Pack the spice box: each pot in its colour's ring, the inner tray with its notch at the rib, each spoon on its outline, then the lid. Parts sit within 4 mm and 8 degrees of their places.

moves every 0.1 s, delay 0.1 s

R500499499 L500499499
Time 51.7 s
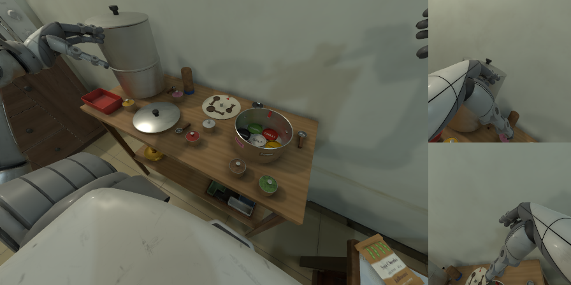C551 R590517321430539559560488579104t509490633i525612635m507613635r489613631e644572236 L419537368582536544533533412104t509510633i525388635m506387635r489387631e371601277 E532552

Ri499500500m500498500
Ri497500500m499479498r500489501
Ri494500500m498453484r499455493
Ri493500499m500442458r499437468
Rm501460454r500448443
Rm502484468r500477450
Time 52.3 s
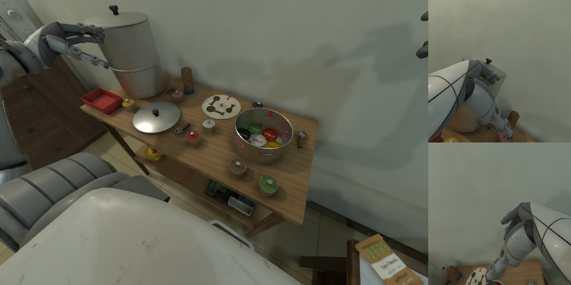C551 R590517321430539559560488579077t509490633i518612634m505554605r488555611e644571236 L419538368582536544533533412104t509510633i525388635m506387635r489387631e371600277 E532552

Rr501495478
Rm500499493r501500493
hold
Rm500500497
hold
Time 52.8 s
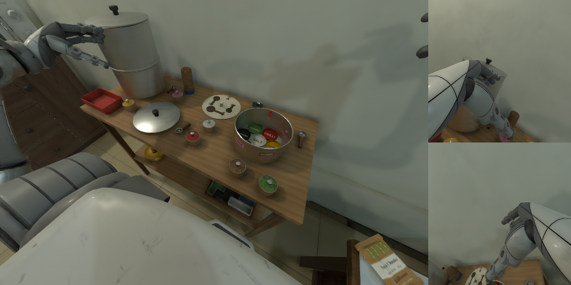C551 R590517321430539559560488579073t509490633i517612634m507547581r489543572e644571236 L419538368582536544533533412104t509510633i525388635m506387635r489387631e371600277 E532552

hold
R498497501498502498500t500503501i499497501
R495494505496504496500t501506501i500490502
R487494515493507493500t502509500i500487501
R479498525491509491500t502510500i500487500
R472506534490509491500t502510500i500490500
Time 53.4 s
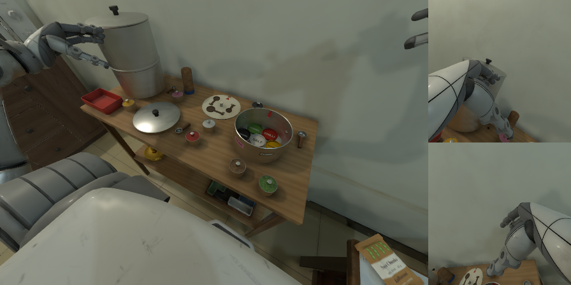C551 R585516328439550561566490575057t510500634i516598635m507547581r489543572e644558243 L419537368582536544533533412104t509510633i525388635m506387635r489387631e370600277 E532552

R470513538490509491500t502510500i500490500e482468545
R470519539490509492500t502510500i500490500e478476546
R471524537491508493500t502510500i500489500e476483542
R473528535492507494500t502510500i500490500e476489537
R474531534492507494500t502510500i500489500e475493536
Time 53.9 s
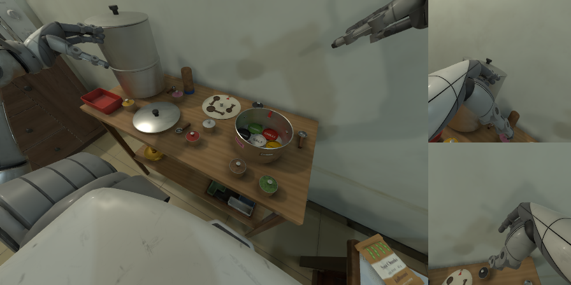C551 R572525346453566558574493567035t513514634i516583635m507547581r489543572e636548260 L419538368582536544533533412104t509510633i525388635m506387635r489387631e371600277 E532552

R475534533492507494500t502508500i500489500e473498535
R476536531492506495500t501507500i500495500
R478539528493506496500t501508500i500495500
R479541527493506496500i500499500e477495523
R480542525493505496500t500502500i500493499m500500499r500501499e478497521
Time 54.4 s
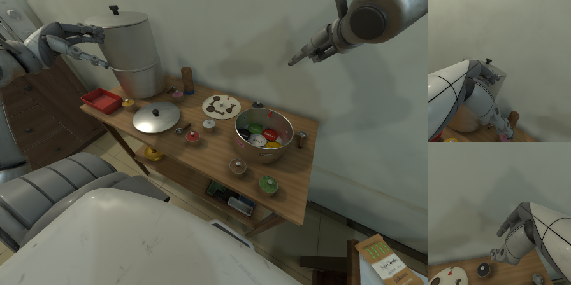C551 R561545362466578553580495559017t515527634i517572636m507547580r489543572e623546277 L419538368582536544533533412104t509510633i525388635m506387635r489387631e371600277 E532552

R482543524493505496500t500499500i500498500m500500499e477501521
R483546522493505496500t500502500m499500500e476498519
R485546520493505496500t500502500i500499500m500500501e476501518
R488545516494505497500t500507499i500493498m500500499r500500499
R489542513494504497500t500502500i499500500m501500500r500499500e480508514
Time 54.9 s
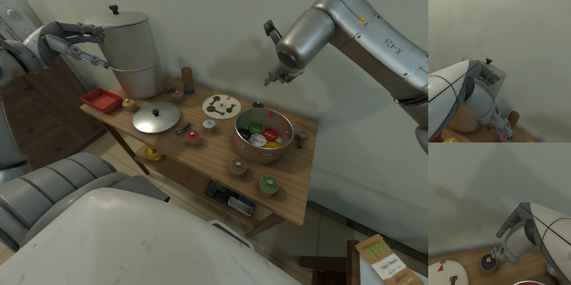C551 R552569374476587544585496552012t515529634i517569635m506547580r489544571e612545286 L419538368582536544533533412104t509510633i525388635m506387635r489387631e371601277 E532552

R492534508495504498500t500502500i500499500e482499511 L501499498
R495524505495503498500t500500501i500504501m500500501e487496509
R498512501497502499500i500502500e493499505
Re497503502
R501498499
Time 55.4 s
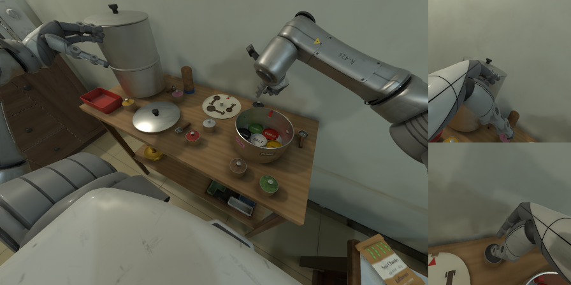C551 R549582378481590538588498548009t515532635i517569635m507547580r489543571e604546291 L420537368582536544533533412104t509510633i525388635m506387635r489387631e371600277 E532552

hold
hold
hold
R500498498
hold
hold
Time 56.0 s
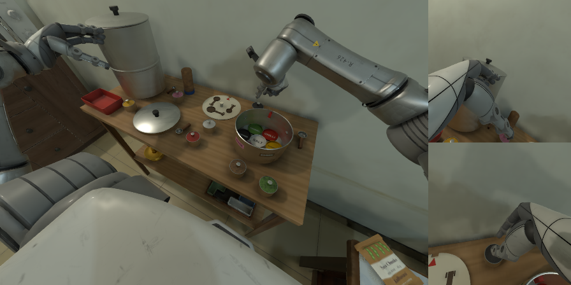C551 R550583378481590538588498548009t515532635i517569635m507547580r489543571e604547291 L420538368582536544533533412104t509510633i525388635m506387635r489387631e371601277 E532552

hold
R500508498
R500517498
R500521499
R501520499
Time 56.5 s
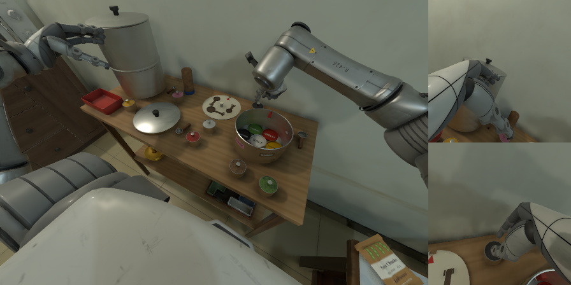C551 R549587378481590538588498548009t515532635i517569635m507547580r489543571e604549291 L420538368582536544533533412104t509510633i525388635m506387635r489387631e371601277 E532552

R501516499
R500510498
R500504498
hold
hold
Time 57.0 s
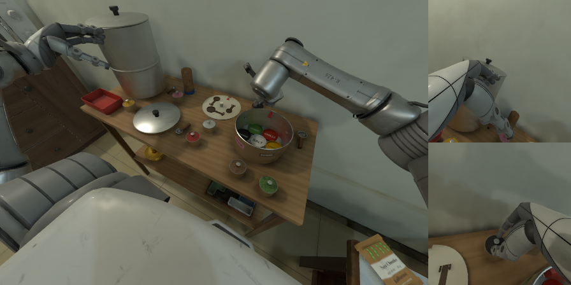C551 R549594378481590539588498548009t515532635i517569635m507547580r489543571e604553291 L420538368582536544533533412104t509510633i525388635m506387635r489387631e371601277 E532552

Rt501503500
Rt501506500i500497501
R500500499t501506500
Rt501505500i500495500
Rt501505500i501493500
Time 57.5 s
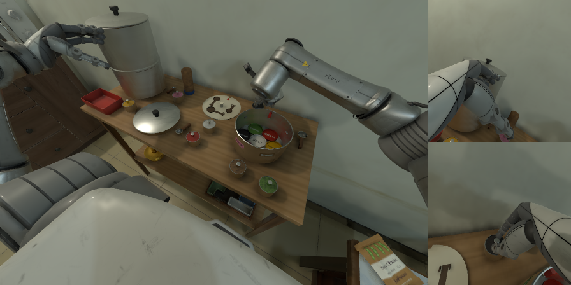C551 R549594378481590539588498548002t516538635i517566636m507547580r489543571e604553291 L420538368582536544533533412104t509510633i525388635m506387635r489387631e371601277 E532552

Rt500501500i501493500
Rt501504498i501495498
Rt501509496i501491496m500500497r500501498
Rt501513495i501490495r500500497
Rt501508498i501494498m500500496r500500497
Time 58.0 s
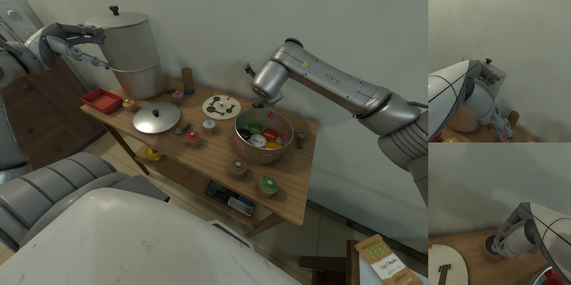C551 R549594378481590538588498548000t517539634i517563635m507547578r489543569e604553291 L420538368582536544533533412104t509510633i525388635m506387635r489387631e371601277 E532552

Rt501506499m500500497r500500497
Rt500506499m500500497r500500497
Ri501494498m500500497r500501497
Rm500500497
hold
R501498499m500500498r500501499
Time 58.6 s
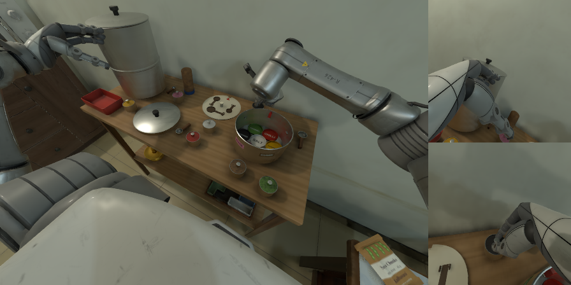C551 R549594378481590538588498548000t517540634i517564636m507547573r489544565e604553291 L420538368582536544533533412104t509510633i525388635m506387635r489387631e371601277 E532552

R501495499
R500490499
R500480499
R500471498
R499459496500497500500i501493498e502480501
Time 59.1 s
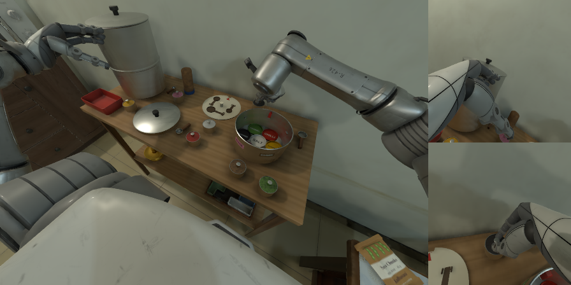C551 R550587378481590539588498548000t517539635i517564636m507548572r489545564e604549291 L420538368582536544533533412104t509510633i525388635m506387635r489387631e371601277 E532552

R497451493500493500500t501508498i501492498m500500499r500500499e504476498
R492451483500489500500t501509497i501491497m500501498r500501498e509477494
R487456471500485500500t501511497i501489497m500501497r500501498e513481491
R481467460500483500500t501512496i502488496r500501498
R478477455500482500500t501513496i502487496
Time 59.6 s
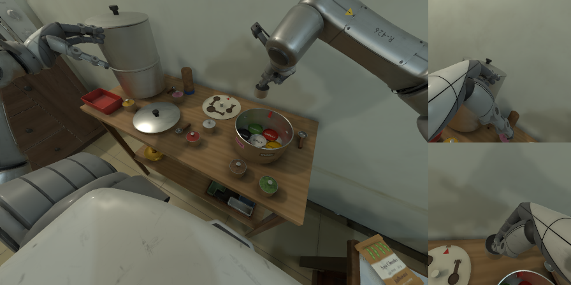C551 R545566369475590535578497563000t517540634i517564636m507549569r489546562e608539289 L420538368582536544533533412104t509510633i525388635m506387635r489387631e371600277 E532552

R476487452499481501500t501513495m500500499
R476496452499481501500t501513495r500500499
R478505457499481501500t501512495i502487495e512513492
R481512464499482500500t501512496
R488517475499486500500
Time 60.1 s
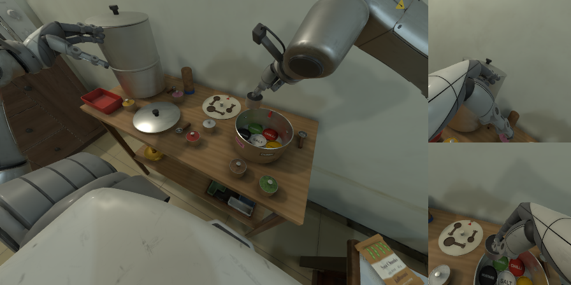C551 R533563346465590525554497584000t517539634i517563635m507549568r489546560e616538283 L420538368582536544533533412104t509510633i525388635m506387635r489387631e371600277 E532552

R493518486499490501500
R498512493499494501500
hold
R500500498
hold
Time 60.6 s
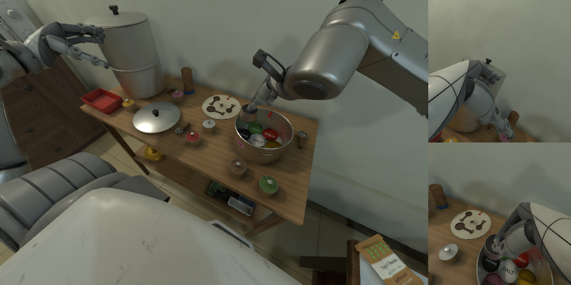C551 R530569341462590520542498591000t517539634i517563635m507549568r489546560e619544281 L420538368582536544533533412104t509510633i525388635m506387635r489387631e371600277 E532552

hold
hold
R500506500
R500515500
R500528499t501513496i502488496
R501536499500500500500
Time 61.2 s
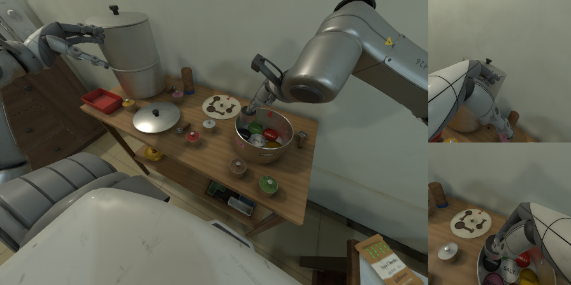C551 R530573341462590519543498591000t517539634i517563635m507549568r489546560e619548281 L420538368582536544533533412104t509510633i525388635m506387635r489387631e371600277 E532552

R501538499t501513496
R500534498
R500524498e499519498
R500515499t501511497i502490497
R500508499t501510497i502491497
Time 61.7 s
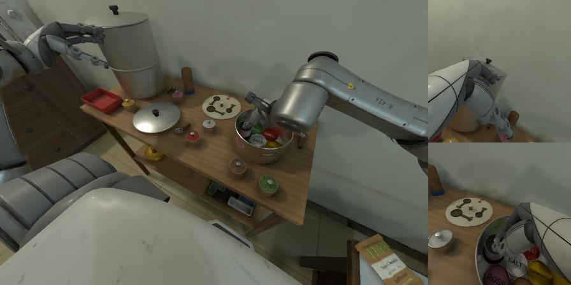C551 R530590341462590519542499591000t517539634i517563635m507549568r489546560e620558279 L420537368582536544533533412104t509510633i525388635m506387635r489387631e371600277 E532552

R500505499t501506498i501494498
Rt500502499i500498499
Rt500499500i499500500
hold
Rt500499500i500501500
Rt500499500
Rt500497500i500503500
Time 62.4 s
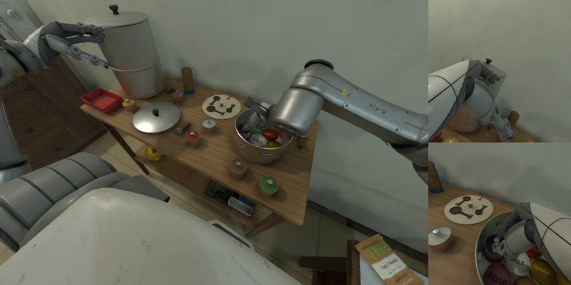C551 R530592341462590519543499591003t516538634i517565636m507549568r489546560e620559279 L420537368582536544533533412104t509510633i525388635m506387635r489387631e371600277 E532552

Rt499494500i499504500m500499503r500499503
Rt499493500m500498505r500499506
Rt499494500m500499508r500499507
R500497498t499495500r500499506
R500489498m499501504r500498505
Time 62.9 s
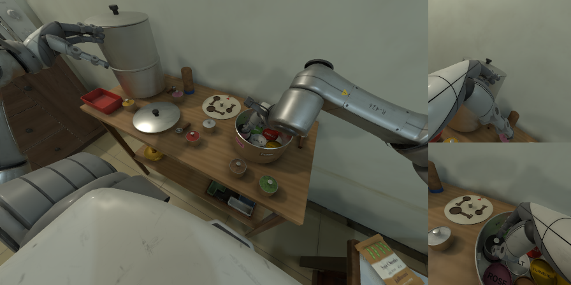C551 R530592341462590519543499590010t515532634i516570636m507547575r489545567e620559279 L420537368582536544533533412104t509510633i525388635m506387635r489387631e371600277 E532552

R500478499t500499501m499500502
R497466500500501500500t500502501m500500502
R490459501500503500500m500500502r500500501
R474464505500505499500t500502500m500500502
R459475510500507499500m500500502e455479535
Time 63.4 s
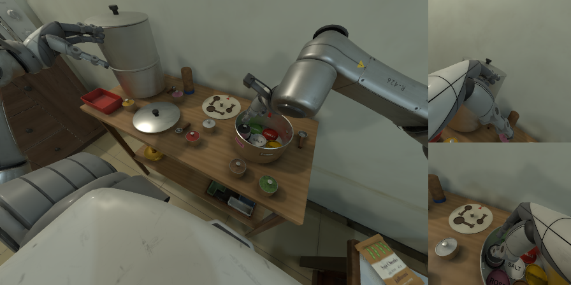C551 R527577342463590520545499589011t515531635i516570636m507547578r489543571e617550282 L419537368582536544533533412104t509510633i525388635m506387635r489387631e371600277 E532552

R450488513500508499500e444487536
R448498513501508499500e442490531
R452507511501507499500e447480524
R459515509501507500500e456471516
R474519506501506500500e468481510
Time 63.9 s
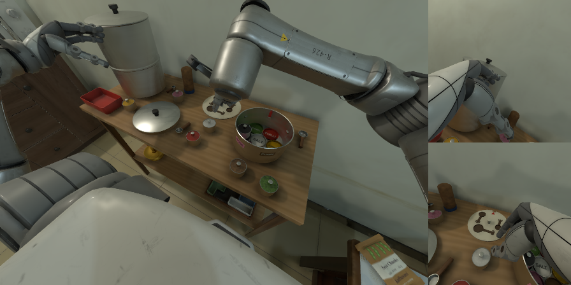C551 R501577349468591525558498582010t515532635i516570636m507547580r489543571e587537299 L420538368582536544533533412104t509510633i525388635m506387635r489387631e371600277 E532552

R487520503501504500500
R496512501
hold
hold
hold
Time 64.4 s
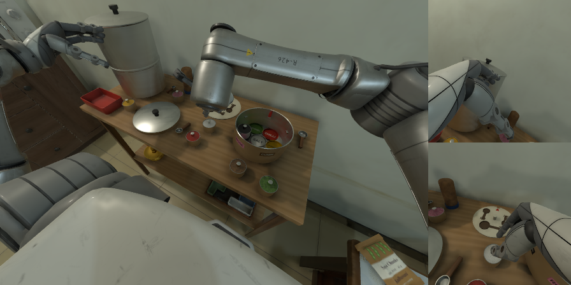C551 R497582351469591527560497580010t515532635i516570636m507547580r489543571e582537300 L420537368582536544533533412104t509510633i525388635m506387635r489387631e371600277 E532552

R500508499
R500516499
R500521498
R500520498
R500516498
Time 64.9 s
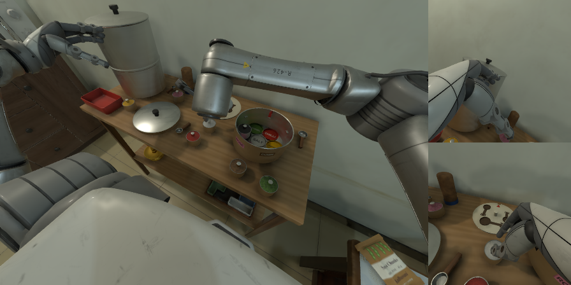C551 R497589350468591527560497580010t515532635i516570636m507547580r489543571e582540301 L420537368582536544533533412104t509510633i525388635m506387635r489387631e371600277 E532552

R500510499
R500504499
R500501499
hold
Rt501505500i501495500
R501500499t501506500i501494500
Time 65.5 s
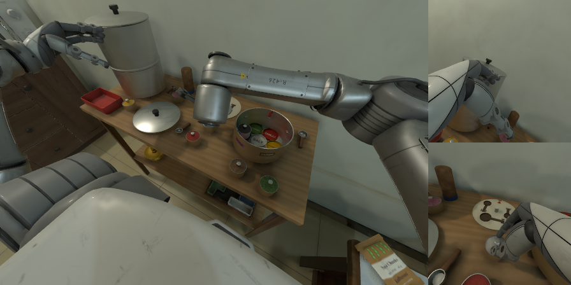C551 R497593351468591527560497580010t515532635i516570636m507547580r489543571e582543301 L420537368582536544533533412104t509510633i525388635m506387635r489387631e371600277 E532552

Rt501506500i501494500
Rt501506500i500494500
Rt500501500i500494500
Rt501505498i501495498
Rt501510496i502491496m500500498r500500498
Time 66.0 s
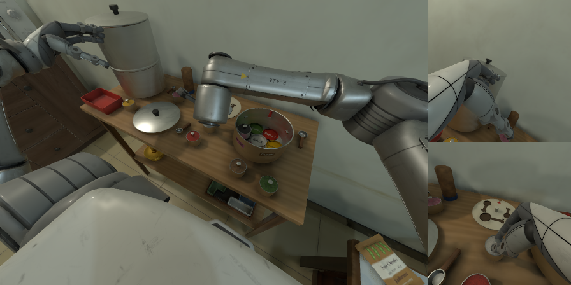C551 R497593351468591527560498580002t516537635i517563637m507547580r489543571e582543301 L420537368582536544533533412104t509510633i525388635m506387635r489387631e371600277 E532552

Rt501513495i502489495m500500496r500500497
Rt501508498i501493498r500500497
Rt500506498i500494498m500500497r500500497
Rt500506499i501494498m500500497r500500497
Rt500506499m500500497r500500497
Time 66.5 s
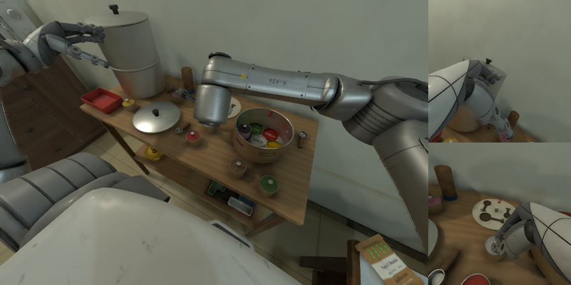C551 R497593351468591527560498580001t516538634i517563636m507547576r489543568e582543301 L420537368582536544533533412104t509510633i525388635m506387635r489387631e371600277 E532552

Rt500506498m500500497r500501498
R500497499
R500494499
R500487498t500506498m500500499r500501499
R500478498
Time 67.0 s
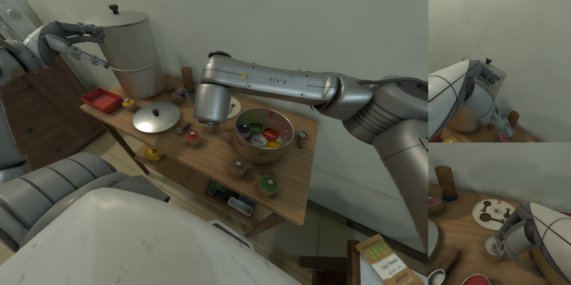C551 R497592351468591527560497580001t516538634i517563636m507547572r489544564e582542301 L420537368582536544533533412104t509510633i525388635m506387635r489387631e371600277 E532552

R501467498e501485499
R503458498t501508498i501493498m500500499e502470497
R510454496t501509498i501491497m500501498r500501498e507459493
R520455492t500510498i501490497
R531462487t501511497i502489496m500501498r500501498
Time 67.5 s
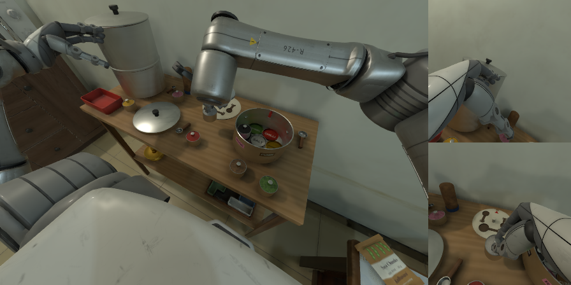C551 R498576350469591527560497580001t516538634i517562636m507548571r489545563e584530299 L420538368582536544533533412104t509510633i525388635m506387635r489387631e371600277 E532552

R540471485t501513496i502488496m500500498
R545479483t501513495i502487495r500500499
R547486482t501513496
R548492482t501513496m500500499
R549497482t501513496
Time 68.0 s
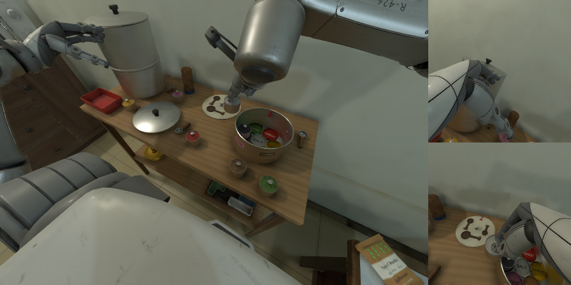C551 R518562343468591527560497580001t517538634i517562635m507548568r489546561e603521289 L420537368582536544533533412104t509510633i525388635m506387635r489387631e371600277 E532552

R547503482499500500500t501513496i502488496e542511471
R543510483t501513496
R533515487t501513496
R521517492t501513496
R510514495t501513496
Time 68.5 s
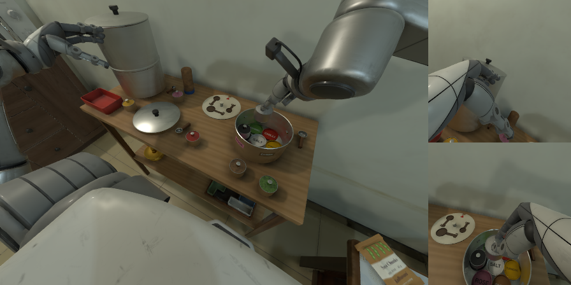C551 R540565335468591527560498580001t517538634i517562635m507549568r489546561e623526274 L420537368582536544533533412104t509510633i525388635m506387635r489387631e371600277 E532552

R504507498t500513496
Rt500513496
Rt500513496
R500499498t500513496
R500503498t500513496
R499510498499500500500t500513496
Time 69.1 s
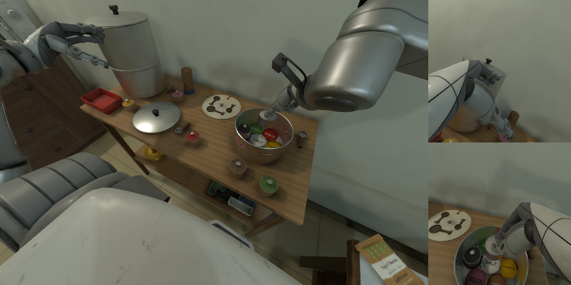C551 R543569334468591526560498580001t517538634i517562635m507548568r489546561e625529272 L419537368582536544533533412104t509510633i525388635m506387635r489387631e371600277 E532552

R499521498t500513496
R500532499t500513496
R501538499t500513496i502487495
R501537499t500513496
R500529498t500513496
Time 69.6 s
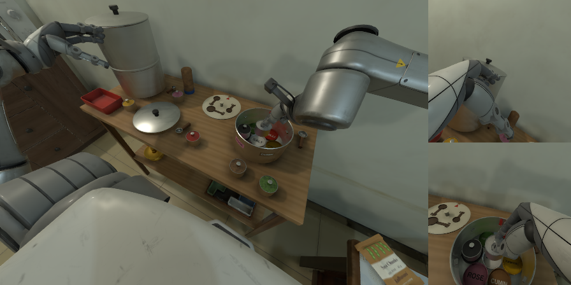C551 R543583334468591525560499580001t517538634i517562635m507548568r489546561e626539274 L420537368582536544533533412104t509510633i525388635m506387635r489387631e371600277 E532552

R500519498500500500500t500513496
R500511499t500513496
R500507499t500509497i502491497r500501499
Rt500505499i501496499
Rt500501500i500499500r500499500
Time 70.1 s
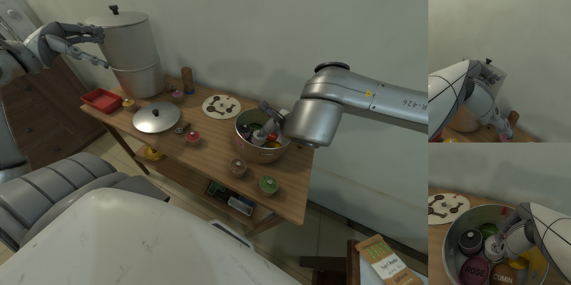C551 R542592334468591525560499580001t516538634i517562635m507548568r489546560e626543274 L419537368582536544533533412104t509510633i525388635m506387635r489387631e371600277 E532552

Rt500499500i499500500r500499501
Ri500500499
Rt500499499i500501499
Rt500499500
Rt499495500i499505500m500500501
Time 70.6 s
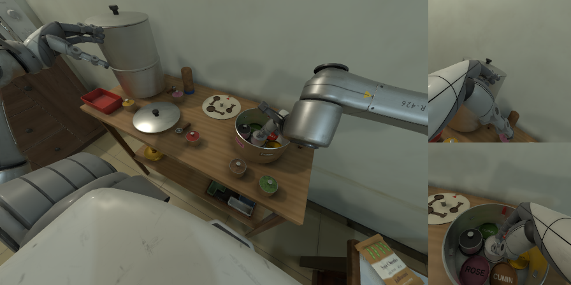C551 R542592334468591525560499580004t516536634i517564635m507548568r489546561e626543274 L420537368582536544533533412104t509510633i525388635m506387635r489387631e371600277 E532552

Rt499496500m500500502r500498505
Rm500499508r500499506
Rm500499505r500499506e500507501
Rm499499507r500499505e500519500
Rm499500506r500499504e499527500
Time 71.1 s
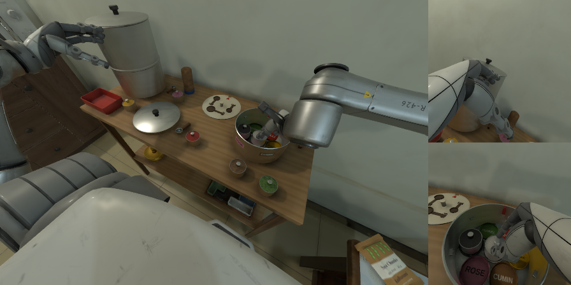C551 R542592334468591525560499580010t515532634i516569635m507547574r489545567e626544274 L420537368582536544533533412104t509510633i525388635m506387635r489387631e371600277 E532552

R500495499
R501486499
R500475499500499499500m500500501r500500501
R498468499498496498500m500500501
R493468500497493495500
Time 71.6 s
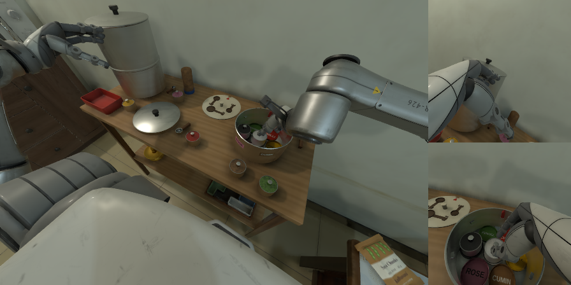C551 R542587334468592525560499580010t515532634i516569635m507547579r489544571e626547274 L419537368582536544533533412104t509510633i525388635m506387635r489387631e371600277 E532552

R485474500496489492500
R477482501495486490500
R472487501494485490500
R468490501495485490500
R466492500496486489500
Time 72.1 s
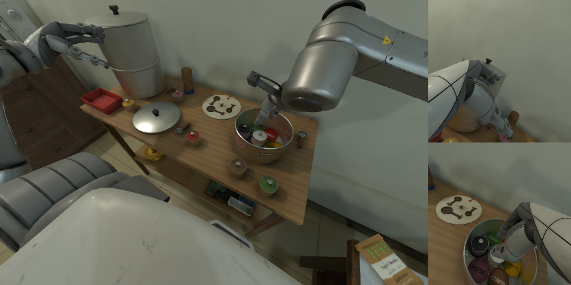C551 R534575334478597512543499590010t515532634i516569635m507547580r489543571e618534281 L419538368582536544533533412104t509510633i525388635m506387635r489387631e371600277 E532552

R463494500497486489500
R461495500498485489500
R461497499498485489500
R461498499499485489500
R460500499499486489500
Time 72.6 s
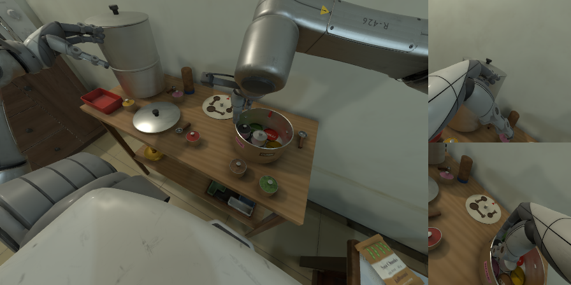C551 R516573334497600502517498599010t515532634i516569635m507547580r489543571e599524292 L420538368582536544533533412104t509510633i525388635m506387635r489387631e371600277 E532552

R460501499500486489500
R461502498501485489500e457492512
R462504498502485489500e459494510
R464506498502485489500e459495508
R466508498503485489500e461496506
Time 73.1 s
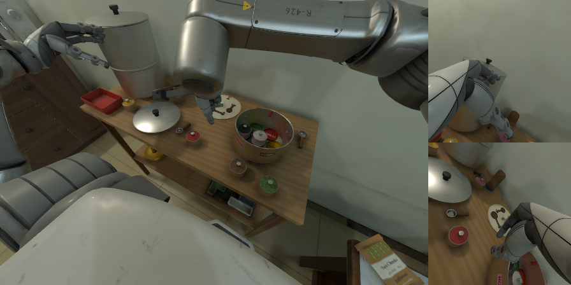C551 R496574334517598504490498600010t515532634i516569635m507547580r489543571e577519299 L420538368582536544533533412104t509510633i525388635m506387635r489387631e371600277 E532552

R471510497503486489500
R476512497503487490500
R483512498503488492500
R490513498503491494500e488509503
R496509498503494496500e494511503
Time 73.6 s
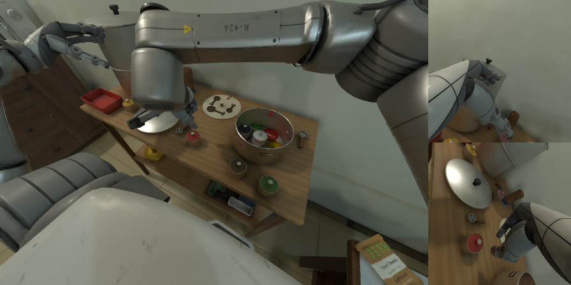C551 R483580334534593514466498594010t515532634i516569635m507547580r489543571e561517301 L420538368582536544533533412104t509510633i525388635m506387635r489387631e371600277 E532552

R499505498e498507502
Re499503501
hold
hold
R500507499
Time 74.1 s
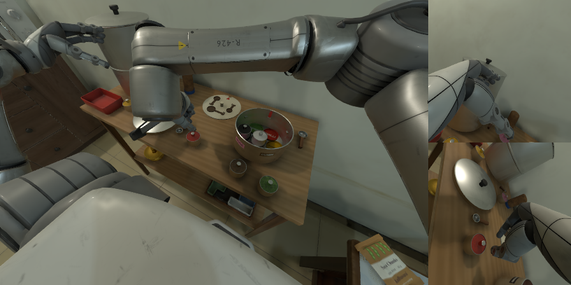C551 R481582334536591518461497592010t515532634i516569635m507547580r489543571e559520302 L420537368582536544533533412104t509510633i525388635m506387635r489387631e371600277 E532552

R500516499e496503501
R500521499
R500520499e498514503
R500516499e499519504
R500511499e499511502
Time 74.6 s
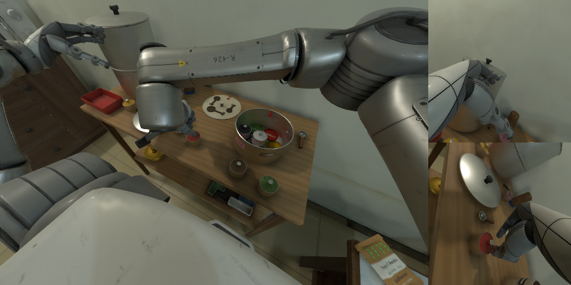C551 R481591334536591518461497592010t515532634i516569635m507547580r489543571e558525303 L420537368582536544533533412104t509510633i525388635m506387635r489387631e371600277 E532552

R500504499500500500500e499504501
R500501498
hold
Rt500501500i500499500
Rt501505500i501496500e499496499
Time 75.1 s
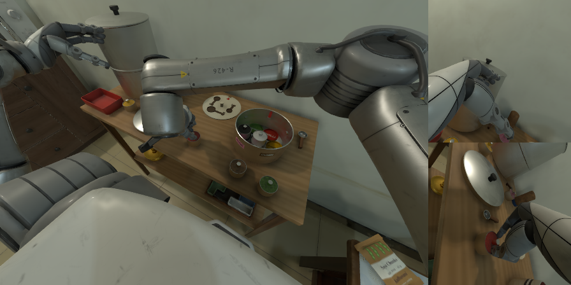C551 R481594334536591518461497592010t515532634i516569635m507547580r489543571e558526303 L420538368582536544533533412104t509510633i525388635m506387635r489387631e371600277 E532552

hold
R501499499t501504500i500496500e498495499
Rt501504500i500496500e498495499
Rt501504500i500496500
Rt500500499i500499500
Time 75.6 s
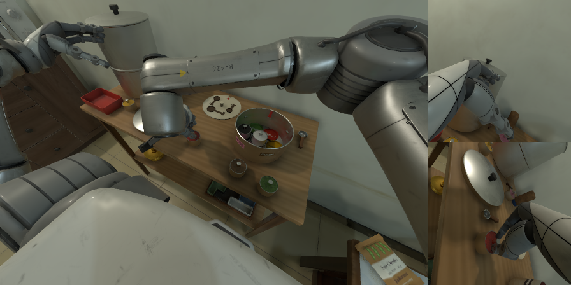C551 R481593334536591518461497592003t516537634i517564635m507547580r489543571e558524303 L420537368582536544533533412104t509510633i525388635m506387635r489387631e371600277 E532552

Rt500504498i500495498m500500499r500500499
Rt501509497i502490497m500500496r500500497
Rt501513496i502488496
Rt501512496m500500497r500500497
Rt501513496m500500497r500500497
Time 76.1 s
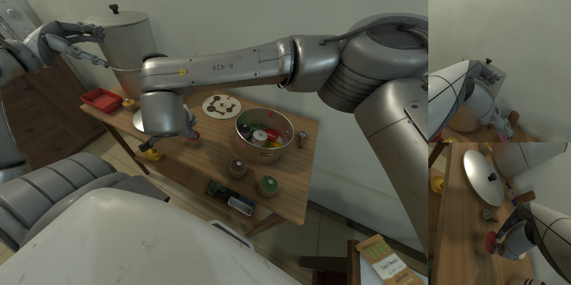C551 R481593334536591518461497592001t517538634i518562635m507547577r489544569e558523302 L420537368582536544533533412104t509510633i525388635m506387635r489387631e371600277 E532552

Rt501512497m500500497r500500497
Rt501512497m500500497r500501497
Rt501512496m500500497r500501497
Rt501512496m500500497r500501497
R500496499t501512496m500500497r500501497
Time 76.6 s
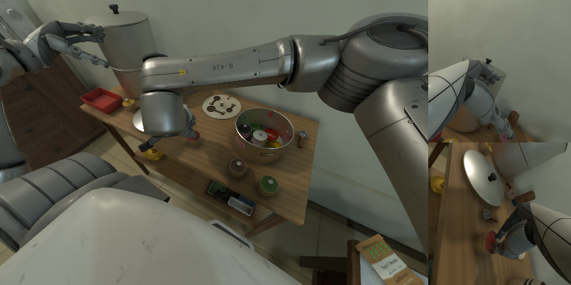C551 R481593334536591518461497592000t517538634i517562635m507548572r489545564e558523302 L420537368582536544533533412104t509510633i525388635m506387635r489387631e371600277 E532552

R500491499t501512496m500500497
R500482499t501512496m500500497r500501498e499485497
R501473498t501512496m500501498r500501499e500475494
R503462498500499500500t501512496e503468491
R507455499t501512497e510472491
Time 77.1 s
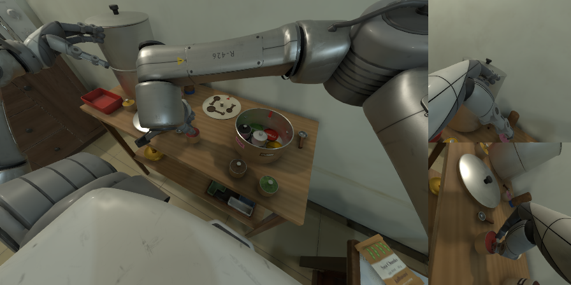C551 R481587334536591518461497592000t517539634i517562635m507548568r489546561e558518301 L420538368582536544533533412104t509510633i525388635m506387635r489387631e371600277 E532552

R519456501500497500500t501511497e524477491
R533463502500496500500t501512496
R543472503500496500500t501512496
R548478503499497500500t501512496
R550483503499497500500t501511496i502488496
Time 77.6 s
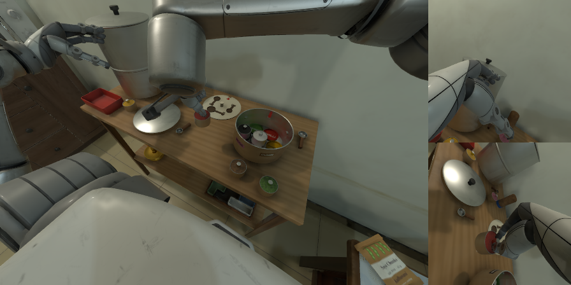C551 R493568336535591520456497590001t517539634i517563635m507549568r489546560e573506296 L420538368582536544533533412104t509510633i525388635m506387635r489387631e371600277 E532552

R551487503500497500500t501511496
R551491503500497500500t501511497
R552493504500497499500t501511497
R552495504499497499500t501511497
R552497504499497500500t501512496
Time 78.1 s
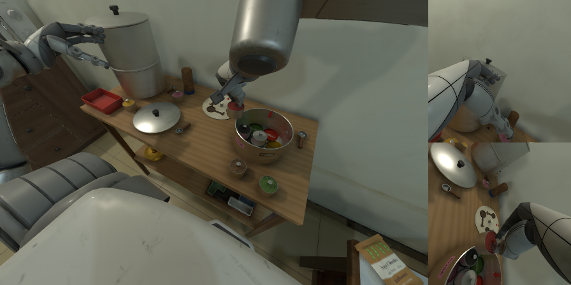C551 R519562338534591522451497587001t517538634i517562635m507549568r489546560e600507285 L420538368582536544533533412104t509510633i525388635m506387635r489387631e371600277 E532552

R552500503500497500500t501512496
R552503503500497500500t501512496
R549507503500497500500t501511496
R543511503500497500500t501511496
R530515501500497499500t501511497
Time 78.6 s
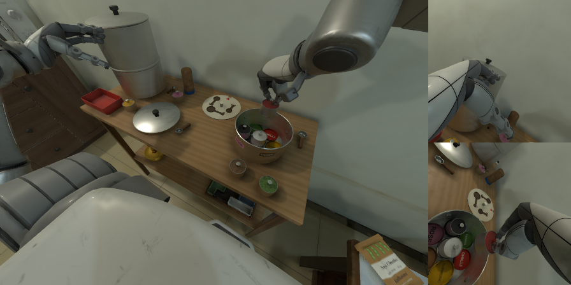C551 R546563340532592523446497584001t517539634i517563635m507549568r489546560e622514271 L420538368582536544533533412104t509510633i525388635m506387635r489387631e371601277 E532552

R518516500t501511497
R508510500500499500500t501511497
Rt501512496
Rt501512496
Rt501512496
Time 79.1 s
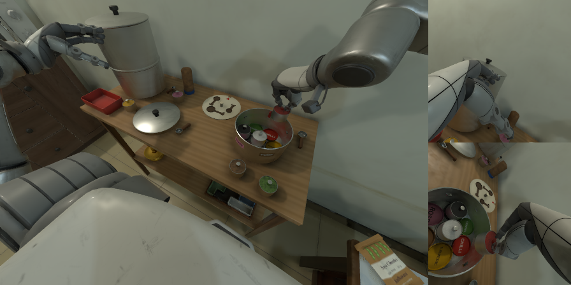C551 R555569341532592524443498582001t517538634i517562635m507549568r489546560e629519265 L419538368582536544533533412104t509510633i525388635m506387635r489387631e371601277 E532552

R500500498t501511496
R500506498t500511496
R500514498501500501500t500511497
R500526499t500511497
R501536499t501511497
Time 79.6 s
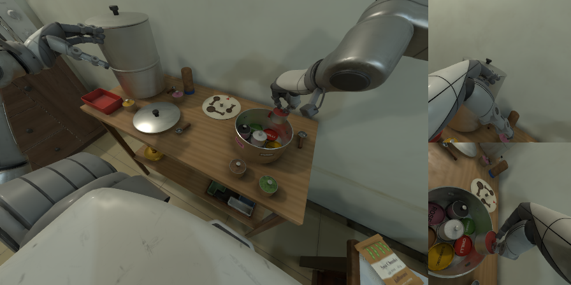C551 R555572341532592525443497582001t517538634i517562635m507549568r489546560e629521266 L419538368582536544533533412104t509510633i525388635m506387635r489387631e371601277 E532552

R501539499t501512496
R500534499t501512496
R500524498t501512496
R500514498t500511496e501514502
R500508498t500511496
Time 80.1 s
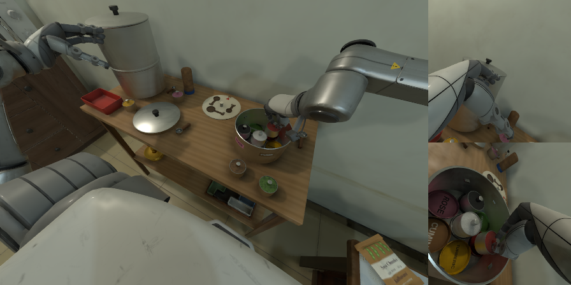C551 R555589341531592525443497582001t517539634i517562635m507549568r489546560e630531268 L419538368582536544533533412104t509510633i525388635m506387635r489387631e371601277 E532552

R500505499t500508498i501491497
Rt500503499i500497499
Rt500500501i500501500
Rt500499500
Ri500501500
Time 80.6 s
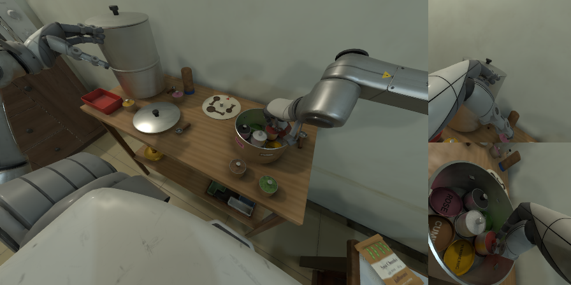C551 R555592341531592525443497582002t516537634i517563636m507549568r489546560e630534268 L419538368582536544533533412104t509510633i525388635m506387635r489387631e371601277 E532552

hold
Rt500497500i500503500
Ri500504500
Rm500500501r500500501
R501497499i499501500m500498504r500498505
R501489499t500498500i499501500m500499504r500497507
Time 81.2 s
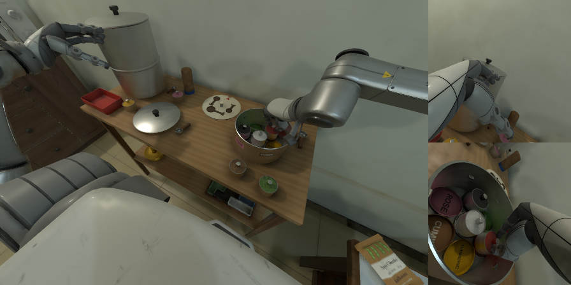C551 R555592341531592525443497582008t516534634i517568636m507549568r489546561e630534268 L419538368582536544533533412104t509510633i525388635m506387635r489387631e371601277 E532552

R500479498m500499507r500498507
R499468495498500503500i500501500r500499505
R498462490496500507500m500500503r500500504
R496466479493499511500m500500502
R493475466490499514500m500500502
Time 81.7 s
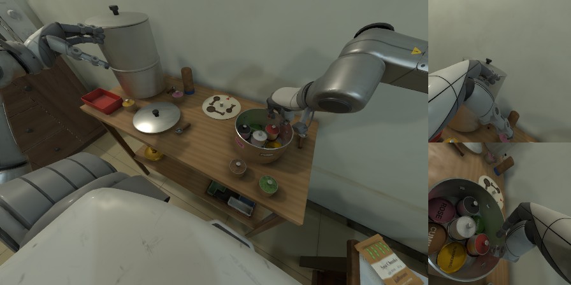C551 R554580339527594523443497582010t516532634i517570636m507547576r489543570e631528265 L419538368582536544533533412104t509510633i525388635m506387635r489387631e371601277 E532552

R490485455489499515500m500500502
R488491450489500515500m500500502
R488496448489500515500m500500502
R487500447488499516500
R487504447488499516500
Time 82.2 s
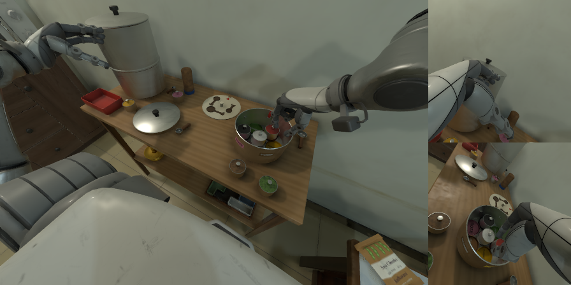C551 R548573317503600506443496582010t516532634i517570636m507547579r489543571e638528254 L419538368582536544533533412104t509510633i525388635m506387635r489387631e371601277 E532552

R488508449488499515500
R490513455489499515500e512522476
R492517464490500514500e511526478
R495519476491500512500e507528484
R498518486493499509500
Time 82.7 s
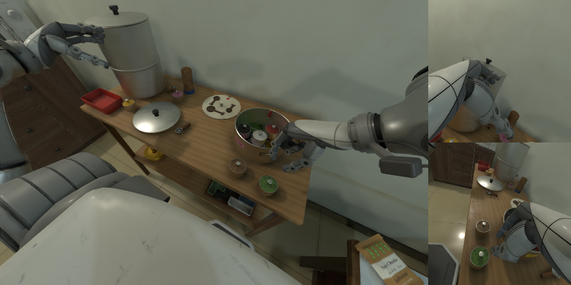C551 R541577293477596488443497582010t516532634i517570636m507547579r489543571e645538242 L419537368582536544533533412104t509510633i525388635m506387635r489387631e371600277 E532552

R499512494496499505500
hold
hold
hold
R501509498
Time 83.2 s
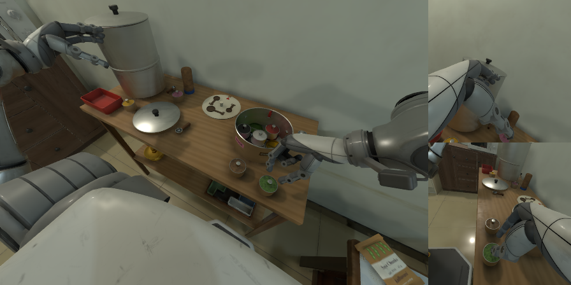C551 R540582290469593481443497582010t516532634i517570636m507547579r489543571e647545239 L419537368582536544533533412104t509510633i525388635m506387635r489387631e371600277 E532552

R500517498
R500522499
R500520499
R500516499500501500500
R500511499
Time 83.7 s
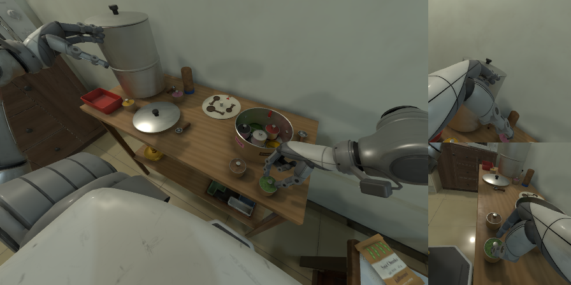C551 R540591290469593481443497582010t516532634i517570636m507547579r489543571e647552239 L419537368582536544533533412104t509510633i525388635m506387635r489387631e371600277 E532552

R500506499
hold
hold
Rt500501500i500497500
Rt501505500i501494500
R501500499
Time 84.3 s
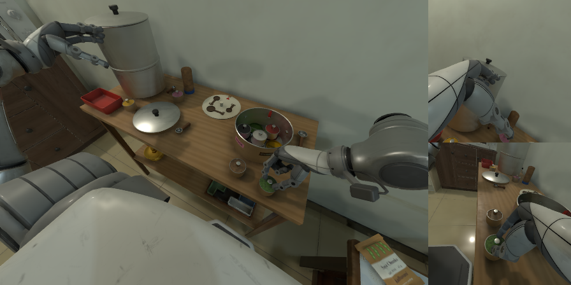C551 R540593290469593481444498583008t516533634i517568636m507547579r489543571e647553239 L419537368582536544533533412104t509510633i525388635m506387635r489387631e371600277 E532552

Rt501504500i501494500
Rt501504500i500494500
Rt501504500i500499499
Rt500503499i500495498
Rt500507497i501490496m500500498r500500498
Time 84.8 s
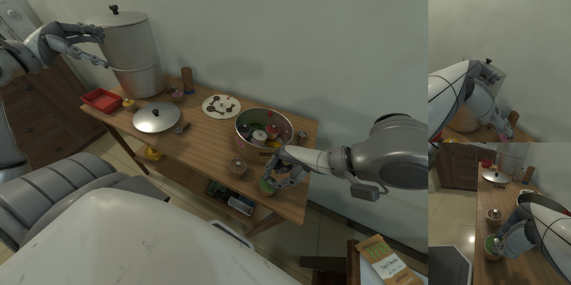C551 R540593290469593481444498583001t516538635i517564636m507547580r489543571e647553238 L419537368582536544533533412104t509510633i525388635m506387635r489387631e371600277 E532552

Rt501511496i502485495m500500496r500500497
Rt501512496r500500497
Rt501512496m500500497r500500497
Rt501513496i502488496m500500497r500500497
Rt500508498i501492498m500500497r500500497
Rt500505499i501495499m500500497r500501497
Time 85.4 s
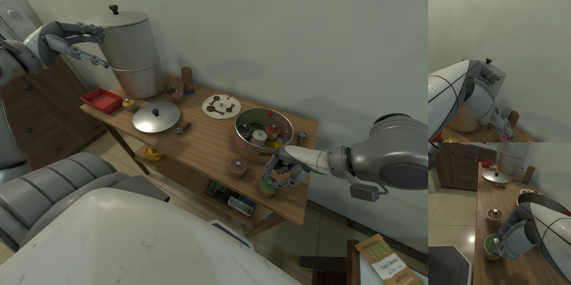C551 R540593290469593481444498583000t516538634i517562635m507547575r489544567e647553238 L419537368582536544533533412104t509510633i525388635m506387635r489387631e371600277 E532552

Rt500505498m500500497r500501497
R500499499t500506498m500501498r500501498
R500496499t500506498i501494498r500501499
R500491499
R500481499500503500500
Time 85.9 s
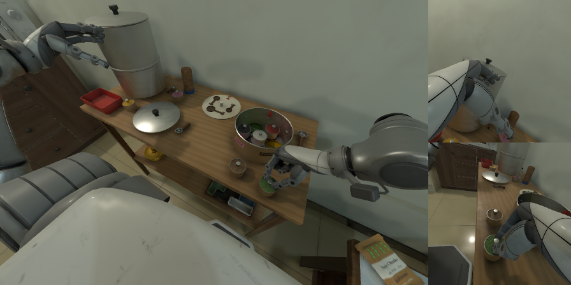C551 R540593290469593481444498583002t516537634i517562636m507548571r489545563e647552238 L419537368582536544533533412104t509510633i525388635m506387635r489387631e371600277 E532552

R500473500500507500500
R501465503500512500500t500507498e499466501
R501461507500516500500t500508498i501493498
R501462512500518500500t500509498i501491497m500500498r500501499
R501467515501519500500t500510497i501490496r500501498
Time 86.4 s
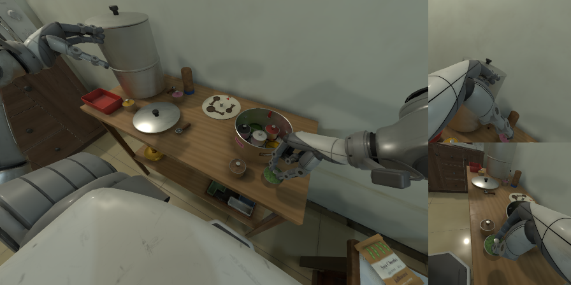C551 R540577293466593487460498592001t516537634i517562636m507548571r489545563e646536240 L419538368582536544533533412104t509510633i525388635m506387635r489387631e371601277 E532552

R502471517501519500500t501512497i502489496m500500498
R502475518500519500500t500513496i502488496
R501478520500519500500t500513496
R501480522500519500500t500512496m500501499
R501483523501519499500t500512496
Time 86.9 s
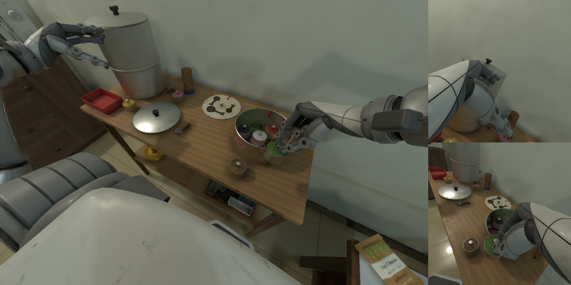C551 R541565302464593498490498599001t516538634i517562636m507548569r489546561e642525244 L419538368582536544533533412104t509510633i525388635m506387635r489387631e371601277 E532552

R501485523501519499500t500512496
R501487523500519500500t500512496
R501489524500519500500t500512496
R501492524501519499500t500512496
R501493524501519499500t500512496
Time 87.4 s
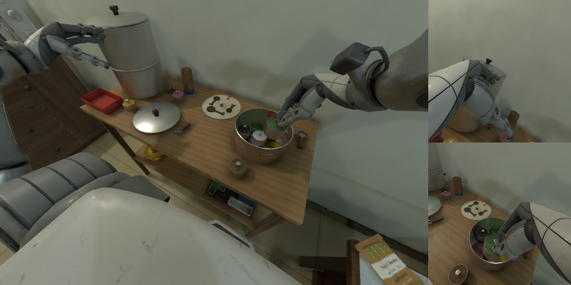C551 R541558315465593510524499597001t516538634i517562636m507549568r489546561e635515254 L419538368582536544533533412104t509510633i525388635m506387635r489387631e371600277 E532552

R501495524500519500500t500512496e477483521
R500496524500519500500t500512496e476484522
R500498524501519499500t500512496
R500500523501519499500t500512496
R501502523500520499500t500512496
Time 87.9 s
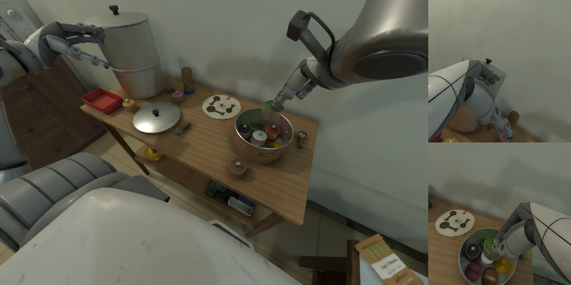C551 R542555329471593521555498583001t516538634i517562636m507549568r489546561e623507265 L419538368582536544533533412104t509510633i525388635m506387635r489387631e371600277 E532552

R501503522500520500500t500512496
R500505521501519500500t500512496
R499508519501519499500t500512496
R499511518500519499500t500512496
R499513516500519500500t499512496
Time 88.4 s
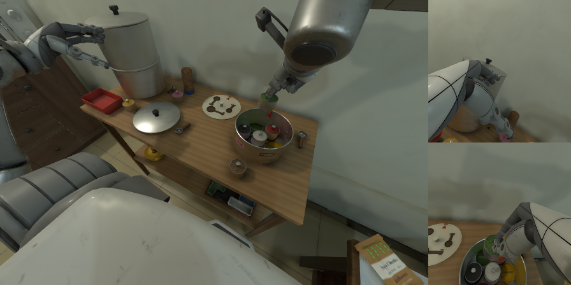C551 R542558341480593530581498559001t516538634i517562636m507549568r489546561e611505277 L420538368582536544533533412104t509510633i525388635m506387635r489387631e371600277 E532552

R500516512501518500500t499512496
R500517509501516500500t499512496e477502515
R500516505500513500500t499512496e480496510
R500514502500510500500t499512496e483497508
R500508499t499512496e491500505
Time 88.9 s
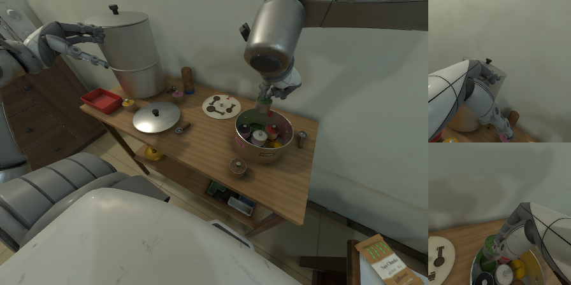C551 R542566348490593534594498533001t516538634i517562636m507549568r489546561e599505285 L420538368582536544533533412104t509510633i525388635m506387635r489387631e371600277 E532552

Rt499512496e496502503
Rt499512496
Rt499512496i502487495
R500500499500500499500t499512496
R500506498t499512496
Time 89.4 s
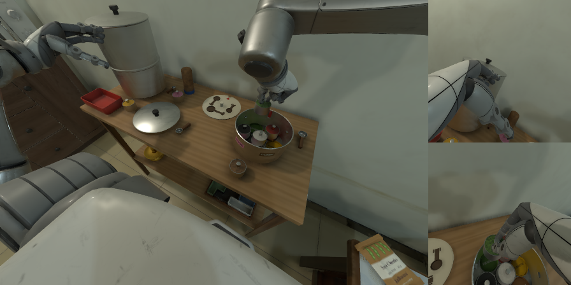C551 R543569348491593535596498528001t516538634i517561635m507549568r489546561e597505286 L420537368582536544533533412104t509510633i525388635m506387635r489387631e371600277 E532552

R501514498501500498500t499512496i502488496
R501527498t499513496
R500537498t499513496
R500538498t499513496
R501534498t499513496
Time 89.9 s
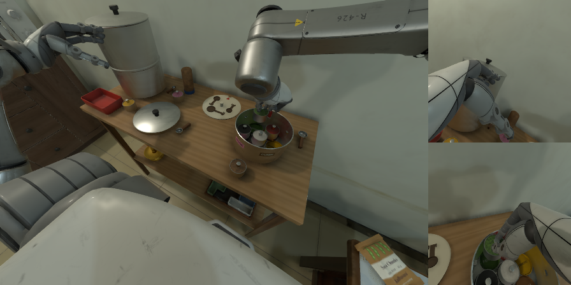C551 R543579348493593536596496528001t516538634i517561636m507549568r489546561e596511289 L420538368582536544533533412104t509510633i525388635m506387635r489387631e371600277 E532552

R501524498t499513496
R500515499t499511496i502489496
R500507499t499512496i502488496
R500505499t499507498i501492498
Rt499503499i500498499
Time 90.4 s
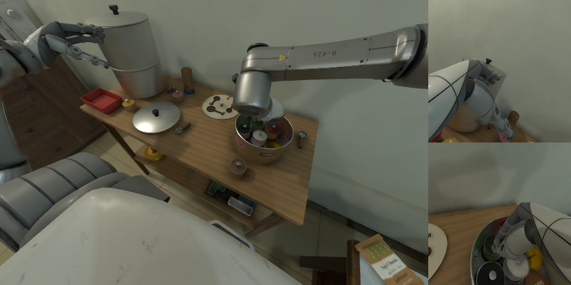C551 R543591348493593536596496528001t516538634i517561636m507549568r489546561e595517292 L420538368582536544533533412104t509510633i525388635m506387635r489387631e371600277 E532552

Rt500499500i500500499
Ri500501500
Rt500499500
Rt500499500i500501500
Rt500497500i500503500
Rt499494500i499506499m500499503r500499503
Rt499493500i499505500m500499504r500498506
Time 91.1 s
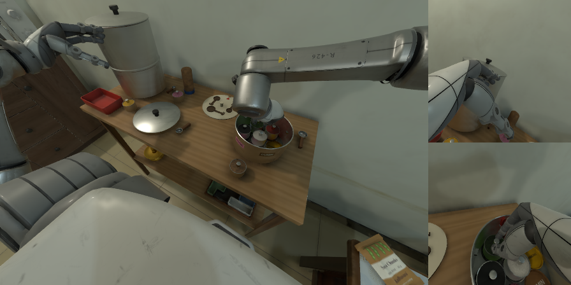C551 R543592348493593536596496528006t516535634i517565636m507549568r489546561e595518292 L420538368582536544533533412104t509510633i525388635m506387635r489387631e371600277 E532552

R501497499t499495501i499502500r500498507
R500489498t499495500i500501500m500498505r500499505
R500479498t500498501m499499504r500499504
R500468498499497500500t500502500
R499461497497493500500m500500502r500500502
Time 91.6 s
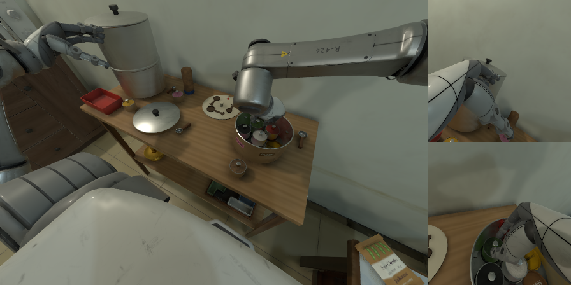C551 R543588348493593536596496528014t515528634i516569635m507547574r489544569e595515291 L420538368582536544533533412104t509510633i525388635m506387635r489387631e371600277 E532552

R498464494495488499500t501503500m500500502
R495470490494485498500m500500502
R493478487493483498500m500500502
R492481484493483498500m500500502
R491486482493483498500m500500502
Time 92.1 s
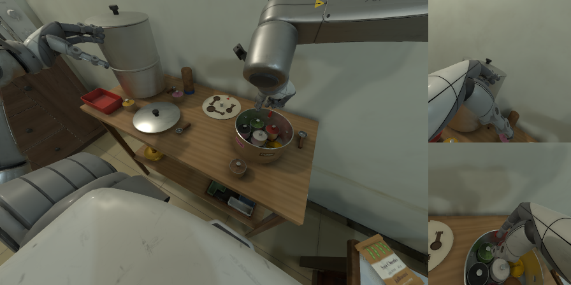C551 R541572344489596525588497548010t515532634i517570635m507546577r489544571e600505285 L420538368582536544533533412104t509510633i525388635m506387635r489387631e371600277 E532552

R490488480493482497500m500500502
R489490479493482496500m500501502
R489492478493483496500
R488494477494483496500
R488496477494483496500
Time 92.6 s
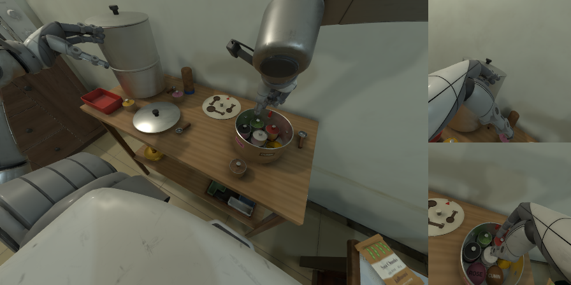C551 R535566334490599509568500573010t515532634i517570635m507547580r489544571e603501280 L420538368582536544533533412104t509510633i525388635m506387635r489387631e371600277 E532552

R487498477494483496500
R487500477494483495500
R487501476495482494500
R487502476496482494500
R487504477496483494500
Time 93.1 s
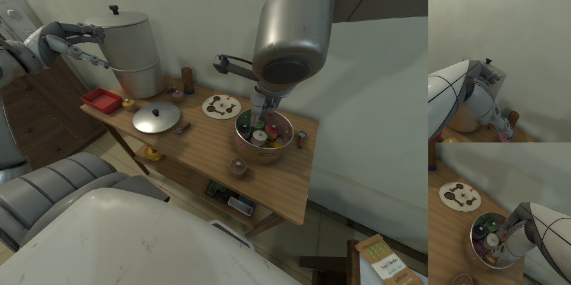C551 R529566322498600497542503591011t515532634i517570635m507547580r489544571e602498280 L420538368582536544533533412104t509510633i525388635m506387635r489387631e371600277 E532552

R487506478496483494500
R488508478496483494500
R489510479497483494500
R490513480497483494500
R490516482498483493500
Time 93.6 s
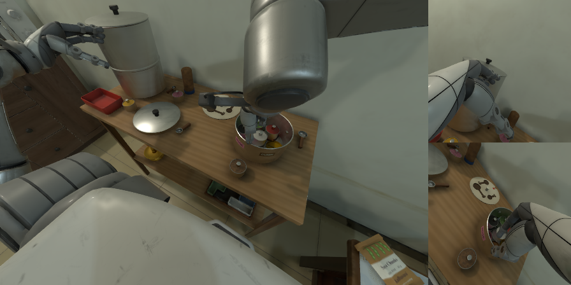C551 R523570311511599493513506599011t515532634i517570635m507547580r489544571e598498281 L420538368582536544533533412104t509510633i525388635m506387635r489387631e371600277 E532552

R491518485499484494500
R493520488499485494500
R496520492499488495500
R498517495499491497500
R500510498500495499500
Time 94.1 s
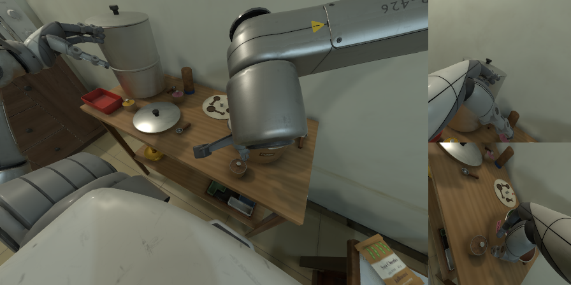C551 R519580304525597495485509598011t515532634i517570635m507547580r489544571e593502287 L420538368582536544533533412104t509510633i525388635m506387635r489387631e371600277 E532552

hold
hold
hold
R500507499
R500516499
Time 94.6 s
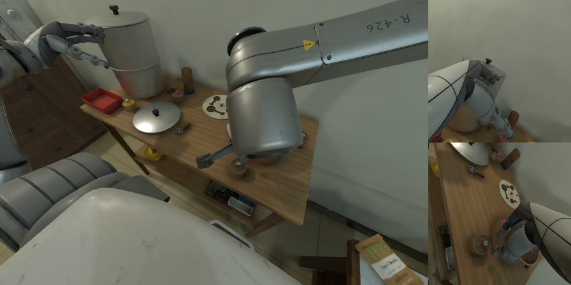C551 R519582304525597496482509598011t515532634i517570635m507547580r489544571e593502287 L420538368582536544533533412104t509510633i525388635m506387635r489387631e371600277 E532552

R500521498
R500520498
R500516499
R500511499t501502500i500499500
R500506499t501506500i500495500
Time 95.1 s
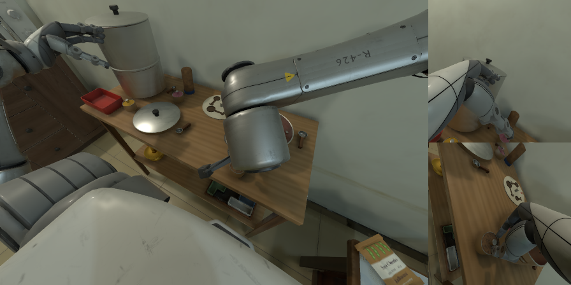C551 R519591304525597496482509598011t515532634i517570635m507547580r489544571e592508290 L420538368582536544533533412104t509510633i525388635m506387635r489387631e371600277 E532552

hold
Rt501505500i500495500
Rt500500499i501495500
Rt500499500i501495500
Rt501505499i501496499m500500499
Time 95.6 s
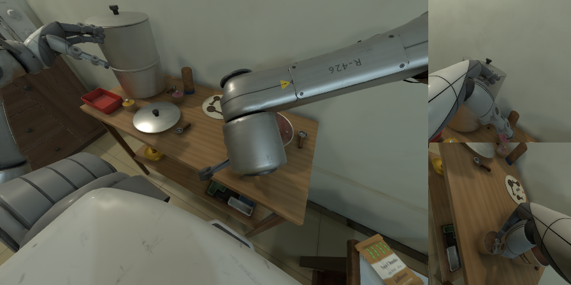C551 R519593304525597496482509598003t516537635i517564636m507547580r489544571e591509291 L420538368582536544533533412104t509510633i525388635m506387635r489387631e371600277 E532552

Rt501512497i501494497m500500497r500500497
R501496498t502515496i501492497m500500496
R501491498t501513496i501490496r500500497
R500481499t501511497i502488496m500500497r500500497
R499472499t501510497m500500497r500500497
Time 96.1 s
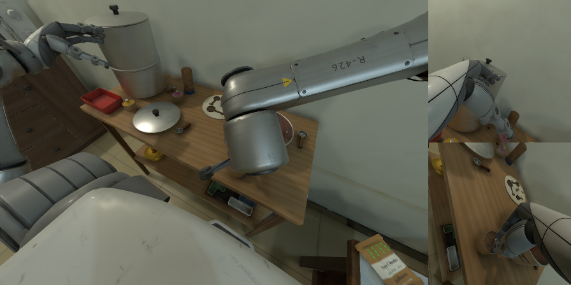C551 R519591304525597496482509598000t517540634i517564635m507547576r489544568e592507289 L420538368582536544533533412104t509510633i525388635m506387635r489387631e371600277 E532552

R500461499500500499500t501511496i502487495m500500497r500501497
R500453499t501512496m500500497r500501497
R500452499500503500500t501512496m500500497r500501497
R501457499500507500500t501512496i502488496m500500497r500501497
R504468502500512500500
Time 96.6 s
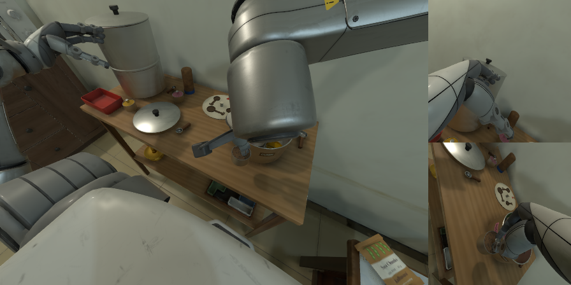C551 R519572304526597496484509598000t517539634i517563635m507548572r489545563e594497283 L420537368582536544533533412104t509510633i525388635m506387635r489387631e371600277 E532552

R506480504501517500500t501512496m500500497r500501498
R509487505501519500500t501512497r500501499
R510490506501519500500t501511497m500501498
R511492507501519500500t501511497
R512493507501519499500t501512496
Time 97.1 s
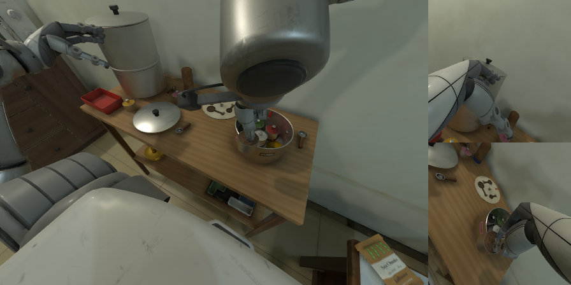C551 R522561306523597490512508599000t517539634i517563635m507548568r489546560e592490280 L420538368582536544533533412104t509510633i525388635m506387635r489387631e371600277 E532552

R513494507501519499500t501512496
R513496507501519499500t501512496
R514498508501519500500t501511496
R514498508501518500500t501511496e494491496
R514499508501518499500t501511496e491486493
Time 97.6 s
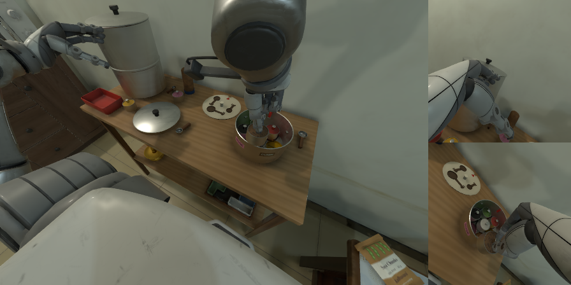C551 R529559311518597483548507588000t517540634i517563635m507549568r489546560e590487278 L420538368582536544533533412104t509510633i525388635m506387635r489387631e371600277 E532552

R514499507501519499500t501511497e490489496
R514501508501519499500t501511497e491492498
R514502508501519499500t501511497e490491497
R513504507501519499500t501512496e491495500
R512505507501519500500t501511496e494502504
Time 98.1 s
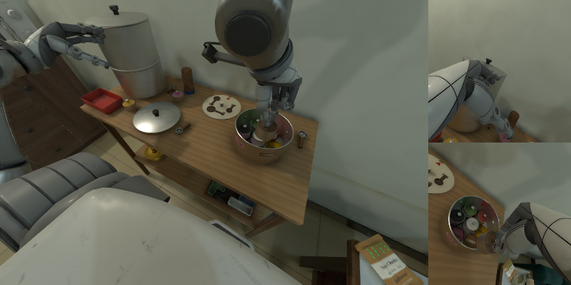C551 R535560315514597479572505569001t517539634i517563635m507549568r489546560e586482276 L420538368582536544533533412104t509510633i525388635m506387635r489387631e371600277 E532552

R512507506500518500500t501511496e495505507
R511508506500518499500t500511496e492502505
R509509504501517499500t500511497i502487496e487498504
R507511503501516499500t500511497e489501505
R504511501501513499500t500511496e493505507
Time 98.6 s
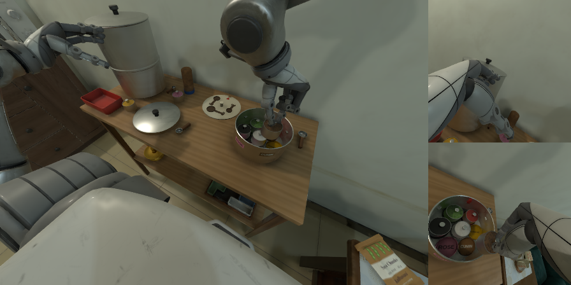C551 R541564319507597476591504542001t517539634i517563635m507549568r489546560e583483278 L420538368582536544533533412104t509510633i525388635m506387635r489387631e371600277 E532552

R503510500500510500500t501512496e496507507
R502505499500505500500t501512496
R501501499t500512496
Rt500511496i502487495
Rt500511496
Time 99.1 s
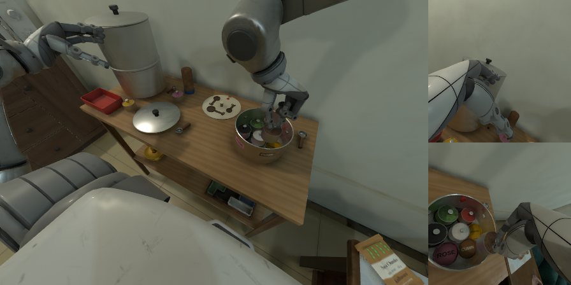C551 R542568319504597476596503528001t517539634i517563636m507549568r489546560e581484280 L420538368582536544533533412104t509510633i525388635m506387635r489387631e371600277 E532552

R500500498t500512496
R500507497501500500500t501512497
R499516496501500499500t501512497i502488496
R499527497501500499500t501512496
R499536498t501512496
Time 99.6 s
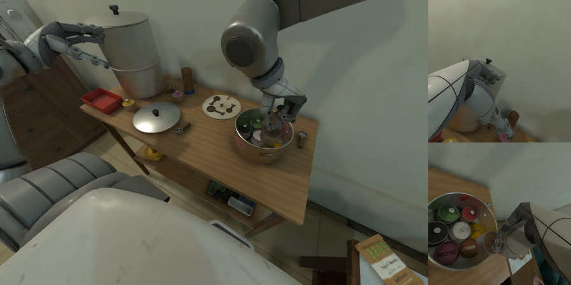C551 R542571319505597476596502528001t517539634i517563635m507549568r489546560e581486282 L420538368582536544533533412104t509510633i525388635m506387635r489387631e371600277 E532552

R500538499t501512496
R501534499t500512496
R501524498t500512496
R500515498t500512496
R500508499t500512496
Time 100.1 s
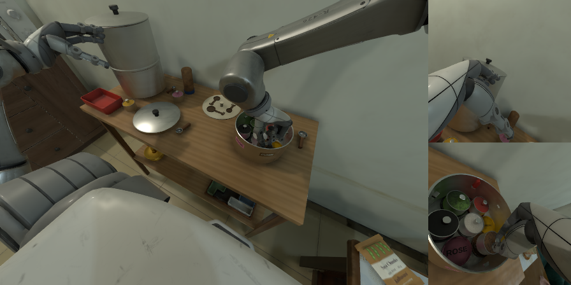C551 R542590318505597477596502528001t517539634i517563635m507549568r489546560e579496289 L420538368582536544533533412104t509510633i525388635m506387635r489387631e371600277 E532552

R501505499t501509498i502490497
Rt500503499i500497499
Rt500499500i499500500
Ri500501500
Rt500499500
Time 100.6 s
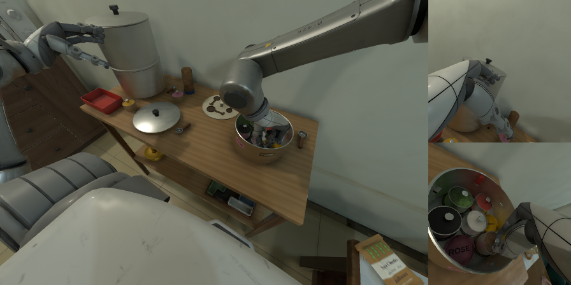C551 R542592319505597477596502528002t516538634i517564636m507549568r489546560e580497289 L420538368582536544533533412104t509510633i525388635m506387635r489387631e371600277 E532552

Ri500501500
Rt499497500i499503500
R500499499t499496500i499504500
Rm500500502r500499502
Rm500498504r500499505
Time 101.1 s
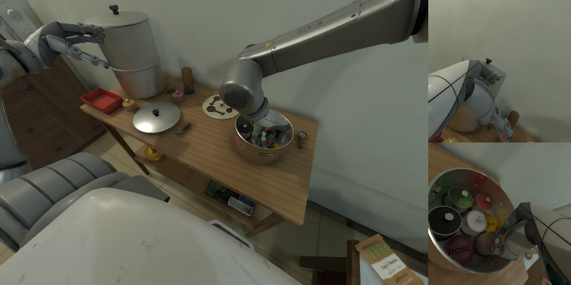C551 R542592319505597477596502528007t516535634i516567636m507549568r489546560e580497289 L420538368582536544533533412104t509510633i525388635m506387635r489387631e371600277 E532552

R500497499t500499500m500497506r500499506
R500490499m499500505r500499506
R500481499m499500504r500499505
R500469498r500499504e500482489
R500460498m500500502e501477485
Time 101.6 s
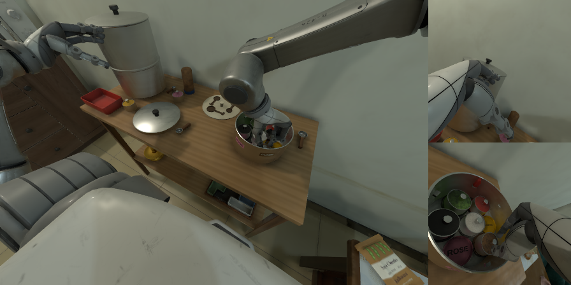C551 R542588319505597477596502528009t516533634i516570636m507547575r489544568e580495288 L420538368582536544533533412104t509510633i525388635m506387635r489387631e371600277 E532552

R500456498m500500502r500499502e501477484
R501459499m500500502e501480485
R501466499m500500502
R500475499m500500502
R500486499m500500502
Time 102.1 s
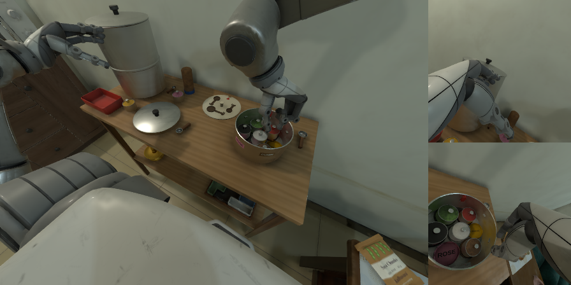C551 R542568319505597477596502528009t516533634i516570636m507546577r489543572e581484280 L420538368582536544533533412104t509510633i525388635m506387635r489387631e371600277 E532552

Rm500501502
hold
hold
hold
R500499498 B500500501
B500500508
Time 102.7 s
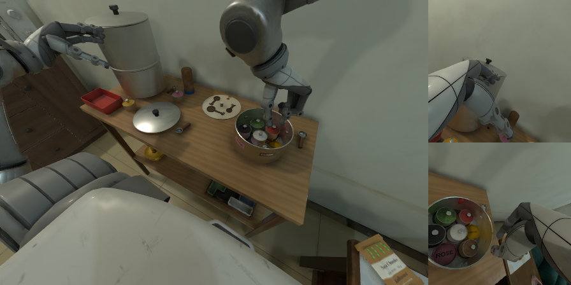C551 R542565319505597477596502528009t516533634i516570636m507547580r489543572e581482279 L420538368582536544533533412104t509510633i525388635m506387635r489387631e371600277 E532552

B500500520
B500500536
B500500550
B499500561
B499499569
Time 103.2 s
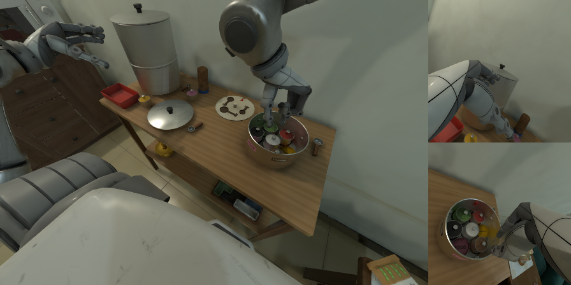C551 R541565319505597477596502528009t516533634i516570636m507547580r489543572e582482277 L420538368582536544533533412104t509510633i525388635m506387635r489387631e372600280 E532552

B499499574
B500500577
B500500575
B500500570
B499499561
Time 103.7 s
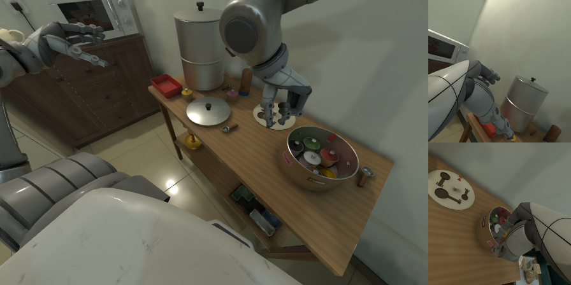C551 R542565319505597477596502528009t516533634i516570636m507547580r489543572e582482276 L420538368582536544533533412104t509510633i525388635m506387635r489387631e373600280 E532552

B499500550
B500500537
B500500523
hold
hold
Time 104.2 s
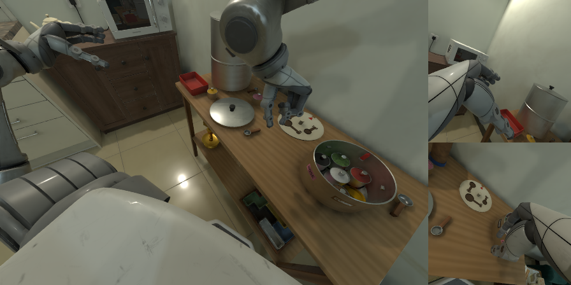C551 R542565319505597477596502528009t516533634i516570636m507547580r489543572e581482279 L420538368582536544533533412104t509510633i525388635m506387635r489387631e371600277 E532552

R501499498
hold
hold
E495499
E474493
E442485
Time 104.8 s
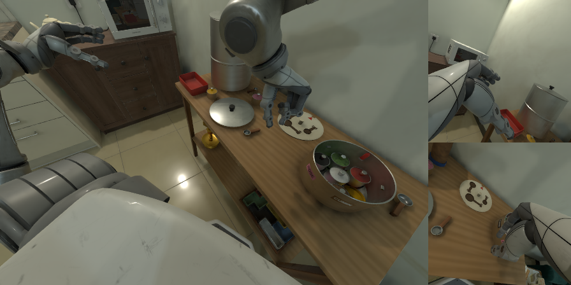C551 R541565319505597477596502529009t516533634i516570636m507547580r489543572e581482279 L418538367582536545534533412104t509510633i525388635m506387635r489387631e371600276 E531552

E408476
E385470
E380468
E395472
E428481
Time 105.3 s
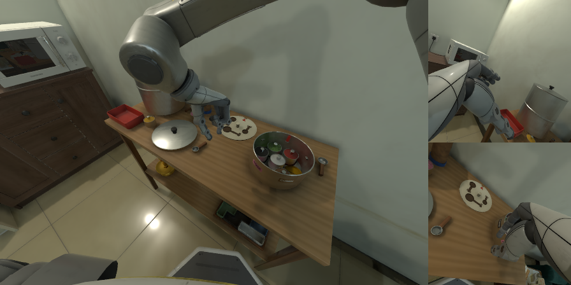C544 R495567326515597482571502571009t516533634i516570636m507547580r489543572e548485310 L364540310551536578572533439104t509510633i525388635m506387635r489387631e365603207 E503544

hold
hold
hold
hold
hold
hold
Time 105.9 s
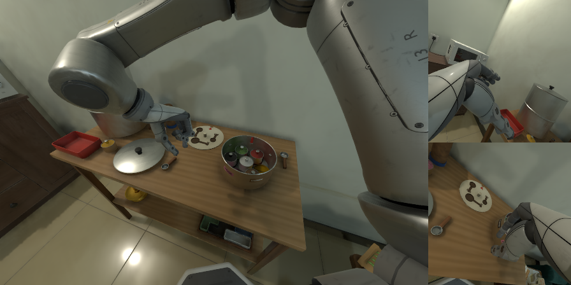C541 R476568323519597485556502583009t516533634i516570636m507547580r489543572e532486317 L351541283535536587582533453104t509510633i525388635m506387635r489387631e371604182 E492541

R499496503502499503500
R496493509504498506500t500499500
R489492521506497508500
R482494532507496510500
R477498540508496511500
R475501543508497510500
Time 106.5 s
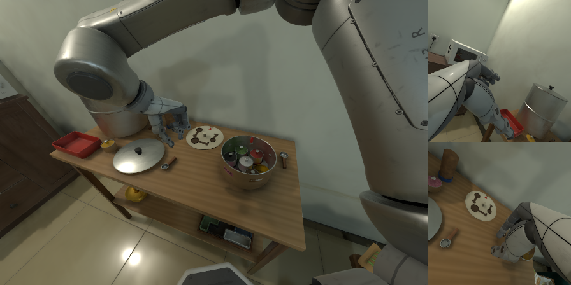C541 R471566331509599493553501585010t515532634i516570636m507547580r489543572e534486317 L351541283535536587582533453104t509510633i525388635m506387635r489387631e371604182 E492541

R475504543507497510500
R475505543507496510500
R476507544507496510500e491515508
R475509544507497510500e489517508
R475512543506497510500e489520510
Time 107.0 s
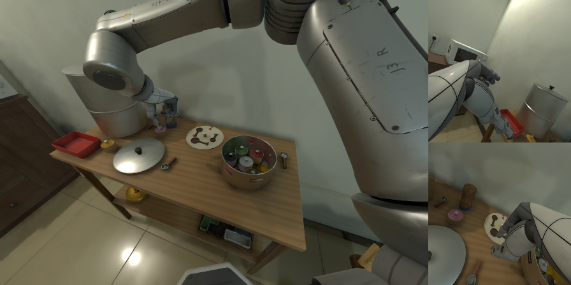C541 R457568354492600504547500588010t515532634i516570636m507547580r489543572e532492322 L351541283535536587582533453104t509510633i525388635m506387635r489387631e371604182 E492541

R476514543506497510500
R476517542507496510500
R477519541507496511500
R479522537507496511500
R483523533506497511500
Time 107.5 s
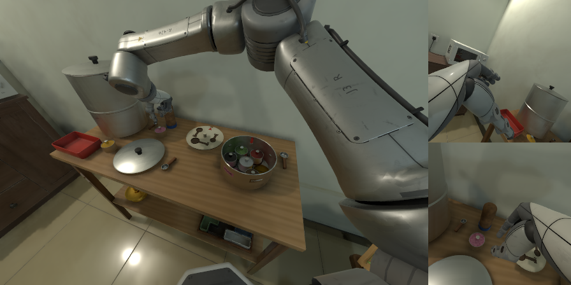C541 R444576377476596513542499591010t515532634i516570636m507547580r489543572e527504327 L351541282535536587582533453104t509510633i525388635m506387635r489387631e372604181 E492541

R488522522505497510500
R494518513505497508500
R498510505504498505500
hold
hold
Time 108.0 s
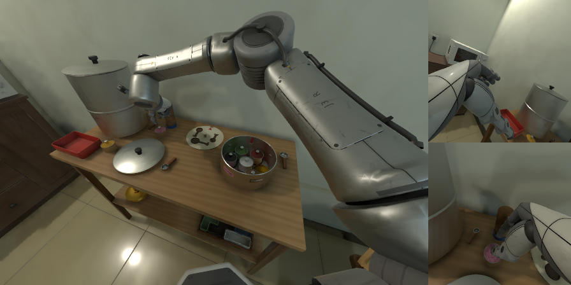C541 R437586388462591518537497593010t515532634i516570636m507547580r489543572e526513331 L351541282535536587582533453104t509510633i525388635m506387635r489387631e372604181 E492541

R501499499500500501500
hold
R501501500
R501508500
R501516500
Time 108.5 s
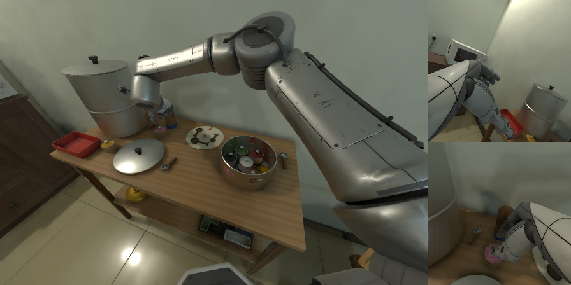C541 R437586388461590518537497593010t515532634i516570636m507547580r489543572e526514331 L351541282535536587582533453104t509510633i525388635m506387635r489387631e372604181 E492541

R501520500
R501520499
R502516499
R502511499
R501504499
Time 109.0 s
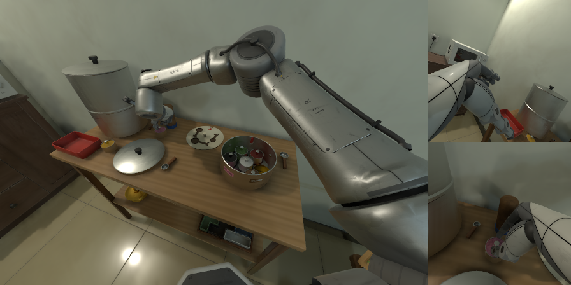C541 R437596388461590518537497593010t515532634i516570636m507547580r489543572e525519332 L351541282535536587582533453104t509510633i525388635m506387635r489387631e372604181 E492541

hold
hold
Rt500502500i500497500
Rt501505500i501493500
R501500500t501505500
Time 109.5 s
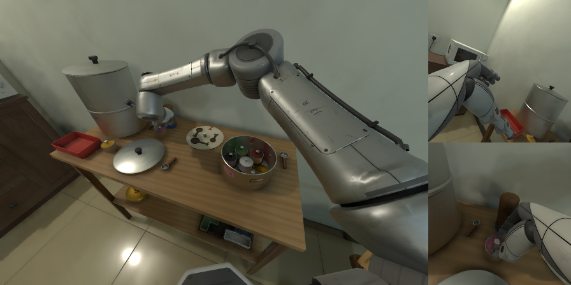C541 R437597388461590518537497593008t516533634i516568636m507547580r489543572e525519332 L351541282535536587582533453104t509510633i525388635m506387635r489387631e372604181 E492541

Rt501505500i501493500
Rt501504500i501493500
Rt500502499i500496498
Rt500507497i501492496m500500498r500501498
Rm500500496r500500497
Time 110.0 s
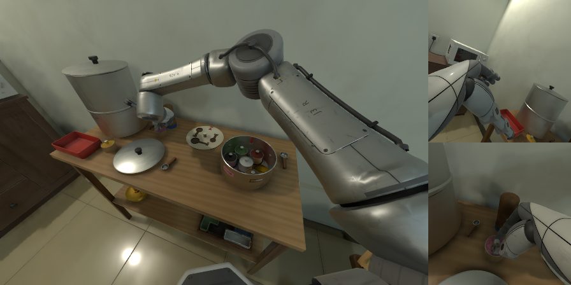C541 R437597388461590518537497593002t516536635i517562636m507547580r489543571e525519332 L351541282535536587582533453104t509510633i525388635m506387635r489387631e372604181 E492541

Rt501506498i501495498r500500497
Rt500506499m500500497r500500497
Rt500505499m500500497r500500497
Rt500505499i501494498m500500497r500500497
hold
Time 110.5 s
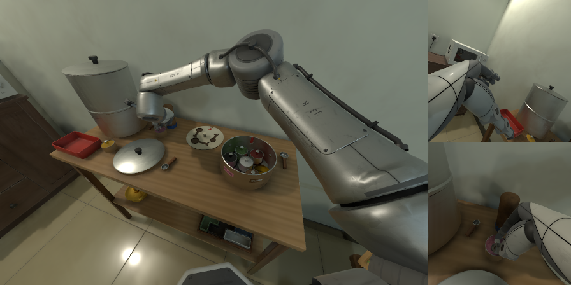C541 R437598388461590518537497593001t516537634i517562635m507548575r489544566e525520332 L351541282535536587582533453104t509510633i525388635m506387635r489387631e372604181 E492541

R501498499t500505499m500500497r500501498
R501495499
R502490498
R504481497500497500500
R508472495500494500500
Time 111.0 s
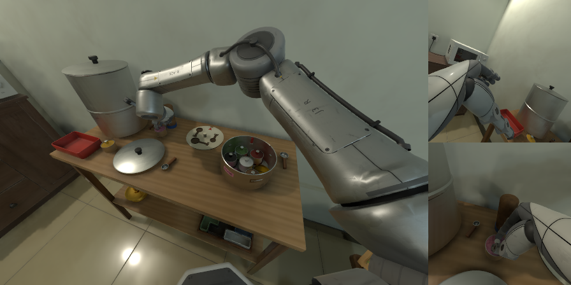C541 R437595388461590518537497593002t516537634i517562635m507548571r489544564e525519332 L351541282535536587582533453104t509510633i525388635m506387635r489387631e372604181 E492541

R518465488500489500500t501507498r500501499
R529463481500486500500t501508498i501493498m500500499
R536466475500485501500t501509497i501491497m500501498r500501498
R541471472499485500500t501510497i502490497r500501498
R543476470499486500500t501511496i502489496m500500498r500501498
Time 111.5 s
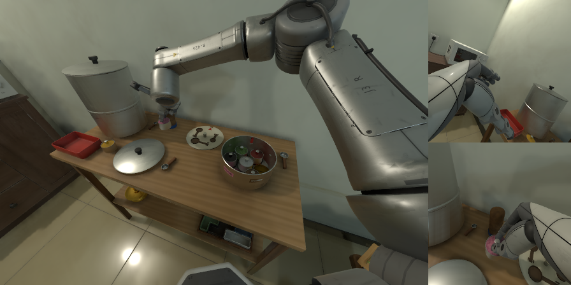C541 R451577378457590509514497599002t516537634i517562635m507549570r489546562e550503331 L351541282535536587582533453104t509510633i525388635m506387635r489387631e372604181 E492541

R545479468499486500500t501512496i502487496m500500498e558482490
R546483467499486500500t501512496e558485487
R546485467499486499500t501512497r500500499
R547488467499487499500t501512496
R547490467499487500500t501512496
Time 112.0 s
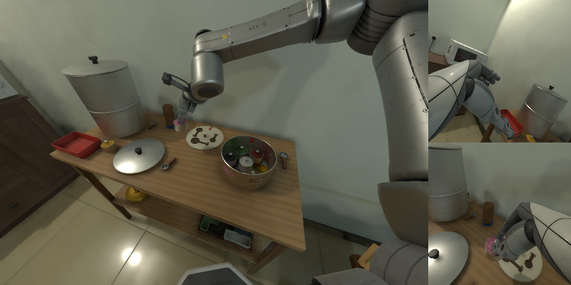C541 R472569363456590500493497600001t516537634i517561636m507549568r489546560e574496326 L351541282535536587582533453104t509510633i525388635m506387635r489387631e371604182 E492541

R547492467499486500500t501512496
R547494467499486500500t501512496
R547496466499486500500t501512496e557509471
R547498466499486500500t501512496
R544500468499486499500t501512496
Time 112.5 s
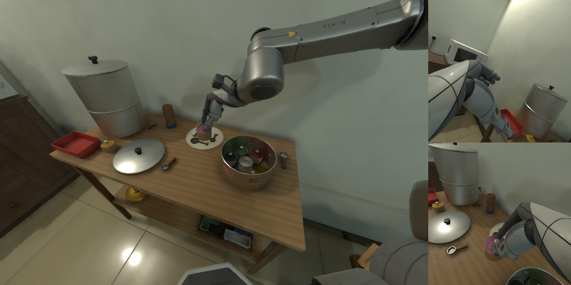C541 R495566346457590490470496595001t516538634i517561636m507549568r489546560e604498314 L351541282535536587582533453104t509510633i525388635m506387635r489387631e371604182 E492541

R541502471499486500500t501512496
R537505475499487500500t501512496
R532506478499488500500t501512496
R526509481499488500500t501512496
R521510485499488500500t501512496
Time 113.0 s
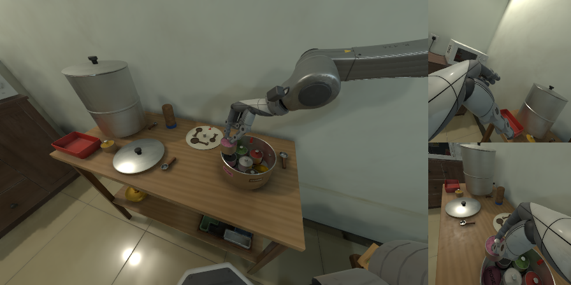C541 R515569331462590480448497585001t516537634i517561636m507549568r489546560e630510296 L351541283535536587582533453104t509510633i525388635m506387635r489387631e371604182 E492541

R514511491499490500500t501512496
R508510495499493500500t501512496
R503507497t501512496
Rt501512496
Rt501512496
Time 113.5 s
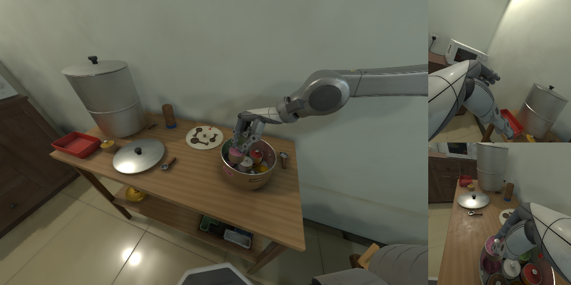C541 R519573328464590475439497579001t516538634i517561636m507549568r489546560e634515293 L351541283535536587582533453104t509510633i525388635m506387635r489387631e371604182 E492541

Rt501512496
R501500500t501512496
R501506499t501512496
R500515499501500500500t501512496e497500504
R500527499t501512496
R500535499t501512496
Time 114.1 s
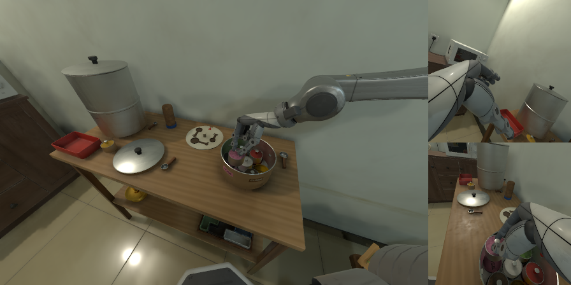C541 R519577329464590476439497579001t516538634i517561636m507549568r489546560e633515294 L351541283535536587582533453104t509510633i525388635m506387635r489387631e371604182 E492541

R501539499t501512496
R501535499t501512496
R501524499t501512496
R501514499t501512496
R501508499t501512496e497498504
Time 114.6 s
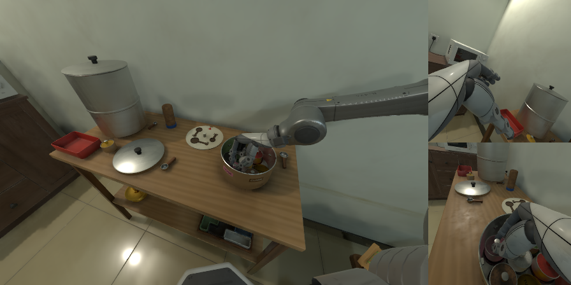C541 R519594328464590476439497579001t516538634i517561636m507549568r489546560e631519300 L351541283535536587582533453104t509510633i525388635m506387635r489387631e371604182 E492541

R501506499t500507498i501492497e498498503
Rt500502499i500497499
R501499500500500499500t500499500i500501500
hold
Ri500501500
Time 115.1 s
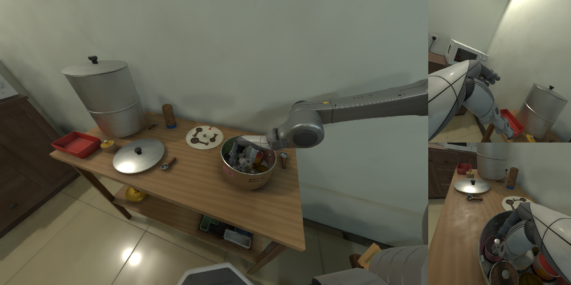C541 R519596328465590476439497579003t516536634i517562636m507549568r489546560e630519301 L351541283535536587582533453104t509510633i525388635m506387635r489387631e371604182 E492541

Rt500499500i500501500
Rt500497500i500503500
Rt499495500i499507500m500499503r500499503
Ri499505499m500497505r500499506
Rm500499508r500499506
Ri500501500m500500505r500499506 Li499500500m500507500r500502500
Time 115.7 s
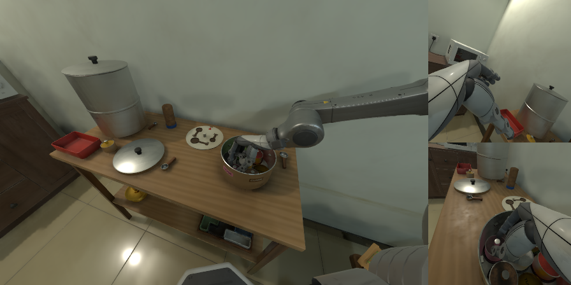C541 R519596328465590476439498579010t515531634i517569635m507546572r489545564e630519301 L351541283535536587582533453104t509510633i525388635m506387635r489387631e371604182 E492541

Rt500499500m500500503r500499505 Li496500500m499528494r499521500
Rm499500502r500499504 Li493500500m499554474r499555485
Ri500499500m499500502 Li493500500m500554451r500562458
Rm500500502 Lm501532458r501542444
Rm500500502 Lm501510477r502514459
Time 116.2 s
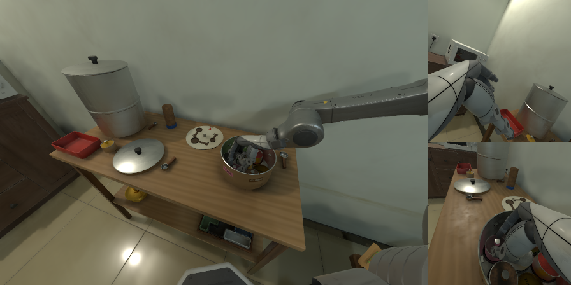C541 R519596328465590476439498579011t515531634i517570636m507546577r489544571e630519301 L351541283535536587582533453075t509510633i518388635m506449597r488451602e371604182 E492541

Rm500500502 Lm501502492r501502482
Rm500501502 Lm500501494r501500494
Lm500500496r500500498
hold
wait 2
R501489499 L502496503497502501500t501497501i500505502
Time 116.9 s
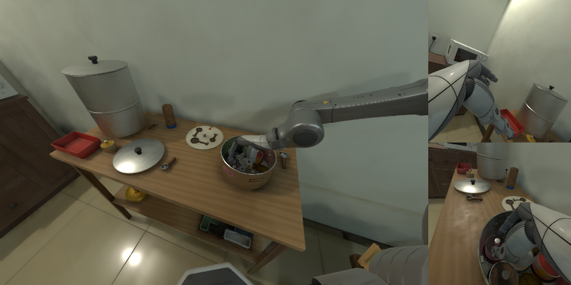C541 R519596328465590476439498579011t515531634i517569636m507547580r489544571e630519301 L351541283535536587582533453073t509510633i517388634m507453580r489457572e371604182 E492541

R501477499 L504493509494505501500t501494501i500509502
R505465501500503500500 L509492521491507502500t502491501i500512501
R511458504500506500500t500501501 L514495534488509503500t502490500i500511500
R523457509500508501500t500502501 L519498545487510504500t502491499i500509499
R535462515500510501500t500502500 L522503550487511504500t502491500i500509500
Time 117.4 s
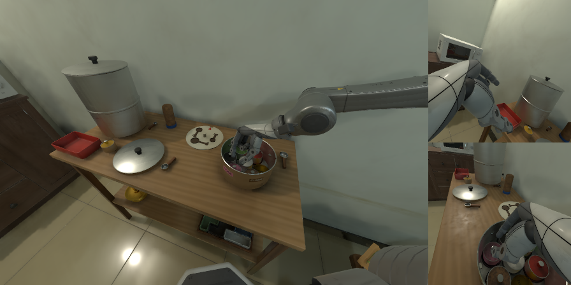C541 R521583329464591477442498582011t515530634i517569636m507547580r489544571e634516295 L354540291542547578576529442057t510500634i517401636m507453580r489457572e362593185 E492541

R544470519500512500500 L523507551488510504500t502491500i500509500
R548476520500512500500 L523511551490509505500t502490500i500510500
R550482521500511500500 L522514550491509506500t502489500i500511500
R551487522500512500500 L521517549491509506500t502490500i500511500
R548494521500512500500 L521519548491509506500t501491500i499511500
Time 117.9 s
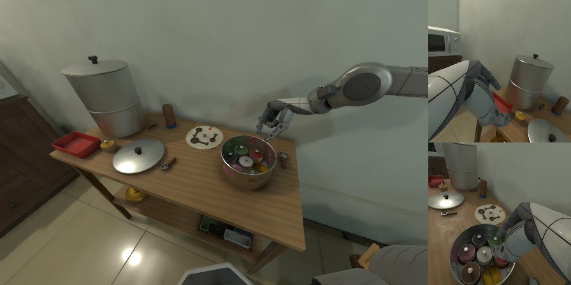C541 R542568339460590485460497591009t516533634i517569636m507547580r489544571e644518274 L366545316550565557562520424034t513485634i517417636m507453580r489457572e350572200 E492541

R544498519500512500500 L521522546492508505500t501493500i499510500
R533504513500511500500 L519522541493507505500t501493501i500506500e494457530
R521507508500509500500 L516521535494507505500t501491501i500504500e497458528
R510506503500505499500 L513518529496506505500t500499500i501506499r500500499e499465526
L510517525497505504500t500494498i501509498m500500497r500500497e500476525
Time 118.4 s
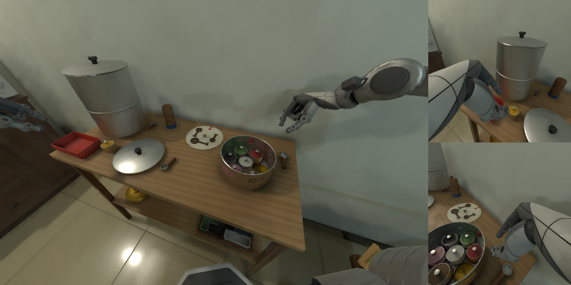C541 R561568348457590493478497598009t516532634i517569636m507547580r489544571e647520263 L375557338550577538548512413015t515472635i516429636m507453580r489457572e345550216 E492541

L509517523497505504500t500499500i500500499m500500499r500499500e499490526
R500500499 L510520523496505504500t500497500i499496500m500500501r500500501e498507531
L513526527496507505500i499495501
L515533532495508506500
L516537532494509508500
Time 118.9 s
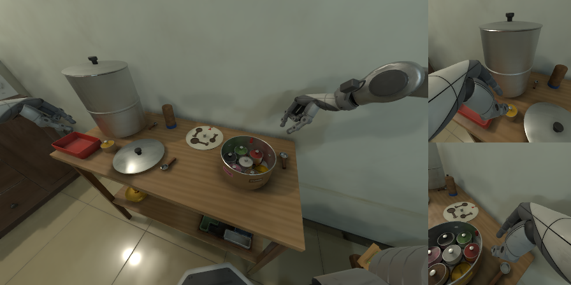C541 R562569349458590494480498598009t516532634i517569636m507547580r489544571e647520263 L380569351547584527537509408010t515469634i517431635m507453580r489456571e345548232 E492541

L514535527494509508500
L510528517495508507500
L506520509497507506500
L503510503
L501503501500501501500
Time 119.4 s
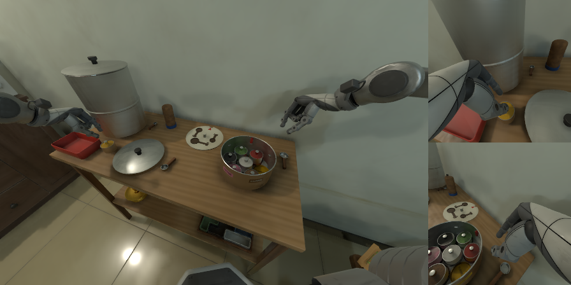C541 R562569348458590493480498598009t516532634i517569636m507547580r489544571e647520262 L386586362539591511521503402010t515468634i516431635m507453581r489457571e348561251 E492541

hold
L500498499
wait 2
L500498498
R499499499 L499498498
L499498498
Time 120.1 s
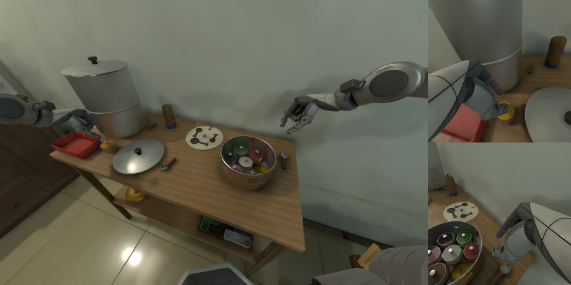C541 R562569348458590493480498598009t516532634i517569636m507547580r489544571e647520262 L386586362539591511521503402010t515468634i516431635m507453581r489457571e348561251 E492541

hold
hold
L501508500
L501517500
L500522500
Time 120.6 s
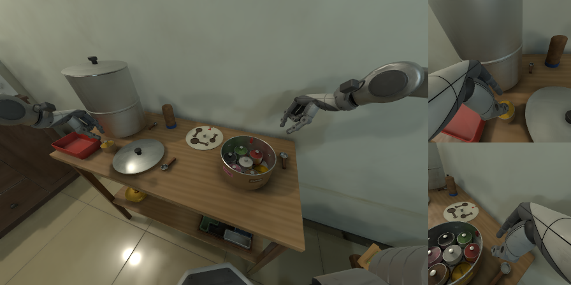C541 R562569348458590493480498598009t516532634i517569636m507547580r489544571e647520263 L386588363539591511521503402010t515468634i516431635m507453581r489457571e347561251 E492541

L500520499
L500516499
L501511499
L500505499
L500501499
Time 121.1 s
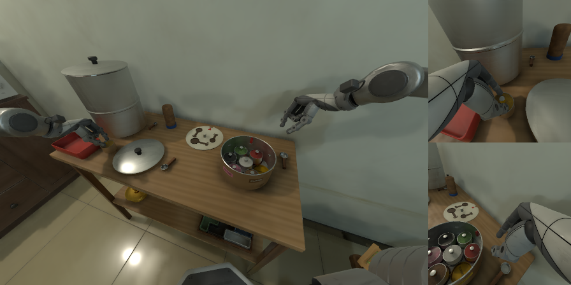C541 R562569348458590493480498598009t516532634i517569636m507547580r489544571e647520262 L386597363539591511521503402010t515468634i516431635m507453581r489457571e348565250 E492541

hold
Lt500498500i500501500
Lt501495500i500504500
Li500504500
L500500499t501496500i501505500
Lt501496500i501505500
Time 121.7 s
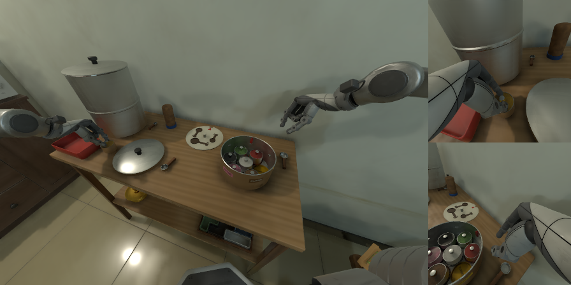C541 R562569348458590493480498598009t516532634i517569636m507547580r489544571e647520262 L386597363539591511521503402003t516463634i517434635m507453580r489457571e348566250 E492541

Lt501496500i501505500
Lt500499499i500502499
Lt500494498i500506498m500500498r500500499
Lt501489496i501511496m500500496r500500497
Lt501487496i502512496
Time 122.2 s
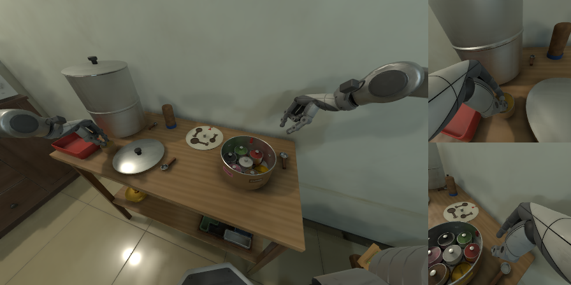C541 R562569348458590493480498598009t516532634i517569636m507547580r489544571e647520262 L386597363539591511521503402001t516462634i517437635m507453579r489457570e348566250 E492541

Lt501487496m500500497r500500497
Lt501488496m500500497r500500497
Lt501488496m500500497r500500497
Lt501488496m500500497r500500497
Lt501488496i502512496m500500497r500499497
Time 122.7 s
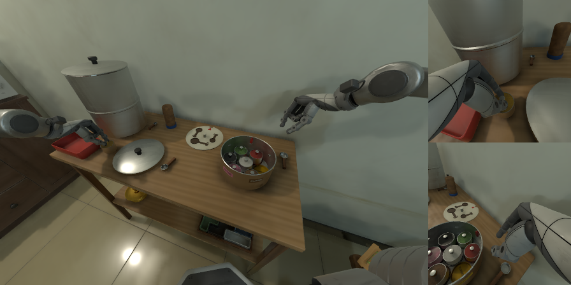C541 R562569348458590493480498598009t516532634i517569636m507547580r489544571e647520262 L386597363539591511521503402000t517461634i517437635m507452574r489456566e348566250 E492541

L501498499t501488496m500500497r500499497
L501495499t501488496m500500497r500499497
L501490499t501488497m500500497
L504481499500501500500t501488497m500500497r500499498
L510475498500502500500t501488496m500499498
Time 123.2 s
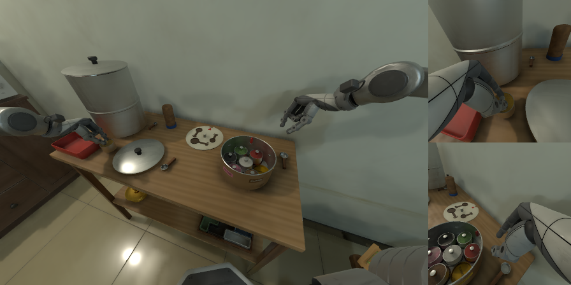C541 R562569348458590493480498598009t516532634i517569636m507547580r489544571e647520262 L386595362539591511521503402000t517462634i517437635m507452570r489455561e348565250 E492541

L523470495500504500500t501488496r500498499
L536469492500505500500t501488496
L545472490499505500500t501488496
L549476490499504500500t501488496
L551479490500504500500t501488496
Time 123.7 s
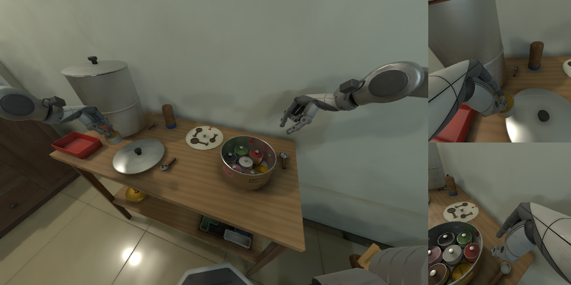C541 R562569348458590493480498598009t516532634i517569636m507547580r489544571e647520263 L402581359539592508514502401001t517461634i517437635m507451568r489453560e348559254 E492541

L552482489500504500500t501488496
L553485489500504500500t501488496
L553486489500504499500t501488496
L553488489500504499500t501488496
L553488488500503500500t501488496
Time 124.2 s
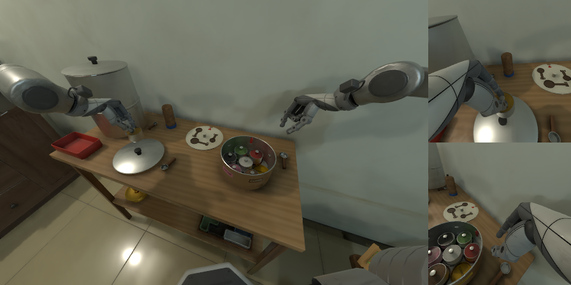C541 R562569348458590493480498598009t516532634i517569636m507547580r489544571e647520262 L432573353540592505507502400001t517461634i517437635m507451568r489453560e353556269 E492541

L554489488500503500500t501488496
L554490489500504499500t501488496
L554492489500504499500t501488496
L553492489500503500500t501488496
L554493488500503500500t501488496
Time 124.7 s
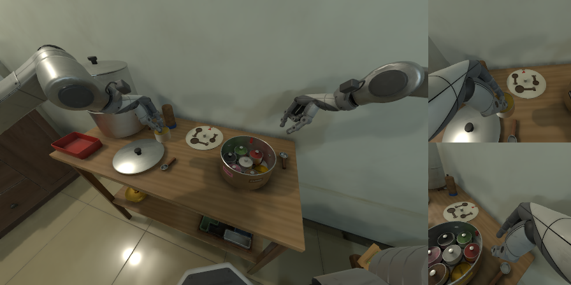C541 R562569348458590493480498598009t516532634i517569636m507547580r489544571e647520262 L457569348540591503502502400001t517461634i517437635m507451568r489453560e362555285 E492541

L554494488500504500500t501488496e535497540
L554495488500504500500t501488496e538497539
L554495488500503499500t501488496e540497537
L553495489500503499500t501488496e542495534
L553497488500504500500t501488496
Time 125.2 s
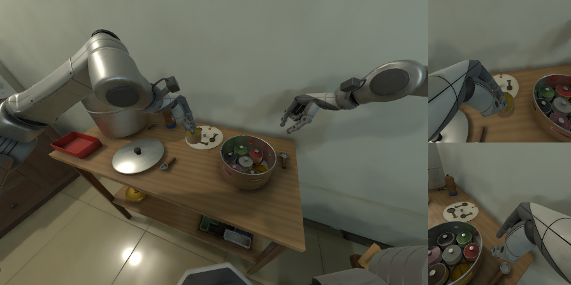C541 R562569348458590493480498598009t516532634i517569636m507547580r489544571e647520262 L486566343540591500496502400001t517461634i517437635m507451568r489453560e381551305 E492541

L553498488500504500500t501488496
L553499488501503500500t501488496
R499499499 L553499488501503499500t501488496
L553500488500504499500t501488496
L553502489500504499500t501488496e552500517
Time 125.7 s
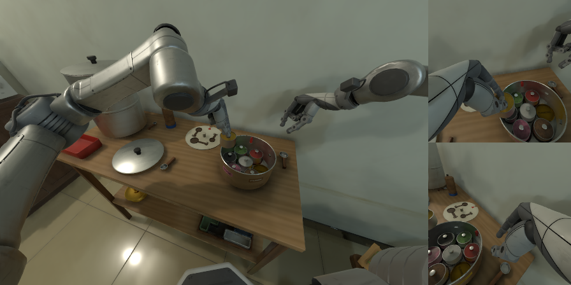C541 R562569348458590493480498598009t516532634i517569636m507547580r489544571e646520262 L516566336540592497489502401001t517461634i517437635m507451568r489453560e411546321 E492541

L553503489500504499500t501488496
L550506489501504499500t501488496
L544508490501505499500t501488496
L532511492501505500500t501488496
L520512495500504500500t501488496
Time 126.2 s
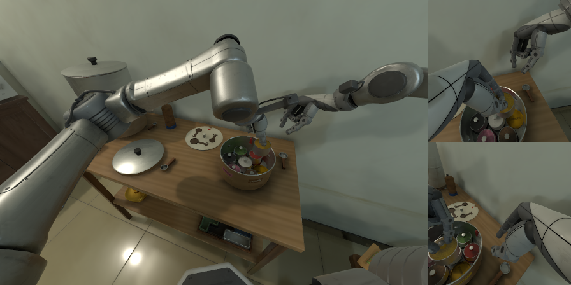C541 R561570348458590493480498598009t516532634i517569636m507547580r489544571e646520262 L539570332540592495482502402001t517461634i517437635m507451568r489453560e430546326 E492541

L509508498500502499500t501488496
L502502499t501488496
Lt501488496
Lt501488496
Lt501488496
Lt501488496
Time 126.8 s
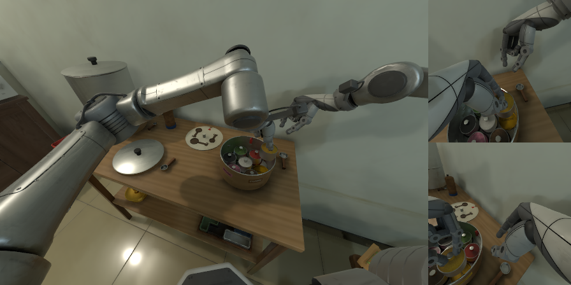C541 R561569348458590493480498598009t516532634i517569636m507547580r489544571e646520262 L543573331540591494480502402001t517461634i517437635m507451568r489453560e435548326 E492541

Lt501488496
L498499500t501488496
Lt501488496
Lt501488496
Lt501488496
Lt501488496
L499503498t501488496
L499509498t501488496
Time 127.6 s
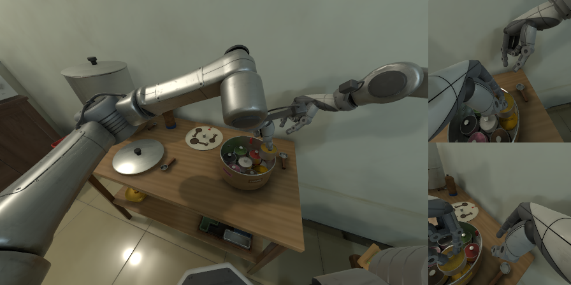C541 R561569348458590493480498598009t516532634i517569636m507547580r489544571e646520262 L543573331540591494480502402001t517461634i517437635m507451568r489453560e434548326 E492541

L499520499t501488496e501517499
L499531499t501488496e498524499
L499538499t501488496e498526498
L499536499t501488496e496523498
L499530498t501488496e497520498
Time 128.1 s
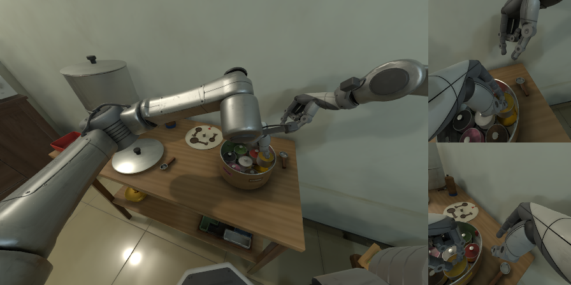C541 R561569348458590493480498598009t516532634i517569636m507547580r489544571e646520262 L543587331540591494480502402001t517461634i517437635m507451568r489453560e433558325 E492541

L499519499t501488496e499514498
L500510499t501488496e499508499
L499506499t501488496e500506499
L499504499t500494498i501506498
Lt500500501i500501500
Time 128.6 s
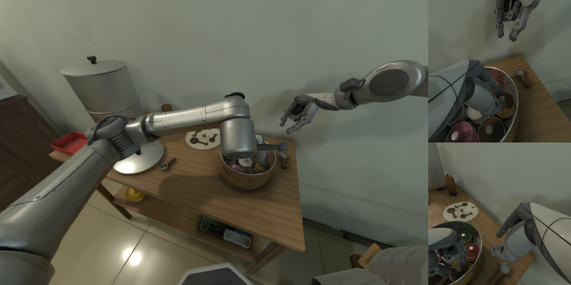C541 R561569348458590493480498598009t516532634i517569636m507547580r489544571e646520262 L543595331540591494480502402001t517461634i517437635m507451568r489453560e432563325 E492541

L499498499t500501500i500499500
hold
Lt500500499i500499499
Lt500501500i500499500
Lt499504500i499496500
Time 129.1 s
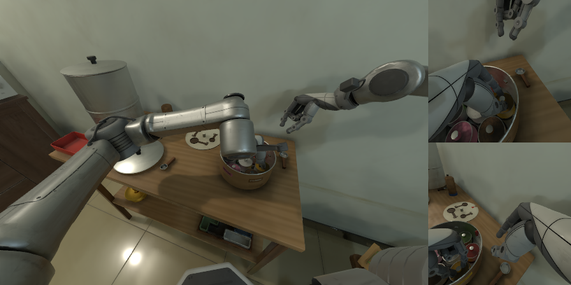C541 R561569348458590493480498598009t516532634i517569636m507547580r489544571e646520262 L543595331540591494480502402004t516463634i517435635m507451568r489453560e432563325 E492541

hold
Lm500500502r500502504
Lm500502507r500501505
R499494499 L500494499m500501505r500501506
R499484499 L500485499m500503505r500501506
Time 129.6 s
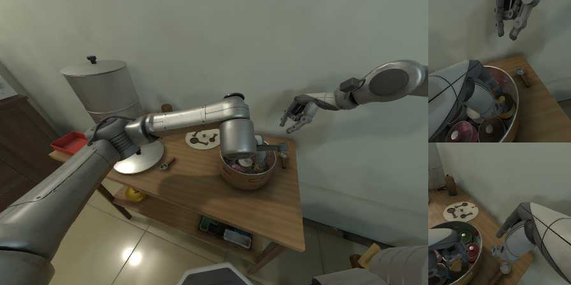C541 R561569348458590493480498598009t516532634i517569636m507547580r489544571e646520262 L543595331540591494480502402009t516467634i517431635m507453572r489454564e432563325 E492541

R499471499 L497474500500499500500m500502504r500501505
R499461498 L494464504501497500500m500501504r500502504
R499459498 L485464512501495500500r500501502
R499465499 L474473523501493500500m500499502e482487498
R498477499 L465484531500492500500t500504500i500497500e473495496
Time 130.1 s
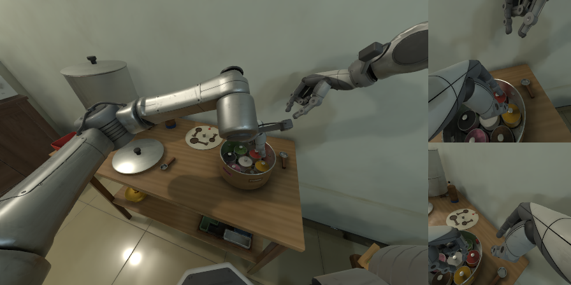C541 R561552348458590494480498598009t516532634i517569636m507547580r489544571e646518263 L537580337540592497486503401008t516467634i517431635m507455578r489457571e429553326 E492542

R498489499 L461491534500492500500m500499502e467500495
L461495534500493500500
R500498499 L462496535501493500500
L461499535501493500500
L461502534501494500500
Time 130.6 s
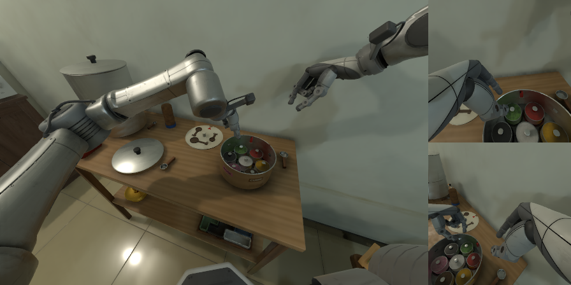C541 R562548348458590494480498598009t516532634i517569636m507547580r489544571e646518263 L520577353540591502498503400014t515471634i517428635m507454580r489457571e415552323 E492541

L461504534501494500500
L462506534501493500500
L462509534501493500500e481509491
L463512533501493500500e482512491
L465516530501493500500e486512492
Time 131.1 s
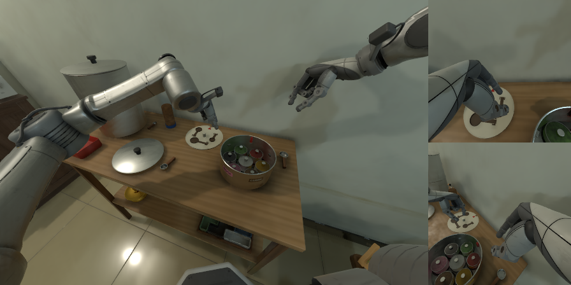C541 R562548348458590493480498598009t516532634i517569636m507547580r489544571e646518263 L498581374540591508511504401014t515471634i517428635m507454580r489457571e400556317 E492541

L469521527501492500500e489514493
L477523520501493500500
L486523511501495500500
L494516504501497500500
hold
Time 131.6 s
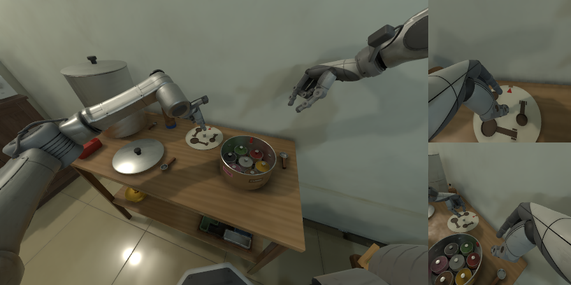C541 R562549348458590493480498598009t516532634i517569636m507547580r489544571e646518262 L488592383539591512520505402014t515471634i517428635m507454580r489457571e396561314 E492541

L499501499
hold
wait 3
R498499499
hold
hold
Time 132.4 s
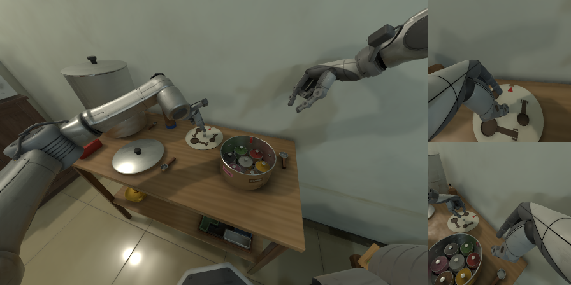C541 R562549348458590493480498598009t516532634i517569636m507547580r489544571e646518263 L488593384538591513521505402014t515471634i517428635m507454580r489457571e396563314 E492541

hold
L500507499
L500516499
L499521499
L499520499
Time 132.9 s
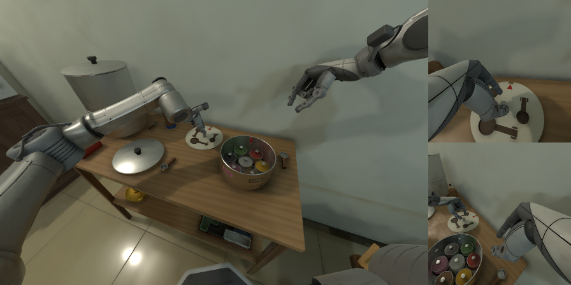C541 R561549348458590493480498598009t516532634i517569636m507547580r489544571e646518263 L488598384538591513521505402014t515471634i517428635m507454580r489457571e396564314 E492541

L499516499
L499511499
L499505499
hold
hold
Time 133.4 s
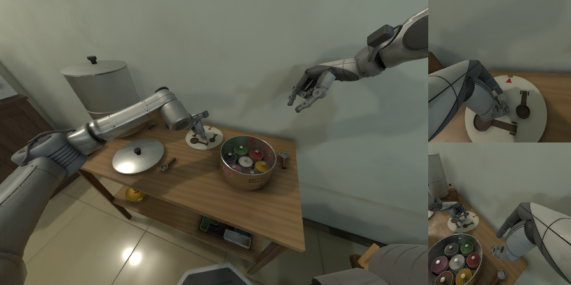C541 R561549348458590493480498598009t516532634i517569636m507547580r489544571e646518263 L488604384539591513521505402014t515471634i517428635m507454580r489457571e396568313 E492541

Lt501495500i500503500
Lt501494500i500505500
L499500499i500505500
Lt501496500i500505500
Lt501496500i501505500
Lt501496500i501506500
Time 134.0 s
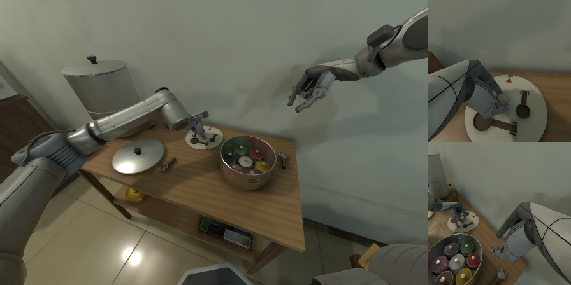C541 R561549348458590493480498598009t516532634i517569636m507547580r489544571e646518263 L488604384538591513521505402004t516464634i517434636m507454580r489457571e396568313 E492541

Lt500499499i500502499
Lt501493498i501508497m499499499r500500499
L500499499t501486496i502513495m500500497r500500497
Lt502483494i503516494m500500496
Lt502484494r500500497
Lt501484494i502517494m500500497r500500497
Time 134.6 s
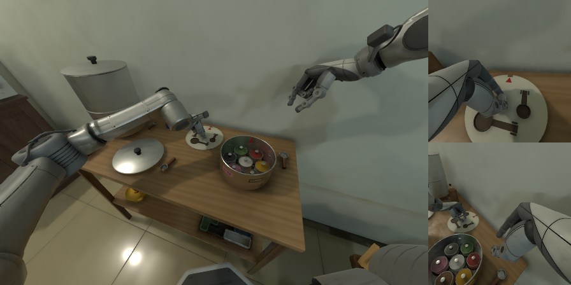C541 R561549348458590493480498598009t516532634i517569636m507547580r489544571e646518263 L488604384538591513521505402001t516462634i518437635m507453577r489456568e396568313 E492541

Lt501484495m500500497r500500497
Lt502484495m500500497r500500497
Lt502484495i503516494m500500497r500499497
L499497499t502483494m500500497r500499497
L499493499t502483494m500500497
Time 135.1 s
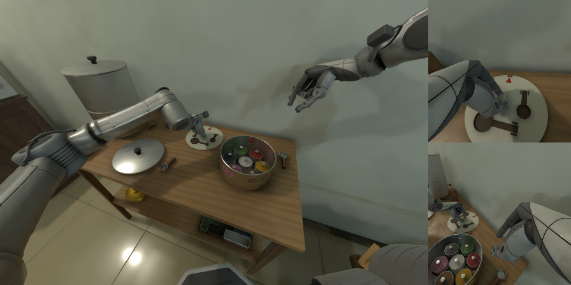C541 R561549348458590493480498598009t516532634i517569636m507547580r489544571e646518263 L488604384538591513521505402001t516463634i517437635m507453572r489456563e396568313 E492541

L499486499t502483494m500500497r500499498
L499477499t501483494m500499497
L500466498t501483494r500499499
L500456498t501483494m500499499r500499499e503479505
L505452492t502483494e506477506
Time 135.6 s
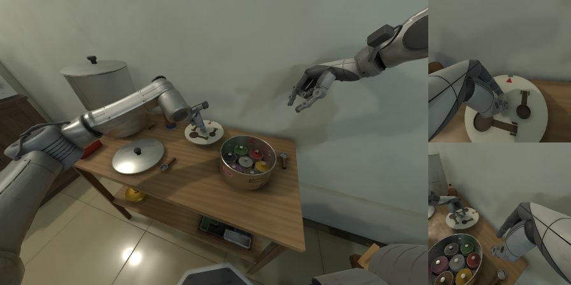C541 R561549348458590493480498598009t516532634i517569636m507547580r489544571e646518263 L488593383538591513521505402002t516463634i518437635m507452568r489454561e396563314 E492541

L514455483t502483494e511476508
L523462473t502483494e515477509
L529472466t502483494e518483510
Re500498501 L532479462t502483494
L533486460t502483494
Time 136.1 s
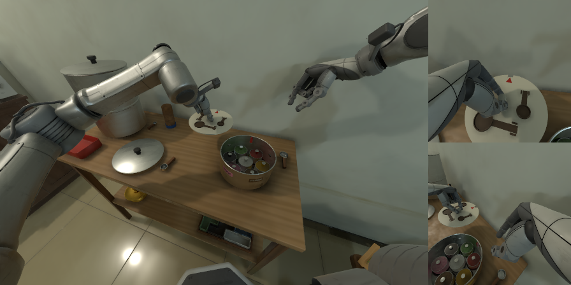C541 R561548348458590493480498598009t516532634i517569636m507547580r489544571e646518263 L500573370539591513521506402002t516463634i518437635m507452568r489454560e403549318 E492542

L533489460t502483494
L534494459t502483494e532493511
L535497459t502483494e536496511
L535500459t502483494e538497510
L533504461
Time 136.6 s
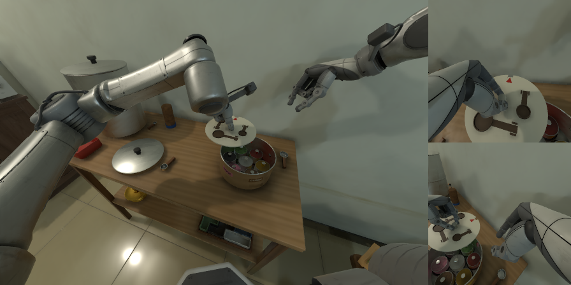C541 R561548348458590493480498598009t516532634i517569636m507547580r489544571e646518263 L516571351539591514521506402002t516463634i518437635m507452568r489454560e416546323 E492541

L530509463e535492506
L523513471e527487503
L515516481
L507514490
hold
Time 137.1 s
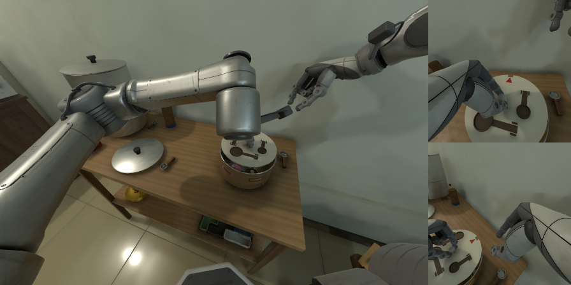C541 R561548348458590493480498598009t516532634i517569636m507547580r489544571e645517263 L529577337538591513521506402002t516463634i518437635m507452568r489454560e431541325 E492541

hold
hold
hold
L499502500499500501500
L499506501498501501500
L499509501
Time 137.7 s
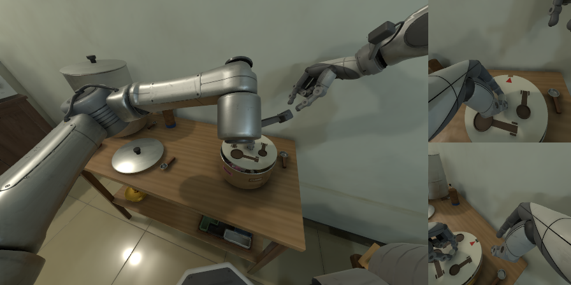C541 R561548348458590493480498598009t516532634i517569636m507547580r489544571e645517263 L529578337538592513521505402002t516463634i518437635m507452568r489454560e432543326 E492541

L499509499
L499509498
L499509499
L499510499
L499511499
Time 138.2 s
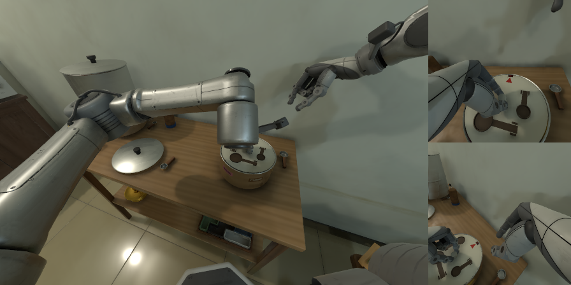C541 R561548348458590493480498598009t516532634i517569636m507547580r489544571e645517263 L529583337538592511520504402002t516463634i518437635m507452568r489454560e431546326 E492541

L500510499
L500507499
L499504499
L499503499t502487496i501512496
Lt501496499i501504499
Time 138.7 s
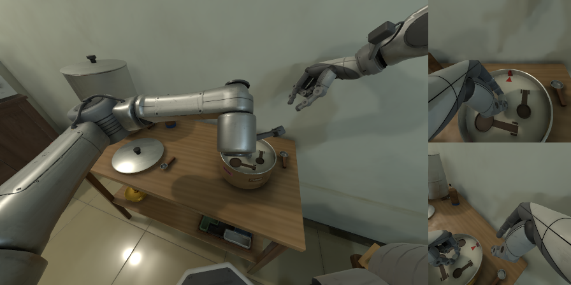C541 R561548348458590493480498598009t516532634i517569636m507547580r489544571e646517263 L529588337538592511520504402002t516463634i518437635m507452568r489454560e431548326 E492541

L499499499t500501500i501500500
L499498499i500499500
hold
Lt500501500i500499500
Lt500503500i500498500
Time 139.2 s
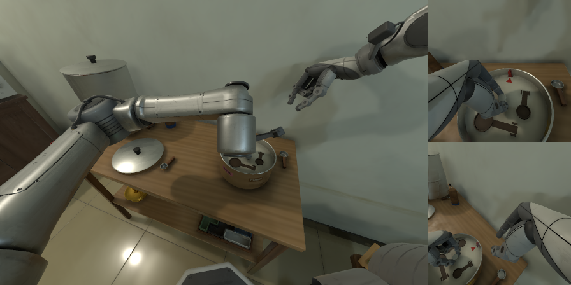C541 R561548348458590493480498598009t516532634i517569636m507547580r489544571e645517263 L529589337538592511520504402005t516465634i517435636m507452568r489454560e431549326 E492541

Lt499506499i499493499m500501503r500501503
Lt499505500i499494500m500500505r500502506
Lt499503500i499496500m500503505r500503507
L499497499m499501507r500501506
L499489499m499499505r500500505
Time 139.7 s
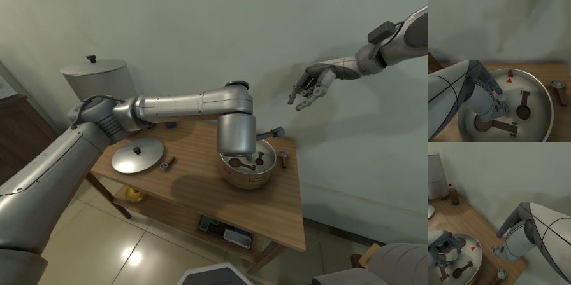C541 R561548348458590493480498598009t516532634i517569636m507547580r489544571e645517263 L529588337538592511520504402013t515471634i516429635m507454573r489457567e431548326 E492541

L497480499499499501500m500499505
L484475500498497505500t500499500r500500502
L469475503497495508500m500500502e485465496
L456481508496494509500m500500502e473466493
L450487513496495509500t500502500i500499500e465472490
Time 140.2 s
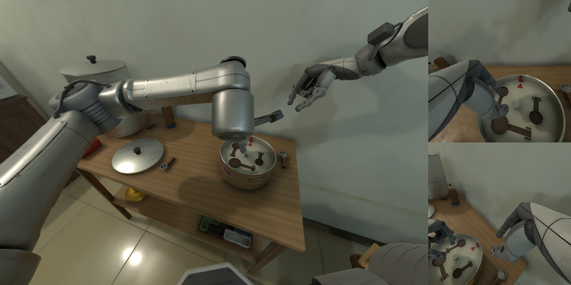C541 R561549348458590493480498598009t516532634i517569636m507547580r489544571e645518263 L520579338530595510525502403013t515470634i516428635m507453579r489456571e428540325 E492541

L448493517497495508500e462484489
L448494520497496508500i500499500e463490488
L449496522497496507500e463494487
L450497523497496507500e464496486
L451498525497496506500
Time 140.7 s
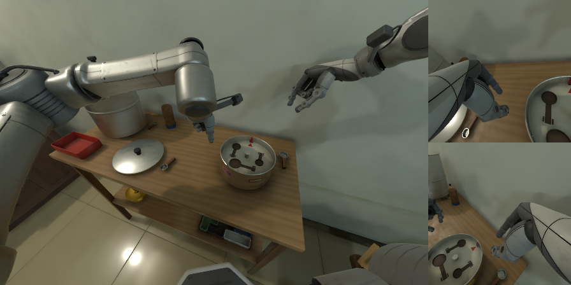C541 R561549348458590493480498598009t516532634i517569636m507547580r489544571e646518263 L494577348517598506532500405016t515472634i517427636m507453580r489456571e409531319 E492541

L451499526497497506500
L452500528497497506500
L453500529498496506500
L454502530498496506500
L455502530497497506500
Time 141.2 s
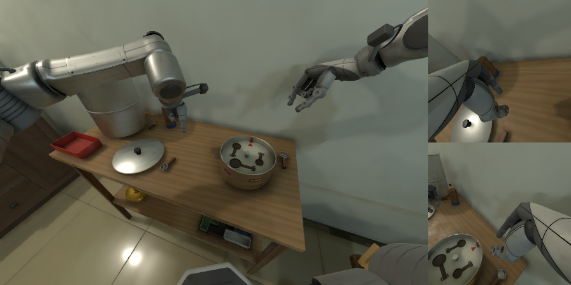C541 R561549348458590494480498598009t516532634i517569636m507547580r489544571e646518263 L466577365505600501539499408016t515472634i517427636m507453580r489456571e392530310 E492541

L456503532497497506500
L456504533498497505500
L457505534498496505500
L458506535497496506500
L460507537497496506500
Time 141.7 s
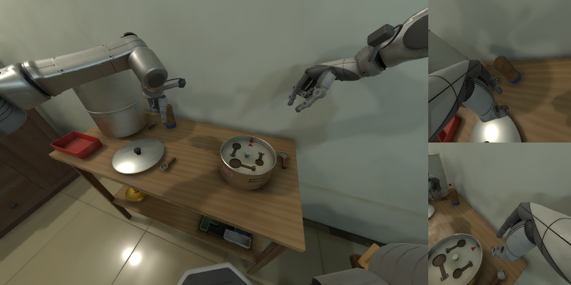C541 R561549348458590494480498598009t516532634i517569636m507547580r489544571e646518263 L446579380497600495544497410016t515472634i517427636m507453580r489456571e388531308 E492541

L462509538497497506500
L464511539497497507500
L467514539497496507500
L473517538497496507500
L480520533496496507500
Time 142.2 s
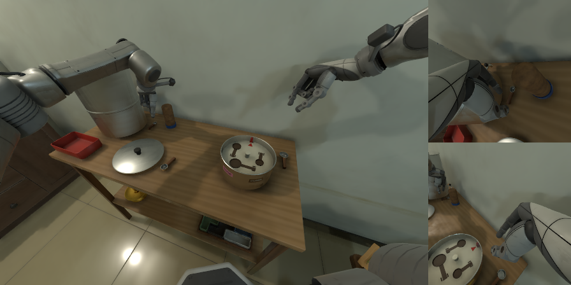C541 R562549348458590494480498598009t516532634i517569636m507547580r489544571e646518263 L425586402485598485550495414016t515472634i517427636m507453580r489456571e397534314 E492541

L489520523497497506500
L495519514498497505500
L499512506
L500504501
hold
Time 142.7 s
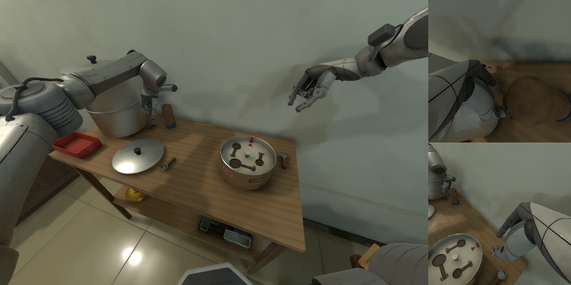C541 R561549348458590493480498598009t516532634i517569636m507547580r489544571e646518262 L422594409479596480554494416016t515472634i517427636m507453580r489456571e407538319 E492541

hold
hold
hold
L501500499
hold
hold
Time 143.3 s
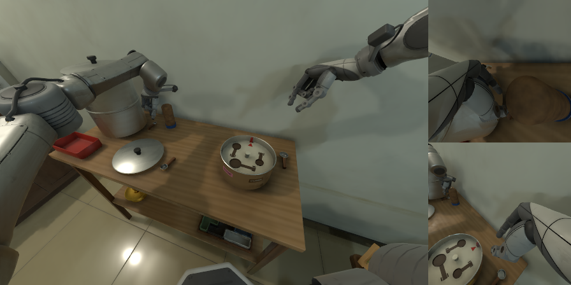C541 R561549348458590493480498598009t516532634i517569636m507547580r489544571e646518262 L422594409479596480554495416016t515472634i517427636m507453580r489456571e407538319 E492541

hold
L499508499
L499516499
L499521499
L499520499
L499516499
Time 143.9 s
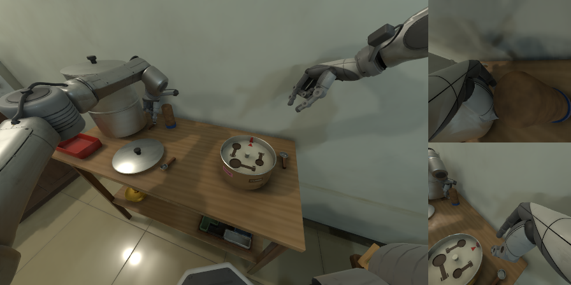C541 R561549348458590493480498598009t516532634i517569636m507547580r489544571e646518262 L422600410479596480554495416016t515472634i517427636m507453580r489456571e407541319 E492541

L499511499t500499500i500502500
L500505498t501495500i500505500
L500502498i500505500
Lt501496500i500505500
Lt500497500i500506500
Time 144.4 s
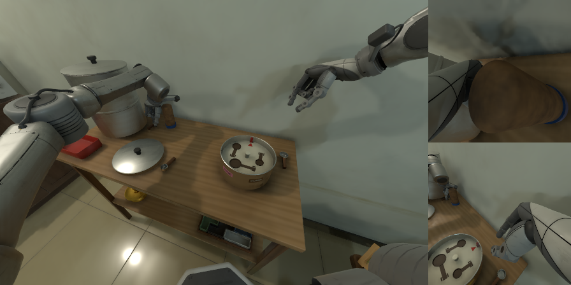C541 R561549348458590493480498598009t516532634i517569636m507547580r489544571e646518262 L422605409479596480554495416010t515468634i517431636m507453580r489456571e407544320 E492541

L499499499t500497500i500503500
Lt500497499i501504498m500500499
Lt501492498i502509497m500500497r500500498
Lt501487496i502512496m500500496r500500497
Lt501488496r500500497
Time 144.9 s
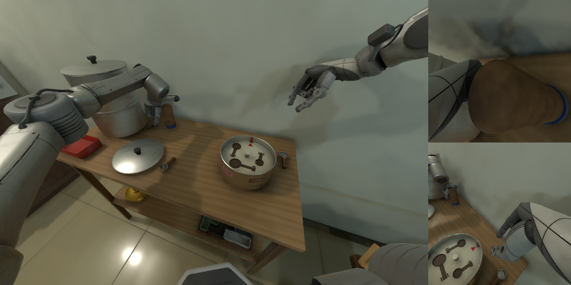C541 R561549348458590493480498598009t516532634i517569636m507547580r489544571e646518262 L422605410479596480554495416007t516467634i517434635m507453579r489456571e407544320 E492541

L499499498t501487496i501512496m500500497r500500497
Lt501488497m500500497r500500497
Lt501488497m500500497r500500497
L499499499t501488497m500500497r500499497
Lt501487497m500500497r500499497
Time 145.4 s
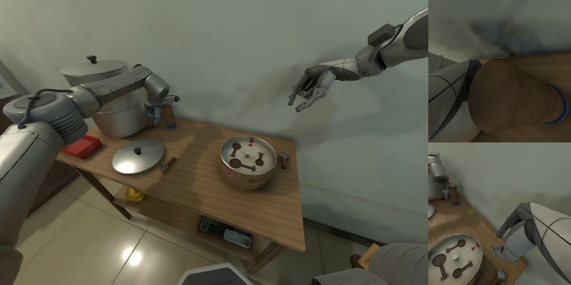C541 R561549348458590493480498598009t516532634i517569636m507547580r489544571e646518262 L422605409479596480554495416007t516467634i517435635m507453574r489456565e407544320 E492541

L499497499t501487497m500500497r500499497
L499493499t501487496m500500497
L499486498500501500500t501488496m500500497r500499498
L500477497500503500500t501488496m500499498
L501468492500507500500t501488496m500499498r500499499e488488493
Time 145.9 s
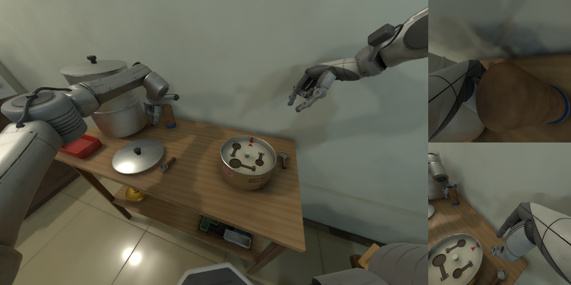C541 R561549348458590493480498598009t516532634i517569636m507547580r489544571e646518262 L422603409479596481554495416006t516466634i517435635m507453569r489455561e406543319 E492541

L503460484500511500500t501488497e479484489
L507457475500514500500t501488497
L514459467500516500500t501488497
L521466463499517500500t501487497
L527473461499518500500t501487497
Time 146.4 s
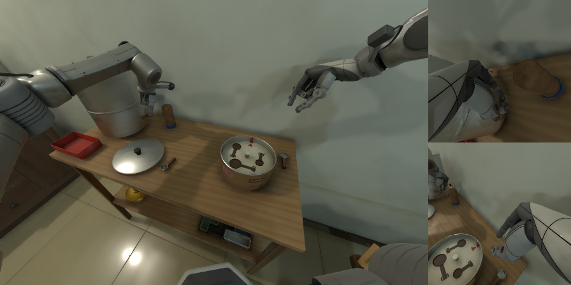C541 R562549348458590493480498598009t516532634i517569636m507547580r489544571e646518262 L425584400475596486536496407007t516467634i517435635m507452568r489454560e395533313 E492541

L532480461499517499500t501487496
L536485460499517499500t501488496
L539490462498516499500t501488496
L542493464498516500500t501488496
L544497466499516500500t501488497
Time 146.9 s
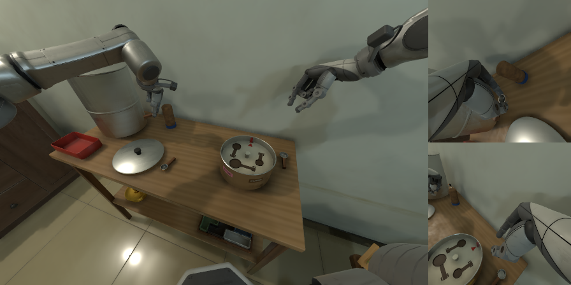C541 R562549348458590493480498598009t516532634i517569636m507547580r489544571e646518263 L442574381472596494506496400007t516466634i517435635m507452568r489454560e387527307 E492541

L545500468499517499500t501488497
L547505470499517499500t501488497
L547508474499517499500t501487497
L548512477499517499500t501487497
L547516480499517499500t501487496
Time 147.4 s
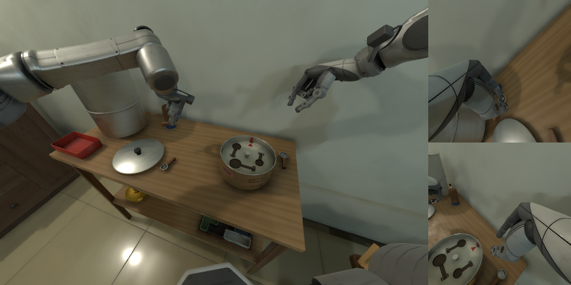C541 R561549348458590493480498598009t516532634i517569636m507547580r489544571e646518263 L467576365471596503473495404007t516466634i517435635m507452568r489454560e394527311 E492541

L545523484500517499500t501487496
L542529489500518499500t501488496e520524515
L535535494500517500500t501488496
L526539498500515500500t501488496
L516537500500512499500t501488497
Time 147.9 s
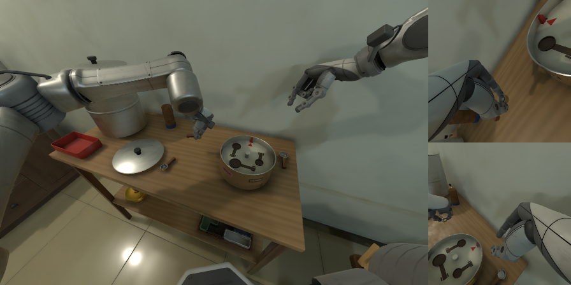C541 R561549348458590493480498598009t516532634i517569636m507547580r489544571e646518263 L488588360473596511448494415007t516466634i517435635m507452568r489454560e402534317 E492541

L507531500500508499500t501488497
L501520500500504499500t501488497
L499509500t501487497
Lt501487497
Lt501487496
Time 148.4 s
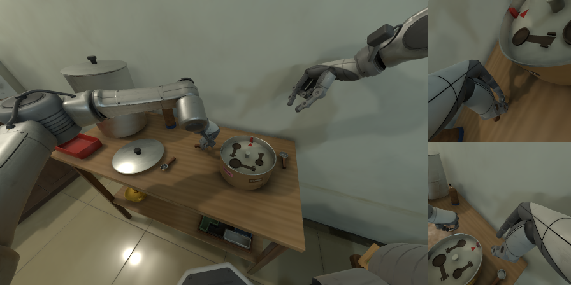C541 R561549348458590493480498598009t516532634i517569636m507547580r489544571e646518263 L492602360475596513437494422007t516466634i517435635m507452568r489454560e404543318 E492541

Lt501487496
L499499499t501487496
L499500499t501488496
L499504500501497500500t501488496
L500508502501495500500t501488496
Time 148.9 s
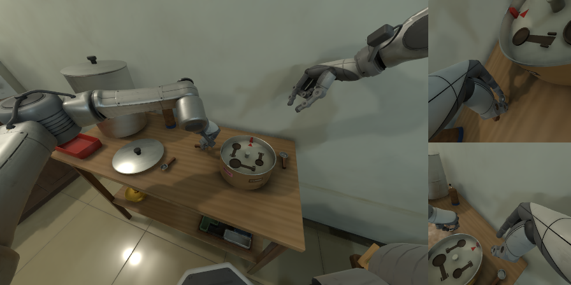C541 R561549348458590493480498598009t516532634i517569636m507547580r489544571e646518263 L492602360475596513437494422007t516466634i517435635m507452568r489454560e404543318 E492541

L500508501501496500500t501487497
L500507500t500491498i501509498
Lt500497499i500503499
L499500499t500501500i500500499
Li500499500
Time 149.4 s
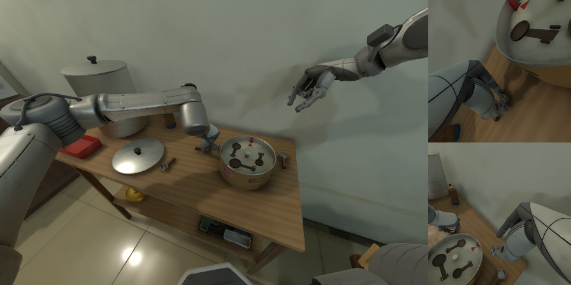C541 R561549348458590493480498598009t516532634i517569636m507547580r489544571e646518263 L492605361474596513441495419008t516467634i517434635m507452568r489454560e405545319 E492541

hold
Lt500501500i500499500
Lt500503500i500498500
hold
R498498499t500499500 L499497499i500497500m500500502r500501502
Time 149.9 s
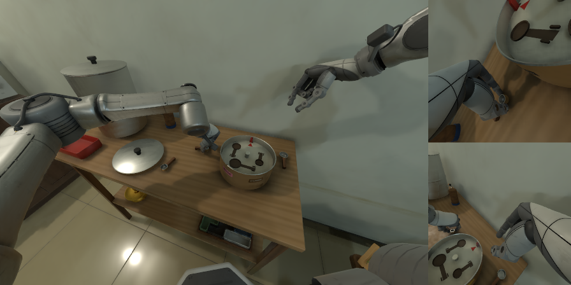C541 R561549348458590493480498598009t516532634i517569636m507547580r489544571e646518263 L492605361474596513441495419012t515470634i517431635m507452568r489454560e405545319 E492541

R494496500500502500500 L499490499t500499500m500501505r500501506
R486493501499504499500 L499480498500499500500t500499500r500503507
R473495503497505498500 L494468498500497500500i500499500m499501507r500502507
R460499506496506498500e483483538 L487460498500495500500m499500505r500501505
R451504508497506498500 L478457497500494500500t500501500m499499504
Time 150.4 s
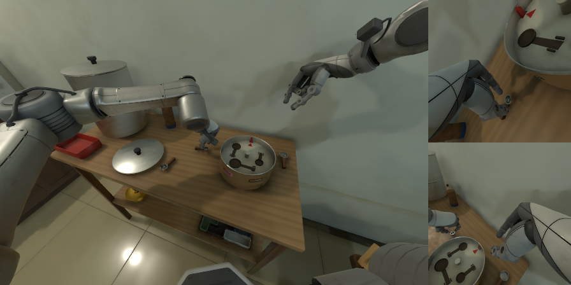C541 R554547350459591493485501599010t515532634i517569636m507547580r489544571e642514273 L491596361474596513443495418013t515470634i517428635m507453575r489457569e403537318 E492541

R448508508498506498500 L471458495500494500500m500500502
R449514508497505498500 L466460494500494500500m500500502r500500501
R450517508497505499500 L463464494500494500500m500500502
R451520508498505499500e462484545 L459468494500494500500m500500502
R452522508498505499500e459485542 L456473494499493501500m500500502
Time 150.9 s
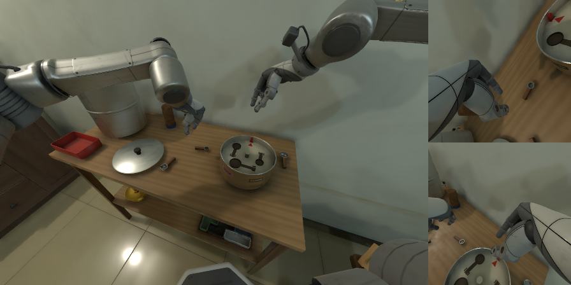C541 R528554354460591491495507600010t515532634i517569636m507547580r489544571e626504296 L475576358473596510453496412014t515471634i517428635m507453578r489457571e390526308 E492541

R453525508498505499500 L454477493499492501500
R455529507498505499500 L453482493500492500500
R457531507498504499500 L453487493500492500500
R459534507498504499500 L457493493500492500500
R462537506498504500500e455506533 L467501495500493501500
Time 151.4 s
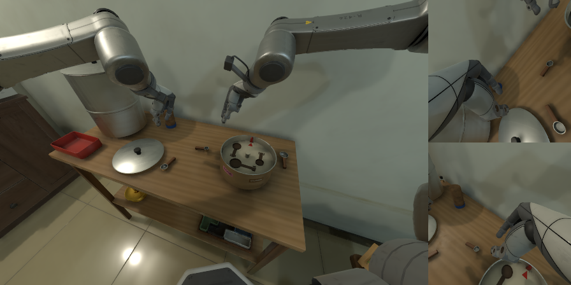C541 R507567358462592490502511599010t515532634i517569636m507547580r489544571e608501312 L454567356472596507464496407014t515471634i517428635m507453580r489457571e378523297 E492541

R466539506498505500500e457509530 L478506497500494501500
R471539505498505500500e461514527 L489505498499496501500
R477538504498504500500e466516523
R484531503498503500500
R491523501499503500500
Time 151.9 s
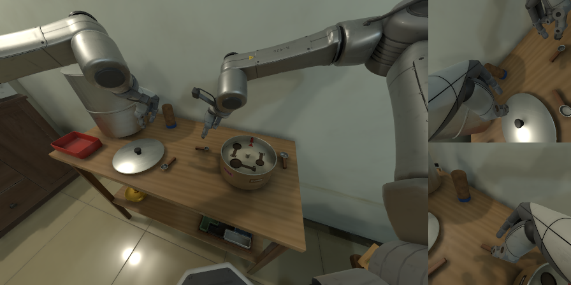C541 R490587361462592489510516598010t515532634i517569636m507547580r489544571e588507327 L443568354471596503472495404014t515471634i517428635m507453580r489457571e372523291 E492541

R496513500
R499504499500501500500
hold
hold
hold
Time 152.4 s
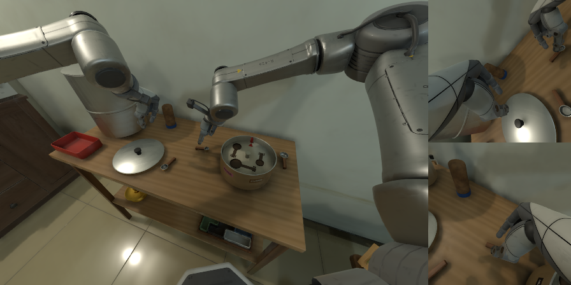C541 R487594362461592489513517598010t515532634i517569636m507547580r489544571e583510330 L443568354471596503472495404014t515471634i517428635m507453580r489457571e372523291 E492541

hold
R502500499 L501499500
R503500499 L502499500
hold
R501499500
hold
R500499499
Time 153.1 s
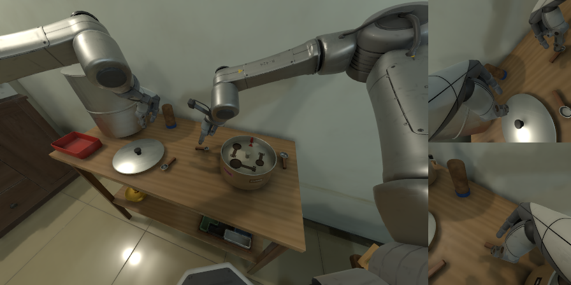C541 R488594362461592489513517598010t515532634i517569636m507547580r489544571e584510330 L444568354471596503472495404014t515471634i517428635m507453580r489457571e373523292 E492541

R500504499
R500512498500501500500
R500519499500502499500
R500521499
R500518499
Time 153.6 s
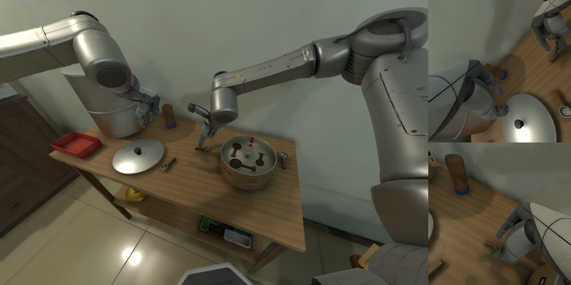C541 R488599362462592489514517597010t515532634i517569636m507547580r489544571e582512331 L444568354471596503472495404014t515471634i517428635m507453580r489457571e373523292 E492541

R500513499
R501508499t500503500i500496500
R501504499t501504500i500495500
Ri500495500
Rt501504500i501494500
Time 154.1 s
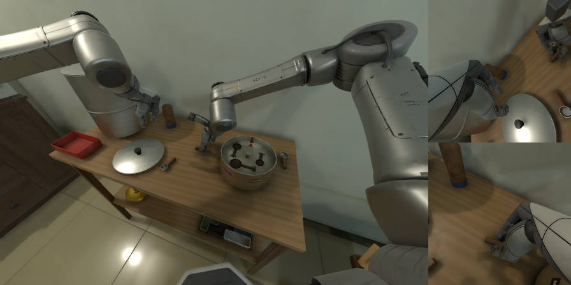C541 R488605362462592489514517597006t516534634i517566636m507547580r489544571e581516333 L444568354471596503472495404014t515471634i517428635m507453580r489457571e373523292 E492541

Ri501495500
Rt501503500i501494500
Rt500503499i500496498
R500497499t501508497i501492496m500500498r500500498
R500494499t501513496i502488495m500500496r500500497
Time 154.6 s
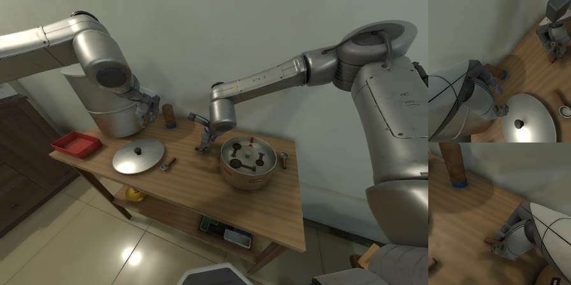C541 R488605362462592489514517597002t516536634i517561636m507547580r489544571e581516333 L444568354471596503472495404014t515471634i517428635m507453580r489457571e373523292 E492541

R501486499500502500500t501513496r500500497
R502476498500505500500t501512496m500500497r500500497
R504467496501509500500t501512496m500500497r500500497e500479491
R508461493501514500500t501512496m500500497r500500497e500473488
R513460491501518500500t500506498i501493497m500500497r500501497
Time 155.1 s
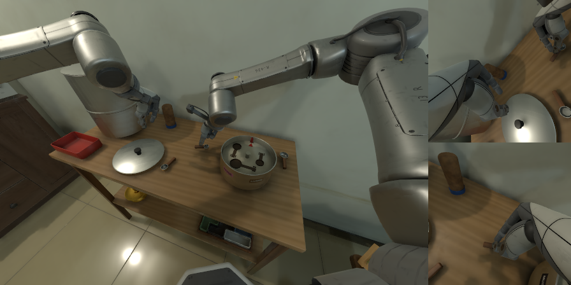C541 R489594361461592494524517596000t517542632i518555634m507547574r489544566e581507329 L444568354471596503472495404014t515471634i517428635m507453580r489457571e373523292 E492541

R516462490501520500500t500506498m500500497r500501497
R519468488501520499500t499496502i499503502m500500507r500499507
R521472487500520499500t500499502i500502502
R523476486500520499500i500500502
R524479486501520499500t500503501
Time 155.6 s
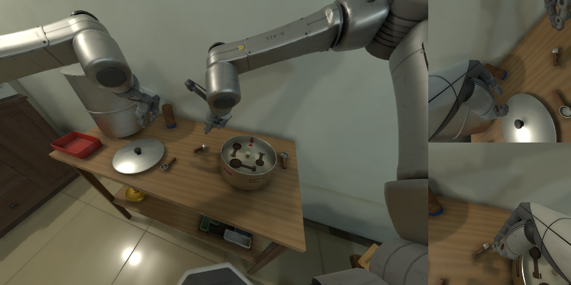C541 R498577357461592509555515582000t517540634i518557635m507547579r489543570e583495322 L444568354471596503472495404014t515471634i517428635m507453580r489457571e373523292 E492541

R525483485501520498500t501504500e501484489
R525485485500520499500t501505500e501486489
R526487485500520499500t501505498i501494498
R527489485500520498500m500500497r500501497
R527492484500520498500r500500497
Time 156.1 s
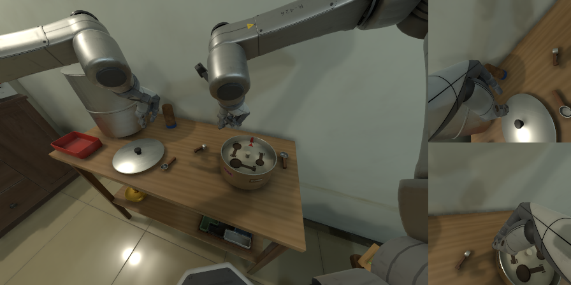C541 R510569351467592522578514561000t517543635i518556636m507547580r489543571e585489317 L444568355471596503472495404014t515471634i517428635m507453580r489457571e373523292 E492541

R526494485500520499500t500505499m500500496r500500497
R526496485500520499500m500500497r500501497
R526498485500520498500m500500497
R526500485500520498500
R525503486499520498500t501504498r500500499e501498499
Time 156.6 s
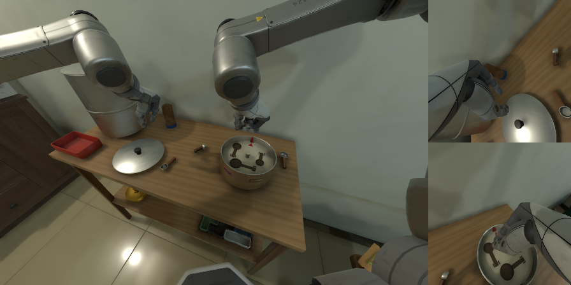C541 R525566343480592533596512526000t517543635i518555636m507548574r489545566e588486314 L444568355471596503472495404014t515471634i517428635m507453580r489457571e373523292 E492541

R524505487499520499500i501496498
R522507488500521499500i501496499
R521510488500521498500t501504499
R519512489499520498500i500496499
R515515491499519499500
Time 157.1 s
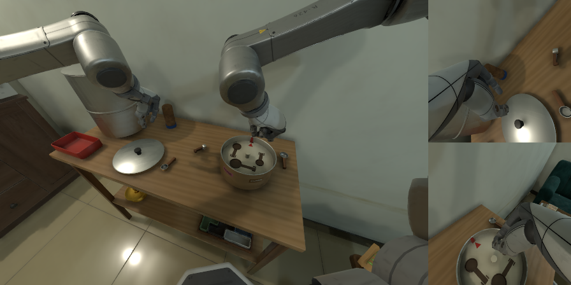C541 R536570338493592537599510494000t517543634i519556636m507547574r489545565e588487314 L444568355471596503472495404014t515471634i517428635m507453580r489457571e373523292 E492541

R512518493499518499500
R509519495500516499500
R505518497500512499500e492509510
R502513498500507500500e493506507
R500506498499503500500
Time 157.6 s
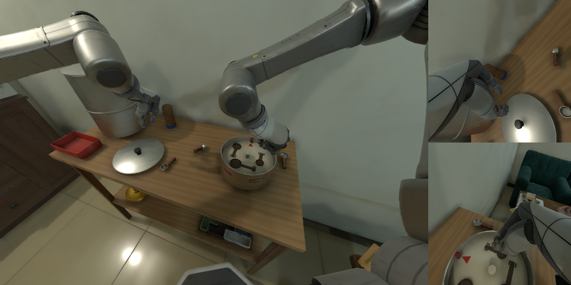C541 R542579335506593537593508465000t517542634i518555636m507547574r489545565e586491318 L444568355471596503472495404014t515471634i517428635m507453580r489457571e373523292 E492541

Rt501504499
R501499499500500500500
hold
R501497501499499500500t500500499i500501500 L499495499
R501493503497496501500t498485501i499517503m500500503r500499503 L498486499501498500500
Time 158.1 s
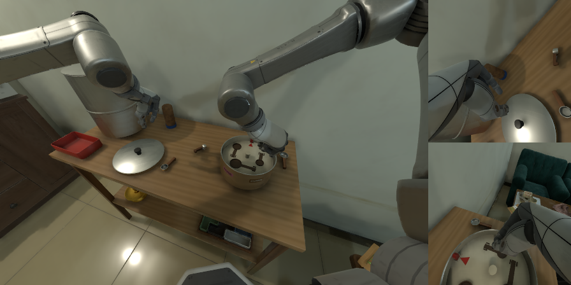C541 R542580335507593536592508463000t517542634i518555636m507547574r489545565e586492319 L444568355471596503472495404014t515471634i517428635m507453580r489457571e373523292 E492541

R499489510495492502500t495473500i498531502m500500505r500499505 L493475498501497500500
R497488518492489502500t495467499i498539500m500500506r500499505 L486466497500496500500
R491490525490487501500 L478463496500495500500
R483492530490486501500t499489499 L470465495500494500500
R475495533490486501500 L464470495500493500500
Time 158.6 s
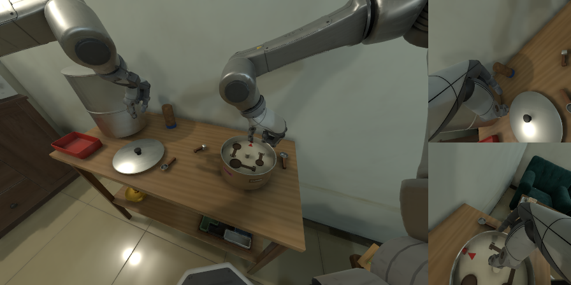C541 R540576341500597526597506475044t512510634i516592637m507547580r489543571e588493318 L438556354471596502477495403014t515471634i517428635m507453580r489457571e371518288 E492541

R470497533489486501500e473508514 L461479494500493500500
R465500531489485500500t500501500i500499499 L465490495500493500500
R460503528490485499500 L474500495500494500500
R457506525490485499500e450505514 L485504497500496501500
R454508522490485499500e446506512 L494503498500498501500
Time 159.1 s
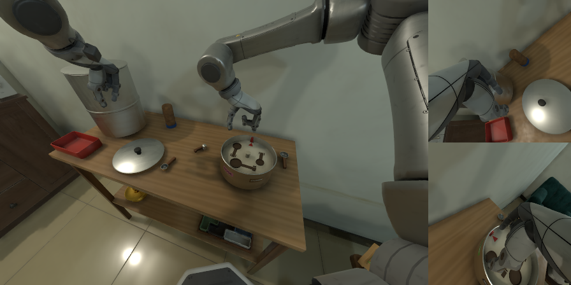C541 R524575357496600504600504500047t511507634i516594635m507547580r489543571e575497326 L421547351472596499489496401014t515471634i517428635m507453580r489457571e364516277 E492541

R453509518490485498500e446513512
R453513513490486498500e446520511
R454517508490486497500e443516504
R455520503491485497500e444518502
R460521498491485496500e451523502
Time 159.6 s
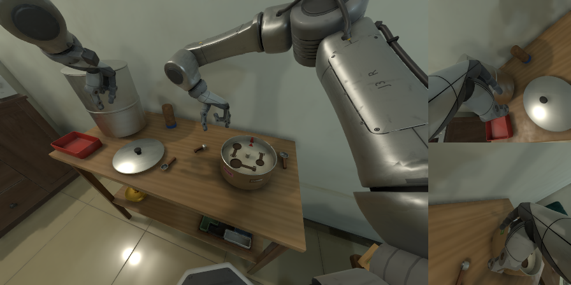C541 R501581365502599483597502524047t512507634i516594635m507547580r489543571e547503330 L419548351471596498491495401014t515471634i517428635m507453580r489457571e364516275 E492541

R468523494492487496500e460525502 L502499499
R478523492493489496500
R488520493495491497500
R495514495497494498500
R499506498
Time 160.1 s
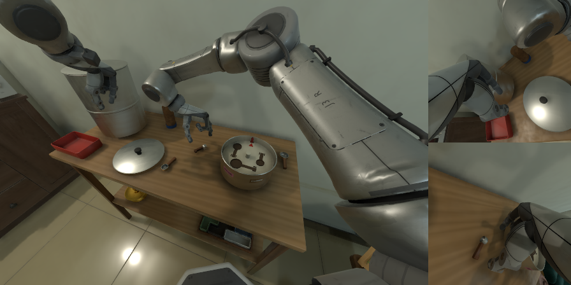C541 R486593363516594470589500546047t512507634i516594635m507547580r489543571e528514331 L419548351471596498491495401014t515471634i517428635m507453580r489457571e364516276 E492541

hold
hold
hold
R500509499501502498500
R500518499502504496500
R500523500501504497500
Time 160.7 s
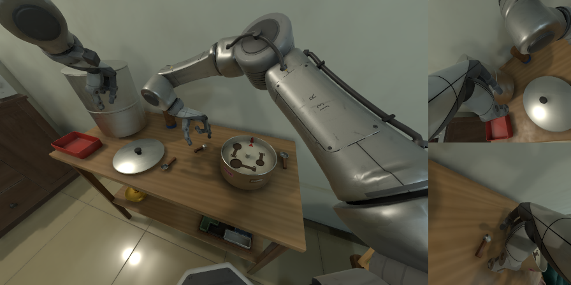C541 R486597363517594471589497545047t512507634i516594635m507547580r489543571e525517331 L419548351471596498491496401014t515471634i517428635m507453580r489457571e364516276 E492541

R500521500501503498500
R502516499
R501511499
hold
R501501499
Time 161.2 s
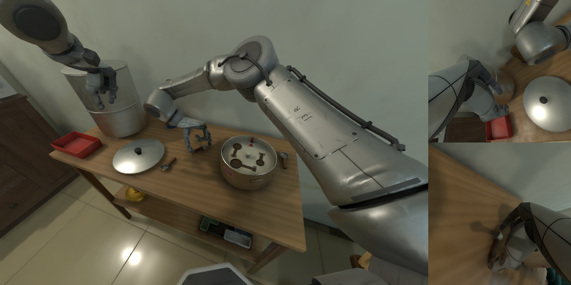C541 R486605363519594471591494542047t512507634i516594635m507547580r489543571e523522332 L419548351471596498491496401014t515471634i517428635m507453580r489457571e364516276 E492541

hold
Rt501503500i500495500
R501500499t501505500i500493500
hold
Rt501504500i500494500
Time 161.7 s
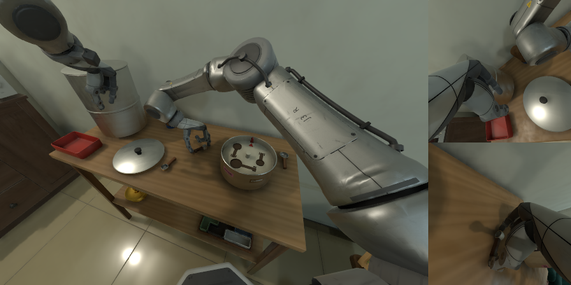C541 R486606363519594471591494542041t512511634i516589635m507547580r489543571e523523332 L419548351471596498491496401014t515471634i517428635m507453580r489457571e364516276 E492541

Rt501504500i500495500
Rt500499500i500499500
Rt500504500i500496500m500500499
Rt500509500i501491500m500500496r500501497
Rt500514499i501487499r500500497
Rt500513499m500500497r500500497
Rt500514499i501487498m500500497r500500497
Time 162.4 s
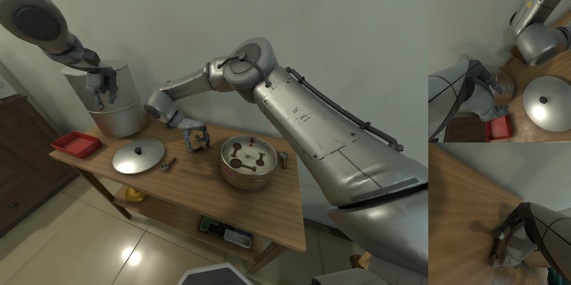C541 R486606363519594471591494542037t512513634i516585635m507547577r489544568e523523332 L419548351471596498491496401014t515471634i517428635m507453580r489457571e364516276 E492541

Rt500513499m500500497r500500497
Rt500513499m500500497r500501497
Rt500514499m500500497r500501497
Rt500514499m500500497r500501497
R501497499t500514499m500500497r500501497
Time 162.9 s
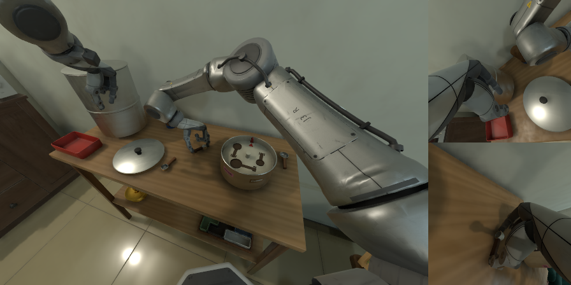C541 R486606363519594471591494542037t512513634i516584635m507548572r489545564e523523332 L419548351471596498491496401014t515471634i517428635m507453580r489457571e364516276 E492541

R501494499t500514499m500500497
R502490499502501501500t500514499m500501497r500501498
R502489499504503502500t500514499r500501499
R503489499507505504500t500514499
R503491499511508506500t500514499
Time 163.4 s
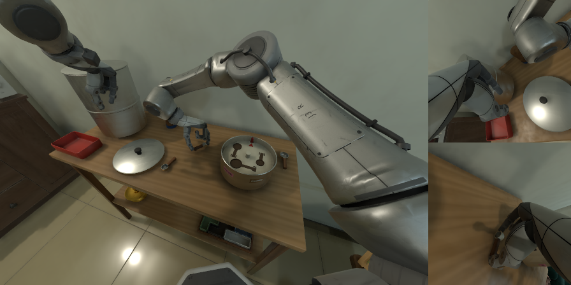C541 R486603363516595474592495539037t512513634i516584635m507549568r489546560e524520332 L419548351471596498491496401014t515471634i517428635m507453580r489457571e364516276 E492541

R504492499513510506500t500514499
R504494499514511506500t500514499
R504495500515511505500t500514499
R504496501515511505500t500514498
R504497501515511504500t500514498
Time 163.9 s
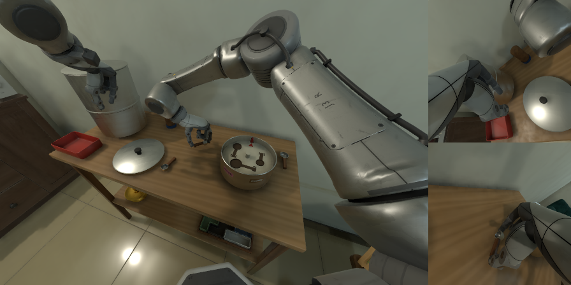C541 R487600364504600497598497521037t512513634i516584635m507549568r489546560e530513332 L419548351471596498491495401014t515471634i517428635m507453580r489457571e364516276 E492541

R504497501515511503500t500513499e499492496
R504498501515511503500t500513499e496492495
R504499501515511502500t500513499
R503499502516511501500t500513499
R503500502516511501500t500513499
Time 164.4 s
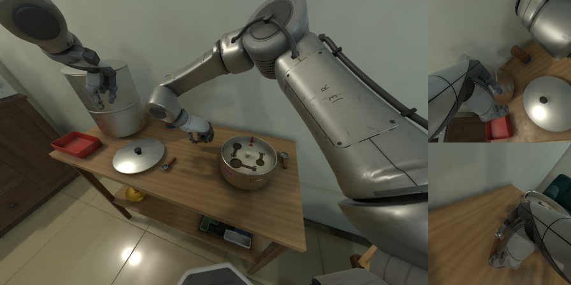C541 R488599367501596527600499498037t512513634i516585635m507549568r489546560e530508329 L419548351471596498491496401014t515471634i517428635m507453580r489457571e364516276 E492541

R502501501516511500500t500513499
R503501501516511499500t500513499
R502502501515511499500t500513499
R501503502515511499500t500513499
R501504502516511498500t500513499
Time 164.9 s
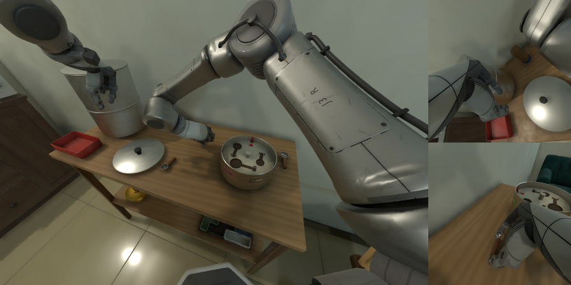C541 R489600369508586550598501481037t512513634i516585635m507549568r489546560e524508327 L419548351471596498491496401014t515471634i517428635m507453580r489457571e364516276 E492541

R501504501516511497500t500513499
R501505500515511496500t500513499
R500506500513511496500t500513499
R500506500511509497500t500513499
R500505499509507498500t500513499
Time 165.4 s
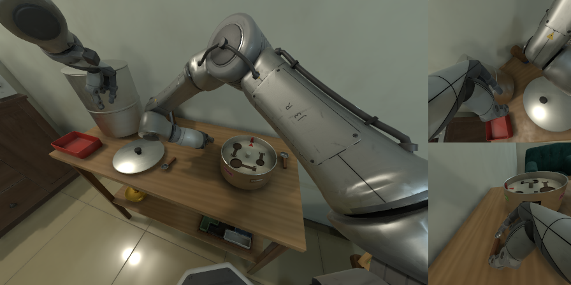C541 R490602370525570567593503462037t512513634i516585635m507549568r489546560e514514325 L419548351471596498491496401014t515471634i517428635m507453580r489457571e364516276 E492541

R501504499506504498500t500513499
Rt500513499
R501500499501500500500t500513499
Rt500513499
Rt500513499
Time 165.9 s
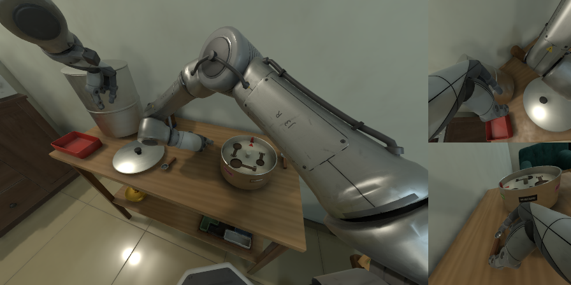C541 R490603370530564571591504458037t512513634i516585635m507549568r489546560e510518324 L419548351471596498491496401014t515471634i517428635m507453580r489457571e364516276 E492541

R501500499t500513499
R501503499t500513499
R501505500t500513499
R501505500t500513499
Rt500507500i501494500
Rt500501500i500499500
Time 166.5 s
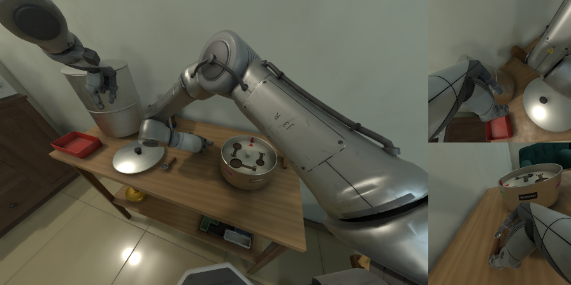C541 R490605371530564571591504458037t512513634i516585635m507549568r489546560e509519324 L419548351471596498491496401014t515471634i517428635m507453580r489457571e364516276 E492541

R501499499t500499500i500501500
hold
Rt500499500i500501500
Rt500499500
Rt499495500i500505500m500500501
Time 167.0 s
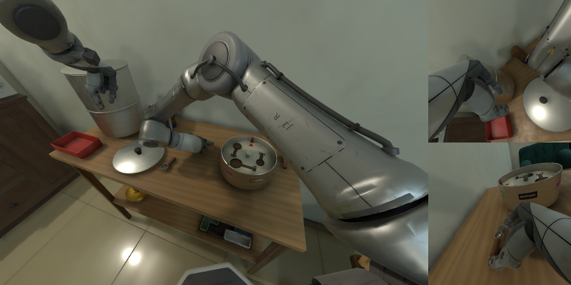C541 R490606370530564571591504458040t512511634i516587635m507549568r489546560e509519324 L419548351471596498491496401014t515471634i517428635m507453580r489457571e364516276 E492541

Ri500507500m500499506r500498505
Rm500498508r500499506
Rt500500499m500498508r500499506
Rt500501500m500500506r500499506
Rm500501504
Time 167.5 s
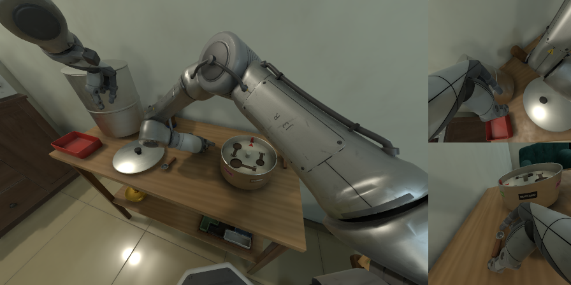C541 R490606370530564571591504458047t511507634i516594635m507546577r489545567e509519324 L419548351471596498491496401014t515471634i517428635m507453580r489457571e364516276 E492541

Rr500499503
hold
Rm500500501
R501494499
R501485499
R502478499499497500500t500502500i500497500
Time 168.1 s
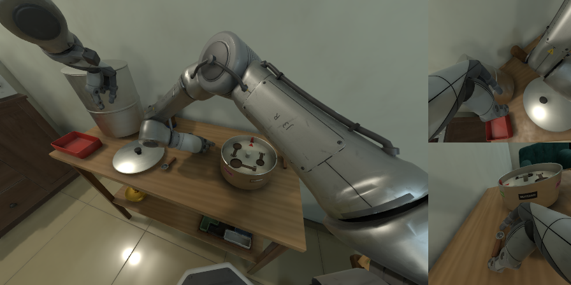C541 R490604370530564571591504458047t512507634i516594635m507547580r489543571e510517324 L419548351471596498491495401014t515471634i517428635m507453580r489457571e364516276 E492541

R503478499497490501500t501505500i500493500
R504481499496485502500t501508500i500490500
R504485499495483502500t502510500i500489500e523479503
R503487499495482502500t502509500i500489500e526484505
R503489500494482502500t501508500i500489500
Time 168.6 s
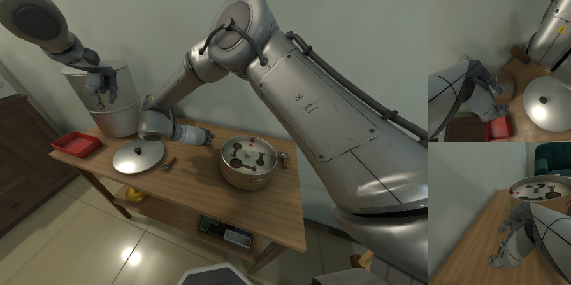C541 R490596370515569571597504475034t513515634i516583635m507547580r489543571e517507324 L419548351471596498491496401014t515471634i517428635m507453580r489457571e364516276 E492541

R502490500494482501500t501507500i500490500
R502491500495482500500t501508500i500495500
R503493500495482500500t502509500i500496500
R503494501494482500500t500502499i500495499
R502494501494482500500t500499500i500498500
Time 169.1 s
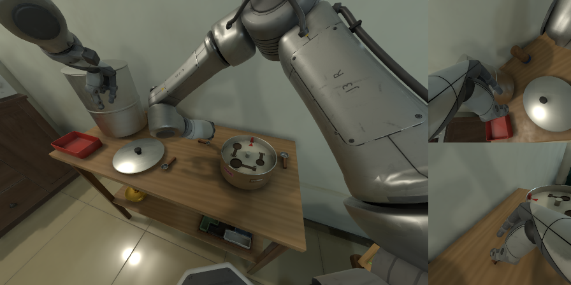C541 R490591371491575565600505508015t515528634i516571636m507547580r489543571e529498324 L419548351471596498491496401014t515471634i517428635m507453580r489457571e364516276 E492541

R502495501495482499500t500501500
R502496501495482499500t500502500i500499500
R502497501495482499500t501507499i501493498m500500498r500500499
R502497501495481498500t500502500i500501500m499500500r500500501
R501498502495481498500
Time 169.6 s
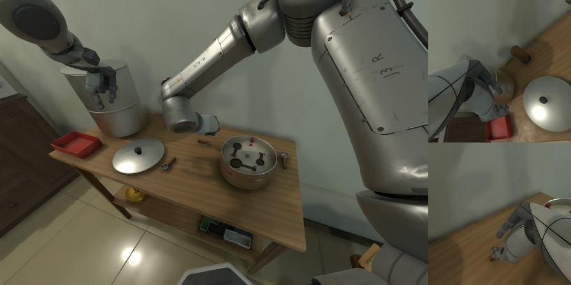C541 R489590371474582551592505539010t515531634i517566635m507547580r489543571e541493324 L419548351471596498491496401014t515471634i517428635m507453580r489457571e364516276 E492541

R501499502495482498500t500499501m500500501
R501500501495482497500
R501500501495482497500e519499501
R501501502496482497500
R501502502496482497500
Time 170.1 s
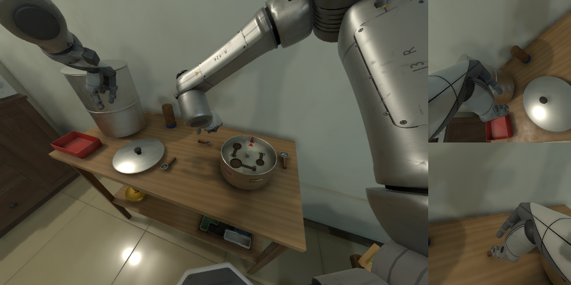C541 R489590371464587533575506566011t515531634i517569635m507547580r489543572e552491324 L419548351471596498491496401014t515471634i517428635m507453580r489457571e364516276 E492541

R500503501496482496500
R500503502497482496500
R500504502497483497500
R501505501498486497500
R501505500498489498500
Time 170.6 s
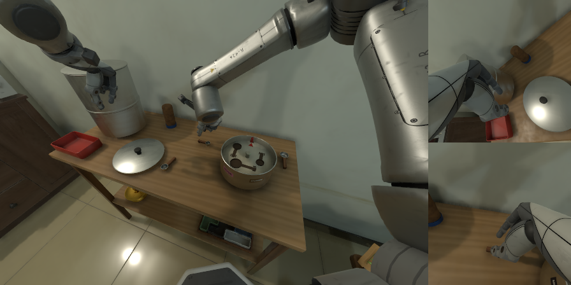C541 R488592372462591515550507586011t515532634i517569635m507547580r489543572e561492325 L419548351471596498491496401014t515471634i517428635m507453580r489457571e364516276 E492541

R501504500499493498500
hold
R501500499500499500500
hold
hold
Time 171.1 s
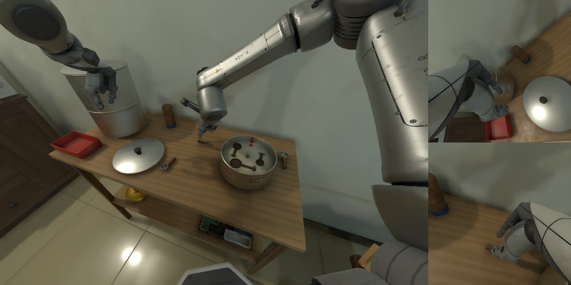C541 R488594372464593509540507591011t515532634i517569635m507547580r489543572e563494326 L419548351471596498491496401014t515471634i517428635m507453580r489457571e364516276 E492541

R501508499
R501516499e492509506
R501521499e490511508
R502520499e492512508
R501516499 L501499499
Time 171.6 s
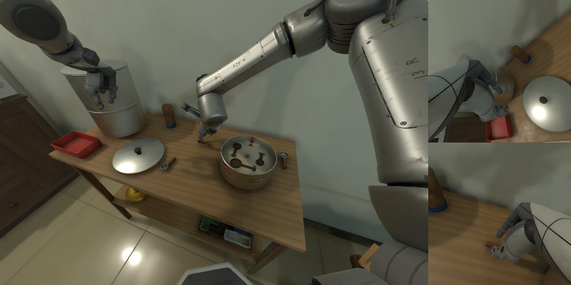C541 R489600372464593509540507591011t515532634i517569635m507547580r489543572e561496327 L419548351471596498491496401014t515471634i517428635m507453580r489457571e364516276 E492541

R501511499
R501505499
hold
hold
Rt501503500i500498500
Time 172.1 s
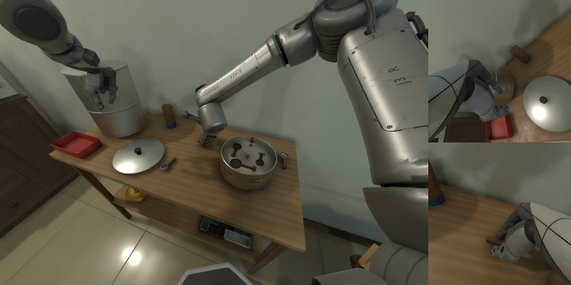C541 R489605372464593509540507591011t515532634i517569635m507547580r489543572e560500329 L419548351471596498491496401014t515471634i517428635m507453580r489457571e364516276 E492541

Rt501506500i500495500
R501500500t501506500i500495500
Rt501505500i500495500
Rt501505500i501495500
Rt500500499
Rt501505498i501495498r500500499
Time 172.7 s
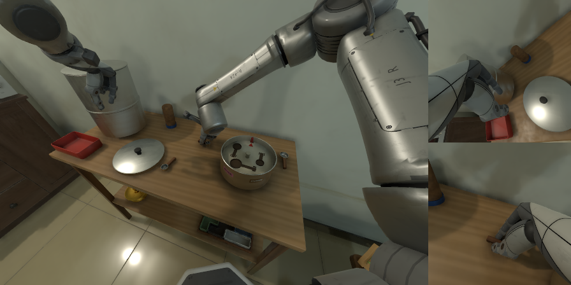C541 R489606372464593509540507591001t516538635i517564636m507547580r489543572e560500329 L419548351471596498491496401014t515471634i517428635m507453580r489457571e364516276 E492541

Rt501510496i501491496m500500497r500500497
Rt502514496i502488496
Rt501513496i502489496m500500496r500500497
Rt501512496i502488496m500500497r500500497
Rt501511496m500500497r500500497
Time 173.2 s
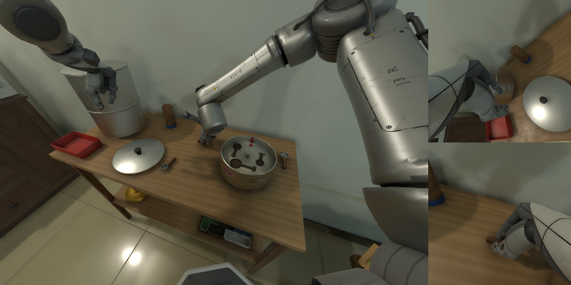C541 R489606372464593509540507591000t517539634i518563636m507547577r489543569e560500329 L419548351471596498491496401014t515471634i517428635m507453580r489457571e364516276 E492541

Rt501511497m500500497r500500497
R501498499t501511497m500500497r500501497
R501495499t501512497m500500497r500501497
R501490499
R501481499t501512496m500500497r500501497
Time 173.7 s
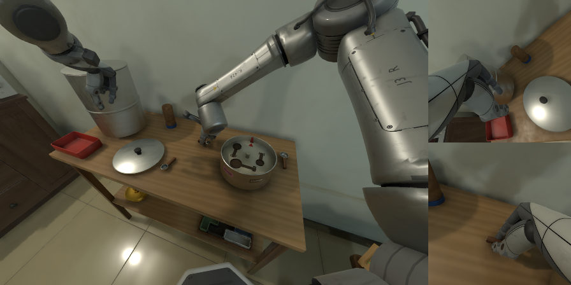C541 R489605372464593509540507591000t517539634i517562635m507548572r489544563e560499329 L419548351471596498491495401014t515471634i517428635m507453580r489457571e364516276 E492541

R501472499500501500500
R502464497500505500500t501512496m500500497r500501498
R505459496500509500500e504478485
R510463492500514500500
R515470488500517500500
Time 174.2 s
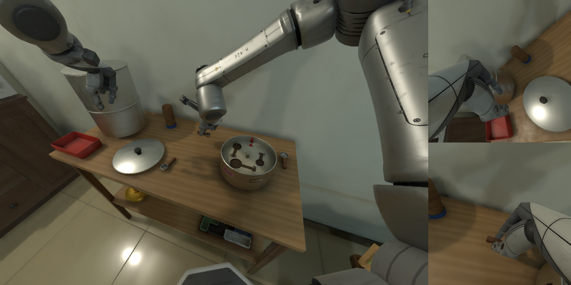C541 R490588371464593512548507587000t517539634i517562635m507548568r489546560e563488322 L419548351471596498491495401014t515471634i517428635m507453580r489457571e364516276 E492541

R520477485500519500500
R523481483500520499500
R526485481500520499500
R528487479500520499500
R530489479500520499500e502488488
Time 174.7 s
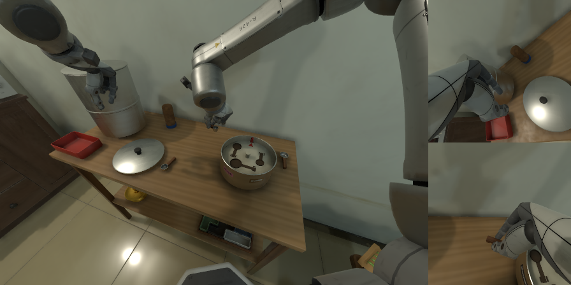C541 R501578363471593524575506566000t517539634i517562635m507548568r489546560e565480315 L419548351471596498491495401014t515471634i517428635m507453580r489457571e364516276 E492541

R530491478500520499500
R530493478500520499500
R531495478500520499500
R532497478499520499500
R531498478499520499500
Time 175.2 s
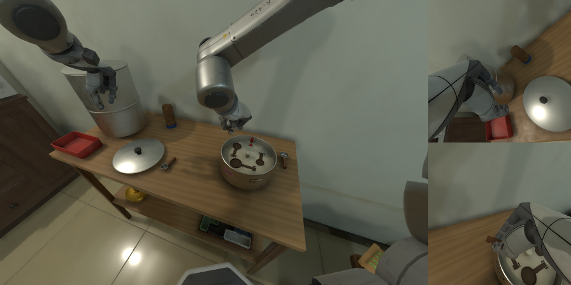C541 R515573354480592533592506539000t517539634i517562635m507548568r489546560e567476310 L419548351471596498491496401014t515471634i517428635m507453580r489457571e364516276 E492541

R531499479500520499500
R530501479500520499500e504497496
R529503480499520499500
R528504481499520499500
R526506482500520499500
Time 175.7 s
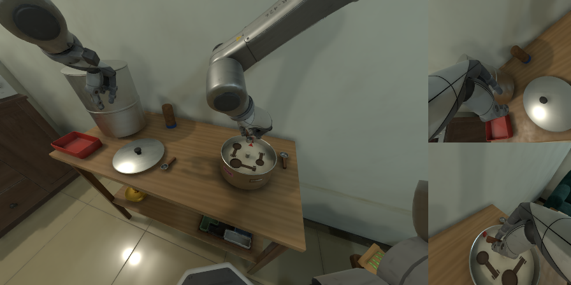C541 R532573343495593537600505502000t517539634i517562635m507548568r489546560e572474307 L419548351471596498491496401014t515471634i517428635m507453580r489457571e364516276 E492541

R523508484500520499500e506509509
R519510487499519499500e508516515
R514512490499517499500e505516515
R509512493499514499500
R505510496500510500500
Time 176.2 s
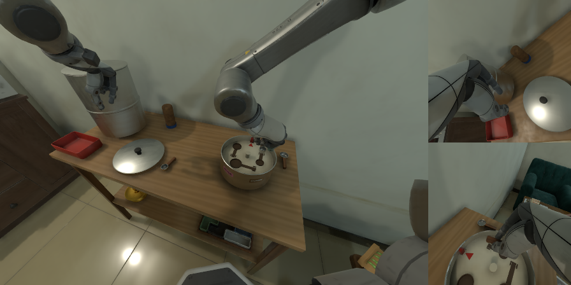C541 R541578336507593536596504472000t517539634i517562635m507548568r489546560e575478311 L419548351471596498491496401014t515471634i517428635m507453580r489457571e363516276 E492541

R502506498500506500500
hold
hold
R501499499
R501500499
R500505499
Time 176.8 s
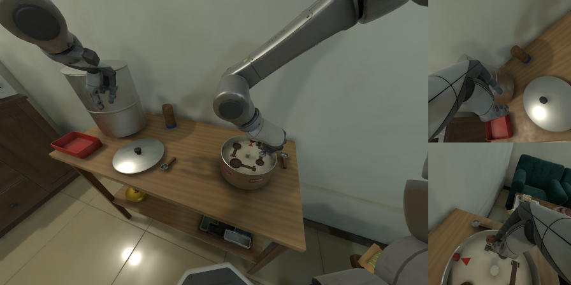C541 R542581335511593535593503463000t517539634i517562635m507548568r489546560e574480313 L419548351471596498491496401014t515471634i517428635m507453580r489457571e364516276 E492541

R499511498501500499500
R500515498
R500516499
R501512500
R501509499
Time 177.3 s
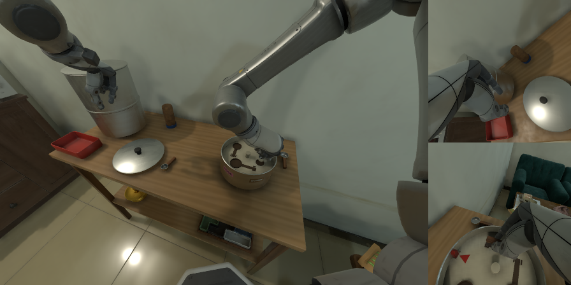C541 R542586335512593536593503463000t517539634i517562635m507548568r489546560e571483317 L419548351471596498491495401014t515471634i517428635m507453580r489457571e364516276 E492541

R501506499
R501504499t501509497i501491497m500501500r500501500
Rt500503499i500497499m500501500r500501500
R501499499t500499500i500501500m500499500r500499500
Rm500499500r500499500
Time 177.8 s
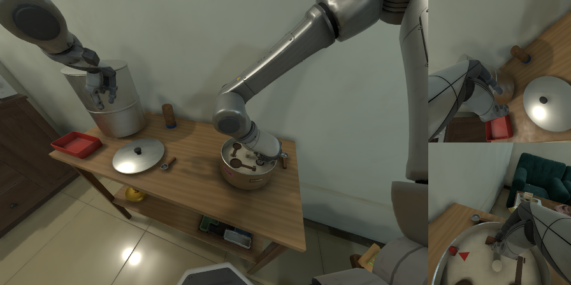C541 R542590335512593536593503463001t517539634i517563635m507549568r489546560e570485318 L419548351471596498491496401014t515471634i517428635m507453580r489457571e364516276 E492541

Rt500499500i500501500
hold
Rt500497500i500503500
hold
Rm500500502r500500502
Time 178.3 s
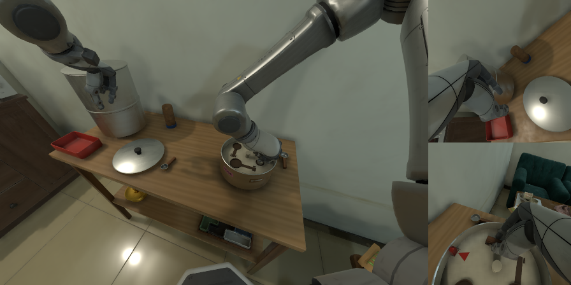C541 R542589335512593536593503463003t516537634i517565636m507548568r489545560e570485318 L419548351471596498491496401014t515471634i517428635m507453580r489457571e364516276 E492541

R501498499t500499500r500499506
R501490499t500499500i499500500m500499507r500498507
R501481499m500499505r500498507
R506475501500494500500r500499505e513486485
R512475504499488500500m499500502e521485482
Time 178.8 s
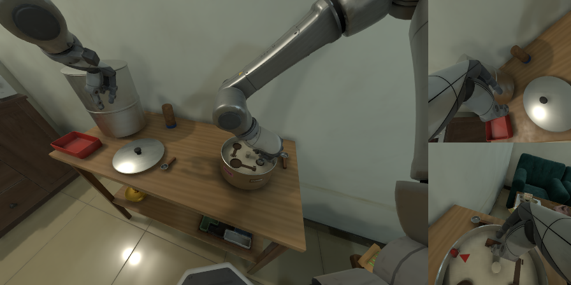C541 R542584335511593536593503463007t516534634i516568636m507546574r489543569e573481314 L419548351471596498491495401014t515471634i517428635m507453580r489457571e364516276 E492541

R520480508499484500500m499500502r500500502e533493484
R525487511499482499500t500498500i500501500m500500502e544506489
R530494514499482499500t499495500i500505500m500500502e547512489
R532499515499482499500t499492500i500508500m500500502e545511486
R533503514500482499500t499490500i500510500m500500502e544513485
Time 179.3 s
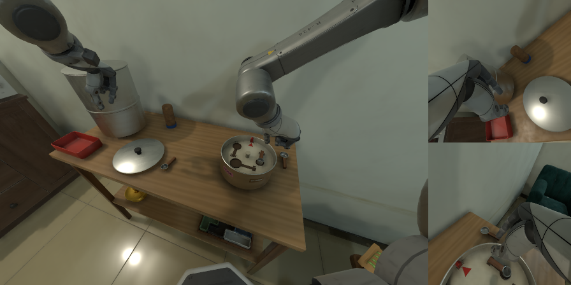C541 R552577340502593536599502490009t516532634i517569636m507546577r489543571e590481308 L419548351471596498491496401014t515471634i517428635m507453580r489457571e363516276 E492541

R532507514500482499500m500500502e547522487
R531513514500482499500m500501502e546525487
R530518514499483499500e543528487
R525523512500484499500t500499500e536529490
R520527509500485499500
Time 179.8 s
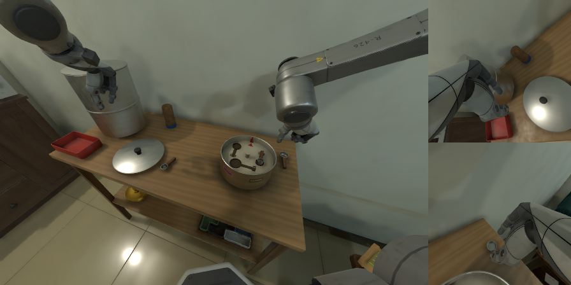C541 R569583349491594532597501524024t514522634i517579636m507547580r489543571e618495299 L419548351471596498491496401014t515471634i517428635m507453580r489457571e363516276 E492541

R513527505500488499500
R506523502500492500500
R502513500500496500500
hold
R500500499
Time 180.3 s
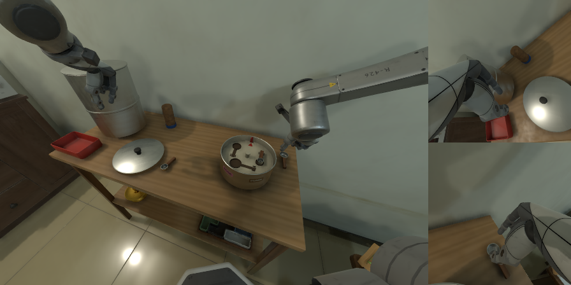C541 R573594351486594530592501539025t514522634i517579636m507547580r489543571e622501298 L419548351471596498491495401014t515471634i517428635m507453580r489457571e363516276 E492541

R500499499501500500500
hold
R500499499
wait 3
R499500499
hold
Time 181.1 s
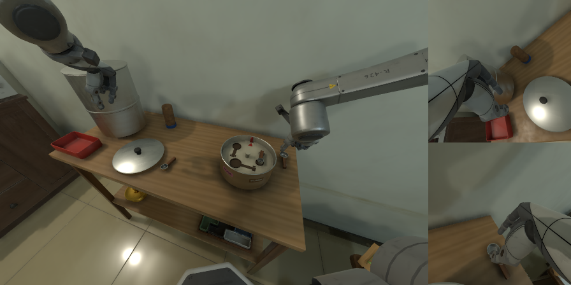C541 R573594351487594531592500540025t514522634i517579636m507547580r489543571e622501298 L419548351471596498491495401014t515471634i517428635m507453580r489457571e363516276 E492541

hold
hold
R500507499
R501516499
R501521499
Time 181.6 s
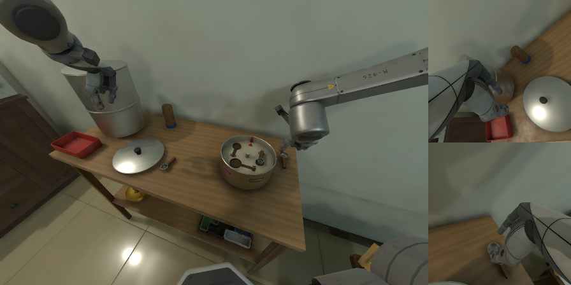C541 R573595351486594531592500540025t514522634i517579636m507547580r489543571e622501299 L419548351471596498491496401014t515471634i517428635m507453580r489457571e363516276 E492541

R500520499
R500515499
R500510499
R500505499
hold
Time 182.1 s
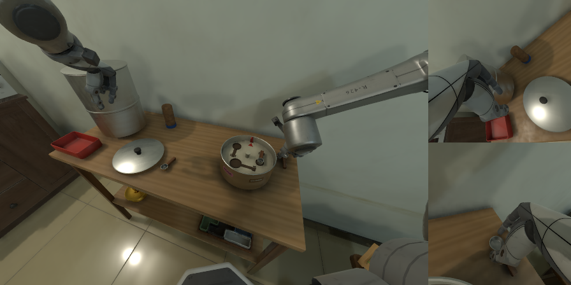C541 R573604351486594531592500540025t514522634i517579636m507547580r489543571e620505305 L419548351471596498491495401014t515471634i517428635m507453580r489457571e363516276 E492541

hold
Rt500502500i499497500
Rt501505500i500494500
Ri500494500
R500500499t501504500i500493499
Rt501504500i500493499
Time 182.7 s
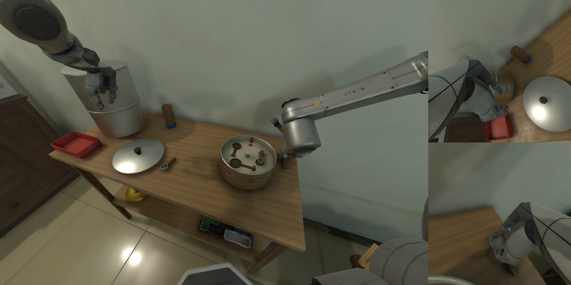C541 R573605351486594531592500540019t514526634i516575636m507547580r489543571e619505305 L419548351471596498491495401014t515471634i517428635m507453580r489457571e363516276 E492541

Rt500503499i500495499
Rt500508498i501491498m500500498r500501498
Rt501513497i502487497m500500496r500500497
Rt501513497r500500497
Rt501514497i502487497m500500497r500500497
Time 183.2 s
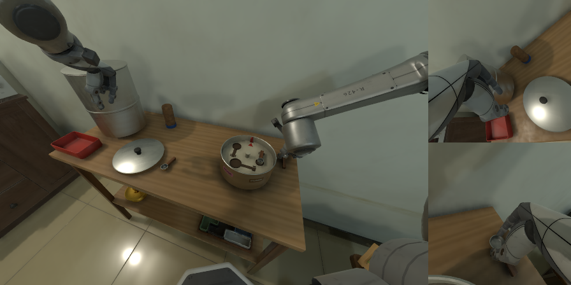C541 R573605351486594531592500540016t515527634i516572635m507547578r489544569e619505305 L419548351471596498491495401014t515471634i517428635m507453580r489457571e363516276 E492541

Rt501514497m500500497r500500497
Rt501513497m500500497r500500497
Rt501513497m500500497r500501497
R500498500t501513497m500500497r500501497
R500495499t501513497m500500497r500501497
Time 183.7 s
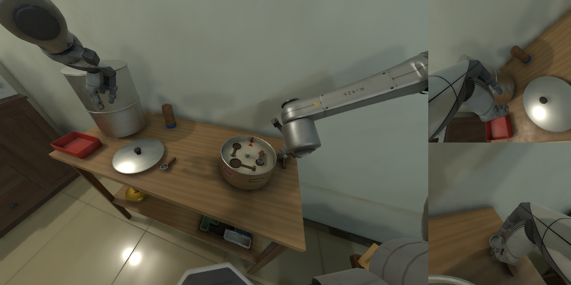C541 R573605351486594531592500540016t515527634i517572636m507547573r489544565e619505305 L419548351471596498491495401014t515471634i517428635m507453580r489457571e363516276 E492541

R500490499t501513497m500500497r500501497e499494497
R500482499500497500500t501513497m500501497
R498472499500494500500t501513497r500501499
R495462496500489500500t501513497m500501499r500501499
R490456494500485500500t501513497
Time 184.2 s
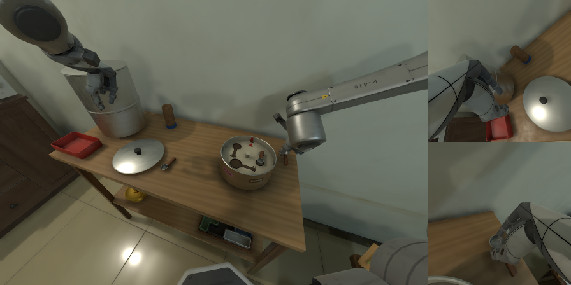C541 R573599351485594530590500543017t515527634i517572636m507548568r489545561e622502300 L419549351471596498491495401014t515471634i517428635m507453580r489457571e363516276 E492541

R484457493500482500500t501513497
R479461492500481500500t501513497e511493474
R476468490500481500500t501513497e507494481
R474472489500480500500t501513497e506496485
R472477488500480501500t501513497e504497490
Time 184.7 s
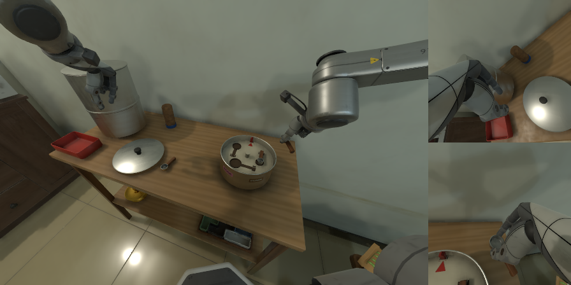C541 R564578347478594524573500569017t515527634i517572636m507548568r489546560e629498285 L419548351471596498491495401014t515471634i517428635m507453580r489457571e363516276 E492541

R471481488500480501500t501513497
R470485488500481501500t501513497
R470488488500481501500t501513497
R469491487500480501500t501513497
R469493487500480501500t501513497
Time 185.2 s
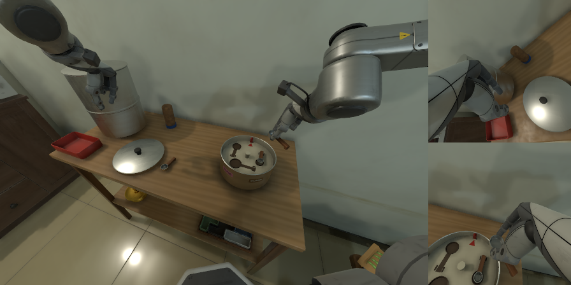C541 R547569340470594514541500591017t515527634i517572636m507549568r489546560e630496282 L419548351471596498491495401014t515471634i517428635m507453580r489457571e363516276 E492541

R469497487500481501500t501513497e492493506
R470500488500481501500t501513497
R471503488500480500500t501513497
R472506489500480500500t501513497
R474510490499480501500t501513497
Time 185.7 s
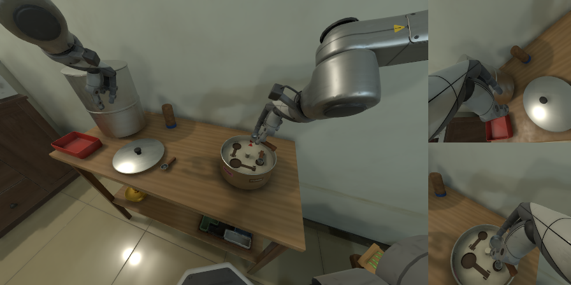C541 R532568334467594504511500599017t515527634i517572636m507549568r489546560e626494285 L419548351471596498491495401014t515471634i517428635m507453580r489457571e363516276 E492541

R476514491499481501500t501513497
R481518493500482501500t501513497e492503516
R485521494500483501500t501513497e493505515
R491521496499486501500t501513497e495507514
R496520498499490501500t501513497
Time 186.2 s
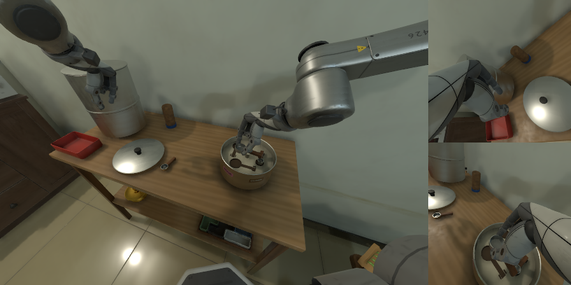C541 R520576330468594491475500597017t515527634i517572636m507549568r489546560e621495294 L419548351471596498491496401014t515471634i517428635m507453580r489457571e363516276 E492541

R499512499500495501500t501513497
Rt501513497
Rt501513497
R500500499t501513497
R500500499t501513497
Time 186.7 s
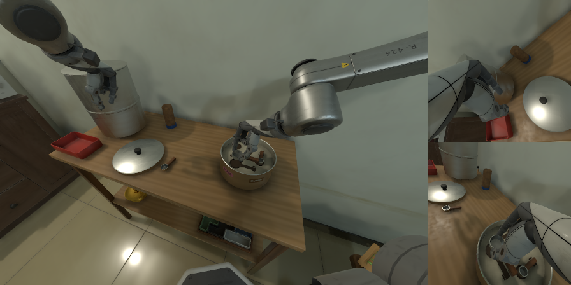C541 R520581329468594489468500595017t515527634i517572636m507549568r489546560e621497296 L419548351471596498491496401014t515471634i517428635m507453580r489457571e363516276 E492541

R500501499t501513497
R500505500500498501500t501513497
R500511500501495502500t501513497
R500515500t501513497
R501516499t501513497
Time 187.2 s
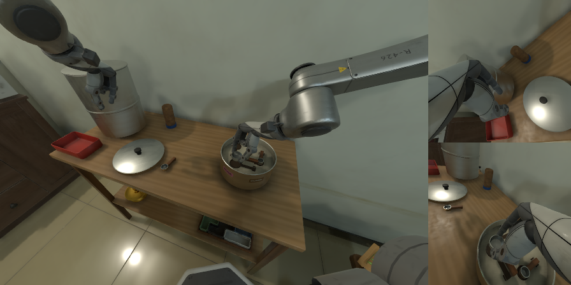C541 R520584330467594488465499593017t515527634i517572636m507549568r489546560e622499298 L419548351471596498491496401014t515471634i517428635m507453580r489457571e363516276 E492541

R500513499t501513497
R500509499t501513497
R500506499t501513497
R500504499500500500500t500510498i501490497
R500501499t500503499i500497499
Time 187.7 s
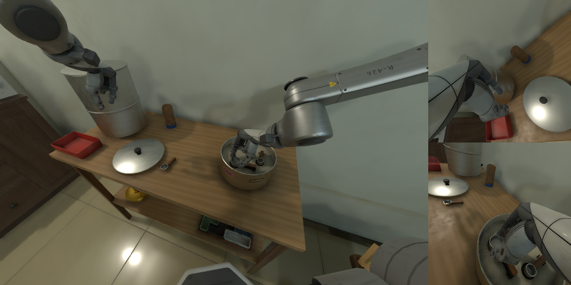C541 R520590330467594488464499593017t515527634i517572636m507549568r489546560e621501300 L419548351471596498491495401014t515471634i517428635m507453580r489457571e363516276 E492541

Rt500499500i500501500
hold
Rt500499500i500501500
Rt500499500
Rt499497500i500503500
Rt499497500i500503500
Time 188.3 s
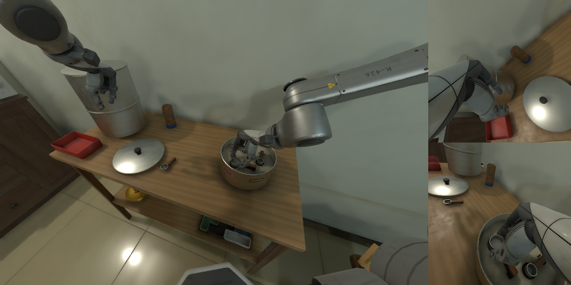C541 R519590330467594488464499593020t514525634i516574636m507549568r489546560e621501301 L419548351471596498491495401014t515471634i517428635m507453580r489457571e363516276 E492541

Ri500504500m500499502r500499502
R500497499t500499500m500499506r500499506
R500490499t500501500m500500506r500498508
R499482499500499500500t500502500i500497500m499500510r500498509e501491491
R494477500500496499500t501505500i500494500e496487493
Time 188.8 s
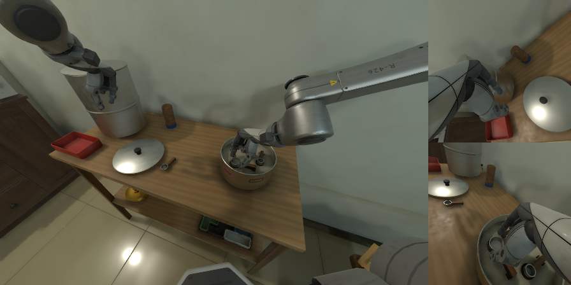C541 R519588330467594488464499593024t514523634i516578636m507548574r489544567e621501300 L419548351471596498491495401014t515471634i517428635m507453580r489457571e363516276 E492541

R485476502501492498500e489486500
R470479506501488498500t501504500i500494500e475485514
R457485508501486498500t501503501e462485526
R450491509502486498500t501503501
R448496509502487498500t500501500
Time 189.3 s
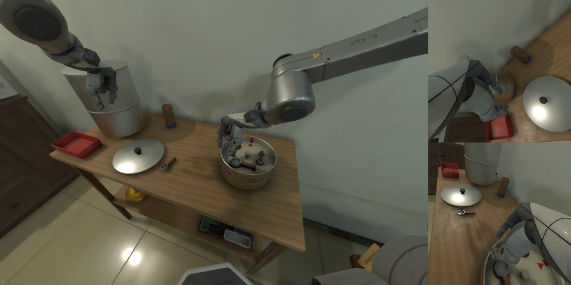C541 R506578332473595484448500585014t515528634i517570636m506547580r489543571e612493303 L419548351471596498491495401014t515471634i517428635m507453580r489457571e363516276 E492541

R449499509502488498500t500505499i500494499m500500499r500500499
R449502508502488498500t500502500i499499500m501500500r501500500e452504531
R450506508502488499500e453508529
R450509508502488499500m500500501
R451513509502488499500i500501500r499500500
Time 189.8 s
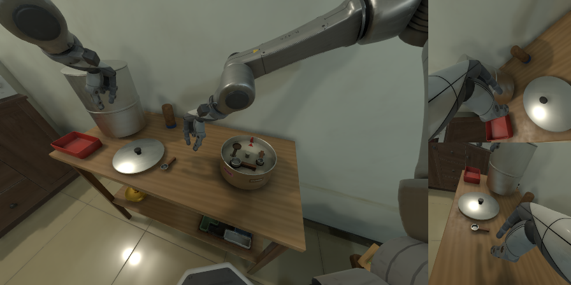C541 R480579337482597482430501572010t515532635i516569636m507547580r490543571e587492319 L419548351471596498491496401014t515471634i517428635m507453580r489457571e364516276 E492541

R453517508502488499500r499500500
R460523507503488500500
R467526505503489500500e468530520
R479526503502491500500e477526515
R490522501502494500500e487522511
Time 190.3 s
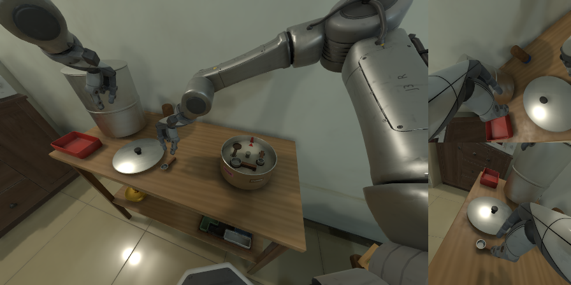C541 R459589341489598482417501555011t515531635i516569636m507547581r489543571e567505331 L419548351471596498491496401014t515471634i517428635m507453580r489457571e364516276 E492541

R498514500501497500500e495515507
R500505499
hold
hold
hold
hold
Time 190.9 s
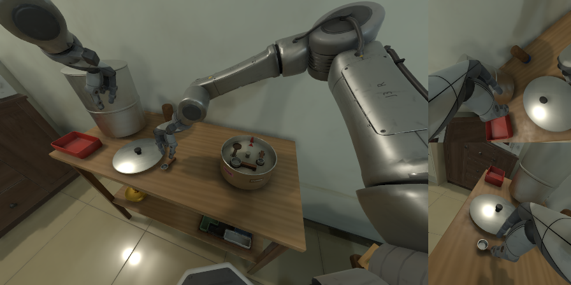C541 R457594341490598482415501552011t515531635i516569636m507547581r489543571e563510334 L419548351471596498491496401014t515471634i517428635m507453580r489457571e364516276 E492541

R502499499
hold
R502499499
hold
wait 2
R501508499
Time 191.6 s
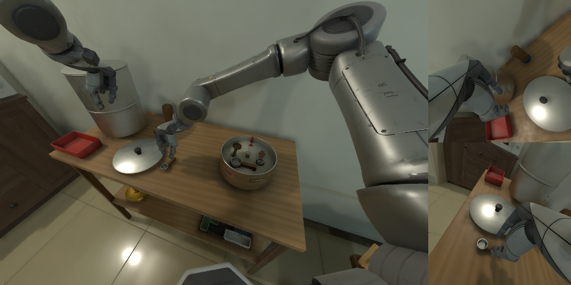C541 R457594341490598482415501552011t515531635i516569636m507547581r489543571e564510334 L419548351471596498491496401014t515471634i517428635m507453580r489457571e364516276 E492541

R501517499
R501521499501499501500
R501520500
R501516499
R501511499t500503500i500497500
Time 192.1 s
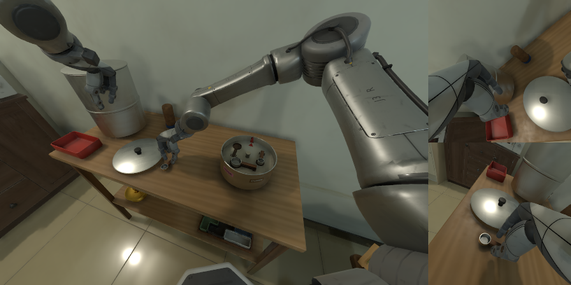C541 R457603341489598483414500551011t515531635i516569636m507547581r489543571e562513336 L419548351471596498491495401014t515471634i517428635m507453580r489457571e364516276 E492541

R501506499t501507500i500494500
hold
Rt501506500i501494500
Rt501506500i501494500
Rt501504499i501496499
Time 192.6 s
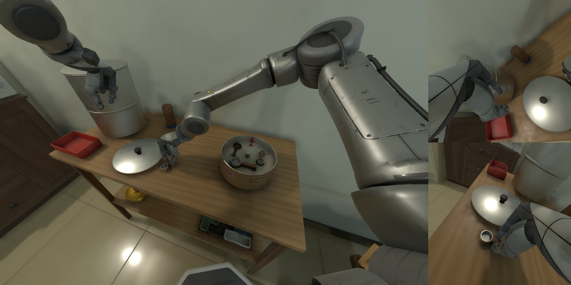C541 R457606341489598483414499551001t516538635i517563636m507547581r489543571e561515336 L419548351471596498491496401014t515471634i517428635m507453580r489457571e364516276 E492541

Rt501508497i502491497m500500497r500501498
Rt501513495i502487495r500500497
R501496499t501513495i502487495m500500496r500500497
R501491499500501500500t502515495i502486495m500500497r500500497
R501488499500503500500t502515495m500500497r500500497
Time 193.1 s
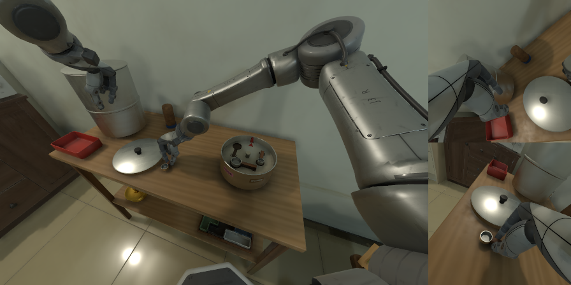C541 R457604342489598483414499552000t517539634i518562636m507548576r489544568e561514336 L419548351471596498491495401014t515471634i517428635m507453580r489457571e364516276 E492541

R502486499500506500500t502514496m500500497r500500497e496484494
R503485498500509500500t502514496m500500497r500501497e493475490
R504484498500512500500e489469486
R506485499500514500500t502514496m500500497r500501497e488468484
R507485499500515500500
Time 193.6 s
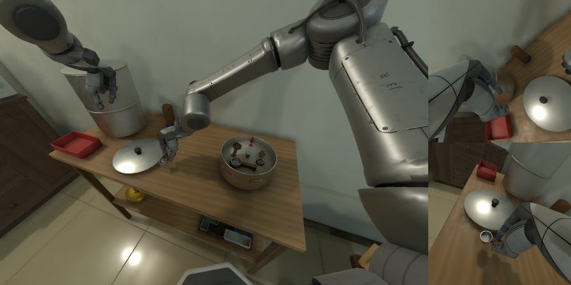C541 R458598341487598484423500564000t517539635i518562636m507548573r489545564e559504331 L419548351471596498491495401014t515471634i517428635m507453580r489457571e364516276 E492541

R509484498500516500500t502514495m500500497r500501497
R511484498500517499500
R513484499501518499500t502514495m500501497r500501499
R514485499501519500500
R515485499500520500500
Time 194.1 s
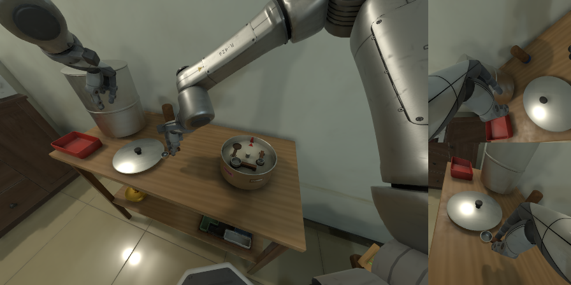C541 R463590342483598489445499584000t517539634i518562636m507548568r489546560e555489323 L419548351471596498491495401014t515471634i517428635m507453580r489457571e364516276 E492541

R515486499500520500500e497484487
R516487498500520499500e496484487
R517488498500520499500e496486488
R518489498500519499500e497488490
R518490499500519499500e497489490
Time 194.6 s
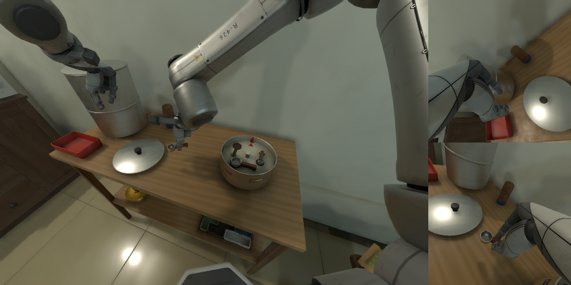C541 R471583342479598496478499598000t517539634i518562636m507549568r489546560e555481316 L419548351471596498491495401014t515471634i517428635m507453580r489457571e364516276 E492541

R519491499500520500500e497491491
R519492499500520500500e496492491
R519491499500520499500e496492492
R519492499499520499500e496493493
R519493499499519499500e496494493
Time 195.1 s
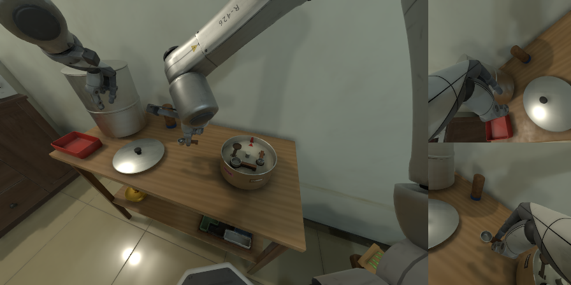C541 R481578343479598504517499599000t517539634i518562636m507549567r489546560e554474309 L419548351471596498491496401014t515471634i517428635m507453580r489457571e364516276 E492541

R519494499500519500500
R519494499500520500500
R519495499500520499500
R519496499500519499500
R519496499500519500500
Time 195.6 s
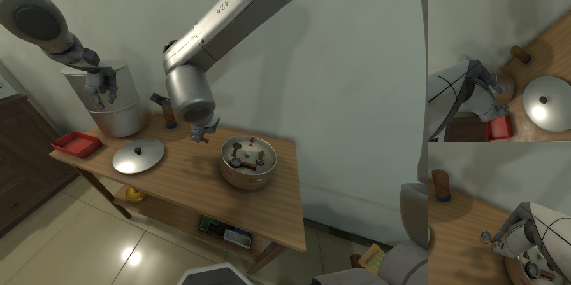C541 R490576343482598511547499588000t517539634i518562636m507549567r489546560e553472307 L419548351471596498491496401014t515471634i517428635m507453580r489457571e364516276 E492541

R519496500499520500500
R519496500499520500500e496499498
R519497500500519499500
R519498499500519499500
R518498499500520500500
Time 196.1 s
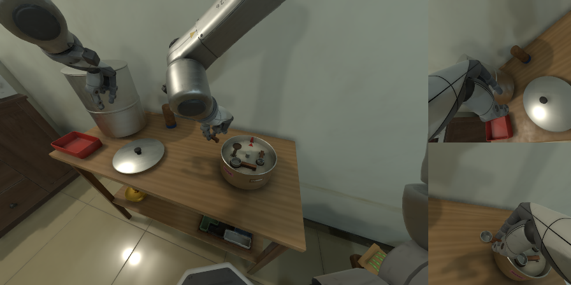C541 R500574343487598516574499567000t517539634i518562636m507549567r489546560e552470305 L419548351471596498491495401014t515471634i517428635m507453580r489457571e364516276 E492541

R518499500500520500500
R517500500500519500500
R517500500500519500500
R517500500500520500500e496503504
R516501500500520499500
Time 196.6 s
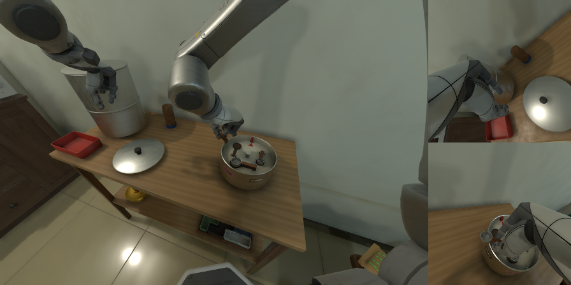C541 R509574344492598520593500537000t517539634i518562636m507549567r489546560e552471306 L419548351471596498491496401014t515471634i517428635m507453580r489457571e364516276 E492541

R515502500500519499500
R514503500500519500500e504512513
R514504500500519500500e509516517
R513504500499519500500
R512505500500520500500e504514514
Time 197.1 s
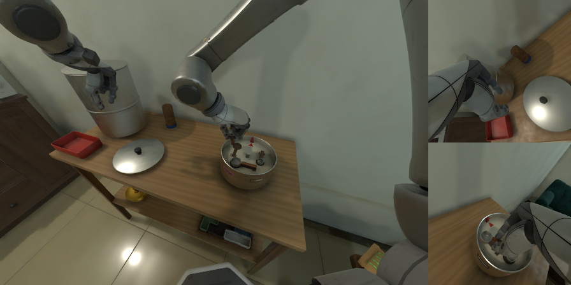C541 R516576344500598521600499502000t517539634i518562636m507549567r489546560e553475310 L419548351471596498491496401014t515471634i517428635m507453580r489457571e364516276 E492541

R510506500500520500500e507517518
R508507500500518500500e506518517
R507508501500516500500e502514513
R504507499500513500500
R502505499500510500500
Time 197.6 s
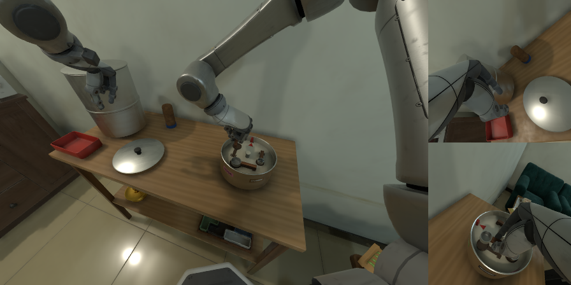C541 R520580344507598519595499470000t517539634i518562636m507549567r489546560e555482317 L419548351471596498491495401014t515471634i517428635m507453580r489457571e364516276 E492541

R502503499500506500500
hold
hold
hold
R500505499498501500500
R500510498497502500500t504513496i502485495r500501500
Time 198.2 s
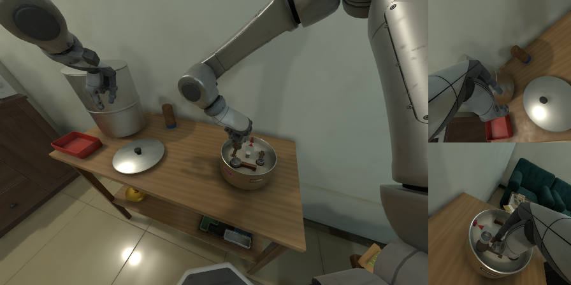C541 R521581344509598519593499463000t517539634i518562636m507549567r489546560e555483318 L419548351471596498491496401014t515471634i517428635m507453580r489457571e364516276 E492541

R500515499498502500500
R501516499t504513496
R501513499t504513496
R501508499t504514496
R501505499t504514496
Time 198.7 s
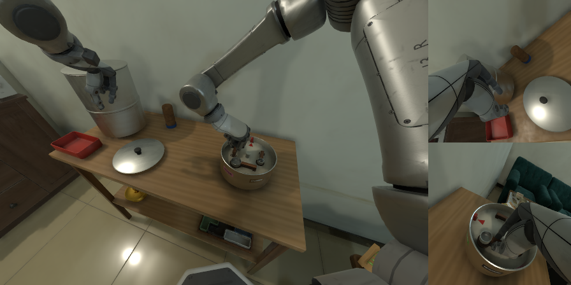C541 R521588344509598516592498461000t517539634i518562636m507549567r489547560e553488322 L419548351471596498491495401014t515471634i517428635m507453580r489457571e364516276 E492541

R501504499t503510497i501489496
Rt501504499i500496499
R501499499t500499500i500501500
hold
Rt500499500i500501500
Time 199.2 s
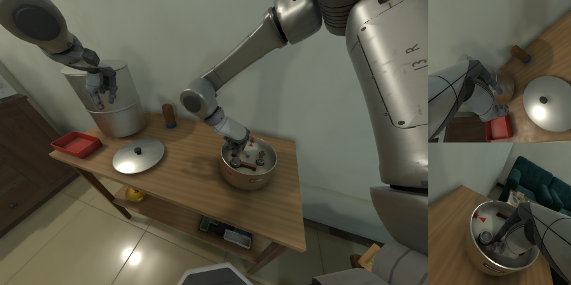C541 R520590344509598516592498461002t516537635i517563636m507549567r489547560e553489322 L419548351471596498491496401014t515471634i517428635m507453580r489457571e364516276 E492541

hold
Rt500497500i500503500
Rt499495499i499505499m500499503r500499503
Rt499497499i499504499m500499505r500497506
Ri499502500m500499508r500497507
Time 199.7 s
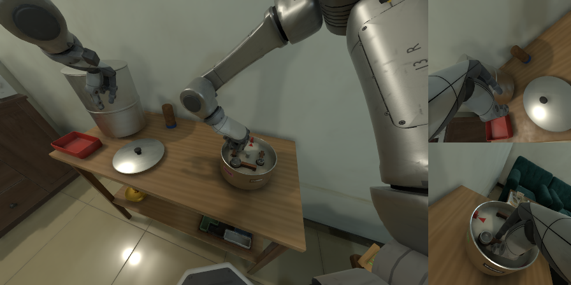C541 R520590344509598516592498461008t516534634i517567636m507548569r489546562e553489322 L419548351471596498491496401014t515471634i517428635m507453580r489457571e364516276 E492541

R501498499m500500505r500498507 Lt500502500i500498500
R501490499t500501500i500499500m500501504 L502499499502501499500t499504500i499496500
R502479499m500500502r500500503 L503501498506503498500
R507467500500499500500m500500502e510483487 L504509498510506497500t500502500
R513459500500498500500m500500502e517479483 L506520497512507497500
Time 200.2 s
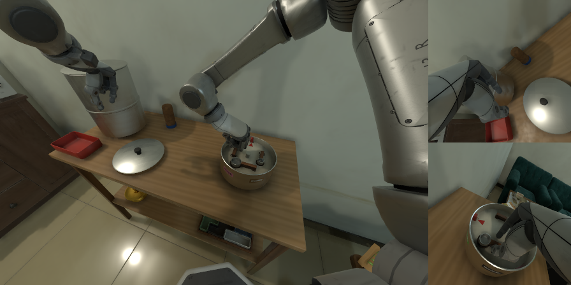C541 R521586344509598516592498461008t516534634i517568636m507548576r489543570e554487321 L419549351472596502489499401019t515474634i516425635m507453580r489457571e362517274 E492541

R521455502500497500500m500500502e526479481 L507534497512507496500
R528455503500497500500m500500502e531481480 L508544498511507496500
R534458504500498500500e533484479 L507550499510507496500
R537461504500498500500m500500502e534487480 L505550499508506496500
R541465505500497499500e536491480 L503548498507505496500
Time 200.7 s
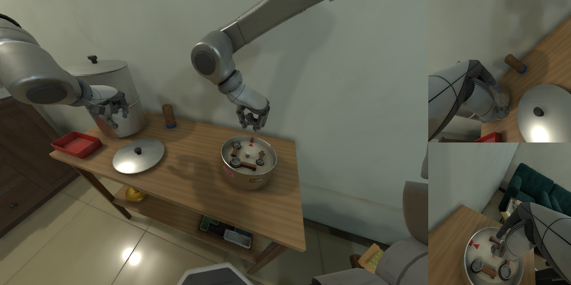C541 R534562346507598516594499465007t516534634i517568636m507548579r489544571e573474308 L423569352481595526476521405020t514474634i516424636m507453580r489457571e354528264 E492541

R544469506500497499500e536494481 L503543498506504497500
R547474506500497499500e537498481 L502535498505503498500
R549479506500497499500e538500481 L502525499504502498500
R549486506500497499500e536504483 L501513499
R545492505501496499500e532506486 L501504499
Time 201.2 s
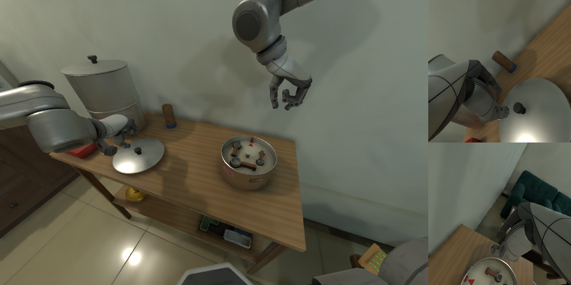C541 R554548349506599516595498470007t516534634i517568636m507547580r489544571e589473299 L424587352486593535473530409020t514474634i516424636m507453580r489457571e352535262 E492541

R536501504501496499500
R525506503501497499500 L501499499500501500500
R513506502 L500499500
L499499500500500500500
hold
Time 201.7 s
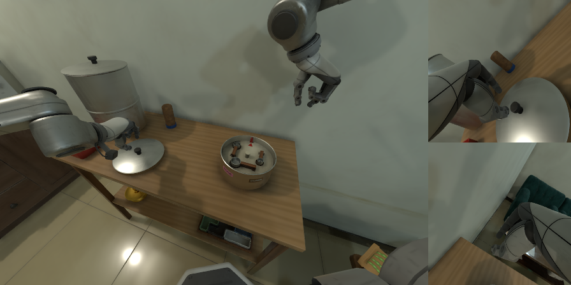C541 R570548351506598517597498476007t516534634i517568636m507547580r489544571e602476294 L424589352487593536472531409020t514474634i516424636m507453580r489457571e351536262 E492541

hold
hold
L501499499
L501504499
L501512499
L501518500
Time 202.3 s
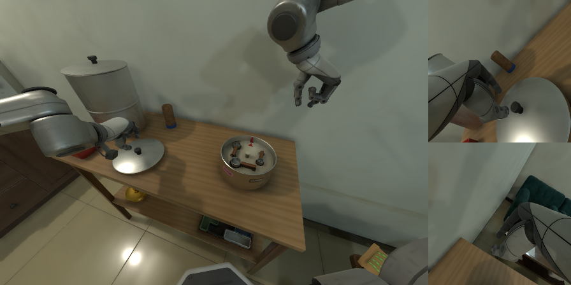C541 R570549351506598517597498475007t516534634i517568636m507547580r489544571e602476294 L424589352487593536472531409020t514474634i516424636m507453580r489457571e352536262 E492541

L501521500
L500518499
L500513498
L501507499
L501503499
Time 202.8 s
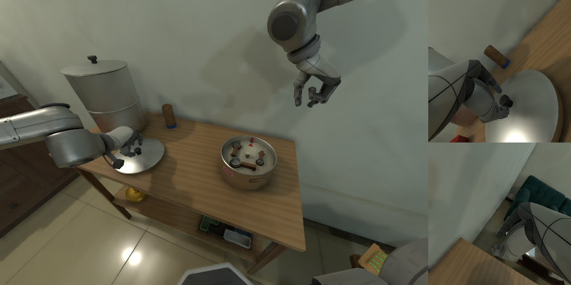C541 R570549351507598517597498475007t516534634i517568636m507547580r489544571e602476294 L424598352487593535472531409020t514474634i516424636m507453580r489457571e352541263 E492541

hold
hold
Lt500497500i500504500
Lt501495500i500505500
L500500499i500506500
Lt500496500i500506500
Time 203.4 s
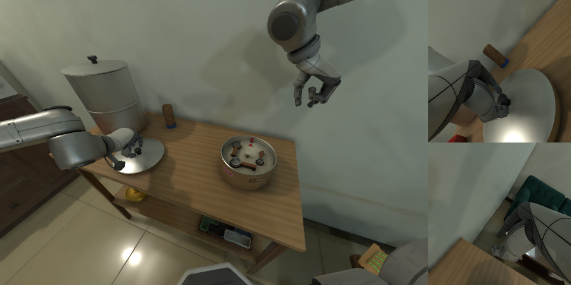C541 R570549351507598517597498475007t516534634i517568636m507547580r489544571e602476294 L424599352487593535472531409016t515472634i516427636m507453580r489457571e352542264 E492541

Lt500497500i500506500
Lt500501500i500503499
Lt500495499i501508498m500500499r500500499
Lt501488497i502514496m500500497r500500497
Lt502482495i503517494m500500496
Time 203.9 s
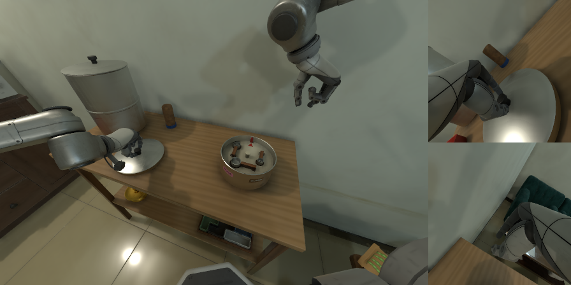C541 R570549351507598517597498475007t516534634i517568636m507547580r489544571e602476294 L424600352487593535472531409011t515470634i516431636m507453579r489457571e352542263 E492541

Lt502483495r500500497
L501499500t502482495i503517495m500500497r500500497
Lt502482495m500500497r500500497
Lt501483495m500500497r500500497
Lt501483495i502517494m500500497r500499497
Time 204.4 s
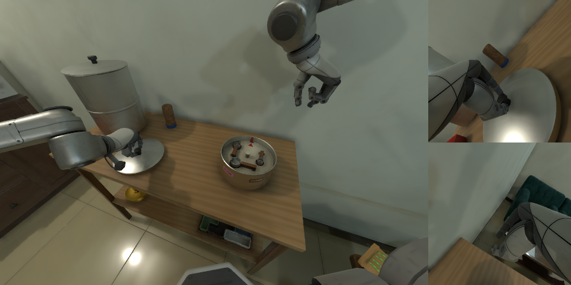C541 R570549351507598517597498475007t516534634i517568636m507547580r489544571e602476294 L424600352487593535472531409010t515469634i517432636m507453575r489457566e352542264 E492541

Lt501483495m500500497r500499497
L500497499t502482495m500500497r500499497
L500493499t502483495m500500497r500499498
L502486499500501500500t502483495m500499497
L505477498500503500500t502482495r500498499
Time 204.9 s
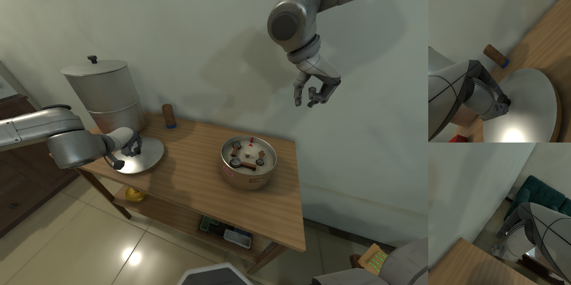C541 R570549351507598517597498475007t516534634i517568636m507547580r489544571e602476294 L424598352487593535472531409010t515469634i516433635m507453569r489455561e352541263 E492541

L513470497500506500500t502482495
L524465495500509500500t502482495
L534465494500511500500t502481495
L542468493500511500500t502481494
L546473493500510500500t502481494i503516495
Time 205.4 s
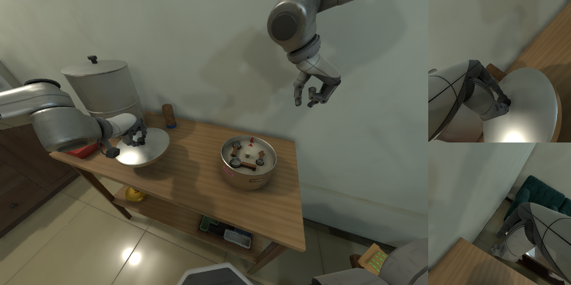C541 R570548351507598517597498475007t516534634i517568636m507547580r489544571e602476294 L435583350492593537459531414011t515469634i517433635m507452568r489453560e353535265 E492541

L549477492500510500500t502481494
L550480492500510500500t502482494
L551483491500510500500t502482495i502516495
L551485491500510499500t502482495e526494536
L552487491500509499500t502482495
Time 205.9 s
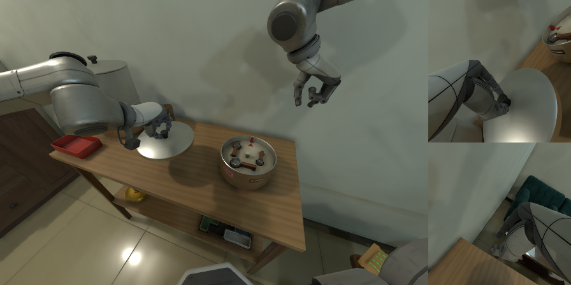C541 R570549351507598517597498475007t516534634i517568636m507547580r489544571e602476294 L461573347498593537445530422011t515469634i517432635m507452568r489453560e362532282 E492541

L552489491500509500500t502482495
L552490491501509500500t502482495
L552492492501510499500t502482495
L553493492500510499500t502482495
L552495491500510500500t502482495
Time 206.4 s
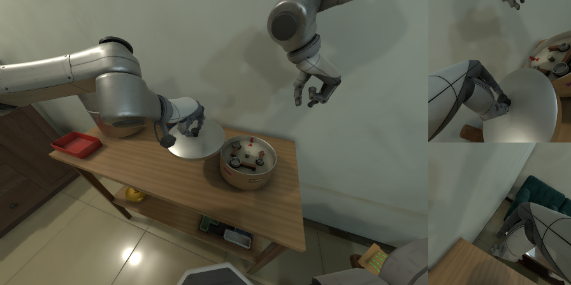C541 R570548351507598517597498475007t516534634i517568636m507547580r489544571e601476294 L488568343505593537433531433011t515469634i517432635m507452568r489453560e379529301 E492541

L552496491500510500500
L552499491500510499500
L552501491500510499500
L550504491501511499500
L545507492501512499500
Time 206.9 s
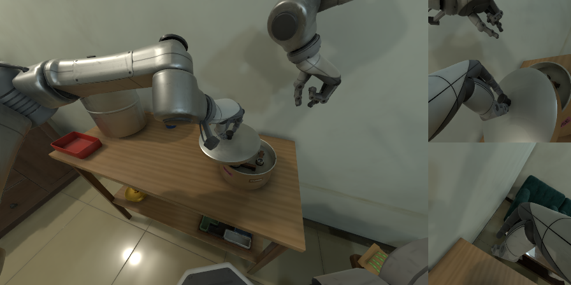C541 R570549351506598517597498475007t516534634i517568636m507547580r489544571e601476293 L516568338511593535422530446011t515469634i517432635m507452568r489453560e401529315 E492541

L536510494500512499500
L523513496500510499500
L511511497501507499500
L503505499
hold
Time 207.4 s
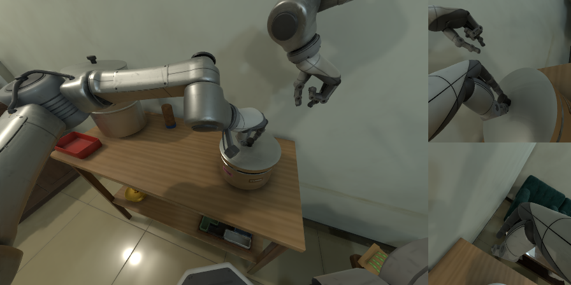C541 R570549351506598517597498475007t516534634i517568636m507547580r489544571e601476293 L530574336517593534414531460011t515469634i517432635m507452568r489453560e413534321 E492541

hold
hold
hold
hold
L498499498
hold
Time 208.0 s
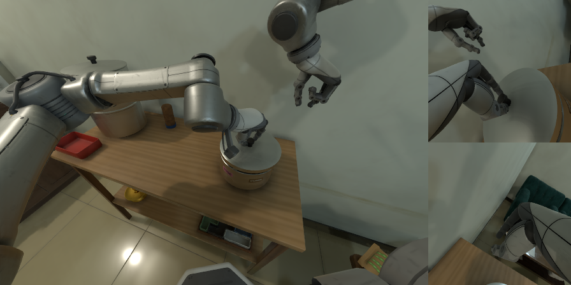C541 R570549351506598517597498475007t516534634i517568636m507547580r489544571e601476293 L530574336517593534414531460011t515469634i517432635m507452568r489453560e413534321 E492541

hold
L499498499t503481494
hold
L499499499
L499502499498500502500
L500506499497500504500
L500508499
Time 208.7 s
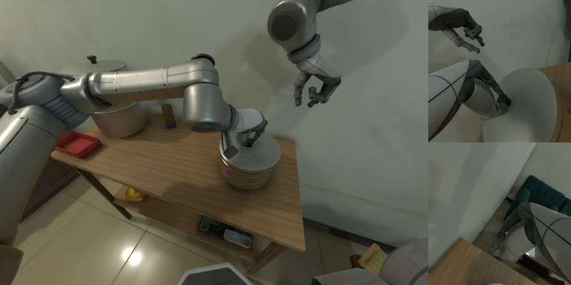C541 R570549351506598517597498475007t516534634i517568636m507547580r489544571e601476293 L530574336517593533414530459011t515469634i517432636m507452568r489453560e413534321 E492541

L500509499
L499508499500500500500
L499507499
L499506499
L499505499t503486496i502512496
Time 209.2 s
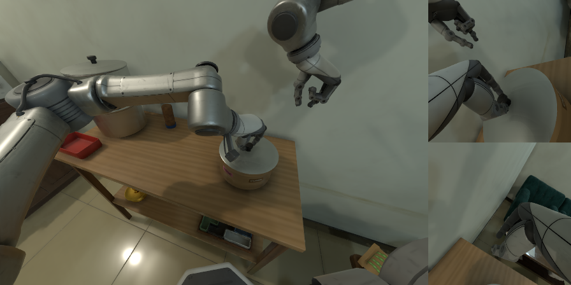C541 R570549351506598517597498475007t516534634i517568636m507547580r489544571e601476293 L530580336514594531413526459011t515469634i517432636m507452568r489453560e414536321 E492541

Lt501495499i500504499
Lt500501500i500499500
hold
Lt500501500
Lt500501500i500499500
Lt500503500i500497500
Lt499505500i500494500m500501503r500501503
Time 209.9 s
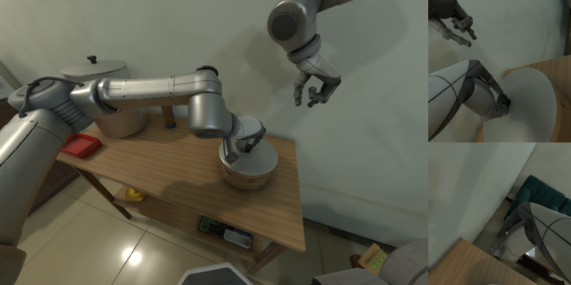C541 R570549351506598517597498475007t516534634i517568636m507547580r489544571e601476293 L530581336514594531413526459014t515471634i517430636m507452568r489453560e414537322 E492541

Lt500503500i500496500m500502507r500501506
L499497499t500499500i499499500m500502508r500501506
L499489499t500502500i500497500m500500507r500501506
L499479499t499505500i500494500m500499505r500502504
L499466498t499509500i500491500m500500502r500502504
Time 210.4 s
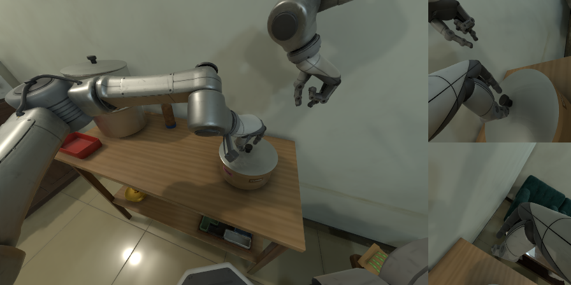C541 R570549351506598517597498475007t516534634i517568636m507547580r489544571e601476293 L530578336514594531413526459020t514475634i516423636m507454577r489455568e414536321 E492541

L497456496t498510500i499490500m500500502
L488454489t499510500i500490500
L478457482
L470464475
L465469471
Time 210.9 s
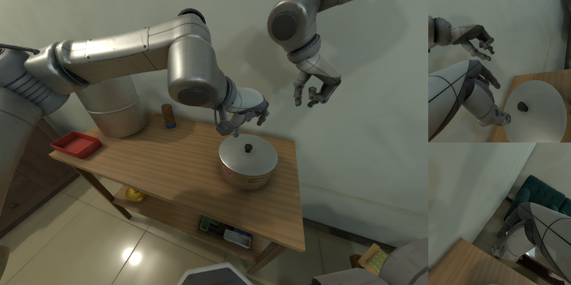C541 R570549351506598517597498475007t516534634i517568636m507547580r489544571e601476293 L524557332514594531413527459040t512488634i516410636m507453580r489457571e410523317 E492541

L462477469t500501500
L461483468
L462491468
L465498471
L474504478
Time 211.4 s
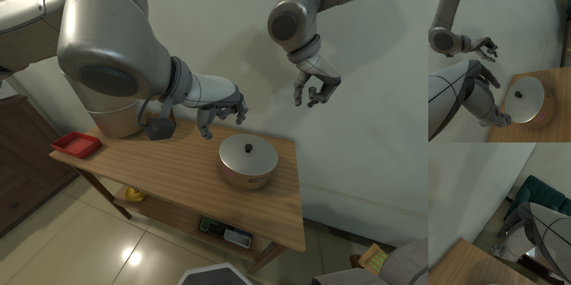C541 R570548351506598517597498475007t516534634i517568636m507547580r489544571e601476294 L503548315514594532413527459042t512489634i516409636m507453580r489457571e389516304 E492541

L483508486
L492507493
hold
hold
hold
hold
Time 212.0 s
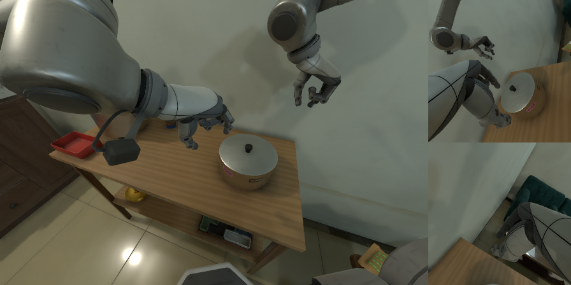C541 R570549351506598517597498475007t516534634i517568636m507547580r489544571e601476294 L499550312514594531413527459042t512489634i516409636m507453580r489457571e385517301 E492541

hold
hold
hold
hold
L499499498
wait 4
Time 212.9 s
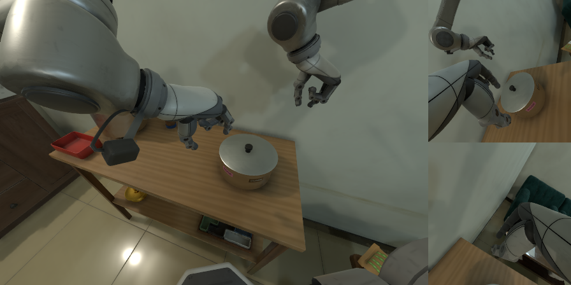C541 R570548351506598517597498475007t516534634i517568636m507547580r489544571e601476294 L499550311514594531413527459042t512489634i516409636m507453580r489457571e385517301 E492541

hold
hold
hold
hold
hold
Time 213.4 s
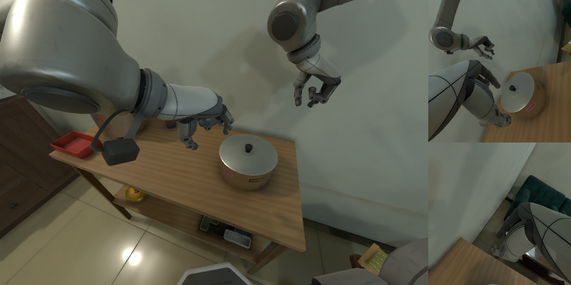C541 R570549351506598517597498475007t516534634i517568636m507547580r489544571e601476294 L499550311514594531413527459042t512489634i516409636m507453580r489457571e385517301 E492541

done
